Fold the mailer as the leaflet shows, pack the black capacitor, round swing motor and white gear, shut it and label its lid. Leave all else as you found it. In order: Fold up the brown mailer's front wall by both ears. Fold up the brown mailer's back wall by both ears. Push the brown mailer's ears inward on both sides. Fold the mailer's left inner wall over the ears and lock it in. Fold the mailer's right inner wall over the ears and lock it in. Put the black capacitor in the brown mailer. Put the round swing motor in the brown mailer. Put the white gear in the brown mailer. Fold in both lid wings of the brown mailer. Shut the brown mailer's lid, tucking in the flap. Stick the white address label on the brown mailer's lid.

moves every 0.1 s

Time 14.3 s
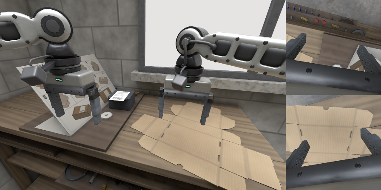C524 R530556328500600500404500528110e580513278 L457549320500600500404500528110e395506285 E516524

hold
R500498500 L500498500
R500491500e500491500 L500491500e500491500
R500482500e500482500 L500483500e500482500
R500476500e500477500 L500476500e500477500
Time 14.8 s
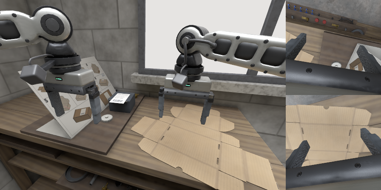C524 R530556328500600500404500528110e580514278 L457549320500600500404500528110e395507285 E516524

R500473500e499476500 L500473500e501477500
R500475500e499477500 L500474500e501477500
R500478500e500478500 L500478500e500478500
R500479500e500478500 L500479500e500478500
R500480500e500479500 L500480500e500479500
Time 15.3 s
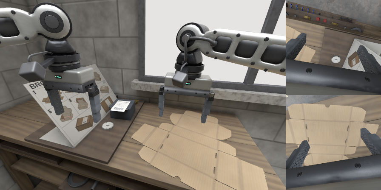C524 R530554328500600500404500528110e580513278 L457548320500600500404500528110e395507285 E516524

R500484500e501481500 L500484500e499481500
R500492500e502488501 L500492500e499487500
hold
hold
hold
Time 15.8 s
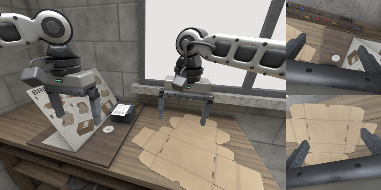C524 R530557328500600500404500528110e580513278 L457550320500600500404500528110e395506285 E516524

hold
E499501
E490515
E473541
E453571
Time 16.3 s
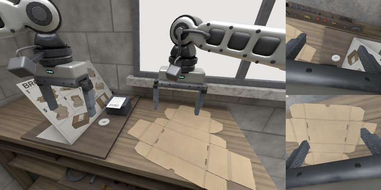C529 R523554330500600500402500522110e577511283 L451547318500600500402500522110e391504279 E513529

E442587
E446582
E464555
hold
hold
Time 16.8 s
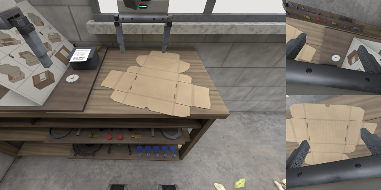C548 R500547336500600500400500501110e563504302 L433540308500600500400500500110e382497258 E500548

hold
hold
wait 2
R504504498500501500500 L500500511505504501460
R508510497500502500493 L500501525510508502460
R514517495500503501500 L501500540517513504460
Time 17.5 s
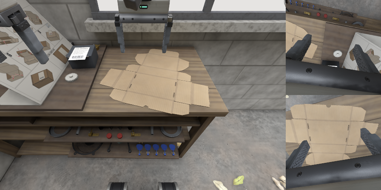C548 R501548336500600500400500501110e565504302 L432540311499600505400499504089e383497258 E500549

R519522494500503501491 L501498553523519506490
R523526492500504501500 L502492564527525510500e506497510
R525529491500505501494 L503486570530529513500e508496511
R527531491500505501500 L507480568531531517500e507497511
R527532490500505501493 L510477563530531520500e507499511
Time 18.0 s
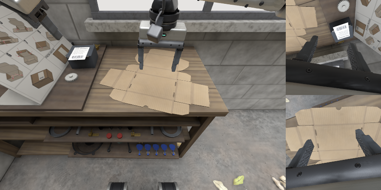C548 R514563331498600501400498509091e580511301 L434535345495584554415468542064e386496264 E500549

R527531490500505501500 L514473556529530522500e507499511
R527531490500505501494 L518471550528530524500e507500511
R526531491500505501500 L522469543528529526500e507499510
R527532491500505500493 L525470536527528528500e507499510
R527531491500506500500 L529472529526527529500e507499510
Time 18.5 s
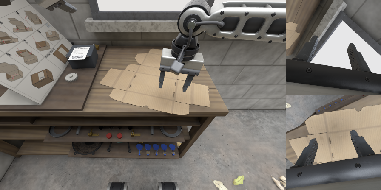C548 R528580326497600501402496519071e595519295 L444520370505547588468417545064e391495270 E500549

R526530490500505501496 L533474523525527530500
R524528491500505501500 L536477518525526531500
R521524493500504501497 L537479512525524531500
R516518495500503501500 L538484506525523532500
R510512496500502500500 L540488502525523532500
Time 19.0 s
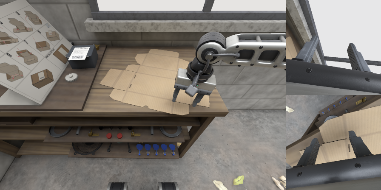C548 R540593322495600502404494527064e606526288 L463509379531514594534406503064e395496276 E500549

R505507498 L541493497526522532500
L541498493526521532500
L540503489526521532500
L541507483524523530500
L548513460514534520500
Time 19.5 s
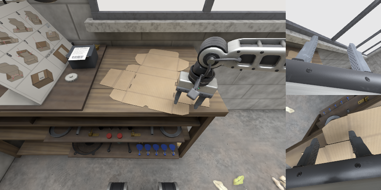C548 R541595321495600502404495527064e606527287 L483508376560501580567445450064e397502283 E500549

L554518438503544512500
L542526443509540517500
L527533462523530523500
L517540473531526525500
L512544476532525526500
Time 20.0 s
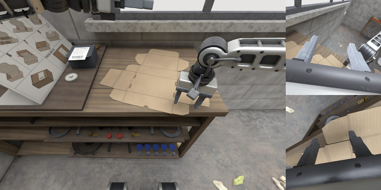C548 R541595321495600502404495527064e606527287 L504524351594520529530495405064e397515288 E500549

L507548478532526526500
L502550479531527525500e509506508
L496553481530529525500e510503508
L491555484529530525500
L484556488527530525500
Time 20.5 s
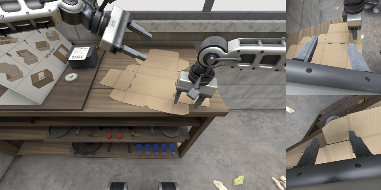C548 R541595321495600502404495527064e606527287 L505548341586550505478546414064e402519293 E500549

L479557491526531525500
L473555494525533526500e511499507
L469553497523534527500e514495508
L463549502520534528500e515494508
L460546505518534528500
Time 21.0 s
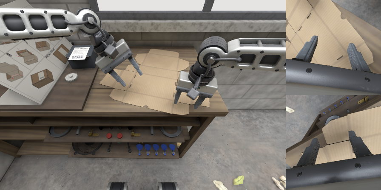C548 R541595321495600502404495527064e606527287 L489580338546588493413544478064e409519296 E500549

L460538507514531526500
L463530507511527524500
L471520507507520519500
L479512506504514513500
L489505503502507507500
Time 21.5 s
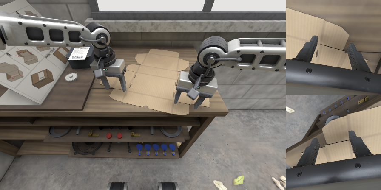C548 R541595321495600502404495527064e606527287 L472595341507600498404508526064e414518299 E500549

hold
hold
L501500500
hold
hold
R500503500 L501506500501500502500
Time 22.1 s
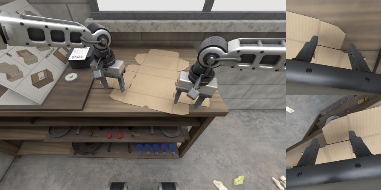C548 R541595321495600502404495527064e606527287 L471595341505600498404505527064e414518299 E500549

R499505500 L502511500501500504500
R499507500 L503513500501500505500
R499507501 L502513500502500505500
R499506501 L501512500
R499506501 L500511500
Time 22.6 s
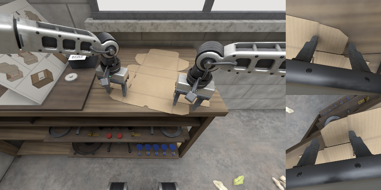C548 R540599322495600502404495527064e606528288 L472602341498600501404498527064e419520301 E500549

R499506501 L500510500
R499506501 L500508500e504502502
R499504500 L500507500
hold
hold
R500500501
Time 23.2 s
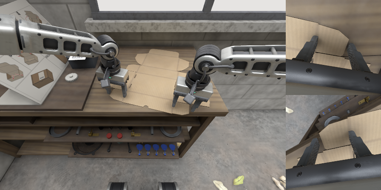C548 R540600322495600502404495527064e605529289 L472603342499600501404499527064e419520302 E500549

hold
hold
L500507500500500502500
R500500502
hold
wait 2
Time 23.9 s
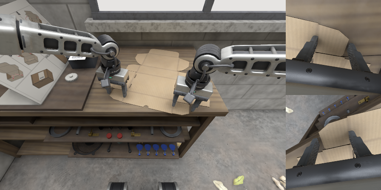C548 R540600322495600502404495527064e605529289 L472603342499600501404499528064e419520302 E500549

R501498500 L498499500499500497500
R501496500 L498493501498500494500
R500501500 L499494501499500495500
R499509500 L501500500
R499511501 L502505499
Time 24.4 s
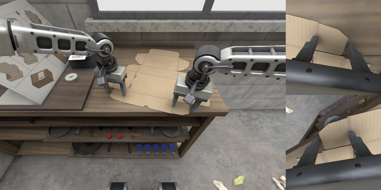C548 R540602322495600502404495527064e605530289 L472602342505600499404505528064e416521300 E500549

R498507501 L502506499
R496503501 L504503499
R495501502 L505501499
R496497502e497495503 L505497499
R496493501 L504493499
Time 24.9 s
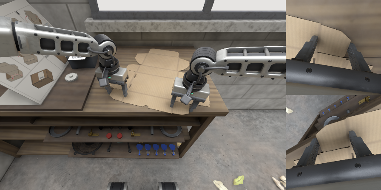C548 R539602323496600501404496528065e603530290 L473602341504600499404504527065e417521301 E500549

R496487501500500501500 L505487498
R494483501 L506483498
R493482502501500502500 L508482498499500498500
R492483502501500503500 L509484497499500497500
R492487502501500504500 L508487497499500496500
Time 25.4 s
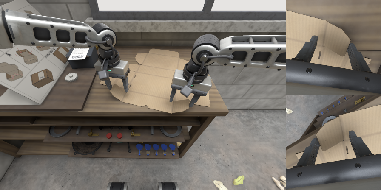C548 R537595323495600502404494528065e603526290 L475595341505600499404505527065e417517300 E500549

R495492501 L506492498
R501502500 L499502500499501498500
R507511498 L493512502
R509519497 L490520503
R508522497500500501500 L492522502e498507500
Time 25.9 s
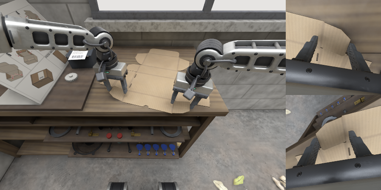C548 R539598323492600502404492528064e605528289 L473598341508600497404509528064e415520300 E500549

R505518498 L495517501
R502510500 L499509501
R500504501 L500504500
hold
hold
L500500500
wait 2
R500500499
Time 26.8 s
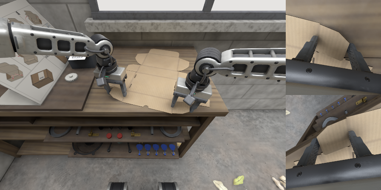C548 R539603323492600502404491528064e606530288 L472602341508600498404509528064e416522300 E500549

hold
R500500499
hold
hold
hold
R497500501 L504500499
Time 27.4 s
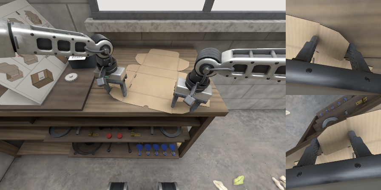C548 R539603322492600502404491528064e606530288 L472602341508600498404509528064e416522300 E500549

R494499502 L507500499
R494496502 L506496499
R494491502 L505492498
R493487502501500502500 L507488498499500498500
R492485502501500503500 L508487497499500497500
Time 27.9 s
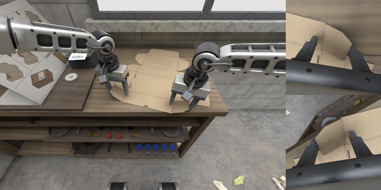C548 R537598323491600502404491528065e604529289 L475599341509600497404509527065e417520301 E500549

R492486502502500507500 L508487498498500493500
R493488502503500511494 L507488498497500489493
R496491501504500515500 L504492499496500485500
R498495500505499517487 L503496498495501482487
R502499499506500518500 L499499500494500481500
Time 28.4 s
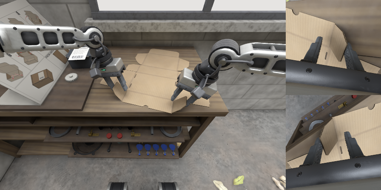C548 R535594323469595509409468526047e611530282 L477594340532594491409533527046e410523298 E500549

R503501499506500519486 L496500501494500482486
R503503499505500519500 L496502502495500482500
R502505499505500518475 L497505501495500482475
R502506500505500517500 L498506501495500482500
R501507500504500515500 L499506500496500484500e493530491
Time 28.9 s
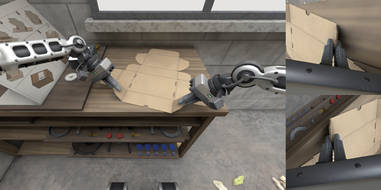C548 R537596323440578517425438522005e621536268 L475596341560578482425563522005e403535293 E500549

R501505501503500510500 L500504500497500491500e497523494
hold
L501499501500500500500
L500500500
hold
R501500500 L501500501
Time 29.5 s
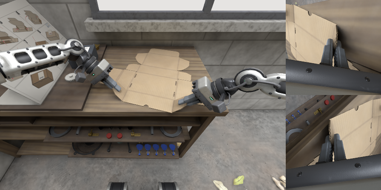C548 R537596323435574519429433520005e623538265 L475596341564574481429567521005e402541292 E500549

R502500501499500500500
R504499501496500500500 L503499499497498501500
R504498500492499502497e498498504 L504498495492496502497
R507496500487499503500e498497505 L506496491487494504500
R509495499483499504500e496499508 L507495489483492504500
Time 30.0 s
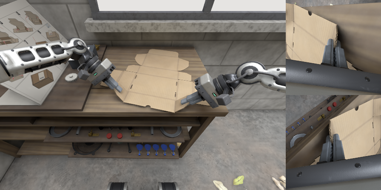C548 R539595323433574506430434529003e622537266 L477595338562574475425566508002e404540293 E500549

R511496499481502505500 L508495488480487503500
R513497500481506506500 L508497487480483502500
R514499501483510506504 L507498487482478501504
R514501501484513504504 L506500488483475502500
R513502501485515500504 L505502488484474503504
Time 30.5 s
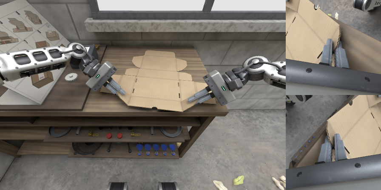C548 R546594323425565492442440555008e621538267 L481594331570566473429560462008e401540291 E500549

R513503501484515498504 L504503488484474505504
R513504500484516498504 L502504488483473505504
R512505499484518498504 L500505489483473504504
R511506500483522498504 L496506494483472504504
R510506502482526497504 L493506500482472505504e488491490
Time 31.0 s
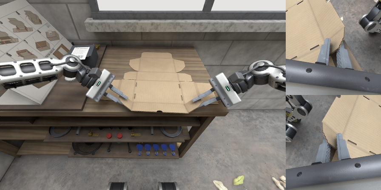C548 R550595322421561492460459582016e622539265 L483595325577561484451541423016e394540285 E500549

R509507503481528495504 L492507504482472507504e491488493
R509508502480529492504 L491508504482471510504e492482495
R509509500479529489504 L491509503481472512504
R508509498479526488504 L492509500479475513504
R502503498479520492504 L497503499479479510504
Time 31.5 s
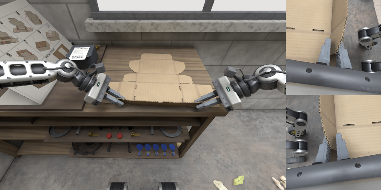C548 R553597322427568504499493600010e625536260 L481597326574567496488507401009e391534283 E500549

R501502498478518496500 L499502498478482508500
R500501498477517498504 L500501498477483506504
R499500499476516498500e496493511 L501500499476484504500
R498499500476516498504 L501499500476484504504
R498498500476516497500 L502498501477484506500
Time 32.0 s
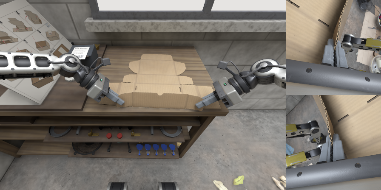C548 R552597322430572496529534589003e624533264 L481597325569571488519466408003e394528287 E500549

R498498501476515495504e497499506 L502498501477484507504e514487512
R498498501475514495500e492495516 L502498501476486508500
R497499503474512495500 L502498503475488508500
R498499505474509495500 L503499504474490507500
R498499505476507496500 L502499505476492506500
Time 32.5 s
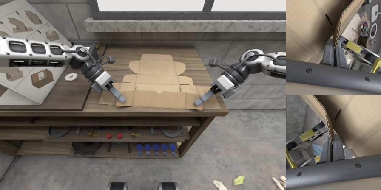C548 R552596323435572476550564558003e618531274 L482596326562572470544436438002e403524294 E500549

R498499504479506497500 L502499504479494505500
R499500503484505497500 L502500503484495504500
R499500503489504498500 L502500502489496503500
R499500502494503500500
L501500501
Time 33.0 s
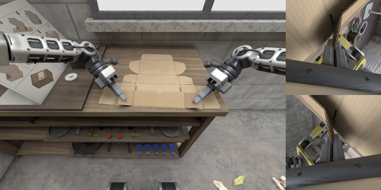C548 R551596324436569464556573540003e612532282 L482595328559569458552428454002e411526298 E500549

L501501500499499499500
hold
R499500500500501501500 L501501500500499499500
R499500499503500502500 L500500499503500498500
R500501498508499503500 L500500499507501496500
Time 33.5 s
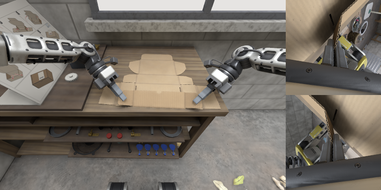C548 R551596324436569466555572543003e612532281 L482595327560569460550429451002e410526298 E500549

R500501497513497504500 L500501498513503494500
R501501497518495505500 L499501497517505493500
R501502496522493506500 L499502496522507492500
R501502496525491506500 L499502496524509491500e478500485
R501503497525488507500 L498502497524512490500e483504488
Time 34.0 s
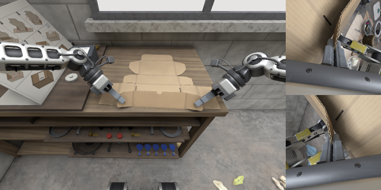C548 R552597322433572483543556570003e620533271 L481597326565572476535444425002e401526292 E500549

R501503499523484507500 L498503499522515490500
R502503501522482506500 L499503501521517491500
R501503502522482505500 L499503502521518493500
R501502502520480503500 L500502502520520495500
R500502503518478501500 L500502503518522497500
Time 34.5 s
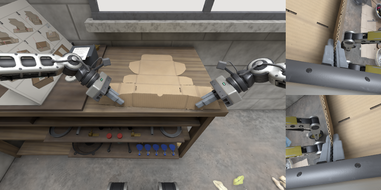C548 R553598323428569490507522597003e622536267 L481598326570569483497479402002e396532288 E500549

R500502505515475499500 L501502505515524499500
R499502507512473497500 L502502506512526502500
R498501508511473495500 L503501507511527504500
R497501508510473494500e482495526 L503501508510528505500e528494520
R496500508508473493500 L505501508509528506500
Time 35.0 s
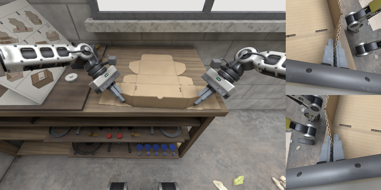C548 R552598326440575473460501592003e615536277 L482598330557575467451499413003e405533295 E500549

R496501509507472493500 L506501508507528507500
R495501509506472493500 L507501508507527507500
R494501508507473492500 L507501507508527507500
R493501508507473492500 L508501507508527507500
R492502507507473493500 L508502506507527506500
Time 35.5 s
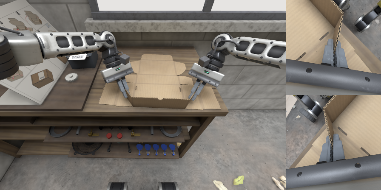C548 R549597330466584458420497559003e602535290 L485597334530584455414503449003e424532304 E500549

R492502507505472495500 L509503506505528505500
R491503506502472496500 L510503505503528504500
R490503505501472497500 L510503504502528503500
R490503504502472497500e470496515 L510503502502528503500
R491503503502475498500e474494512 L510503501502526502500
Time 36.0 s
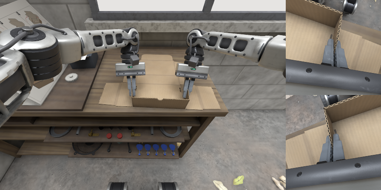C548 R544597332491586450401499516003e586534300 L490597335504586449400501495002e446533307 E500549

R492503502501478498500e478498509 L509503501501522501500
R494503502501483499500e485501506 L507504500501517501500
R496503501501488500500e491499503 L505503500502512501500
R498503501502494500500 L503503501502506500500
hold
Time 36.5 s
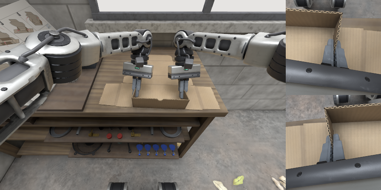C548 R542598332507586450401501487003e579533303 L493598335488586451403499523002e458534306 E500549

hold
hold
R503503501501501500513 L497503502501499500513
R507502501501501500540 L493503502501500500540
R513500500501501500535 L487502502501500500540
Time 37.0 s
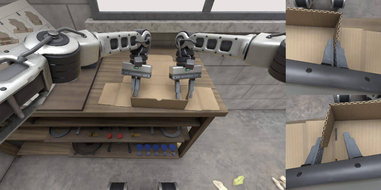C548 R543598332507586450401501488051e579534303 L491598335488586450403499523002e457534305 E500549

R515496500501501500522 L484499502502499500540
R514486501501503500500 L485489503502497500540
R509477502502507498500 L490478504503493501540
R506480505505519495500 L495479506506481504523
R504489509508531492500 L497488509509469507500
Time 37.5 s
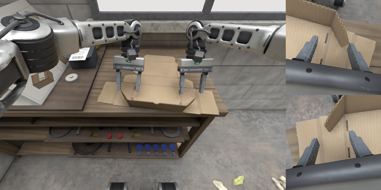C548 R549591334501589454400506508064e587529300 L486591337494589455400495503064e446528307 E500549

R503494512509537491500 L498494512510462508500e478485499
R503495512510538491500e516489491 L498494513511461508500e479482498
R504494512510538491500 L498494513511462508500
R504494512510538491500 L498494513511462508500
R504495513510538491500 L497495513511461508500
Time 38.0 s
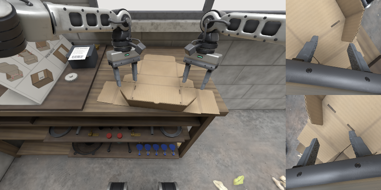C548 R551587340491596475431513571064e595523296 L485587344506596474424487436064e436519305 E500549

R505495513510539491500 L496494513511461507500
R506494513510539491500 L495494513511462507500
R506494512510538491500 L495494513510462508500e498481496
R506495512509538492500 L495495513510461508500e502481496
R506497512508539493500 L496497513508461507500e507484497
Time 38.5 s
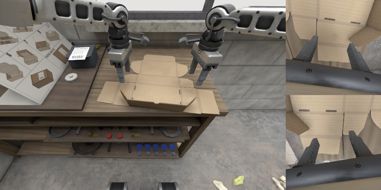C548 R554584347497600497496503600064e599518292 L482584351502600497486497401064e432510303 E500549

R504502514504540495500 L498502513504460504500
R502508515501540499500 L500507515501460501500
R501511515499541501500 L500512515499460499500
R501511514499541501500 L501511515499460499500
R500511514499540501500 L501511514499459499500
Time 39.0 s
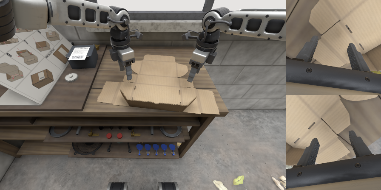C548 R555589354498600499565502576064e595519295 L482588358502600499556498417064e438512304 E500549

R501511515499540501500e489503506 L501511515499459499500
R501511515499541501500 L501511515499459499500e510517504
R501509515499540501500 L501510515499461499500
R500510513499536501500 L500510513499464499500
R500509512500531501500 L501509511499469500500
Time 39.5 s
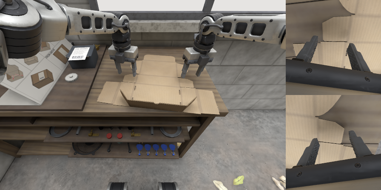C548 R555594361495600499598505521064e589522299 L482594365505600499595495468064e444520306 E500549

R501506509500524501500 L501506509500476500500
R500504506500517500500 L501504506500483500500e504511501
R500502503500509500500 L499502503500491500500e499509501
L499501501
hold
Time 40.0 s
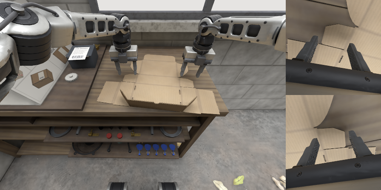C548 R555595364495600500600505494064e587524300 L482595368505600500600495495064e446524307 E500549

hold
R499507491500504500500 L501507502500505500500
R497514483500507500500 L503513503500508500500
R497516487500506500500 L504516502500506500500
R498514496 L503514501
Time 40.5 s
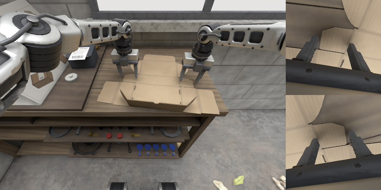C548 R554600360495600501599505487064e590524298 L483600369505600499599495487064e449528307 E500549

R497511500 L502511500
R497507500 L503507500
R496503501 L504503500
R495501501 L505501499
R495497501 L504497499
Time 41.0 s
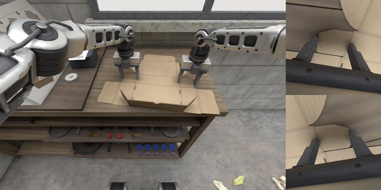C548 R553603360495600501599505487065e588526299 L485603369504600500599496488064e451530306 E500549

R496493500 L504493499
R495487500 L505487499
R494483501 L506483499
R492481501500499502500 L508482499500500498500
R491482501500499503500 L509484498499500497500
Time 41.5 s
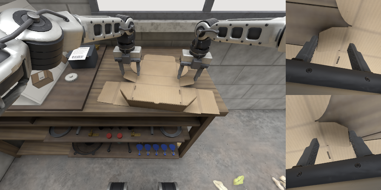C548 R551596360495600501599505487065e588523299 L486596369505600500599495488064e451526306 E500549

R492486500500500503500 L509487498499500496500
R494492500501500503500 L506492499
R501502500 L499502500
R507512499 L493512501500501498500
R510520499 L490520501
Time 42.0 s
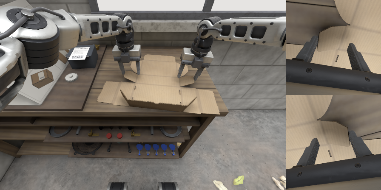C548 R552596360492600501599508487065e590522298 L486596369509600499599491487064e449526306 E500549

R508522499 L491522501
R505517500 L495516500
R502510500 L498510500
L500504501
hold
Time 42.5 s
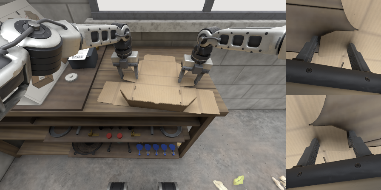C548 R554603360492600502599509487064e591526298 L484603369509600499599491487064e448530307 E500549

R500500500
hold
R499500500 L501500499
R497500500 L504500499
R495500500 L507500498
R495496501 L506496498
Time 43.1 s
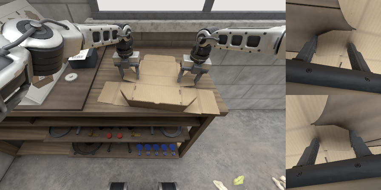C548 R553603360492600501599508487065e590526299 L486602368509600499599491487064e449530306 E500549

R495491501 L505491499
R493487501500500502500 L507487499500500499500
R492486500500500503500 L508485499499500497500
R492485501501500507500 L508486499499500493500
R493487501501500511493 L506488499499500489494
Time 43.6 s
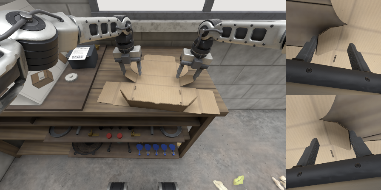C548 R550596360485599502598515487064e591524298 L488596368515599498598485487064e448527307 E500549

R496491500501500515500 L504491500498500486500
R499495499502499518488 L502494500497500483482
R502498500503500519500 L498499500497500481500e477507499
R504502500502500519486 L495501500498500481486
R504503500502500519500 L496503501498500481500
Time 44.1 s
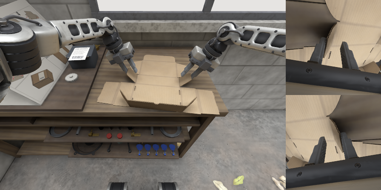C548 R550594360454589505588546489033e600530292 L488594368545589494588454489032e437530306 E500549

R503506500503500518476 L498505501498500481476
R501507500503500517500 L498507501498500482500
R501507500502500516500 L498507500498500485500
R501504500501500510500 L499505500499500491500
hold
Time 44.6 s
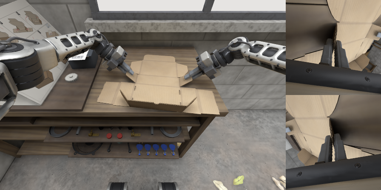C548 R551597360434574508574567491007e605539288 L487597368566574492574433490007e433539305 E500549

L500500500500500499500
L500500500
hold
hold
hold
R500499499504499500497 L501498499504500500497
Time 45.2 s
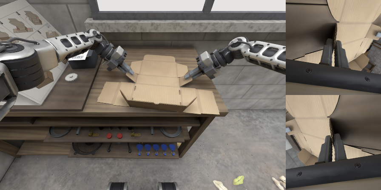C548 R551597360434574509574567491007e605539288 L487597368567574492574433490007e433540305 E500549

R500497498509498499500 L501497497509501499500
R500495497515497498500 L500495495514502499500
R500495496519495497500 L500495493519503498500
R501496494521490499497 L499495490521508496500
R502497493521484500500 L498496489521513495497
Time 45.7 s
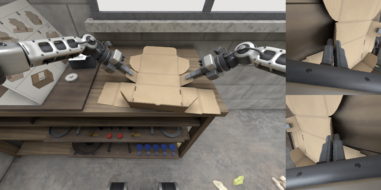C548 R551594358433570525574564519004e612539280 L487594365570570510569436465004e415537300 E500549

R503500492520479500500e506506492 L498499489519518496500
R504502492519476498497 L497501490518522498497
R505503494519474496497 L496503491519523500497
R506504495519474494497 L495504492519523502497
R507506496519473495497 L494506494519525502497
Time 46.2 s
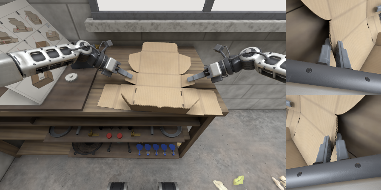C548 R552594356426564522561551561012e614543277 L487594361576564509551450430012e409542296 E500549

R508507497519472495500 L493506497518527501500
R509507498518472494495 L492507499518528502495
R509507498518472491500 L491507499520528505500
R508508498519472489493 L491507499520528508493
R507508500519473487500 L492508500520526510500
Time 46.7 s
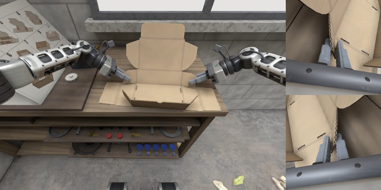C548 R554597355423563509526518595012e610547280 L484597361577564497511483402012e413547297 E500549

R504504502520476488496 L496505502521524509496
R503502502522479489500 L498502502523521507500
R501501501523481491497 L500500502524519504497
R499499501524482494500 L501499501524518502500e493496497
R498499501524483495497 L503499500524517502497
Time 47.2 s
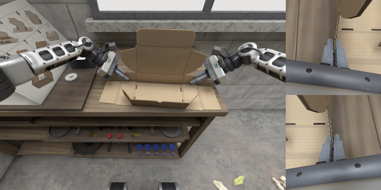C548 R555597356430571511490476597003e610546281 L483597361570571500476524406002e414545298 E500549

R497498500524484494500 L503498499525517502500
R497497500524484492500 L503498499525516504500
R496497499524485491500 L503497499525515505500
R496498498525488492500 L503498497526512504500
R497499496526490493504e514497482 L503498495526510503504
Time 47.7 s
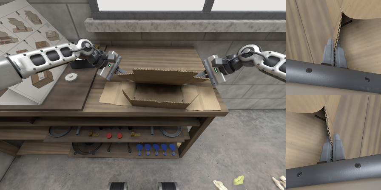C548 R555596355437574524464444575002e614546275 L484596361566574514452556432002e407544294 E500549

R497499495524492494500 L503499494525508503500
R497499496521493494500 L503499495522507502500
R497500496516495496500 L502499496516505501500
R497500497510496498500 L502499497510504500500
R498500499502498501500 L502500499502502499500
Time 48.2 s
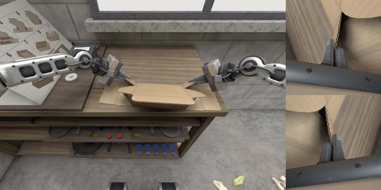C548 R554596354442569543450428548003e620544268 L485596359564569533443572460002e400544290 E500549

R499501501494500503500 L501501500494500497500
R499501503487503506500 L501501502486497495500
R500501503482505508500 L500501503481495494500
R501501504478507509500 L500501504476493495500
R501502504475509510500 L500502504474491495500
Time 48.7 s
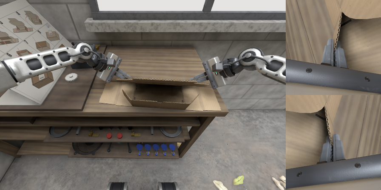C548 R555596355437572528463441572003e616545273 L484596360567572517453559435002e405545293 E500549

R501502503476513511500 L500502503474487494500
R501502501477516511500 L499503500476484493500
R500502499478518510500 L499502499477481494500
R500502499478519508500 L500502499477480495500e502496503
R499502498479521506500 L500503498478479497500
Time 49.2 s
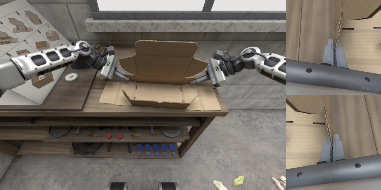C548 R556597355430569519497471596003e613547276 L483597361572569508483529406002e408546295 E500549

R499502497480522504500e504492498 L501502497480478500500
R498501495483525501500 L501501495483476502500
R497501494486527498500 L502500493486474504500
R496500493487527497500 L503500492487473505500
R495500494487526496500 L504500492487473506500
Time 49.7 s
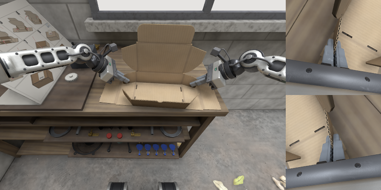C548 R555597352440574530542498591003e618541272 L483597358564574520528502404003e404539293 E500549

R494500494489526495500 L504501492490474507500
R494500493492526494500e501490501 L505500492493474507500e510460508
R493500493493526493500e499487504 L507500492494474508500e519456511
R493500494493526493500 L507500492494475508500e525461512
R492499495493526494504 L506500493493475508500
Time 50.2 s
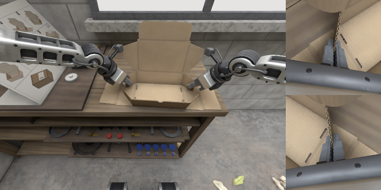C548 R552598348464584541580504560004e618535273 L486598353542583535569495428003e409520297 E500549

R491500495492527494500 L507500493493473507504
R491501496494528495500 L508500494495472507500
R490502496497528496500 L509501495497471505500
R490502497498529497500 L509502495498471504500
R489502498498529497500 L510502496499471504500
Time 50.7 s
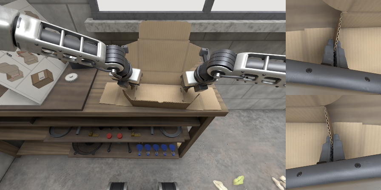C548 R547597347493588548599502512003e612536281 L490597351515588546596498473002e422514302 E500549

R490503499498527497500 L510502498499473503500
R491503500499524498500e476502522 L509502499499476502500e531501507
R493503500499519499500 L507502499499481501500e526501505
R495503500499514500500 L506502500499486500500
R497503500499509501500 L504502500499492500500
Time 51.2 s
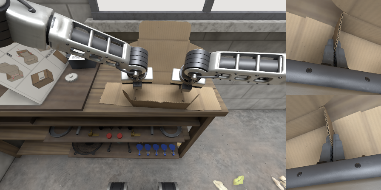C548 R543597347513587547597498477003e601537291 L494597350495588548600502508002e436514305 E500549

hold
hold
R503502500498500501513
R507502499498500501540
R512500500499501501532
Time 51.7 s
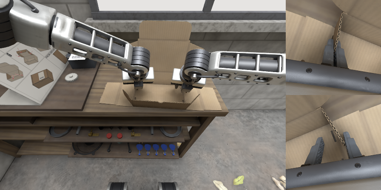C548 R545597346513588545597498476048e601537291 L494597350494588548600502509002e437514305 E500549

R515498499500502502523 L500502500499499499500
R515491498498510504500
R514482496495519506500
R511473495494528509500
R508471493493533510505
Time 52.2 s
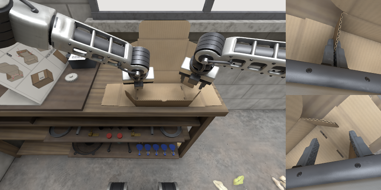C548 R552589344516592535584506446071e605535288 L495597350495588548600501509002e437514305 E500549

R507476492492536511500e498489503
R508485493492536512500e498493502
R510494493492536512500
R511501492491536511504
R510504492491536511500
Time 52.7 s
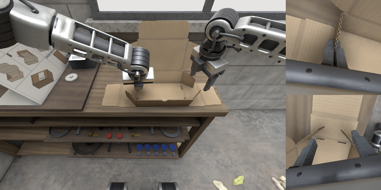C548 R556583341512598513537508407075e605533288 L495597350495588548600501509002e437515305 E500549

R509505493492535511500
R509508495494528509500
R508513496496520506500
R506516498498511504500
R505516500
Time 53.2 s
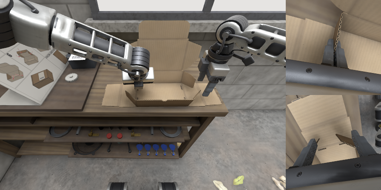C548 R560589338500600500492500400075e609537284 L495597350495588548600501509002e437514305 E500549

R503510500500500500500
R500504500
hold
hold
R502503506502497500500
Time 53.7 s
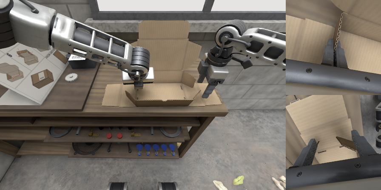C548 R561591338500600500493500400075e609538284 L495597350495588548600501509002e437514305 E500549

R503506511504495500500
R502513513505494500500
R499517512504494500500
R488516507503496500500
R476511503
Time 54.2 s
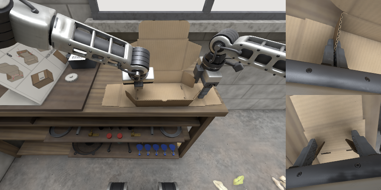C548 R558598343499600507501507400075e607541285 L494597350494588548600501509002e437514305 E500549

R467505500
R463501499500500500503
R463500499
R467501500500500500513e480499515
R473501500500500500500
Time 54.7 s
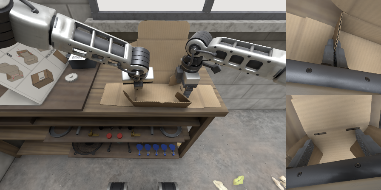C548 R541599343500600507501507400090e597542293 L494597351494588548600502510002e437514305 E500549

R481501501500500500511
R489501501
R494501501500500501503
R497501500
R499500500499500500490
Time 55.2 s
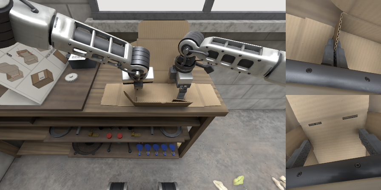C548 R536599343500600507501507400101e594542295 L494597350494588548600502510002e437514305 E500549

R499499500496500500490
R499495501493500500490
R499483500495500500490
R499470500498500500460
R502463500500500500460
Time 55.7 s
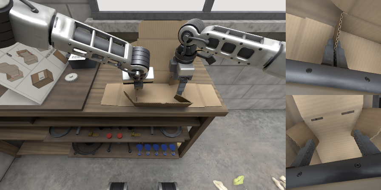C548 R536590343500600500501500400069e591539297 L494597350494588548600501509002e437514305 E500549

R506464500500500500487
R515473499
R522484498500500500540
R523496497500500500534
R518503497
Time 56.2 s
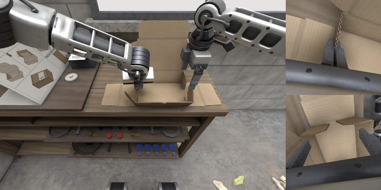C548 R545581342500600500501500400104e597534294 L494597350494588548600501509002e437514305 E500549

R510505498
hold
R501501500
hold
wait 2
R501505498497501500504
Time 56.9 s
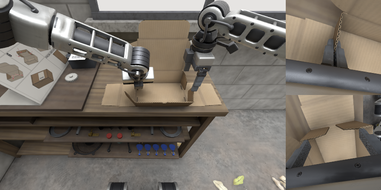C548 R546582342500600500501500400104e599534293 L494597350494588548600501509002e437514305 E500549

R502510496496501500500
R502515497497500500500
R501515499 L499502500499500500513
R500511502 L496502500
R500510503499500500486 L492502500499499500540
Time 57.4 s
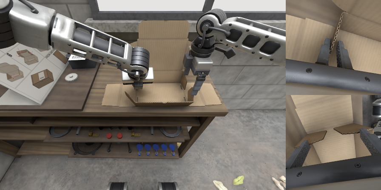C548 R547586341500600497501497400108e599536293 L494597350495588547600501509015e437515305 E500549

R500511504 L488500501499499500534
R500512504499500500474 L485498501499498499522
R500512503502500500500 L485490499497490497500
R500512502503500500488 L487481497495479494500
L491473496493470492500
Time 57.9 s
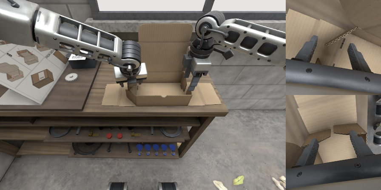C548 R547588343500600500501500400066e599537293 L487593349492590543597497524065e430512304 E500549

L493470494491465490505e498486496
L493477494490462490500e498491497
L492486494490462490500e495498498
L491496493491462490500e493503499
L491501493491463490504e491505499
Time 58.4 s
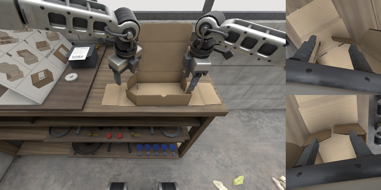C548 R547587343500600500501500400066e599537293 L483583346488597522564491576070e428509302 E500549

L492505493490463489500
L492505494491464490500
L492508495493470492500
L493512497494478494500
L494516499497488497500
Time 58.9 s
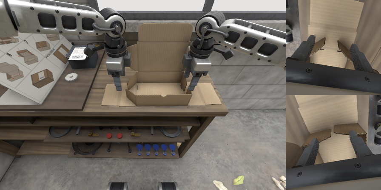C548 R547587343500600500501500400066e599537293 L478586342499600501503499600074e422514302 E500549

L496517500499496499500
L498512500
hold
hold
L502505501504500500500
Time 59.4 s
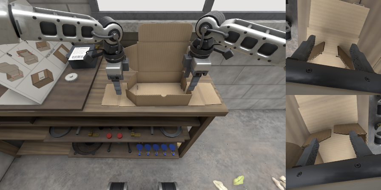C548 R547587343500600500501500400066e599537293 L477591342500600500499500600074e421516302 E500549

L505510501507500500500
L505517501505500500500
L507521501502500500500
L517516501
L530505501
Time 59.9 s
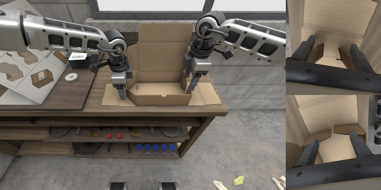C548 R547587343500600500501500400066e599537293 L480598342500600507499493600074e424519303 E500549

L536500501
L536499501500500500503
L534500501
L532501502500500499511
L526502502
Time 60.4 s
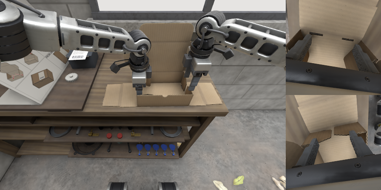C548 R547587343500600500501500400066e599537293 L497598343500600507499493600087e439521306 E500549

L517502502500500500507
L509502502
R500510500 L506502501500500500504
hold
L504502500499500500490
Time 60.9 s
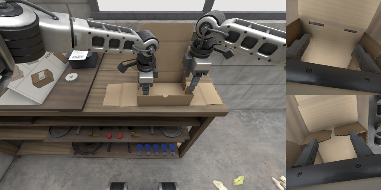C548 R547587343500600500501500400068e599537293 L503599344500600507498493600096e443522307 E500549

L503500499496500500490
L501496498494500500460
L501483499495500500490
L500470500498501500460
L492465501499504500460
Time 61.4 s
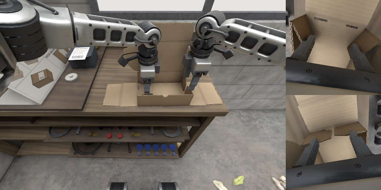C548 R547587343500600501501501400066e599537293 L504592343500600500499500600067e444520307 E500549

L481467501500509500460
L471478501500518501487
L465489500499527501500
L464499500499533501500e470495494
L465502501499535501500e472499494
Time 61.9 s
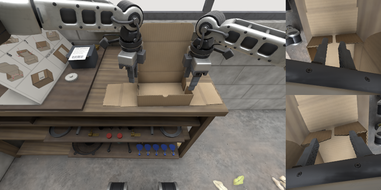C548 R547587343500600501501501400066e599537293 L491581343500600500530500596023e430514304 E500549

L467504501499536501500e474502494
L467505500499536501500
L467507500499536501500
L465510500499535501495
L462516501499533501500
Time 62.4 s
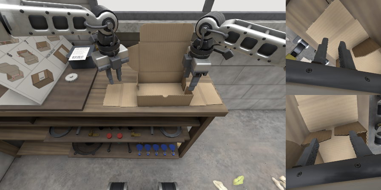C548 R547588343500600501501501400066e599537293 L471585342498600500585502552020e416517300 E500549

L461521500499531501495
L463522500499528500500
L467520501500524500500
L476515501500519501500
L484510500500513501500
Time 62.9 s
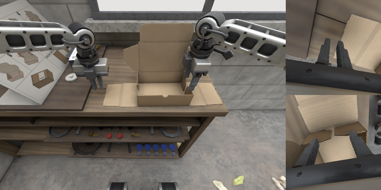C548 R547588343500600501501501400066e599537293 L453595342497600500600503507015e404522294 E500549

L492506501500507500500
hold
L500500501
hold
L501502501
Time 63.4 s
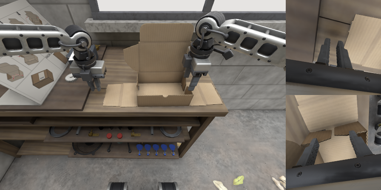C548 R547588343500600501501501400066e599537293 L451596342497600501600503501015e403523293 E500549

R500511499 L504509500
R500513499 L508515499
L507517500
L504516501
L502512501
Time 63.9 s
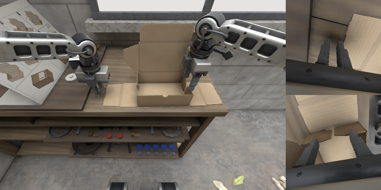C548 R547588344500600501501501400065e599537293 L453602342497600501600503501015e405526295 E500549

L503508500
L505504501
L506502501
L507500501
R500513499499500500500 L505497501
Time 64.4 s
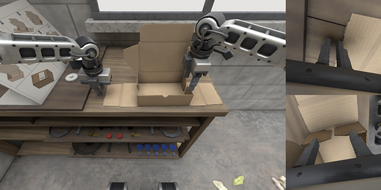C548 R547588344500600501501501400065e599537293 L455604342496600500600504501014e406527296 E500549

L505491501500500496500
L506486501500500491500
L508481501500500485500
L510476501500500481510
L514471503504501478500
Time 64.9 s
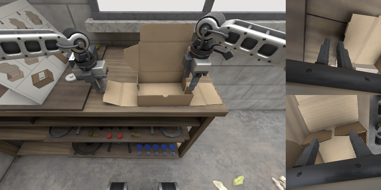C548 R547588344500600501501501400066e599537293 L456596342514599501599486502023e400526292 E500549

L519469505508502477515
L524470508511502477500e481502483
R500513498 L529473510513502478517e486502486
L532479510514503481500
L531485510513503485500
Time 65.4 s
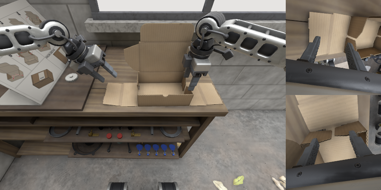C548 R547587344500600501501501400065e599537293 L469581345550584518586450491054e392527284 E500549

L520491507509502491500
hold
hold
hold
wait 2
L500502502
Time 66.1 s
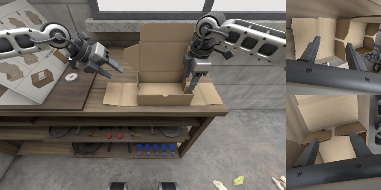C548 R547587344500600501501501400065e599537293 L474578347557579524582445485054e391528284 E500549

L501503502
hold
hold
hold
L497502500498499503496
L493504500497499507489
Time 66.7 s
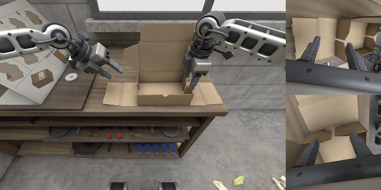C548 R547587344500600501501501400065e599537293 L474579347556580523583446486054e392528284 E500549

L488506499496499511500
L484508498494498514491
L480509497492497517500
L478509497491497519491
L477509496491497520500
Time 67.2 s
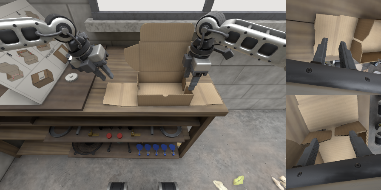C548 R547587344500600501501501400065e599537293 L465583345532594515595468494025e396523288 E500549

L477511496491497520493
L479515496492498518500
L482523497493498516496
L486533498495498513500
L490539498496499510500
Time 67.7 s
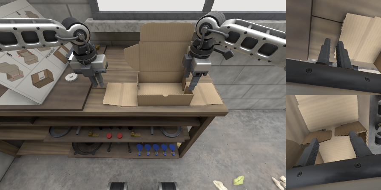C548 R547587344500600501501501400065e599537293 L455591343503600503600497501014e403522294 E500549

L496532499497500505500e511509508
L501521500
L503511501
L503507501
L506503501
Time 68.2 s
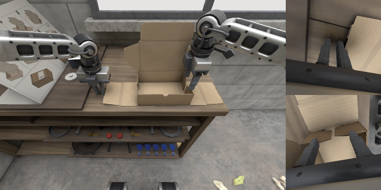C548 R547587344500600501501501400065e599537293 L454602342497600500600503501014e406525296 E500549

L507501501500500498500
L506499501500500494500
L504496501500500491500
L504492501500500489500
L506489501500500488500
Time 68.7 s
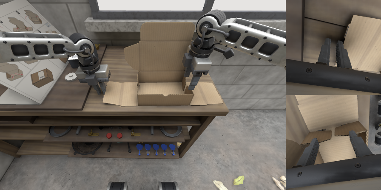C548 R547587344500600501501501400066e599537293 L456601343508600500600492501014e403526294 E500549

L508485501500500487500
L510481501501500486510
L513477503504501484500
L516475505508501482515
L522474507511501481500
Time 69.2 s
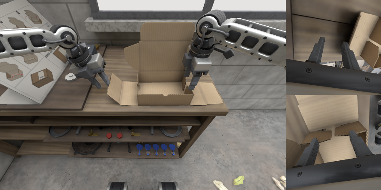C548 R547587344500600501501501400066e599537293 L461590343535594506594465499038e395527288 E500549

L527474509513502482516
L530477511514503484500
L529482511513502488500
L518490507508501493500
hold
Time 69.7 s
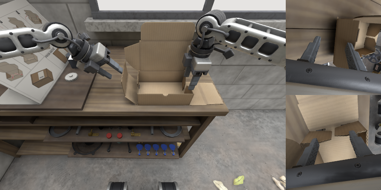C548 R547587344500600501500501400066e599537293 L475579347557579523582445486054e392529285 E500549

hold
L518497507506502496510
L535495512512504493500e513503512
L542499512512503494500
L538506510510501497500
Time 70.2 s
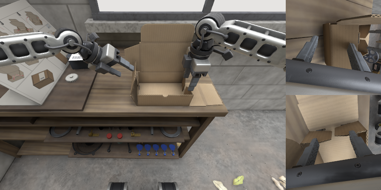C548 R547588344500600501500501400066e599538293 L486579351564571530577442475064e396531289 E500549

L531514507508499501500
L525517506507498504497
L518518504507495509500
L513517503507492515496
L511514502507489518500
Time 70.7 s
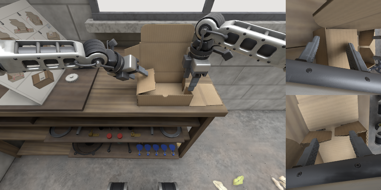C548 R547588344500600501500501400065e599538293 L498586353553573544585455473057e407531297 E500549

L509510502506488519500
L506508502504487519500e536491517
L502508502502487519494e539490515
L500509501500487518500e537493512
L499512500499488517494e538497510
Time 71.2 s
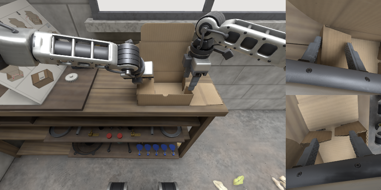C548 R547588344500600501500501400065e599537293 L501589353518580557598485489052e425527304 E500549

L497515501499489516500e534498507
L497518500499491514495
L494516500499491513500
L494516499498492511490
L493514499498493509492
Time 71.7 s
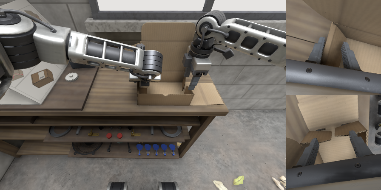C548 R547587344500600501500501400066e599537293 L498594354483580558599514510035e441526307 E500549

L494515499498495506490
L494511500499498503479
L494508500499500500490
L497508500498502497490
L500506500497504495490
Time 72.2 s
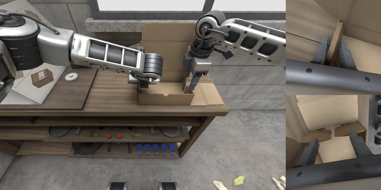C548 R547587343500600501501501400066e599537293 L495595353481580557598516511023e440527307 E500549

L500500501498505493477
L500499501499505493500
L499500501499504493500
L499501502499503494500
L498501502499501498500
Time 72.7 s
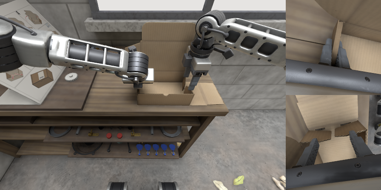C548 R547587343499600500501500400066e599537293 L496595353500582558600500500008e430527305 E500549

hold
L499499501
hold
L499501501499500499509
L500505502499502496500
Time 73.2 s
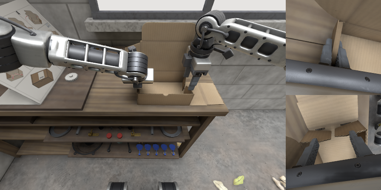C548 R547587343499600501501501400066e599537293 L496595353500582558600500499009e430527305 E500549

L501509502499503494500
L500512501499502496507
L500516501499501499500
L499520501499500501500
L499523501499500501505
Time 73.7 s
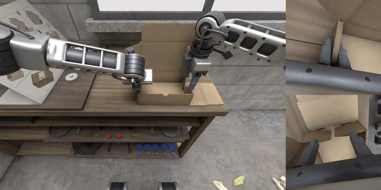C548 R547587344499600501501501400066e599537294 L496597354504581559600497498011e428529306 E500549

L498524500498500501500
L497527500
L497528500498499502500
L497529500
hold
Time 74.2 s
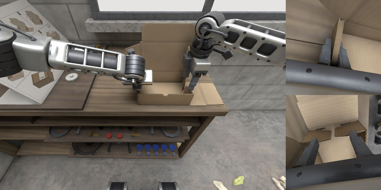C548 R547587344499600501500501400066e599537294 L496598354504582558600497498011e428530306 E500549

hold
hold
L497527501
L497526501
L498521501501500501500
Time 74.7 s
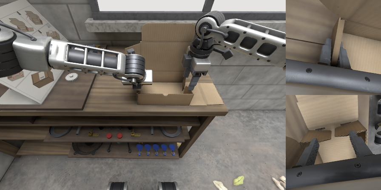C548 R547587344499600501500501400066e599537294 L496598354504582557600497498010e428530306 E500549

L499515501501500500500e501503500
L500510501501502498500
L501506501501503496500
L500505501501502497500
L500505501502501500500
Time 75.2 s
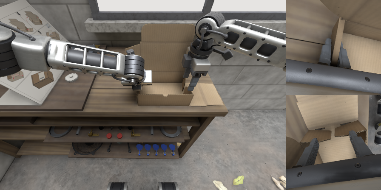C548 R547588343499600500501500400066e599537293 L496598353504583556600496498011e428530305 E500549

L499507501502500502500
L498510501502498503500
L498515501
L498519501502499502500
L497522501
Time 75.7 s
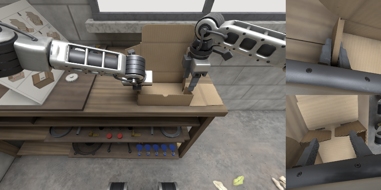C548 R547588344499600501500501400066e599538294 L496599354503583556600497498010e429530306 E500549

L497525501502499501500
L497527501
L497529502
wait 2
L497521502
L498514503502500502504
L498507503
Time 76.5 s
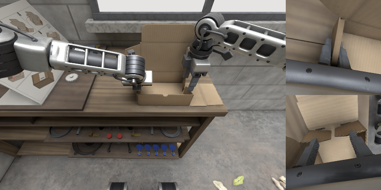C548 R547588344499600501500501400066e599537294 L496599354503583556600498498010e429530306 E500549

L499501504502500501490
L499497504
L500495504
hold
L500497503502501497500
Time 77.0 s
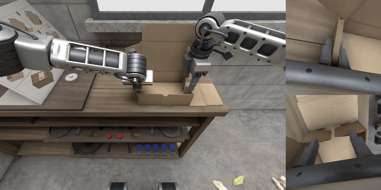C548 R547588343499600500500500400066e599537293 L496598353501583556600501497009e429530305 E500549

L500500503
L500503503502501496500
L499505503
L498508503e496504499
L497512503503500498500e496504499
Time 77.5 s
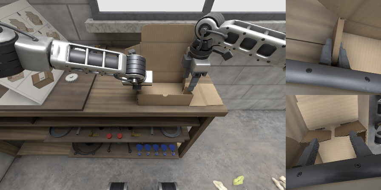C548 R547588343499600501500501400066e599537293 L496599353502583556600499497009e429530305 E500549

L497515503
L496518503
L495520503503500499504
L495523503
L494525503
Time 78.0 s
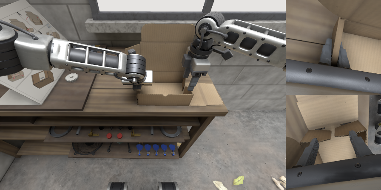C548 R547588344499600501500501400066e598537294 L496599354502583556600499497009e429529306 E500549

hold
L494526503
hold
hold
hold
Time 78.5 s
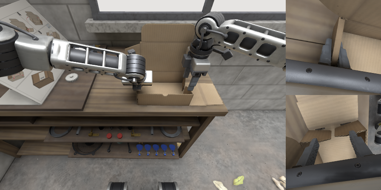C548 R547588344499600501500501400066e598537294 L496599354502583555600499498009e429530306 E500549

hold
R502506499 L496518503503499500500
R503498499 L497513503
R507486499 L499507503504499501500
R513477501500497500486 L500503503
R521483500500485499500 L502502503
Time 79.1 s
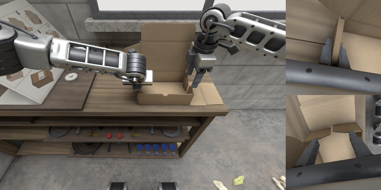C548 R550582343500600500502500400053e600535292 L496598353501584555600500498009e429529305 E500549

R528496499500472499486 L504502502
R531503498500466499500 L506503500
R532504498499465500487 L508504498
R532504498499464500500 L508504498
R532505498499464499488 L507504498501500500505
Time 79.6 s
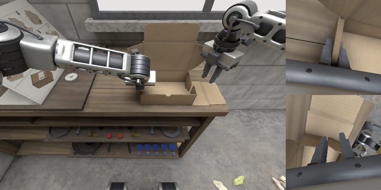C548 R564581342501600499551499414026e609534285 L498598353501583556600500498009e432530306 E500549

R532506498500465499500 L504506499
R533509499500465499500 L501509500
R535516499499466499500 L500511500
R537523500499468499500 L499512500503500500500
R535525500499471499500
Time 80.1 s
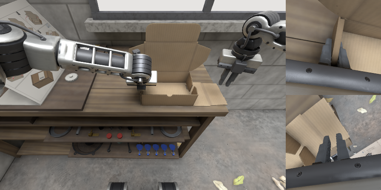C548 R582587341503600499592497461014e615535277 L500599353501584554600500498009e433530306 E500549

R530522500500474499500
R522516500500480500500
R516511500500487500500
R508506501500493500500
R502503501e500497501
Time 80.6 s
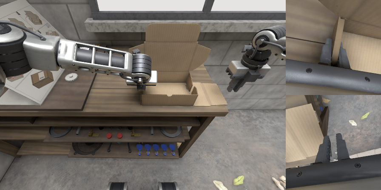C548 R595596341503600500600497498014e618537273 L500599353501584554600500498009e432530306 E500549

hold
hold
R499507504
R498514507
R497520506
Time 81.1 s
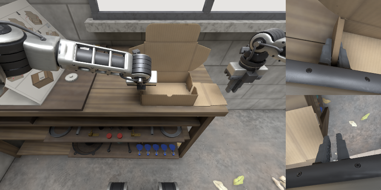C548 R594599342503600500600497498014e617537275 L500599353501584554600500498009e432530306 E500549

R498520502500499500500
R498517501
R497513501
R495507501
R495502500500500502500
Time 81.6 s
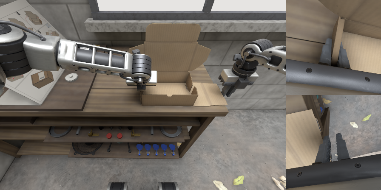C548 R593606343503600500600497499014e616540276 L500599353501584554600500498009e432530306 E500549

R495498501500500505500
R496494501500500507500
R495489501500500509500
R494485500500500512500 L499511500
R492480501500500515500
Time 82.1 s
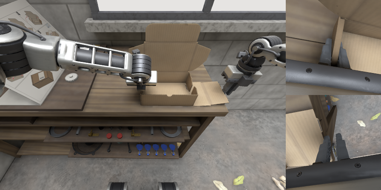C548 R591602343490600501599510498013e617539274 L500599353501584554600500498009e432530306 E500549

R489476501501499516511
R485473503504499518500
R481472505507499519515
R476472507511498519500
R472473509514498519516
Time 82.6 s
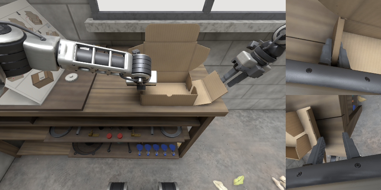C548 R584588344460591510592540503038e621538269 L499599353501584554600500499009e432530306 E500549

R470477510514498517500
R471482510513498513500
R482489507508498507500
R494496503
hold
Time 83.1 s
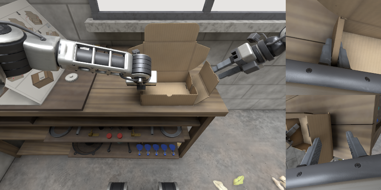C548 R573580348443579523582555515054e622539265 L499599353501584554600500499009e433530306 E500549

hold
hold
hold
R500503502
hold
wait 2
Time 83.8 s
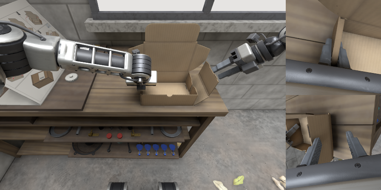C548 R573580348443579523582555515054e622539266 L499599352501584554600500498009e432530306 E500549

R483497506506499504510
R466495511512497507500
R459499512512497506500
R462506510510498503500
R468513507509500500500e496504506
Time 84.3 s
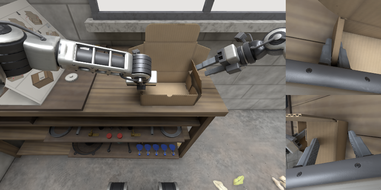C548 R558579352436570533577558527064e620542268 L499599352501584554600500498009e433530306 E500549

R476517505508502496497
R483517504507505490500
R487517503506508485497
R489514502506511483500
R491511502506513482500
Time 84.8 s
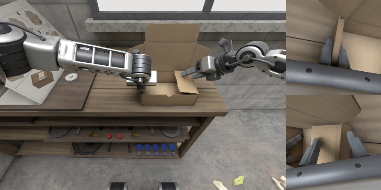C548 R549586353451574546587541526058e619541271 L499599353501584554600500498009e432530306 E500549

R494508501504513481500
R498508502502513481494
R501510502500513482500
R501512501499512483494
R503515501499511484500
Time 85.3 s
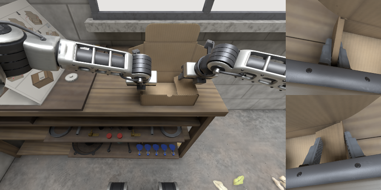C548 R547590354494581558600505503047e610543282 L499599353501584554600500498009e432530306 E500549

R504518500499510486495
R507518500499509488500
R507518499498508489490
R508516500498507491492
R506516499498505494490
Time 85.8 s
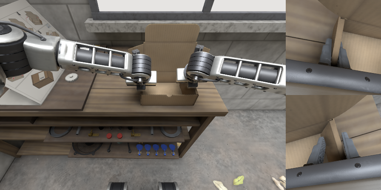C548 R551594354519579558598484489036e603545289 L499599353501584554600500499009e432530306 E500549

R506511499498502498478
R505509499498500501490
R503508500497498502490
R500505501498496504490
R500501501499495507490
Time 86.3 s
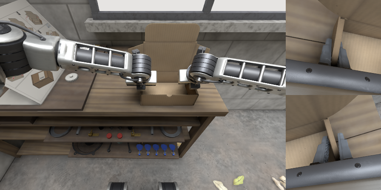C548 R553596354517580558599486490018e605545286 L499599353501584554600500499009e432530306 E500549

R498500501499495508491
R499500501499495508492
R500500501499495508484
R500502501500497505500
R501501502500499501500
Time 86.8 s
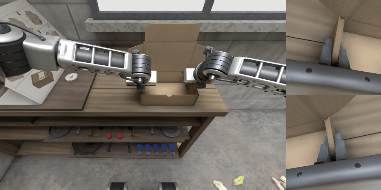C548 R552596353500582557600500499009e611544281 L499599352501584554600500498009e432530306 E500549

hold
hold
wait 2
R500506501500498503500
R500511501500497505500
R501515501
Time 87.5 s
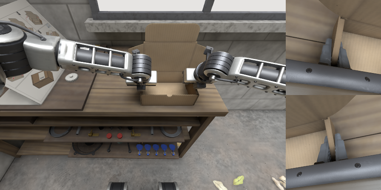C548 R552596354499582557600502500009e611545281 L499599353501584554600500499009e433530306 E500549

R502519501
R502523500500498501500
R503526500500499500500
R504529500
R504532500498499500504
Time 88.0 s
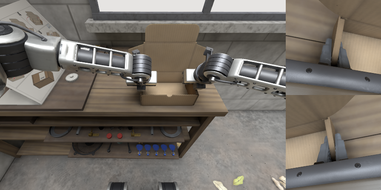C548 R552596355499580559600501500010e611546281 L500599353501584554600500499009e433531307 E500549

R505534500
R505535500
hold
hold
hold
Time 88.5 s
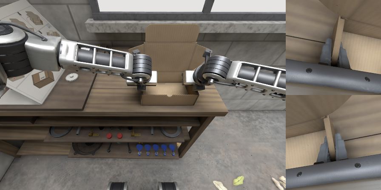C548 R552598355499581559600501500010e611546281 L500599353501584554600500499009e433531307 E500549

hold
hold
hold
R504523500498500500510e500503499 L500509503505500500500
R503517500498500500521 L500507505
R501504500 L500505505505499500500
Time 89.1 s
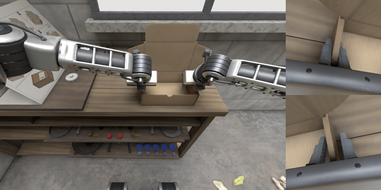C548 R552599353500583556600501500031e611545281 L500599353501584554600500499009e433530306 E500549

R500488499503500499503 L500503505
R499467490
R502453480502500500506
R520460481 L500504502
R540473488500500500508
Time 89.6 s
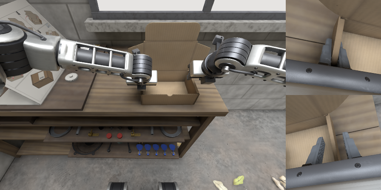C548 R553584348500582557600500500040e616539276 L499598353500583556600500500009e433530306 E500549

R554483494e528482459
R557487500500499501505
R549490514500499502500
R537493530501498503504
R525496546501498505500
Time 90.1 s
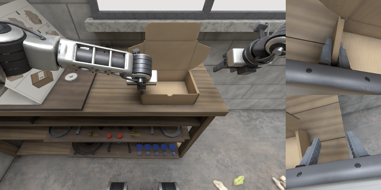C548 R579575349498582558600502501057e625533262 L499598353500583556600500499009e433530306 E500549

R518496556502497506504
R513496561502497507500
R508496559502496508516
R483496549504491517500
R456495537507486527516
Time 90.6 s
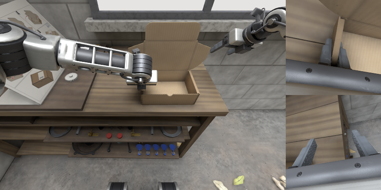C548 R584572380477577560597521511077e615536278 L499598353500583555600500500009e433530306 E500549

R443494531509485532500
R443493529509485532512
R449493526508486529500
R456493522507487526506
R467495516505490520500
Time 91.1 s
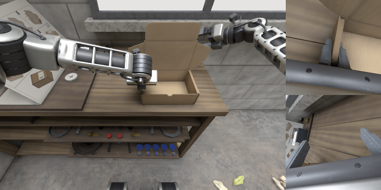C548 R559569393431545557570561537110e596548292 L499598353500583555600500500009e433530306 E500549

R478497511504493513500
R489498506502497507500
hold
hold
hold
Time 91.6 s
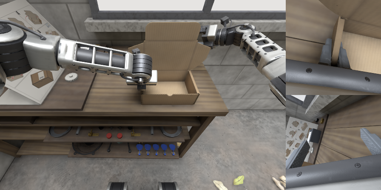C548 R551567397420530552555570545110e587548297 L500598353500583556600500500009e433530306 E500549

R509503498499502495495 L500504502
R519504493498505490483 L500503502
R531505487496508484500
R539506483495510479485
R548506479494512474500
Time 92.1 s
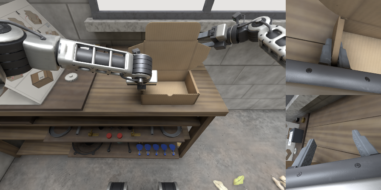C548 R565569391438553559577554533078e601546289 L500598353500583556600500500009e433530306 E500549

R555507475492514471485 L500503503502500500500
R559507473492515470500 L501503504502502500500e503498501
R557506471492514471500e524475476 L504503506502504500500
R541502462491510477500 L506503508502506500500
R524496453491506485507 L508503510503508500500
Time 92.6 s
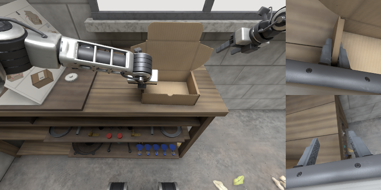C548 R591571374485580558599513508063e618534274 L502598355504583556600500493009e434529306 E500549

R512495445490504491500 L509503510502510500500
R507494442490502494508 L510503511502511500500
R505494440489501495500 L511503512502511499500
R504493440489502496507 L513503512502511499500
R500492441489503496500 L513503512502511499500
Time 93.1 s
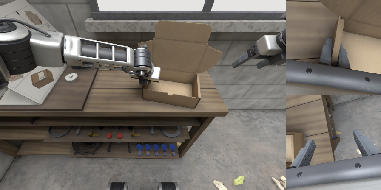C548 R596568342497590543600503501083e627529256 L507598360515583554596500474009e435529306 E500549

R494491443489504497509 L513503511502511499500
R481489448488508499500 L513503510503510499500
R468488453488512502509 L512503509503509499500
R461488455487513503500 L510503508502507499500
R461488456487513503506 L507503506502506499500
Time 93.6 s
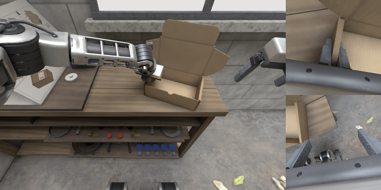C548 R583562316503597524598501482107e628527251 L513598364523583551591500459009e438530306 E500549

R464489459489512502500e494493517 L505503504
R469490465490511502504e495490515
R476492473492508502500e495494514
R483494481494505502500e495498512
R490497490496503501500e497499508
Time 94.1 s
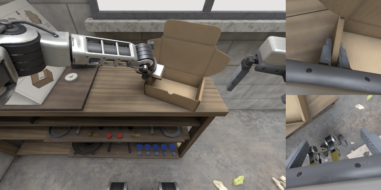C548 R570557301504599511594500466110e626524258 L514598364524583550590500457009e439531306 E500549

Re499497503
hold
hold
hold
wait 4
R497496500500499500500 L501502503502500499512
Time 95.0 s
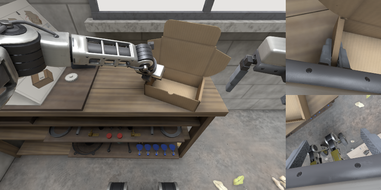C548 R570557301504599510594500466110e626524258 L514598364524583550590500457009e439531307 E500549

R495492498 L501500504502500499521
R492488497500498500500 L500491502
R489485495499497500500 L498479498502499499504
R486481494499496500500 L495463489
R485479493499495501500 L490453480500499499511
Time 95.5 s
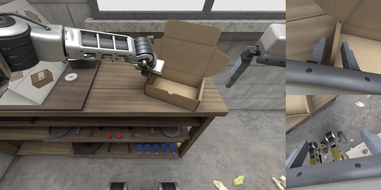C548 R565550298503600509595500470110e623521263 L513590362524582552591500458034e436526306 E500549

R484478493499495501500 L482449478498493499500e477466493
R484478493499496500500e491481512 L475450480495487498512e478467491
R484478493499496500500e490477509 L472451481494484498500e479471490
R484478493499495500500e490477507 L472452481493483498507e480472488
R486480494499496500500e491478505 L472455479492479497500e484473488
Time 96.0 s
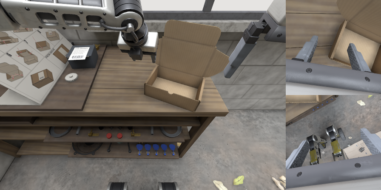C548 R556538295502600508598500478110e619511269 L500563352516585550597495478064e424510301 E500549

R488483495499497500500e492480502 L473460477491475496500e488475489
R490487496499497501500e494484501 L474467472489469496500e492478489
R494492497e496490500 L474474468486464495500e495481490
R497496499e498495500 L475477466485461495500e495482490
L476477465485461495500
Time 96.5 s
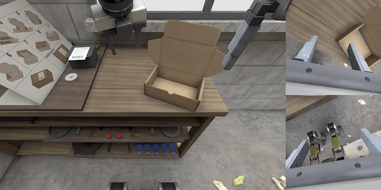C548 R552532293501600507598500483110e616504270 L488548339500592538595488530064e419498295 E500549

L477476465486460495500
L477477465486461494500
L480479468487464495500
L483482472488469496500
L488485478490477497500
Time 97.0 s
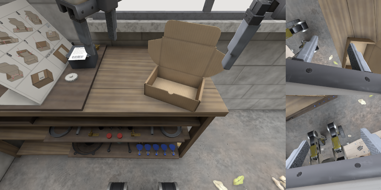C548 R552532293501600507598500482110e616504270 L475535320492599510548495587064e413493289 E500549

L491490485493484497500
L495495493496491499500
hold
L501500500500500500500
hold
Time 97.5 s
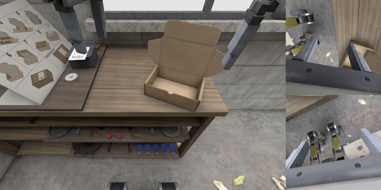C548 R552532293501600507598500482110e616504270 L473532316493600502534500594064e411492288 E500549

hold
L500500500 B500500506
B500500517
B500500529
L499500500 B500500541
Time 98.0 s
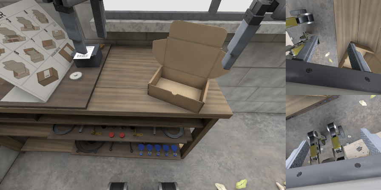C548 R552532293501600507598500482110e616504270 L473532316494600503534500594064e411492288 E500549

R499500500 B500500551
L499500500 B500500560
B500500567
R500500500500499500500 L499500499 B500500573
B500500577
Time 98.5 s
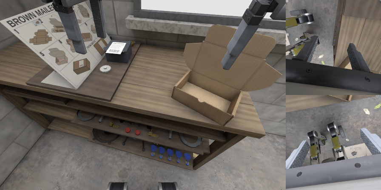C548 R552532293501600507599500483110e615504270 L473532316494600503534500594064e411492287 E500549

B500500579
B500500579
B500500577
B500500573
B500500568
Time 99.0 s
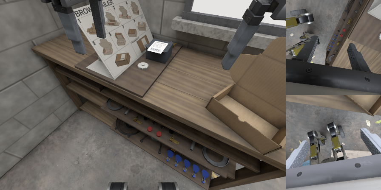C548 R552532293501600507599500483110e616504270 L473532316494600503534500594064e411492287 E500549

R500500500 B500500560
B500500551
B500500541
L501500500 B500500530
B500500518
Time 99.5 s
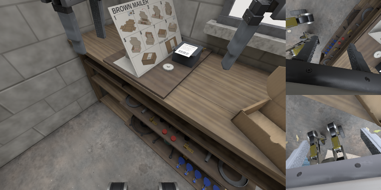C548 R552532293501600507599500483110e616504270 L473532316494600503534500594064e411492287 E500549

R501500500 L501500501 B502500506
R501500499500501500500 L501500501 B511500500
R501500500 B521500499
B525500500
L500501501 B517500500
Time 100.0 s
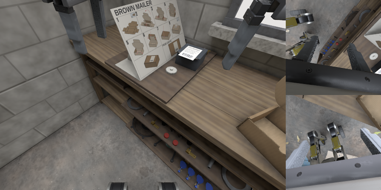C549 R552532293501600507598500482110e616504270 L473532316494600502534500594064e411492287 E500549

hold
B500500500
B501500500
B503500500
B504500500
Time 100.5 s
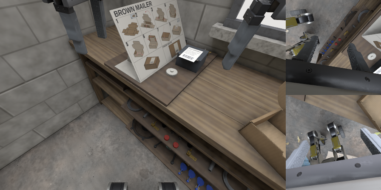C548 R552532293501600507598500482110e616504270 L473532316494600503534500594064e411492288 E500549

B505500500
B506500500
B508500500
B508500500
B509500500
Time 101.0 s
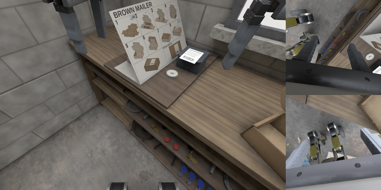C548 R552532293501600507598500482110e616504270 L473532316494600503534500594064e411492288 E500549

B509500500
B510500500
B510500500
B510500500
B511500500
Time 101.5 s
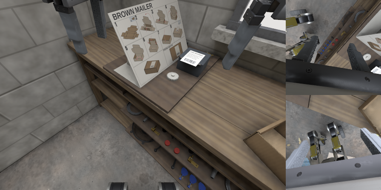C548 R552532293501600507598500482110e616504270 L473532316494600503534500594064e411492288 E500549

B511500500
B511500500
B511500500
B511500500
B510500500
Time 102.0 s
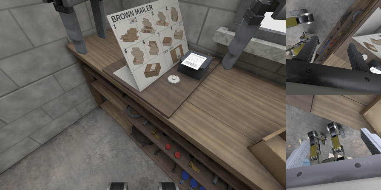C548 R552532293501600507598500482110e616504270 L473532316494600503534500594064e411492288 E500549

B510500500
B509500500
B509500500
B508500500
B508500500
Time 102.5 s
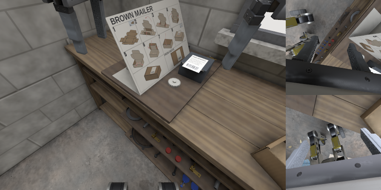C548 R552532293501600507598500482110e616504270 L473532316494600503534500594064e411492288 E500549

B507500500
B506500500
B505500500
hold
B503500500
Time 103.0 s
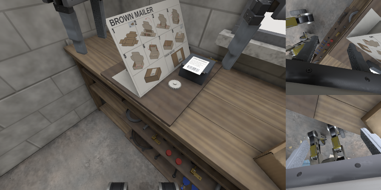C549 R552532293501600507598500482110e616504270 L473532316494600502534500594064e411492288 E500549

hold
hold
hold
hold
B501500500
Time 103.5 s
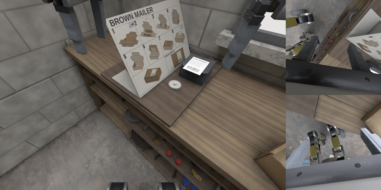C548 R552532293501600507598500482110e616504270 L473532316494600503534500594064e411492288 E500549

B502500500
B503500500
hold
B503500500
B504500500
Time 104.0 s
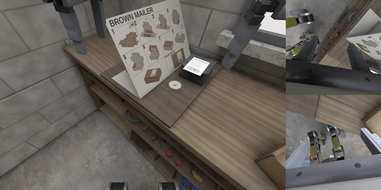C548 R552532293501600507598500482110e616504270 L473532316494600503534500594064e411492288 E500549

B504500500
B504500500
B504500500
B504500500
B505500500
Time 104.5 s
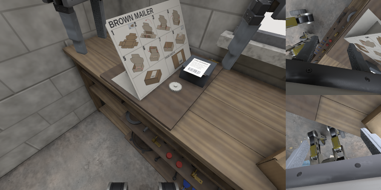C548 R552532293501600507598500482110e616504270 L473532316494600503534500594064e411492288 E500549

B505500500
B505500500
B505500500
B506500500
B506500500
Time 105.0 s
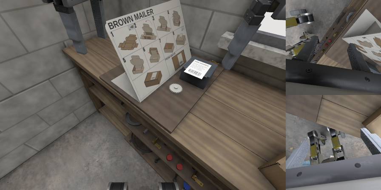C548 R552532293501600507598500482110e616504270 L473532316494600503534500594064e411492288 E500549

B506500500
B500500501
hold
hold
hold
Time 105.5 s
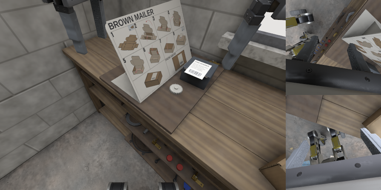C548 R552532293501600507598500482110e616504270 L473532316494600503534500594064e411492288 E500549

hold
hold
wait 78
B499500500
B496500500
B500500500
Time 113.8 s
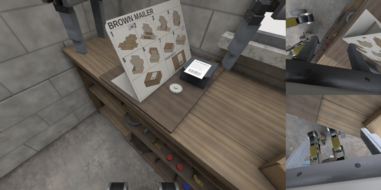C549 R552532293501600507598500482110e616504270 L473532316494600502534500594064e411492287 E500549

hold
hold
hold
E503500
E521500
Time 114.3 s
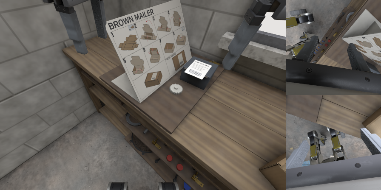C548 R552532293501600507598500482110e616504270 L473532316494600503535500594064e411492288 E500549

E551500
E582500
E601500
E600500
E577500
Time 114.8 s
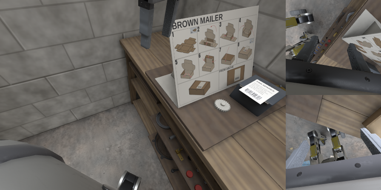C548 R574532265504600506582500442110e622504217 L512532319495600505571500570064e444492320 E525549

hold
hold
hold
hold
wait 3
B500500499
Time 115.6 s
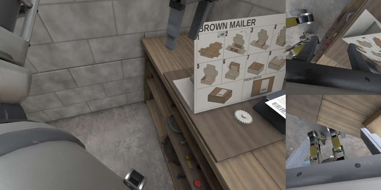C548 R577532257504600505575500434110e620504204 L522532318496600506578500562064e454492326 E531549

B500500495
B500500488
B500500481
B500500474
B500500468
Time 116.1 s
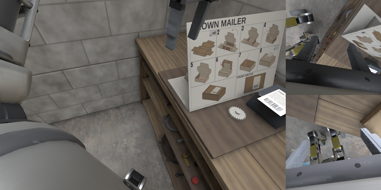C548 R577532257504600505575500434110e620504204 L522532318496600505578500562064e455492326 E531549

L501500500 B500500461
R500500499 B500500455
B500500449
B500500444
B500500439
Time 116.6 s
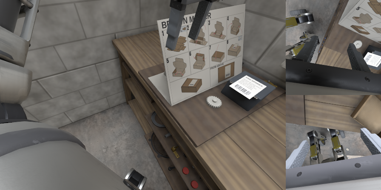C548 R577532257504600505575500434110e619504201 L522532318496600505578500562064e457492327 E531549

B500500435
B500500431
B500500427
L501500499 B500500423
R501500499 B500500420
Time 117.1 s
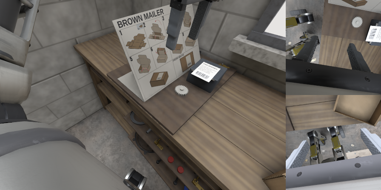C548 R577532257504600505575500434110e620504204 L522532318496600505578500562064e455492326 E531549

B500500417
B500500416
B500500415
B500500414
B500500413
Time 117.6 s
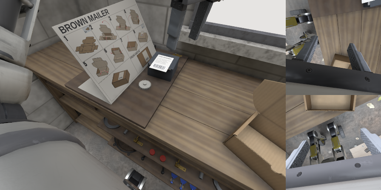C548 R577532256504600505575500434110e620504204 L523532317496600505578500562064e455492326 E531549

B500500414
B500500415
B500500416
B500500418
B500500421
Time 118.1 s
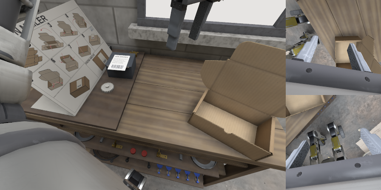C548 R577532256504600505575500434110e620504204 L523532317496600505578500562064e455492326 E531549

B500500424
B500500427
B500500431
B500500436
R499500501 L499500500 B500500441
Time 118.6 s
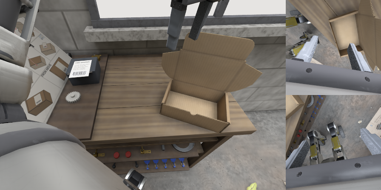C548 R577532256504600505575500434110e620504204 L523532317496600505578500562064e455492326 E531549

B500500446
B500500451
B500500457
B500500463
B500500469
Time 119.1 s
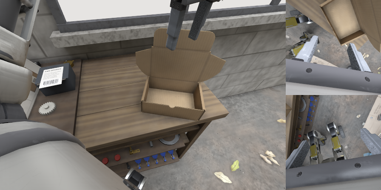C548 R577532257504600505575500434110e620504204 L522532317496600506578500562064e455492326 E531549

L499500501 B500500476
B500500483
R500500501 B500500490
hold
hold
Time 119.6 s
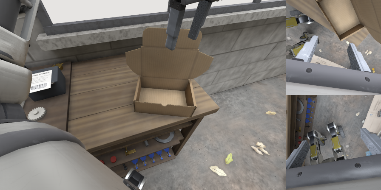C548 R577532257504600505575500434110e620504204 L522532318496600506578500562064e455492326 E531549

L499500501500500500497
L492503503500498499500
L482506506500495498500
L470510511501492497500
L461514515501491497500
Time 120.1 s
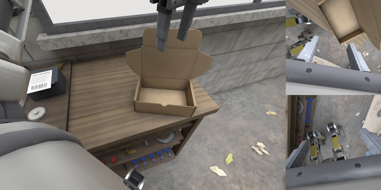C548 R577532257504600505575500434110e620504204 L517534319497600506575498566061e446495327 E531549

L452517518500488496500
L446519521500485495500
L443519522500482495500
L443520522500480495500
L444521524500477496500
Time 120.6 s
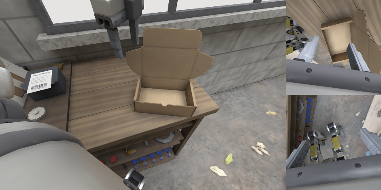C548 R577532257504600505575500434110e620504204 L487545331506600507551491585061e415510321 E531549

L445522527500475498500
L446522529500473498500
L447522530500472498500
L446522530500471498500
L446522529500471498500
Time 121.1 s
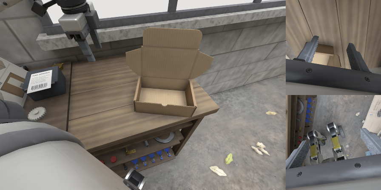C548 R577532257504600505575500434110e620504204 L458557346507599509504490599061e395525306 E531549

L446522529501470497500
L445520529501470497500
L442515525500472500500e491513482
L439509521499473502500e494511487
L437505519499472503500e496506492
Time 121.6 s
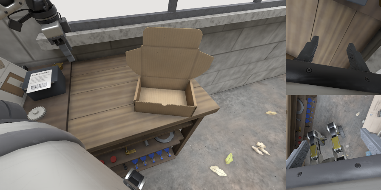C549 R577532257504600505575500434110e620504204 L427566360503599512452491587061e388532295 E531549

L436504518499472503500e497503493
L436505518500472503500e499502498
L437505518501472504500
L436507516503474506500
L436508514504476507500
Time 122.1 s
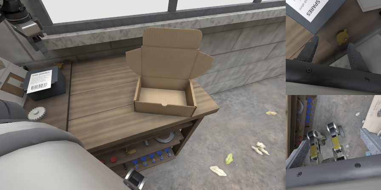C548 R577532257504600505575500434110e620504204 L393569368491599511416487553061e388533293 E531549

L441509511504478507500
L450508510504481507500
L462506508504485506500
L474503506504489505500
L488501504
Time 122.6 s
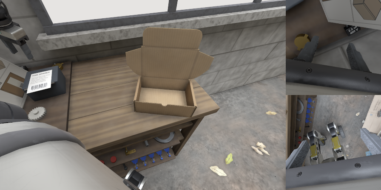C548 R577532257504600505575500434110e620504204 L369573372477597512406475523061e388531295 E531549

L497500503501498501500
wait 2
L500500500
hold
L500499500
L500498499
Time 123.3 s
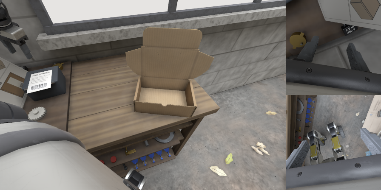C548 R577532257504600505575500434110e620504204 L368573373476596512406474521061e388531295 E531549

hold
L500500500
hold
hold
L496505503501498499500
L492510507501495498500
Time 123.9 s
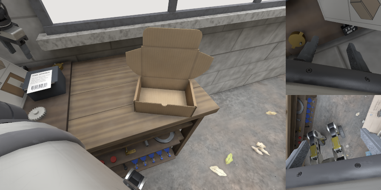C548 R577532257504600505575500434110e620504204 L367574373477596513405474520061e389531295 E531549

R500500500 L487517512502492498500
L484521514502490498500
L479524511503488498500
L477524507503487498500
L475522500503487499500
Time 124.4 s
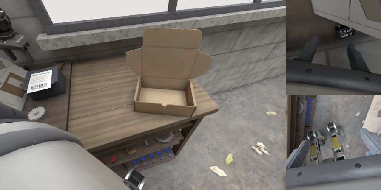C548 R577532257504600505575500434110e620504204 L358585379478597512402478500061e394529304 E531549

L476518496504487499500
L480513495503488499500
L485509496502491499500
L492506498502493499500
L495503498502495499500
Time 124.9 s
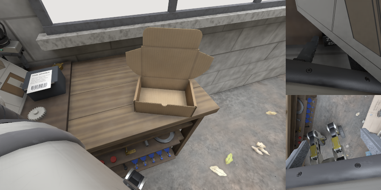C548 R577532257504600505575500434110e620504204 L348592377478597512404481479061e397529308 E531549

L498501500501497500500
hold
hold
hold
L500506500
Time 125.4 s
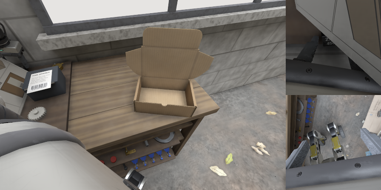C548 R577532257504600505575500434110e620504204 L348592377478597513405481477061e397530309 E531549

L499511500
L499511499
L499508499
L499505499
hold
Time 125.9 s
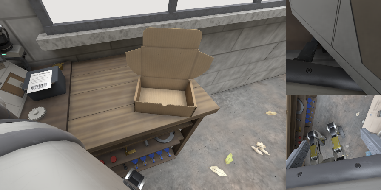C548 R577532257504600505575500434110e620504204 L347597376477597513405481477061e398531310 E531549

hold
hold
L500500500500500500478
hold
hold
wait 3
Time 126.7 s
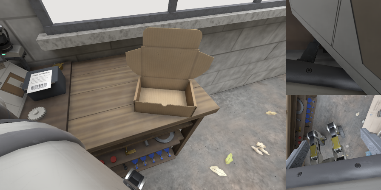C548 R577532257504600505575500434110e620504204 L347597376477597513405481477054e399531310 E531549

L501496500
L502492501
L503489501499502500500
L505488501499505500500
L511487503498508501500
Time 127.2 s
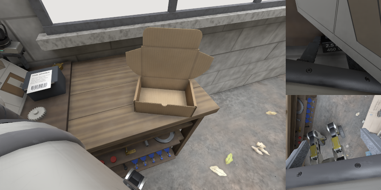C548 R577532257504600505575500434110e620504204 L349592377478597513404480482054e397530308 E531549

L518486505497511501500
L521485505497512502500
L520484503498512502500
L518483499498511501500
L517482497497510501500
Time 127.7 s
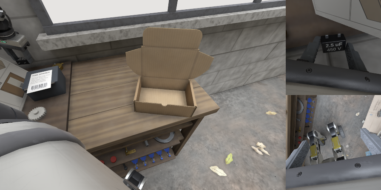C548 R577532257504600505575500434110e620504204 L360583378478597513403477504054e393529303 E531549

L517482494497509501500
L516482492498509501500
L513484490498508501500
L511486490498507501500
L508490493499505501500
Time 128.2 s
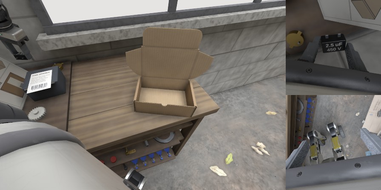C548 R577532257504600505575500434110e620504204 L366575374477597513405475518054e389530296 E531549

L505493495499503502500
L503496498
L501499499
hold
hold
L506499499499503499500
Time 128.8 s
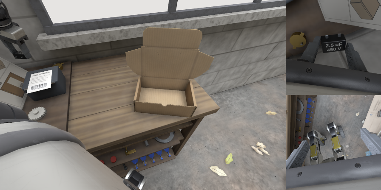C548 R577532257504600505575500434110e620504204 L368573373476596512406474521054e388531295 E531549

L514498498499506498500
L524496496498509497500
L531494494497512496500
L538494493497516496500e499505496
L541494492498518496500
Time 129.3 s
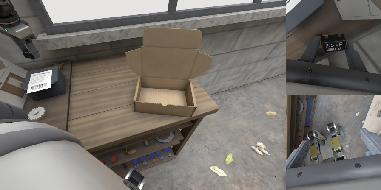C548 R577532257504600505575500434110e620504204 L383571370484598513412480543054e387532293 E531549

L539495491499519497500
L537497490500519498500
L536498490500519499500
L536498490500519499500
L537499489500519498500
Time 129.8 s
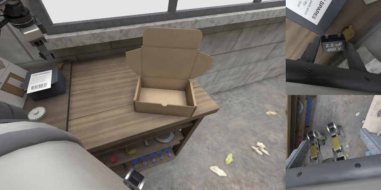C548 R577532257504600505575500434110e620504204 L401569366491598517429482568054e386533289 E531549

L537500487500519498500e499505496
L536500486500519498500
L536500486501520498500
L537501486501520499500
L537501485500519499500
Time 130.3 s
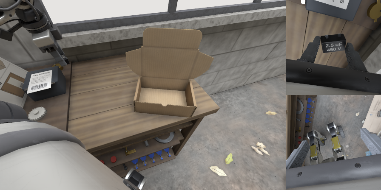C548 R577532257504600505575500434110e620504204 L423570357501598519460483590054e385535288 E531549

L537500486500519499500
L538500486500519498500
L540502485500519498500e503501507
L541503484501519499500
L542502485501520499500
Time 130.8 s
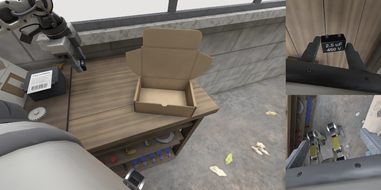C548 R577533257504600505575500434110e620504204 L444571349509598518494482598054e387534291 E531549

L542502484500520498500
L542502484500519498500
L542503484501519499500
L542503484501519499500
L542502484500519498500
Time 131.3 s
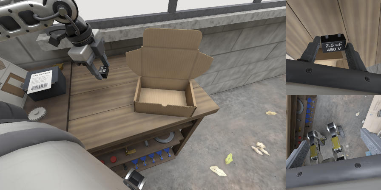C548 R577533257504600505575500434110e620504204 L467572341517597514529481594054e392529301 E531549

L542502485500519498500
L543502485500519499500
L544503485501519499500
L545503487501520498500
L545504488500519498500e532487527
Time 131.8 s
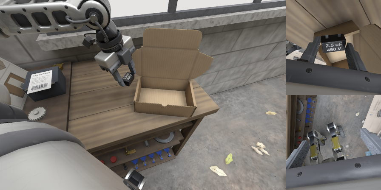C548 R577533257504600505575500434110e620504204 L490574333524597507560479578054e404523315 E531549

L546504489500517498500
L549504491501513499500
L552504493501509499500
L554505495500507499500
L553505496500505499500
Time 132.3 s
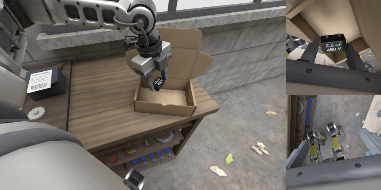C548 R577532257504600505575500434110e620504204 L517576329526597503574479564054e428517329 E531549

L547508497500503499500e548496513
L540511498
L529511500
L520508501
L510504501
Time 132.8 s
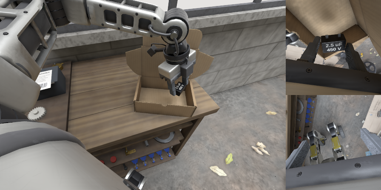C548 R577532257504600505575500434110e620504204 L534581328526596502575478563054e448517334 E531549

L503501500500501500500
hold
L499500500500500500500
hold
L500500500
L500501500
L500505500
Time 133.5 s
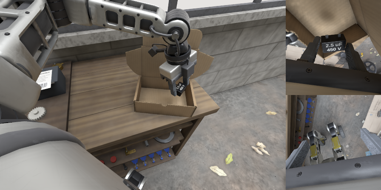C548 R577532257504600505575500434110e620504204 L534581328526596502575478562054e449517334 E531549

L500510501
L500518501
L500524501
L500529501
L501530502
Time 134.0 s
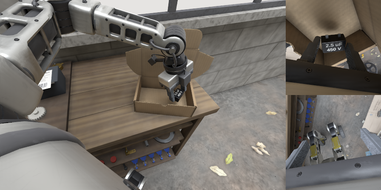C548 R577532257504600505575500434110e620504204 L534591329526596502575478562054e450522335 E531549

L500525501
L500516500
L500508500
L500505500500500500510
L500503500500500500508
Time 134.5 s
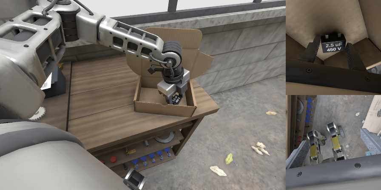C548 R577532257504600505575500434110e620504204 L534600329526596502575478562062e451527335 E531549

hold
hold
hold
hold
L500491500e499492500
L499480499
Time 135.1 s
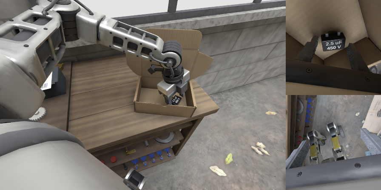C549 R577533257504600505575500434110e620505204 L534599329527596502575478562062e451527335 E531549

L498467499
L494460498
L477461498501501500500
L458469498502502501500
L445479501502502501500
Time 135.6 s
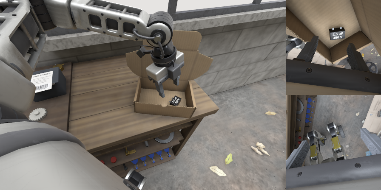C548 R577534257504600505575500434110e620505204 L522581328526596504576477561062e439519333 E531549

L441485503502502500500
L439491504502502500500
L438494506503503502500
L437495510507507508500
L438495514511512513497
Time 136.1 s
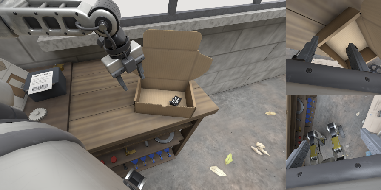C548 R577534257504600505575500434110e620505204 L493576331523597509580476554062e408522319 E531549

L440494517512515514500
L441494520511517513500
L443496523508520508500e468520462
L446497525505523504500e471522459
L448497526503525502500e478521462
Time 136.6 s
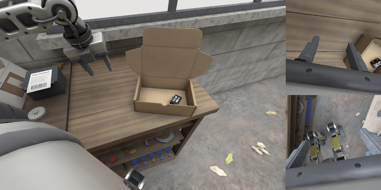C549 R577532257504600505575500434110e620504204 L462572342512597520597484521059e391529300 E531549

L450497526503526502500e484515470
L450498525503526502500e490513477
L449498525503525501500e492512480
L447498526505522500500
L444500525506519499500
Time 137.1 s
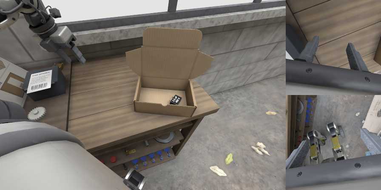C548 R577532257504600505575500434110e620504204 L432571357521596519595485472059e385536287 E531549

L443502524507517498500
L444502525507516498500e499505495
L445504525508514497500e500504498
L446506524510511496500e501505501
L449508519511507496500
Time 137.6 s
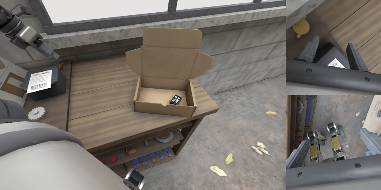C548 R577532257504600505575500434110e620504204 L402573369533591526584485448059e384539284 E531549

L457510517511503495500
L468509513509501496500
L478506509507500497500
L489503504
hold
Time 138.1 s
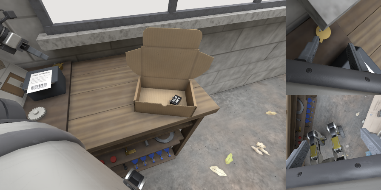C548 R577532257504600505575500434110e620504204 L390576374538585536582486445059e385540284 E531549

L500500501500500500500
hold
L500500500
L500501500
L499504501502500499500
L498508504504499497500
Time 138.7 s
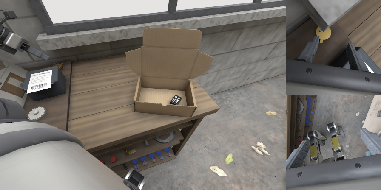C548 R577532257504600505575500434110e620504204 L389577374539584537582486445059e385540284 E531549

L497512507507498495500
L498516509509498495500
L500520513509499494500e503513499
L502522515509499494500e504513504
L506522516507499495500e505511507
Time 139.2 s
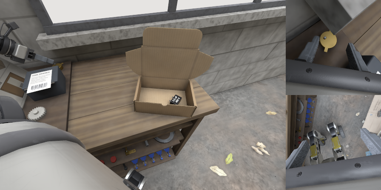C548 R577532257504600505575500434110e620504204 L389586380546574550582486445059e386545284 E531549

L507522514505499497500
L506519510
L503515505
L501510501
L500506500
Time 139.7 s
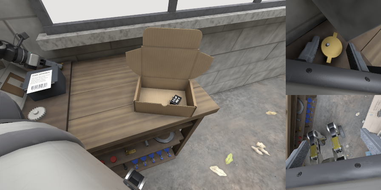C548 R577532257504600505575500434110e620504204 L392595384547570553582486445059e387547287 E531549

L500503500
hold
hold
L500500500500500500480
hold
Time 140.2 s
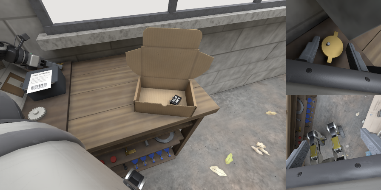C548 R577532257504600505575500434110e620504204 L391596384547570553582486445046e387548287 E531549

hold
hold
L500501500
hold
L500501500500500500490
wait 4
L500498500
L500495500
L499489499
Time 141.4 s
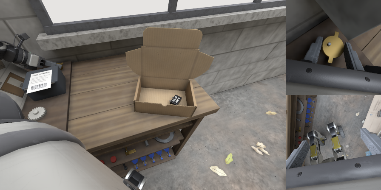C549 R577532257504600505575500434110e620504204 L391596384547570553582486445046e387547287 E531549

L498483496500500500500
L495479492498500501500
L492477487496500502500
L493477484494501504500
L497479483493502505500
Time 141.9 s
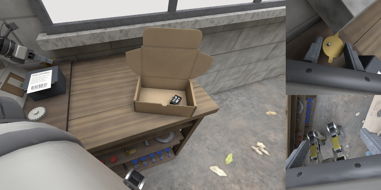C548 R577532257504600505575500434110e620504204 L388584378544576548583486445046e385544283 E531549

L502481484492502505500
L505484486492501505500
L506488490493501504500e500498499
L505491494495501503500
L503495497
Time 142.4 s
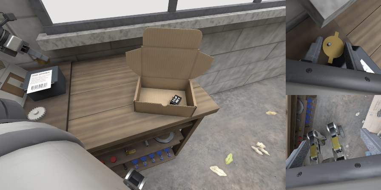C548 R577532257504600505575500434110e620504204 L390578373539584538583486445046e384541282 E531549

L501499498
hold
hold
L506497498498500502500
L514493496495500503500
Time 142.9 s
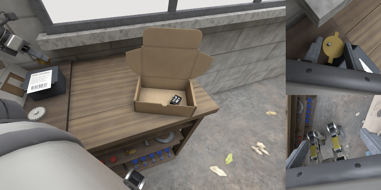C548 R577532257504600505575500434110e620504204 L392577372538586536583486446046e384541282 E531549

L523489493492500505500
L530488490489499507500
L541490486489498506500
L549493484491496505500e501497504
L553496482493495504500e501499504
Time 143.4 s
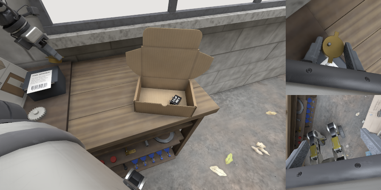C548 R577532257504600505575500434110e620504204 L413572365527594522587486452046e384537284 E531549

L555497481494494503500e502497507
L556499480493494502500e503493511
L556499480494494502500e505491515
L555501477496494501500e506494515
L553502474498494500500
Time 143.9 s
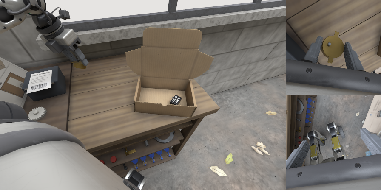C548 R577532257504600505575500434110e620504204 L439572355521597516591487462046e386534290 E531549

L551503472499493500500
L552503471499493500500
L553503472499493499500
L553503473500493499500
L554503479504492498500
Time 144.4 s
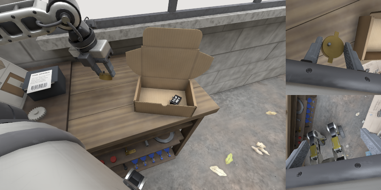C548 R577532257504600505575500434110e620504204 L470574339518597518596487475046e392529301 E531549

L555503486509491497500
L557503492513490497500e540480544
L558503496514490497500e553477547
L558503500514491497500e565480545
L557505503513493497500
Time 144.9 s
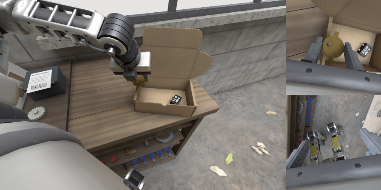C548 R577532257504600505575500434110e620504204 L500576336518588544598487487046e417519324 E531549

L551508506512495498500
L544511508511497498500
L533510508509498498500
L522508506506499499500
L511504504
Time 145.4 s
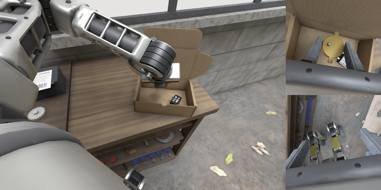C548 R577532257504600505575500434110e620504204 L519582339518580557598486489046e444520334 E531549

hold
hold
L499499500
hold
L500504501
L500509501
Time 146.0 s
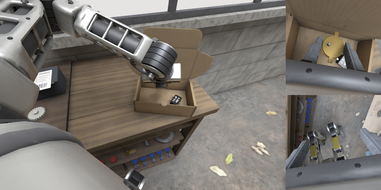C548 R577532257504600505575500434110e620504204 L519582340518580557598486489046e445520334 E531549

L500516502
L500521503e504508501
L500526504e505511501
L501526503e505514501
L500521503e503510501
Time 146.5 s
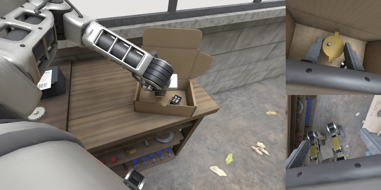C548 R577532257504600505575500434110e620504204 L520594341518580558598486489046e446526335 E531549

L500514502
L500509502
L500506501500500500510
L500502500500500500509
hold
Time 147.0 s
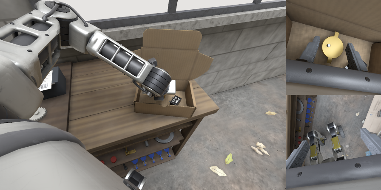C548 R577533257504600505575500434110e620504204 L520600342518580558598486489055e447529335 E531549

L500501500
hold
L500500500
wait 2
R500498500 L500498500
R500492500e499494500 L500492500e501492500
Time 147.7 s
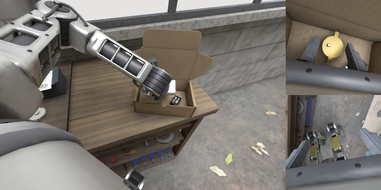C548 R577533257504600505575500434110e620504204 L520599342518580557598486489055e447529335 E531549

R500483500e499486500 L500483500e500484500
R500476500e499480501 L500476500e499479500
R500478500e500480501 L500478500e500480500
R500480500e500481500 L500480500e500481500
R500483500e500482500 L500483500e501482500
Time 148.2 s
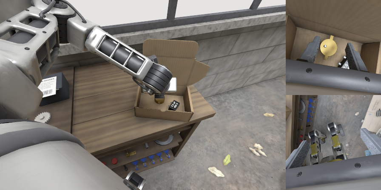C548 R577530257504600505575500434110e619504204 L520597342518580557598486489055e447528335 E531549

R500483499e500482500 L500482500e500482500
R500482500e501481500 L500481500e501481500
R500481500e501480500 L500481500e501480500
R500486500e501482499 L500486500e502483500
R500493500 L500494500
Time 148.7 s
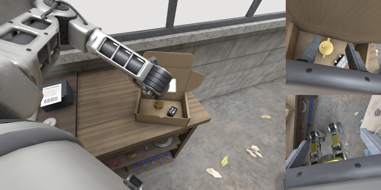C548 R577532257504600505575500434110e620505204 L520599342518580557598486489055e447529335 E531549

R500499500
hold
hold
hold
hold
B500500506
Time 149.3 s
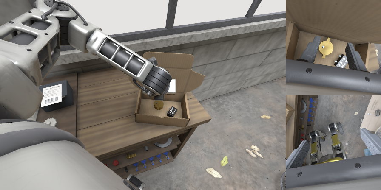C548 R577532257504600505575500434110e620504204 L520599342518580557598486489055e447528335 E531549

B500500517
B500500530
L498500501 B500500542
R500500501 B500500553
L499500500 B500500562
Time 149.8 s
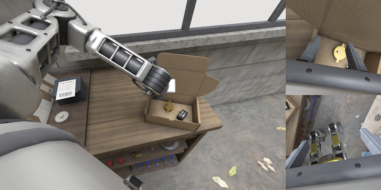C548 R577532257504600505575500434110e620504204 L519599343518580557598486489055e447528335 E531549

R499500501 B500500570
B500500575
L499500500500499500500 B500500578
B500500578
B500500577
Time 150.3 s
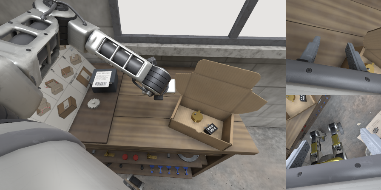C548 R577532257504600505575500434110e620504204 L519599342517580558598486490055e447528335 E531549

B500500573
B500500568
B500500560
B500500551
L501500500 B500500541
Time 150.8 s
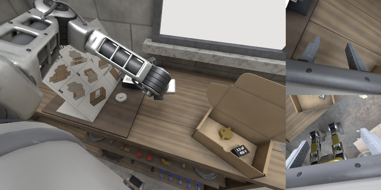C548 R577532257504600505575500434110e620504207 L519599342517580558598486490055e445528334 E531549

B500500529
R501500499 B500500516
L502500499
hold
hold
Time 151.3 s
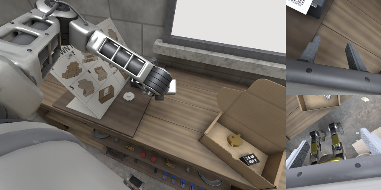C548 R577532257504600505575500434110e620504204 L520599342517580558598486490055e447529335 E531549

L499500501500501500500
hold
L500499500
hold
hold
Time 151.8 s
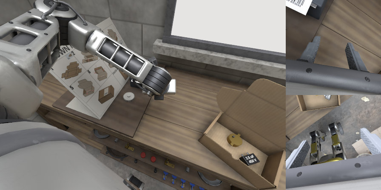C548 R577532257504600505575500434110e620504204 L520599342518580557598486489055e447528335 E531549

hold
E493500
E471502
E439504
E412505
E402506
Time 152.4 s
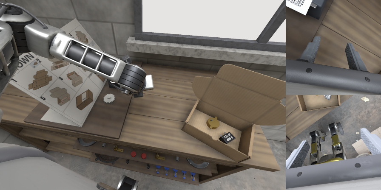C549 R568532275503600506589500455110e622504235 L491598344503580560598486514055e422528318 E517550

E415505
E446503
hold
hold
hold
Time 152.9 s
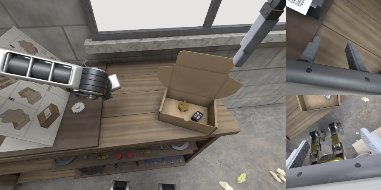C550 R555532290501600507597500477110e618503264 L464598338488580559592486537055e403528297 E503550

hold
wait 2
L494501497498501500503
L487502494496503500511
L479503489493505501500
L473505485490507501510
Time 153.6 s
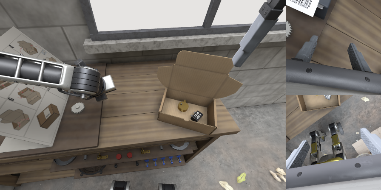C550 R555532291501600507597500477110e618503265 L458599336490583555593489534066e398527293 E503550

L466506483488508501500
L462506482486509501500
L459508487485509501500e474493467
L459509495486509501500e479494471
L462509499487508501500e484497477
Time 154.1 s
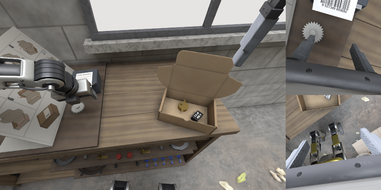C550 R555531291501600507597500477110e617503265 L438603329496594534598497521076e383524276 E503550

L467508499489507501500
L475507499492506501500
L482505500494504500500
L491502500497502500500
L497500500
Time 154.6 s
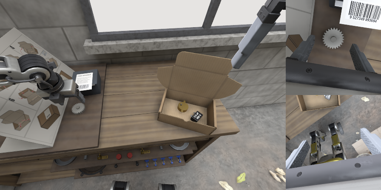C550 R555533290501600507597500477110e618504264 L427607328498598521599499512076e380525270 E503550

hold
hold
L501507501500500500497
L501515501500500500494
L501523501
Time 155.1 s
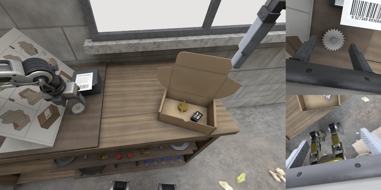C550 R555532291501600507597500477110e618504264 L427611329498598521599500512070e380526272 E503550

L502526501
L502522501
L501514500
L500506500
hold
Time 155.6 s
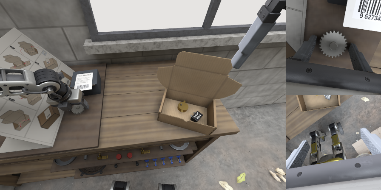C550 R555532291501600507597500477110e618504264 L427619329498598521599500512070e382530275 E503550

L500500500
L500500500500500500479
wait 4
L500500500500500500494
hold
hold
R505504501 L501491499
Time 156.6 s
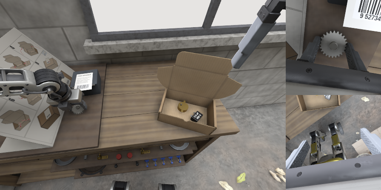C550 R555532291501600507597500477110e618504264 L427619329498598521599500512054e382530275 E503550

R510510502501500500496 L502481497
R517517504502501499500 L508472496500501500500
R523521505503501499496 L518468495500503500500e501486500
R529526506503501499500 L534469497502506500500
R532529507503502499496 L549473499503508500500
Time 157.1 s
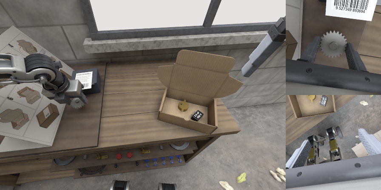C550 R565540293502599510597500476102e624511257 L435603327499597523600499508054e382523275 E503550

R533530508503502499500e515520469 L558479503503509500500
R533531508503502499495e513518467 L560487505503509500500
R531532508504501499500 L561493507504509499500
R528534509504501499496 L561496508504509499500
R523536511504502499500 L562497508504510499500
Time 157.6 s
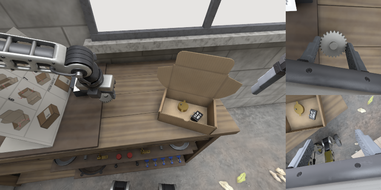C550 R582558297504599516596500473089e630523241 L467598330503596529600499491054e400520294 E503550

R520538513504502499496 L562496509504510499500
R518539513504502499500 L562497509504510499500e549499525
R517539513504502499497 L562497508504510499500e551498521
R516535511503502499500 L562497506504509499500
R514530510503501499500 L561498503502508500500
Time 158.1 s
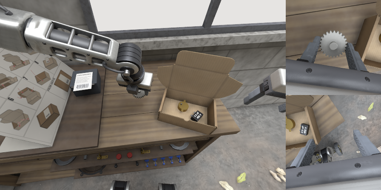C550 R591578304507597522595500470082e631527234 L500596334510594534596500473054e427520307 E503550

R510523508503501499500 L558504492497505501500
R507516505 L555508480493502502500
R504508502 L549510476492500502500
R501502501500500500497 L542508479493500502500
R500500500500500500497 L532506484494500502500
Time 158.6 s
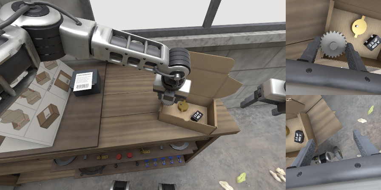C550 R595586306508597524595500469079e631528233 L528599326508597524595500469054e454526309 E503550

L522505489496500501500
L511502494498500500500
hold
L500500500
hold
hold
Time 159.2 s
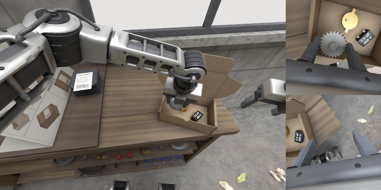C550 R595586306508597524595500469079e631528233 L534601323507598520595500469054e461528308 E503550

hold
R500499500
hold
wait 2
L500505501
L500511501
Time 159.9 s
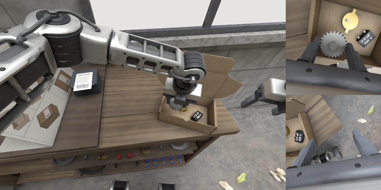C550 R595586306508597524595500469079e631528233 L534602323507598520595500469054e461528308 E503550

L501519500
L501525501
L501531501e507515497
L501533501e507516497
L501528501500501500500
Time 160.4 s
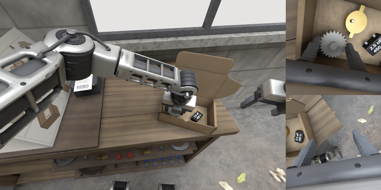C550 R595586306508597524595500469079e631527233 L534617323506598520595500469054e464536307 E503550

L500519501
L500510501
L500508499500500500510
L500504499500500500509
hold
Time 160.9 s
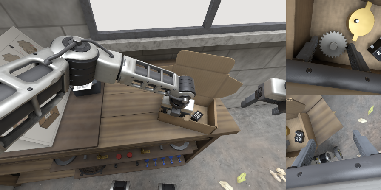C550 R595585306508597524595500469079e631528233 L534621323506598520595500468063e465540306 E503550

hold
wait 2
R498501505500495500494 L500491499
R497501510500489500480 L499481497
R495501517499483499500 L499469496
R493501521498477499491 L498459497500500500491
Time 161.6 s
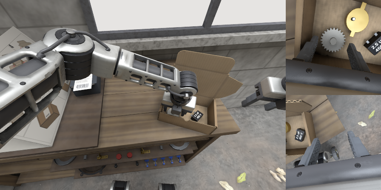C550 R594586310505597524599499483059e630528237 L534614322507598520595500468063e463535307 E503550

R494501523497471499500 L499449498
R497499521497468499500e498497518 L497446501500501500496
R500497517498466500500 L484458514500507500500
R503496513498465500500 L469475528500513500500
R504496511497465499500 L459486536500517501500
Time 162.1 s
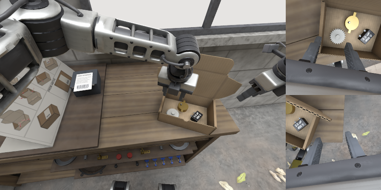C550 R593586320493598519592499540050e629528246 L527592328509598520591500459050e452523309 E503550

R505495510497466499500 L458489538501519501500
R505495510498466499500 L460490538501520500500
R505495510498466499500 L464491536501523500500
R505495509498469499500e495493516 L479493526500529501500e484502498
R505496508498473499500 L495494517499534502500
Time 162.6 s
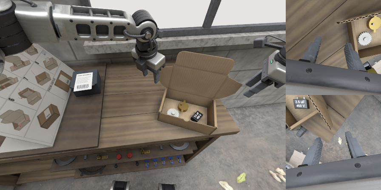C550 R595584325486599508556501583050e627527253 L509587345515597517572501430050e435522309 E503550

R504497506498480499500 L503494513499537503500
R502499504499486499500 L504495512498538503500
R501499502500492500500 L503496512498538503500
L503495512498538503500
L502495511499535502500
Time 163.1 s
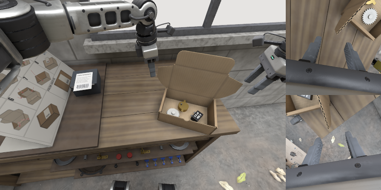C550 R596582327486599502531502595050e626526257 L510583352516599500505499400050e443525310 E503550

L501496509499530502500
L500498507499523502500
L501498505500516501500
L501499503500508500500
hold
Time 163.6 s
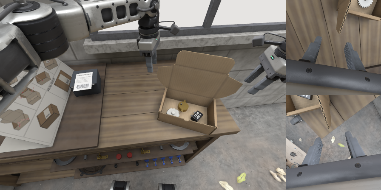C550 R596582327486599502531502595050e626526257 L510582356513599493469498405050e451525310 E503550

hold
hold
R492504501498503500494 L508504497499499501494
R483507504496506500486 L517507493497498502486
R477506507497506501500 L524506491497498501500
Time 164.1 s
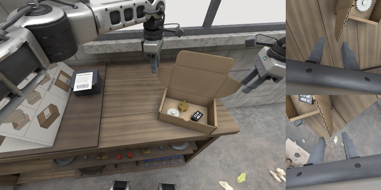C550 R593583328486599500535505593036e624526260 L514584354511599491470495405036e456526309 E503550

R475502508499504501486 L525502492499498500486
R478500507 L521500493
R485500506 L515500495
R493500504 L508500498
hold
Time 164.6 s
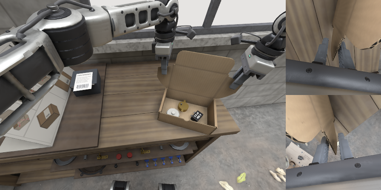C550 R583584331485599500538506592022e621526266 L523584351512599490472494404022e464527307 E503550

R500500500
R500500500500500500486 L500500500500500500485
hold
hold
hold
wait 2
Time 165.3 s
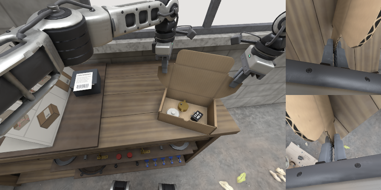C550 R583584331485599500538506592006e621526266 L523584351512599490472494404004e464527307 E503550

R497500501500504499500 L497500501501495500500
R494500503501509499497 L494500501501489500497
R490500505502515499500 L490500502502482500500
R487500506502520498500 L488500503502475500500
R484500508501525498500 L486500503502469501500
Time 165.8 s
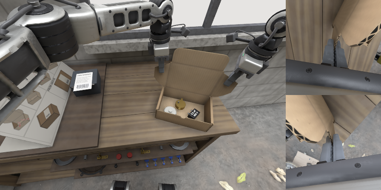C550 R580584333487599505556503583003e621526267 L520584352513599496496497400002e456526309 E503550

R481500510501528499500 L486500503502466501500
R480500511501530499500e490494515 L486500504501464501504
R479500512501530499500 L487500504501463500500
R478500513501530499500 L489500505501463500500
R478501513501530499500 L490500505501464500500
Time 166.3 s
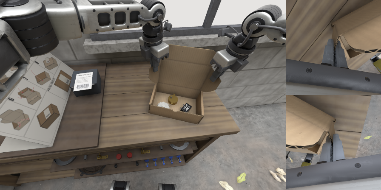C550 R568584340495599512593500538003e615524275 L512584354511599508562500422002e447523310 E503550

R478501515502526500500 L489500507502468500500
R478501516503521500500 L488501508503472499500
R477502517505519500500 L486501509504475498500
R476502515507519500500 L486502507506475497500
R478504509511520500500 L489504502510475496500
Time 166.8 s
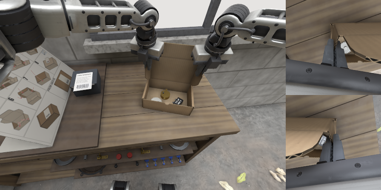C550 R556585348502598522600498499003e607524284 L506585358507597521592501462002e441521309 E503550

R482507502516520500500 L493506497515476494500
R488510493521516499500 L496509491519481493500e483490497
R493513487524511498500 L498512486523488493500
R496515485525505497500 L498515484524494494500
R498516485525502496500e505516495 L498516485524498495500e496505500
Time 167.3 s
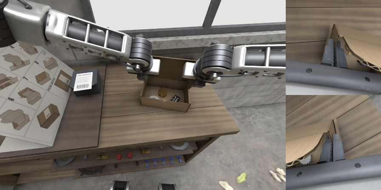C550 R551590343512580559598501479003e608528283 L504590352510580559599499484002e433518308 E503550

R498516488522501496500 L498515488522500496500e496516501
R498514490519500497500e497517502 L499514490519500496500e499523503
R496512493515500498500e488498511 L499511494514499497500
R498508495510500499500e482477518 L500507496510500498500
R500504498505500499500e486478513 L501504498
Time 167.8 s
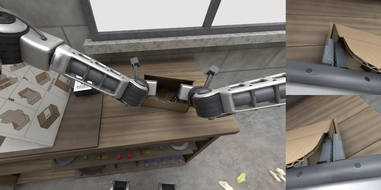C550 R550596339515559579598503479003e604529287 L503597348515559580599498484002e433527309 E503550

Re494491505 L502501500501500500500
hold
hold
R500500501500500500513
hold
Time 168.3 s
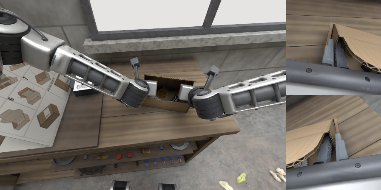C550 R550596339516559580598503479016e603527288 L503596348515559580599497484002e433527309 E503550

hold
L500500501
R500499498
R499491488
R499484478
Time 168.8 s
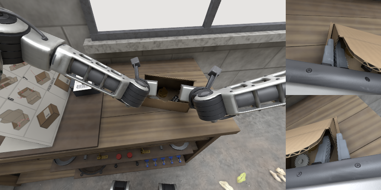C550 R550594337516559580598503479016e603526287 L503596348515559579599498484002e433527309 E503550

R513483479499499499500e518487484
R526486486497496498500e528479472
R523485495491485494500e533479460
R511481501485475489500e533483456
R504477504482470488500e522478462
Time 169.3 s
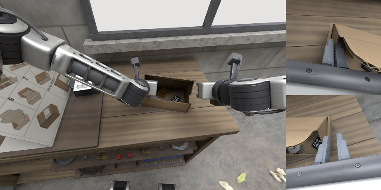C550 R558584331503570572599490505016e617518272 L503596348515559579599498484002e433527309 E503550

R503477504482469488508e511471472
R500479504482468488500
R498483505482468487517
R495485507481468487500
R493486507481467486511e485493519
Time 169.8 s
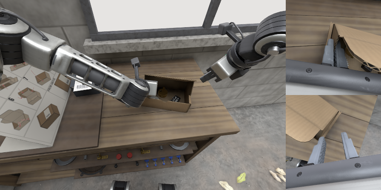C550 R557574334489590542576481562045e617503266 L503596348514559579599498484002e433527309 E503550

R492487507480466486500e483504527
R493488506479466487511e476499531 L500500500
R482491508482469488500
R467498511485473490504
R457503512488479492500
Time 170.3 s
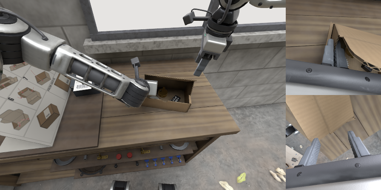C550 R546570339496600505528496596060e601502283 L503596348514559579599498484002e433527309 E503550

R453504511492486495500
R457504508497493497500
R465505505 L500500500500500499511
R477507500500500500500
R489507496 L500500500
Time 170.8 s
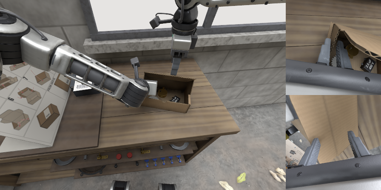C550 R528573342500600499519501598060e582503295 L503596348515559579599497484013e433527309 E503550

R497506495 L499496495
L498490487
L497485481
R501501500 L497485479500500500495
L494502482500501501500
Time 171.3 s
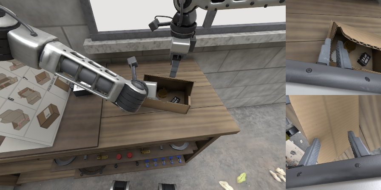C550 R528574341500600500519501598060e582504295 L502591341515559579599497484013e431525308 E503550

L491527486501502503500e502514501
Re499496499 L493536497e505518501
L499526509500501501500
L502516513
L502512509500501500497
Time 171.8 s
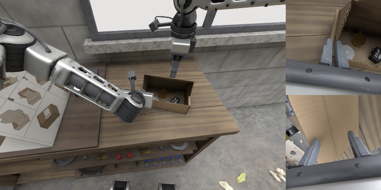C550 R528574341500600500519500598060e582503295 L500603341515559580598500481007e432532309 E503550

R500502499 L501509504e506500501
R499504497 L500512500e510496502
R499507495 L499513498e507499501
R499509493 Le504503500
R499512493
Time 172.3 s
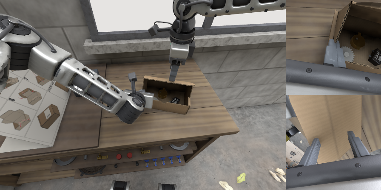C550 R528577338500600500519500598060e583504295 L501605342516556581598500480000e435531309 E503550

R499516492500500500500 L497511499496499501500
R499519494503499499500
R499520496505499498500
R501520500509500498500
R502520505513500497496
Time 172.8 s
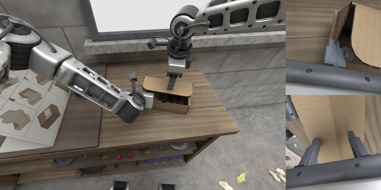C550 R527585337501599511519489598060e583505296 L501605343516556581598500481000e435531310 E503550

R502518510513500497500
R503516513510500498493
R503511515508500499493
R503508514506500499500
R502505512504500499496
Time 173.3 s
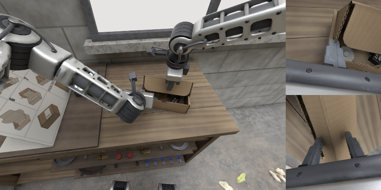C550 R528591342504597525518474595046e582505296 L501605343516556581598500481000e435531310 E503550

R502503509
hold
L498511498
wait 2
R501502504500500500500 L497505497
R500503503498500500500 L497499496
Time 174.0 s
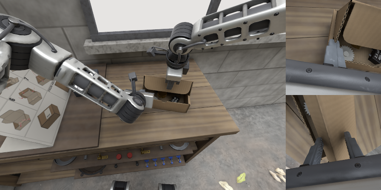C550 R528591343504597526518474595046e582506297 L500605342516557581598500481000e435531309 E503550

R500504501496500500500 L497495491495500501500
R500503500494500501500 L495491486492500502500
R500504499493500502497 L489487485489500502500
R500507498494500501500 L482487487488500502500e480477494
R500511496502500499500e498500500 L471490498492500501500e471478491
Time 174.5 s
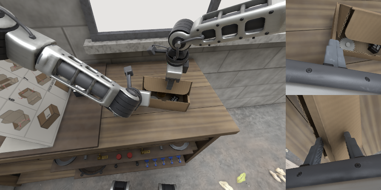C550 R528592342503599517518483597045e582508297 L496599336514569571598500481000e428522308 E503550

R500513493512500497500e496493499 L462493511497500501500
R500514492517500497500e498496500 L458493516499502504500e457491483
R499514492517500497500e500506502 L457493513500505508509e453501479
R499512492516500497500e501514504 L456489506500511515500e454501475
R498511492514500498500e501518505 L454487499500516522507e458498472
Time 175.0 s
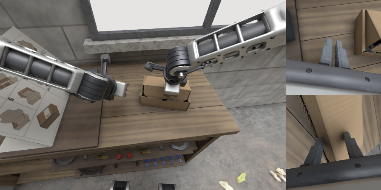C550 R528598338508590542516457589045e581509297 L474595341511572568596511473008e406518298 E503550

R498509493506500500500e501513503 L455486496500519526500e462498471
R498508492496501501507e501507501 L457488495499520527506e466503471
R498508491487501502500 L461494494499520528500e473507475
R498508490483500503519 L465499494500520528505e480505480
R499509492482500504500 L468502494500519527500e483507482
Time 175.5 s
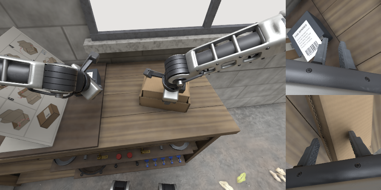C550 R527602334507594535518465592063e582513298 L452590338498575566564551443024e389519284 E503550

R499511494483500503503 L469502494500519527504e483511481
R499512496487500502500 L471502494499518525500e486509482
R499511498491499502500 L475501495499515521500e488509483
R500508499495500501500 L481501496500511516500e491505487
R500506500497500501500 L487501497500508511500
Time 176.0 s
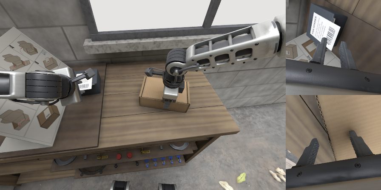C550 R526607332503599515518485597066e582517299 L438591335487573567521568430028e382524275 E503550

L493500499500504506500
L498501500500501502503
R500501500
hold
hold
hold
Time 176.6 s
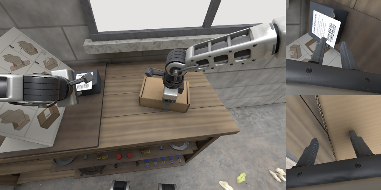C550 R526608332502599514518486597066e583518299 L436591335486572568515569430031e381524274 E503550

R500495500 L499507506
R501488500 L497514512
R505480499 L496517514
R510477496 L496517513e503512505
R521477492 L497514513e503511505
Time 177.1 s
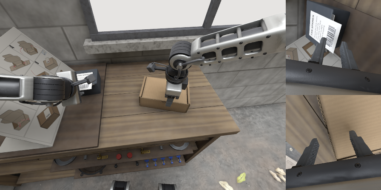C550 R528601331502599514519486597066e586514297 L435597340486572568515569430031e383527276 E503550

R532480489 L498510512e504507505
R538484488 L498504511
R539489487 L498501508
R540493488 L499496505
R542497489 L500492503
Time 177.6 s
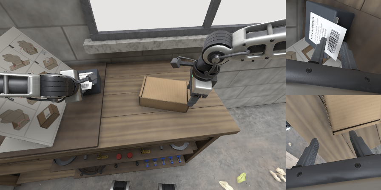C550 R548593325502599514518486597066e604509284 L434599345486572568515569429031e384528278 E503550

R542499490 L500490501
R542499490e531510467 L500492501500500500489
R542499489500500499500e530515465 L500495500
R542499489e527518464 L500496500500500500479
R539500491e522514466
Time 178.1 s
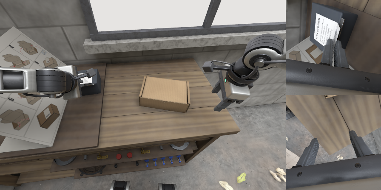C550 R570592319502599514518486597066e620516266 L434596345486572568515569429000e383527277 E503550

R533500492e516510471
R524499494 L499501499
R517499496 L500501499
R509500498 L500497500
L500491500
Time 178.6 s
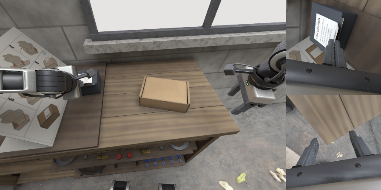C550 R582592316502599514518486597066e626519255 L434595345486572568515569429000e383527277 E503550

R500500500 L500485500
L500482498
L501476497
L501473498
L501472498
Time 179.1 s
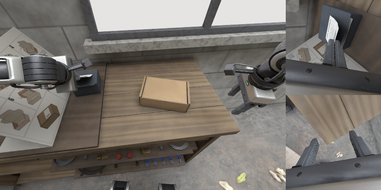C550 R582592316503599514518486597066e626519255 L434584344486572568515569429000e381523273 E503550

L500473498
L500475498
L500478499e499491496
L500484500e499491497
L500489500
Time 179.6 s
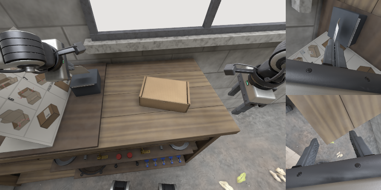C550 R582592316503599514518486597066e626519255 L434572344486572568515569429000e380519271 E503550

L500494500
L500498500
hold
hold
L509501500501501500500
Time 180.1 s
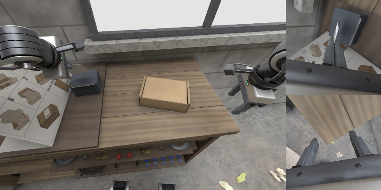C550 R582592316503599514518486597066e626519255 L434571344486572568515569429000e380518270 E503550

L519502500501502500500
L532503500501504500500
L541503501501505500500
L551505501501506500500e531494538
L557505501502507500500e538494540
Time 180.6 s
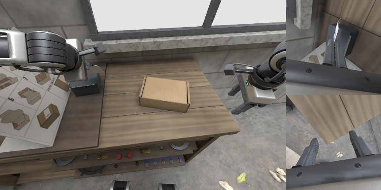C550 R582592316503599514518486597066e626519255 L449572344490571570510571430000e390516284 E503550

L560505500502507500500e543496539
L560505501502507500500e546499536
L560505501502508500500e546501531
L560505500502508500500e548504527
L560505500502507500500e549505523
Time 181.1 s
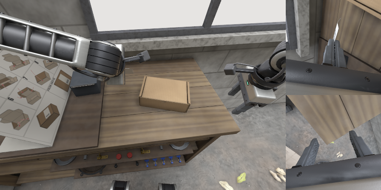C550 R582592316503599514518486597066e626519255 L484575344500568573500573432000e415516302 E503550

L560505500502507499500e549505518
L559505500502508500500
L558504500502508500500
L554504500502507499500
L547504500502506499500
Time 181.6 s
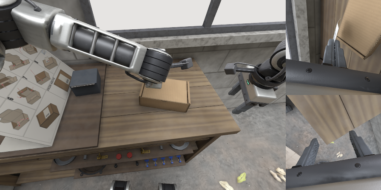C550 R582591316503599514518486597066e626519255 L515577344510566575491575435000e441519309 E503550

L535503500502505500500
L524502500501503500500
L512501500500502500500
hold
hold
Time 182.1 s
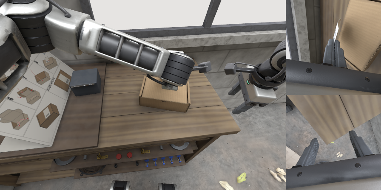C550 R582591316503599514518486597066e626519255 L526578344514565575488576437000e450521309 E503550

hold
L500503500
L500507499
L499511498
L499514498
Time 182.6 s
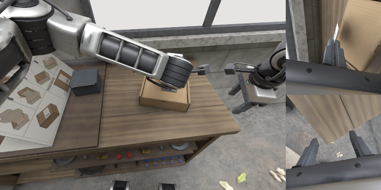C550 R582591316503599514518486597066e626519255 L526581344514565575488576437000e450523310 E503550

L499517496
L499520494
L498520492
L498519491
L498519491
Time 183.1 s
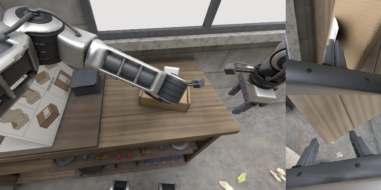C550 R582591316503599514518486597066e626519255 L525590341514565575488576437000e451529310 E503550

L499519491
L499517492
L499515494e504506499
L499512496
L499508498
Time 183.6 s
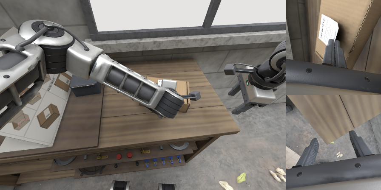C550 R582592316503599514518486597066e626519255 L525600337514564575488577437000e453534309 E503550

hold
L500501499500500500510
L500500500500500500509
hold
hold
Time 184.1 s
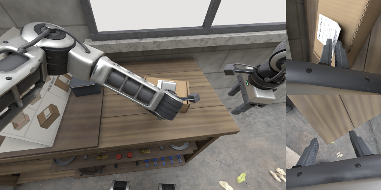C550 R582592316503599514518486597066e626519255 L525601337514564575488576437008e453534309 E503550

hold
hold
L499498497
L499496493
L498494489
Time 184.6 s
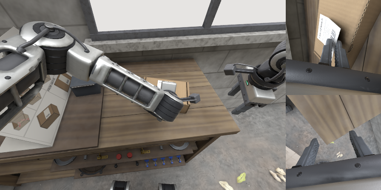C550 R582592316503599514518486597066e626519255 L524600335514564575488576437008e453534309 E503550

L498494487
L498496492496500501500
L500499500492500501492
L502502509490500501500
L503505515490500502500
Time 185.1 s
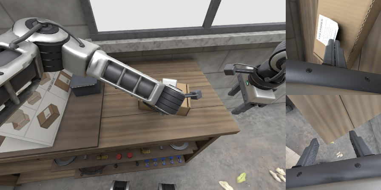C550 R582592316503599514518486597066e626519255 L524599334513573567487569429000e451532310 E503550

L503508517491500502500
L503511514492500502500
L502513508
L500515503
L498518500
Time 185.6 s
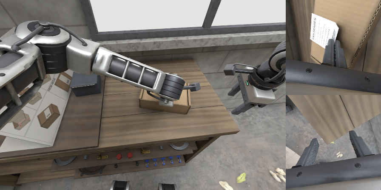C550 R582592316503599514518486597066e626519256 L526602340512577562486563424002e452534310 E503550

L498516500
L499506501
L499496506
L502495518
L503502526
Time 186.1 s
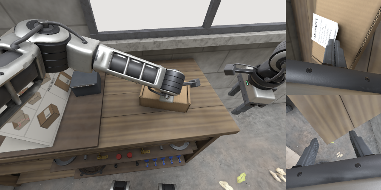C550 R582592316503599514518486597066e626519256 L526601345512578562486563423000e452533310 E503550

L503510521
L501515511
L499518503
L498517501
L498507502
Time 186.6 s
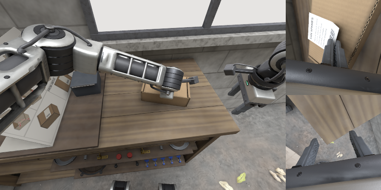C550 R582592316503599514518486597066e626519256 L527603349512577562486564424003e453535309 E503550

L499497505
L502495517
L503502526
L503510522
L501515511
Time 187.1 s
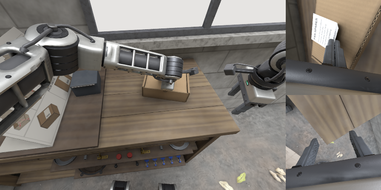C550 R582592316503599514518486597066e626519256 L529601358512578562486563424000e456535309 E503550

L499518502
L499517501
L499507502
L497496502497500501511
L487484497
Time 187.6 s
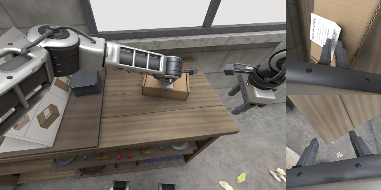C550 R582592316502599514518486597066e626519255 L529602359512578562486563423010e456535309 E503550

L476476489498500501519
L468474488
Re500499500 L464481489500500500517e463480500
L460487493
L458491494500500500516
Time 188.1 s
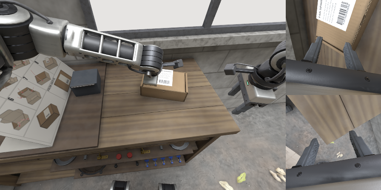C550 R582592316502599514518486597066e626519255 L512591354512579561485562423046e438525309 E503550

L457493495
L458493495500500500512
L462493496
L467494497500499501506
L475496497
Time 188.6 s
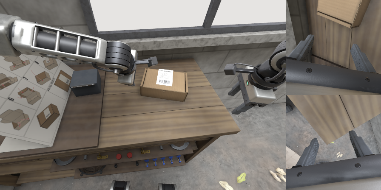C550 R582592316502599514518486597066e626519255 L490587351512578561485562423080e418522304 E503550

L482498498
L491499499
L497500500
hold
hold
R497503506502500501500 L501503503499500499497
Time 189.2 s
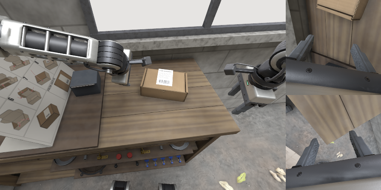C550 R582592316503599514518486597066e626519255 L486587351511579561485562423080e413521302 E503550

R493506514504501502496 L502507507497501498500
R489509523506501503500 L503512511496501496495e501505501
R486512530508501503496 L504516514496501495488e503506502
R483515536510501504500 L505520517495501495500
R480517540512501505496 L506522519493501494493
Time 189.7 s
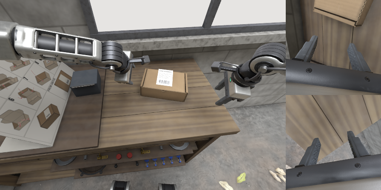C550 R575598331497596528521474594054e622520264 L489595358518582554489556418058e415525303 E503550

R479517542512501506500 L507523520493501493500
R479517543512502506497 L507523520494501493493
R479516543513502506500 L506523520494501494500
R479518540512501505500 L507524518494501494500
R478524530509501504500e481515524 L512528512495500495500
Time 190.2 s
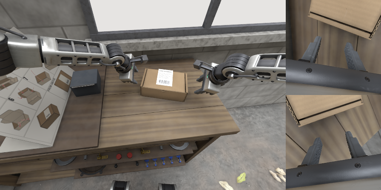C550 R565607351489588546527458587051e614527277 L492606367528585544493548412051e421534305 E503550

R478528519505501502500 L516530505
R483519510 L515520500499500499500
R490506504 L510506499
R495500501501500500500 L506500498
R495500500
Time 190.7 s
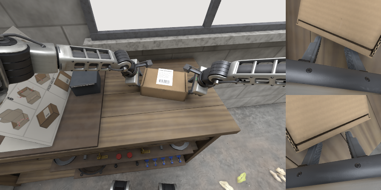C550 R558614357489586550528454584051e607530284 L497614369529586542494545411051e427539307 E503550

L504500499
hold
hold
R495500495500501501500 L504500495500501499500
R494500488500502501500 L504500491500503499500
R493500480500503502500 L503499486500504499500
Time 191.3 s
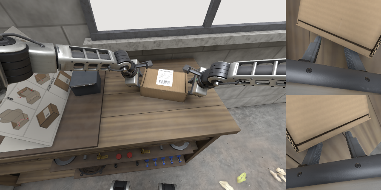C550 R557614354490586550529454584051e608531283 L497614367530586542492546411051e426539307 E503550

R492500474500505502500 L503500482500505499500e492495498
R492500468500506501500 L504500478500506498500
R491500464500507501500 L503500475499508498500
R490500462500507502500 L503500473499508498500
R490500462501507502500 L504499474499508499500
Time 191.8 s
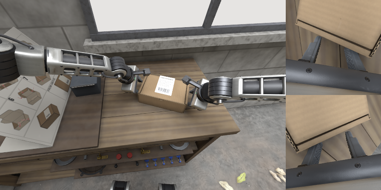C550 R555615337496586551538454580051e613534278 L496615357534586538482546413051e420537305 E503550

R490499462501507501500 L505498473499508499500
R490499463500507502500e502506496 L504498473499508498500
R491499467500507502500 L504499475499507498500
R492498471501506502500 L504499478499506498500
R493498478501504501500 L505498483499504498500
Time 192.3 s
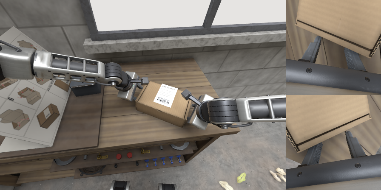C550 R552614320502586551547454575051e615537275 L496615346538586534472545415051e415537303 E503550

R495498485500503501497 L504498488499503498496
R500498490 L499497494
R507495494499500502492 L495492500500501498479e494492498
R510485499494499504500 L494479502
R509474504488497506490 L497467501500500499482
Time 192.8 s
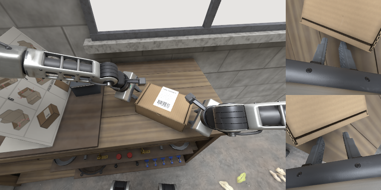C550 R553613314502587549550456575040e618536271 L495612343540586532470546417026e412533302 E503550

R505467508484496509500 L507465496499499496500
R499468512482496512500 L519470491498499492494
R488480519479498517500 L529483485498499489500
R478492526477500521500 L534495483499498487500
R473498530477501523500 L528504485499499491500
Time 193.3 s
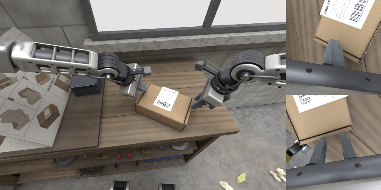C550 R550599323475596515552500585030e618527271 L506598338552579532479548415000e411532301 E503550

R472498530477501523500 L519507490
R475500530478500522500 L509505496500500499500e507503503
R478503530479500521500 L503503498
R481505528481501519500
R484505527483501517500 L500500500
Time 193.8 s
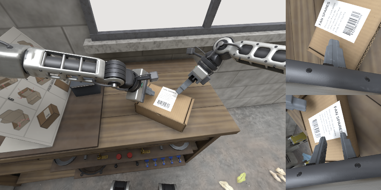C550 R537600339440578480542552574030e602538288 L511600335555577531480548415000e414535302 E503550

R488505523486501514500
R491505517490501510500
R496503511494501506500
R499501505
hold
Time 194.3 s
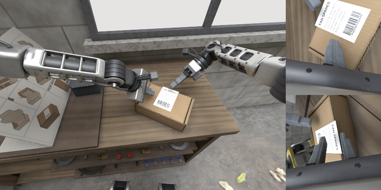C550 R533602346428562469532570564030e586547296 L511600335555578531480548415000e414535302 E503550

hold
hold
hold
R501505501 L501505501
R501509501 L502509503
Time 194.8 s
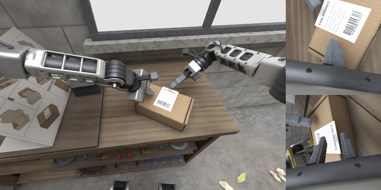C550 R533603347428562469533569564030e585547296 L511602335555578531480548415000e414536303 E503550

R499510498 L502510502
R497507495 L501508501
R497503494 L500507500500499500500
R497500494 L500506500
R498499495 L500505499
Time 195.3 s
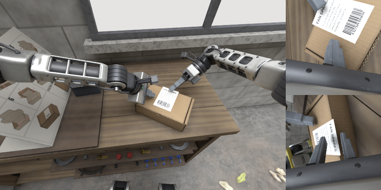C550 R532605344428563469533569564030e587548295 L512605336555577532481549415000e415538303 E503550

R499499497
R500499499
hold
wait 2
R499498500
R499495500
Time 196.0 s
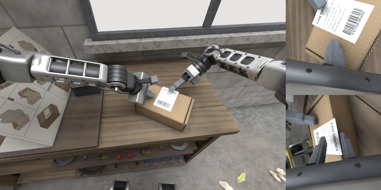C550 R532605343428563469533569564030e588548294 L512605336555577532481549415000e415538303 E503550

R500494500
R500494500
R500494500
R499494500
R499497499
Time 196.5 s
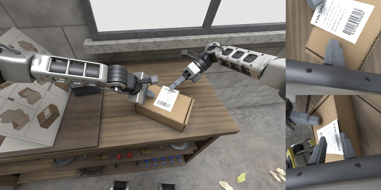C550 R531601343428563469533569564030e590546294 L512605336555577532481549415000e415539303 E503550

R500497498
R500498498
R500499500
hold
hold
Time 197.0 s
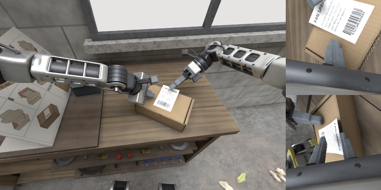C550 R531600343428563469533569564030e591546293 L512605336555577532481549415000e415539303 E503550

hold
hold
hold
R500501501
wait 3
R499497498
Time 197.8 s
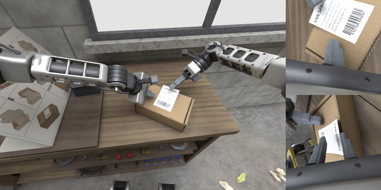C550 R531601343428563469533569564030e590546294 L512605336555577532481549415000e415539303 E503550

R498495496500500500497
R499496496
R500499498500500500491
R500502500
R500503502500500501482
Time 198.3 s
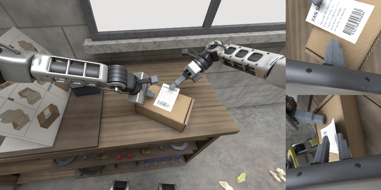C550 R531599341428563469533569564018e592545293 L512605336555577532481549415000e415539303 E503550

R501504502
R501503503500500500500
hold
R501500502500500500500
hold
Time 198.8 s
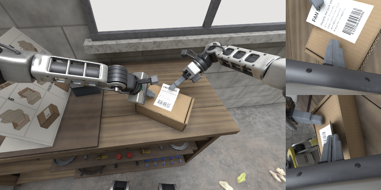C550 R531600342428562469532570564000e591546293 L512605336555577532481549415000e415539303 E503550

hold
R500495500
R499490499
R498487497
R497488495
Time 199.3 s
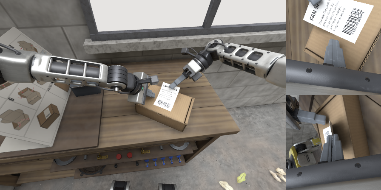C550 R530597341428562468532570564000e593544293 L512605336555577532481549415000e415539303 E503550

R496490494e508491498
R496492493 L499504499
R498495495
hold
hold
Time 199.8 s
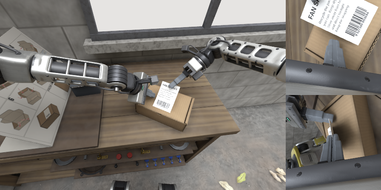C550 R529594338428562469533570564000e596541291 L512605336555577532481549415000e415539303 E503550

hold
R500499500
R499497500
R499495500
R499495500
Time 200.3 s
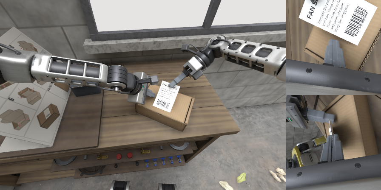C550 R529592338428562469532570564000e596541291 L512605336555577532481549415000e415539303 E503550

R500495499
R500495499
R500496500
hold
hold
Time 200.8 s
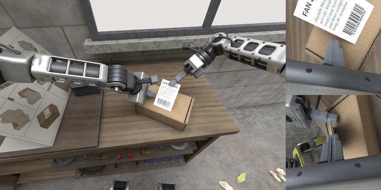C550 R528590338428562469532570564000e597540291 L512605336555577532481549415000e415539303 E503550

hold
R498505498
R497509496
R498512496
R499513497
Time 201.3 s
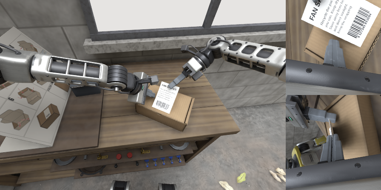C550 R528593337428562469532570564000e597541291 L512605336555577532481549415000e415539303 E503550

R500514500
R501514503
R501512504
R502510504
R502509503
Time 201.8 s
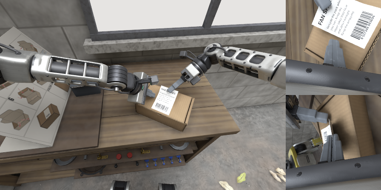C550 R528599337428562469532570564000e595545291 L512605336555577532481549415000e415539303 E503550

R502506503
R501503503
hold
R501500502
hold
L499503499
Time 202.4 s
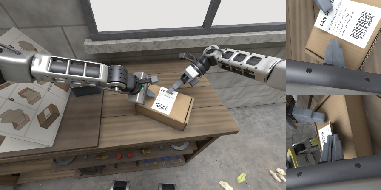C550 R528602338428562468532570564000e594546292 L512605336555577532481549415000e415539303 E503550

L499497499
L500490497
L507486489
L515486480
L523495471
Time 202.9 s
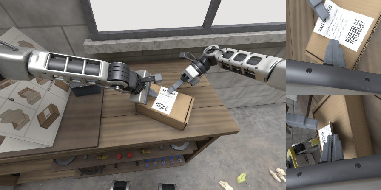C550 R528602338428562469532570564000e594546292 L515600332555577532481548415000e416537303 E503550

L526503468e519511506
L519510477e516512504
L508514490e509511501
L502514498
L500511500
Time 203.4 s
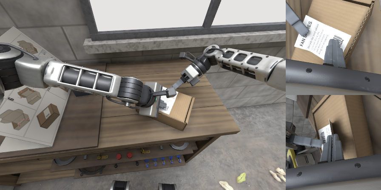C550 R528601338428562469532570564000e594546292 L522604322555577532481548415000e423543305 E503550

L500508500
L499508500
hold
L499508500
hold
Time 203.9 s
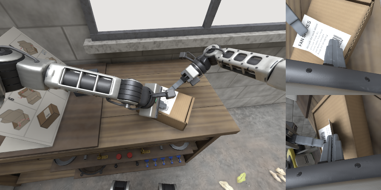C550 R529601338428562469533569564000e594546292 L522605322555577532481549415000e422544305 E503550

hold
L499501500
L500495501
L501489503
L503486506
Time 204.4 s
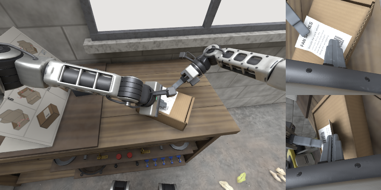C550 R528601338428562469532570564000e594545292 L522603322555577532481548414000e423542305 E503550

L507491513
L510498519
L508505516
L504510509
L501512503
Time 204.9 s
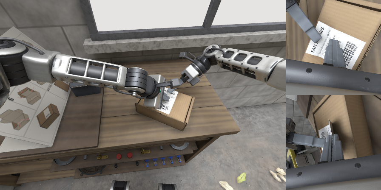C550 R528601338428562469532570564000e594545292 L526603329555578532481548414000e427541306 E503550

L500510501e502503500
L500508500
L500508500
L499508500
hold
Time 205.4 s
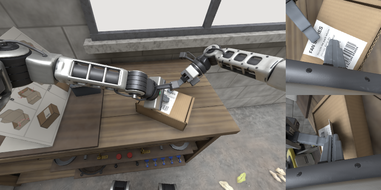C550 R529601338428562469533569564000e594546292 L526604330555577532481549415000e427542306 E503550

hold
L500502500
L500497500
L499492499
L499489499
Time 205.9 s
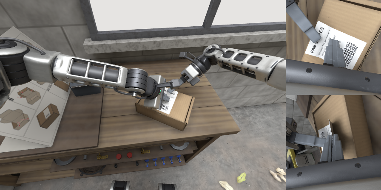C550 R528601338428562469532570564000e594545292 L526602329555577532481548415000e427540306 E503550

R501500501 L499492500
R502500503 L500496500
R502500504
R502500504
hold
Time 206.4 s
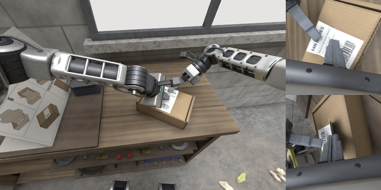C550 R529601340428562469532570564000e593546292 L526601329555577532481548415000e426539306 E503550

hold
hold
hold
R500501501500500500511
hold
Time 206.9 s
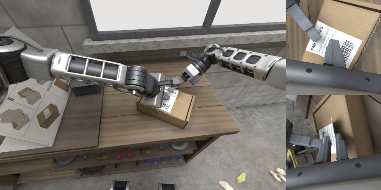C550 R529601340428562469533570564011e593546292 L526601329555577532481548415000e426539307 E503550

hold
hold
R502497500
R507494503
R512489506
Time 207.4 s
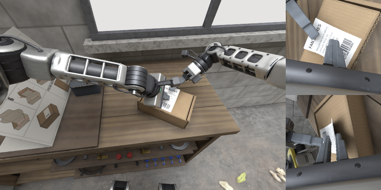C550 R531600341428562469532570564011e593545292 L526601329555577532481548415000e426539307 E503550

R515487507
R523483504500500500525
R533479498
R537480491503499497516
R533487484507498492500
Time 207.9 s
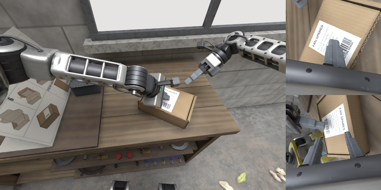C550 R546590340430565470534566566048e600540289 L526601329555577532481548415000e426539306 E503550

R527494480509497489508
R524497478511497487500e530480474
R523498477512497486508e527480474
R523497478512497485500e524483473
R523498478511496485509e521486473
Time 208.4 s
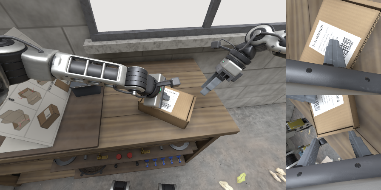C550 R559589328451586483544541580073e616530275 L526601329555577532481548415000e426539307 E503550

R524498478511496486500e519489471
R524496478512497486508e518491470
R524496478512497486500e516492469
R522496479511497486507
R519497482509497488500
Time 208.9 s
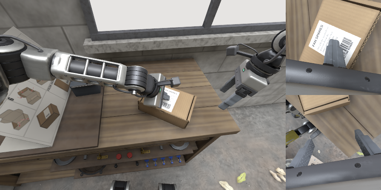C550 R571587317475597501546511588088e625525258 L526601329555577532481548415000e426539306 E503550

R516497485508497490500
R512498489506498493500
R507499493503499496500
hold
R501500500500500499503
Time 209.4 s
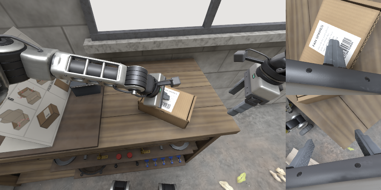C550 R576586313484598508544500590088e628525251 L526601329555577532481548415000e426539307 E503550

hold
hold
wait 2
L500500496
L499501493
L499505495500499500500
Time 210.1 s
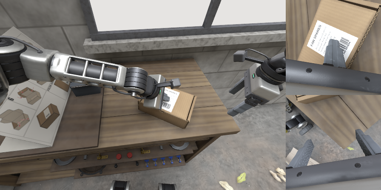C550 R576586313484598508544500590091e628525251 L526601328555578532481548414000e426540306 E503550

L500511498
L500514499
L500513500
L500509500
hold
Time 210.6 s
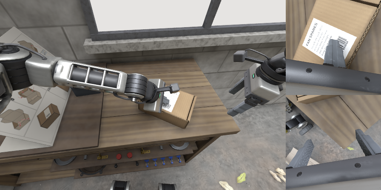C550 R576586313484598508544500590091e628525251 L526605328555577533482549415000e426543306 E503550

hold
L500507500
L500501500
L500494501e501491502
L501488503
L503486506
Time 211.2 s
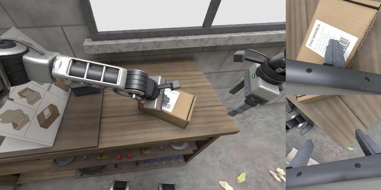C550 R576586313484598508544500590091e628525251 L526602328554577532482548414000e426541306 E503550

L508492515
L511500522
L508507516
L503511506
L500513500
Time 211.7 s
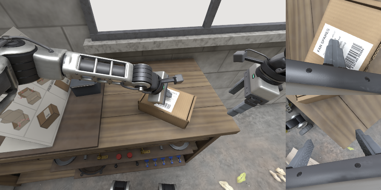C550 R576586313484598508544500590091e628525251 L529603335554578532482548414000e431540307 E503550

L499512500
L499509500
hold
L499508500
L499507500
L499501500
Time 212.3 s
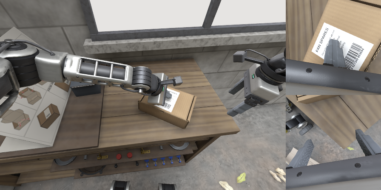C550 R576586313484598508544500590091e628525251 L530605335555577533482549415000e431542307 E503550

L500495501
L501490503
L503487507e504487503
L508492517
L512499525
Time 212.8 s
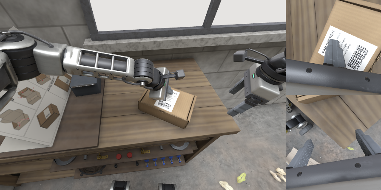C550 R576586313484598508544500590091e628525251 L531600339554577532482548414000e433538308 E503550

L510507518
L504511506
L500513500
L499511500
L499508500
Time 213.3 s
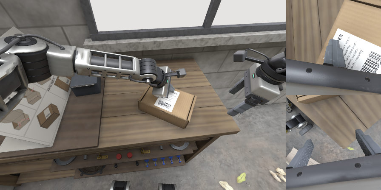C550 R576586313484598508544500590091e628525251 L534604343555577532482549415000e437540309 E503550

L499508500
hold
hold
L499501500
L499494500
L498485500
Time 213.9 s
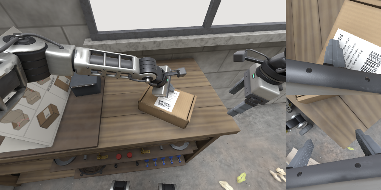C550 R576586313484598508544500590091e628525251 L533602343554577532482548414000e437539308 E503550

L495476499500500500515
L484472497
L473471497500500500517
L465475500e465481493
L461482504500500500519e465482491
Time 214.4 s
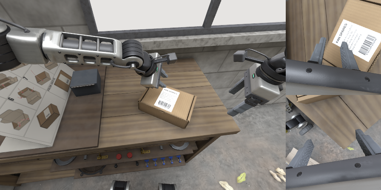C550 R576586313484598508544500590091e628525251 L521589343555577532482549415046e425531307 E503550

L459488507
L457491509500500500519
L456492510
L457492510500501500513
L461493508
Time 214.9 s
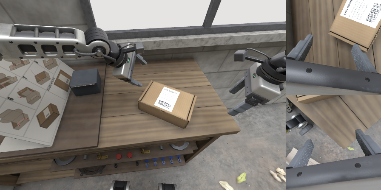C550 R576585313484598508544500590091e628525251 L498583347555577532481549415083e406526299 E503550

L466495507499500500507
L475496506
L482497505
L491499502
L497500501
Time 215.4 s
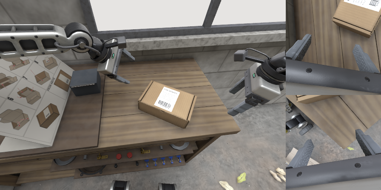C550 R576586313484598508544500590091e628525251 L488582349555577532482548414090e398526293 E503550

hold
hold
hold
hold
hold
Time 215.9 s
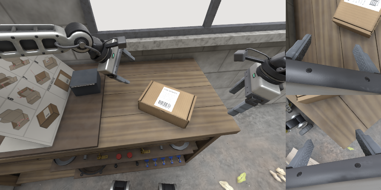C550 R576586313484598508544500590091e628525251 L488582350555577532482548414090e398526293 E503550

hold
hold
hold
hold
hold
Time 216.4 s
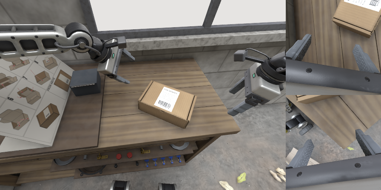C550 R576586313484598508544500590091e628525251 L488582350555577532482548414090e398526293 E503550

done
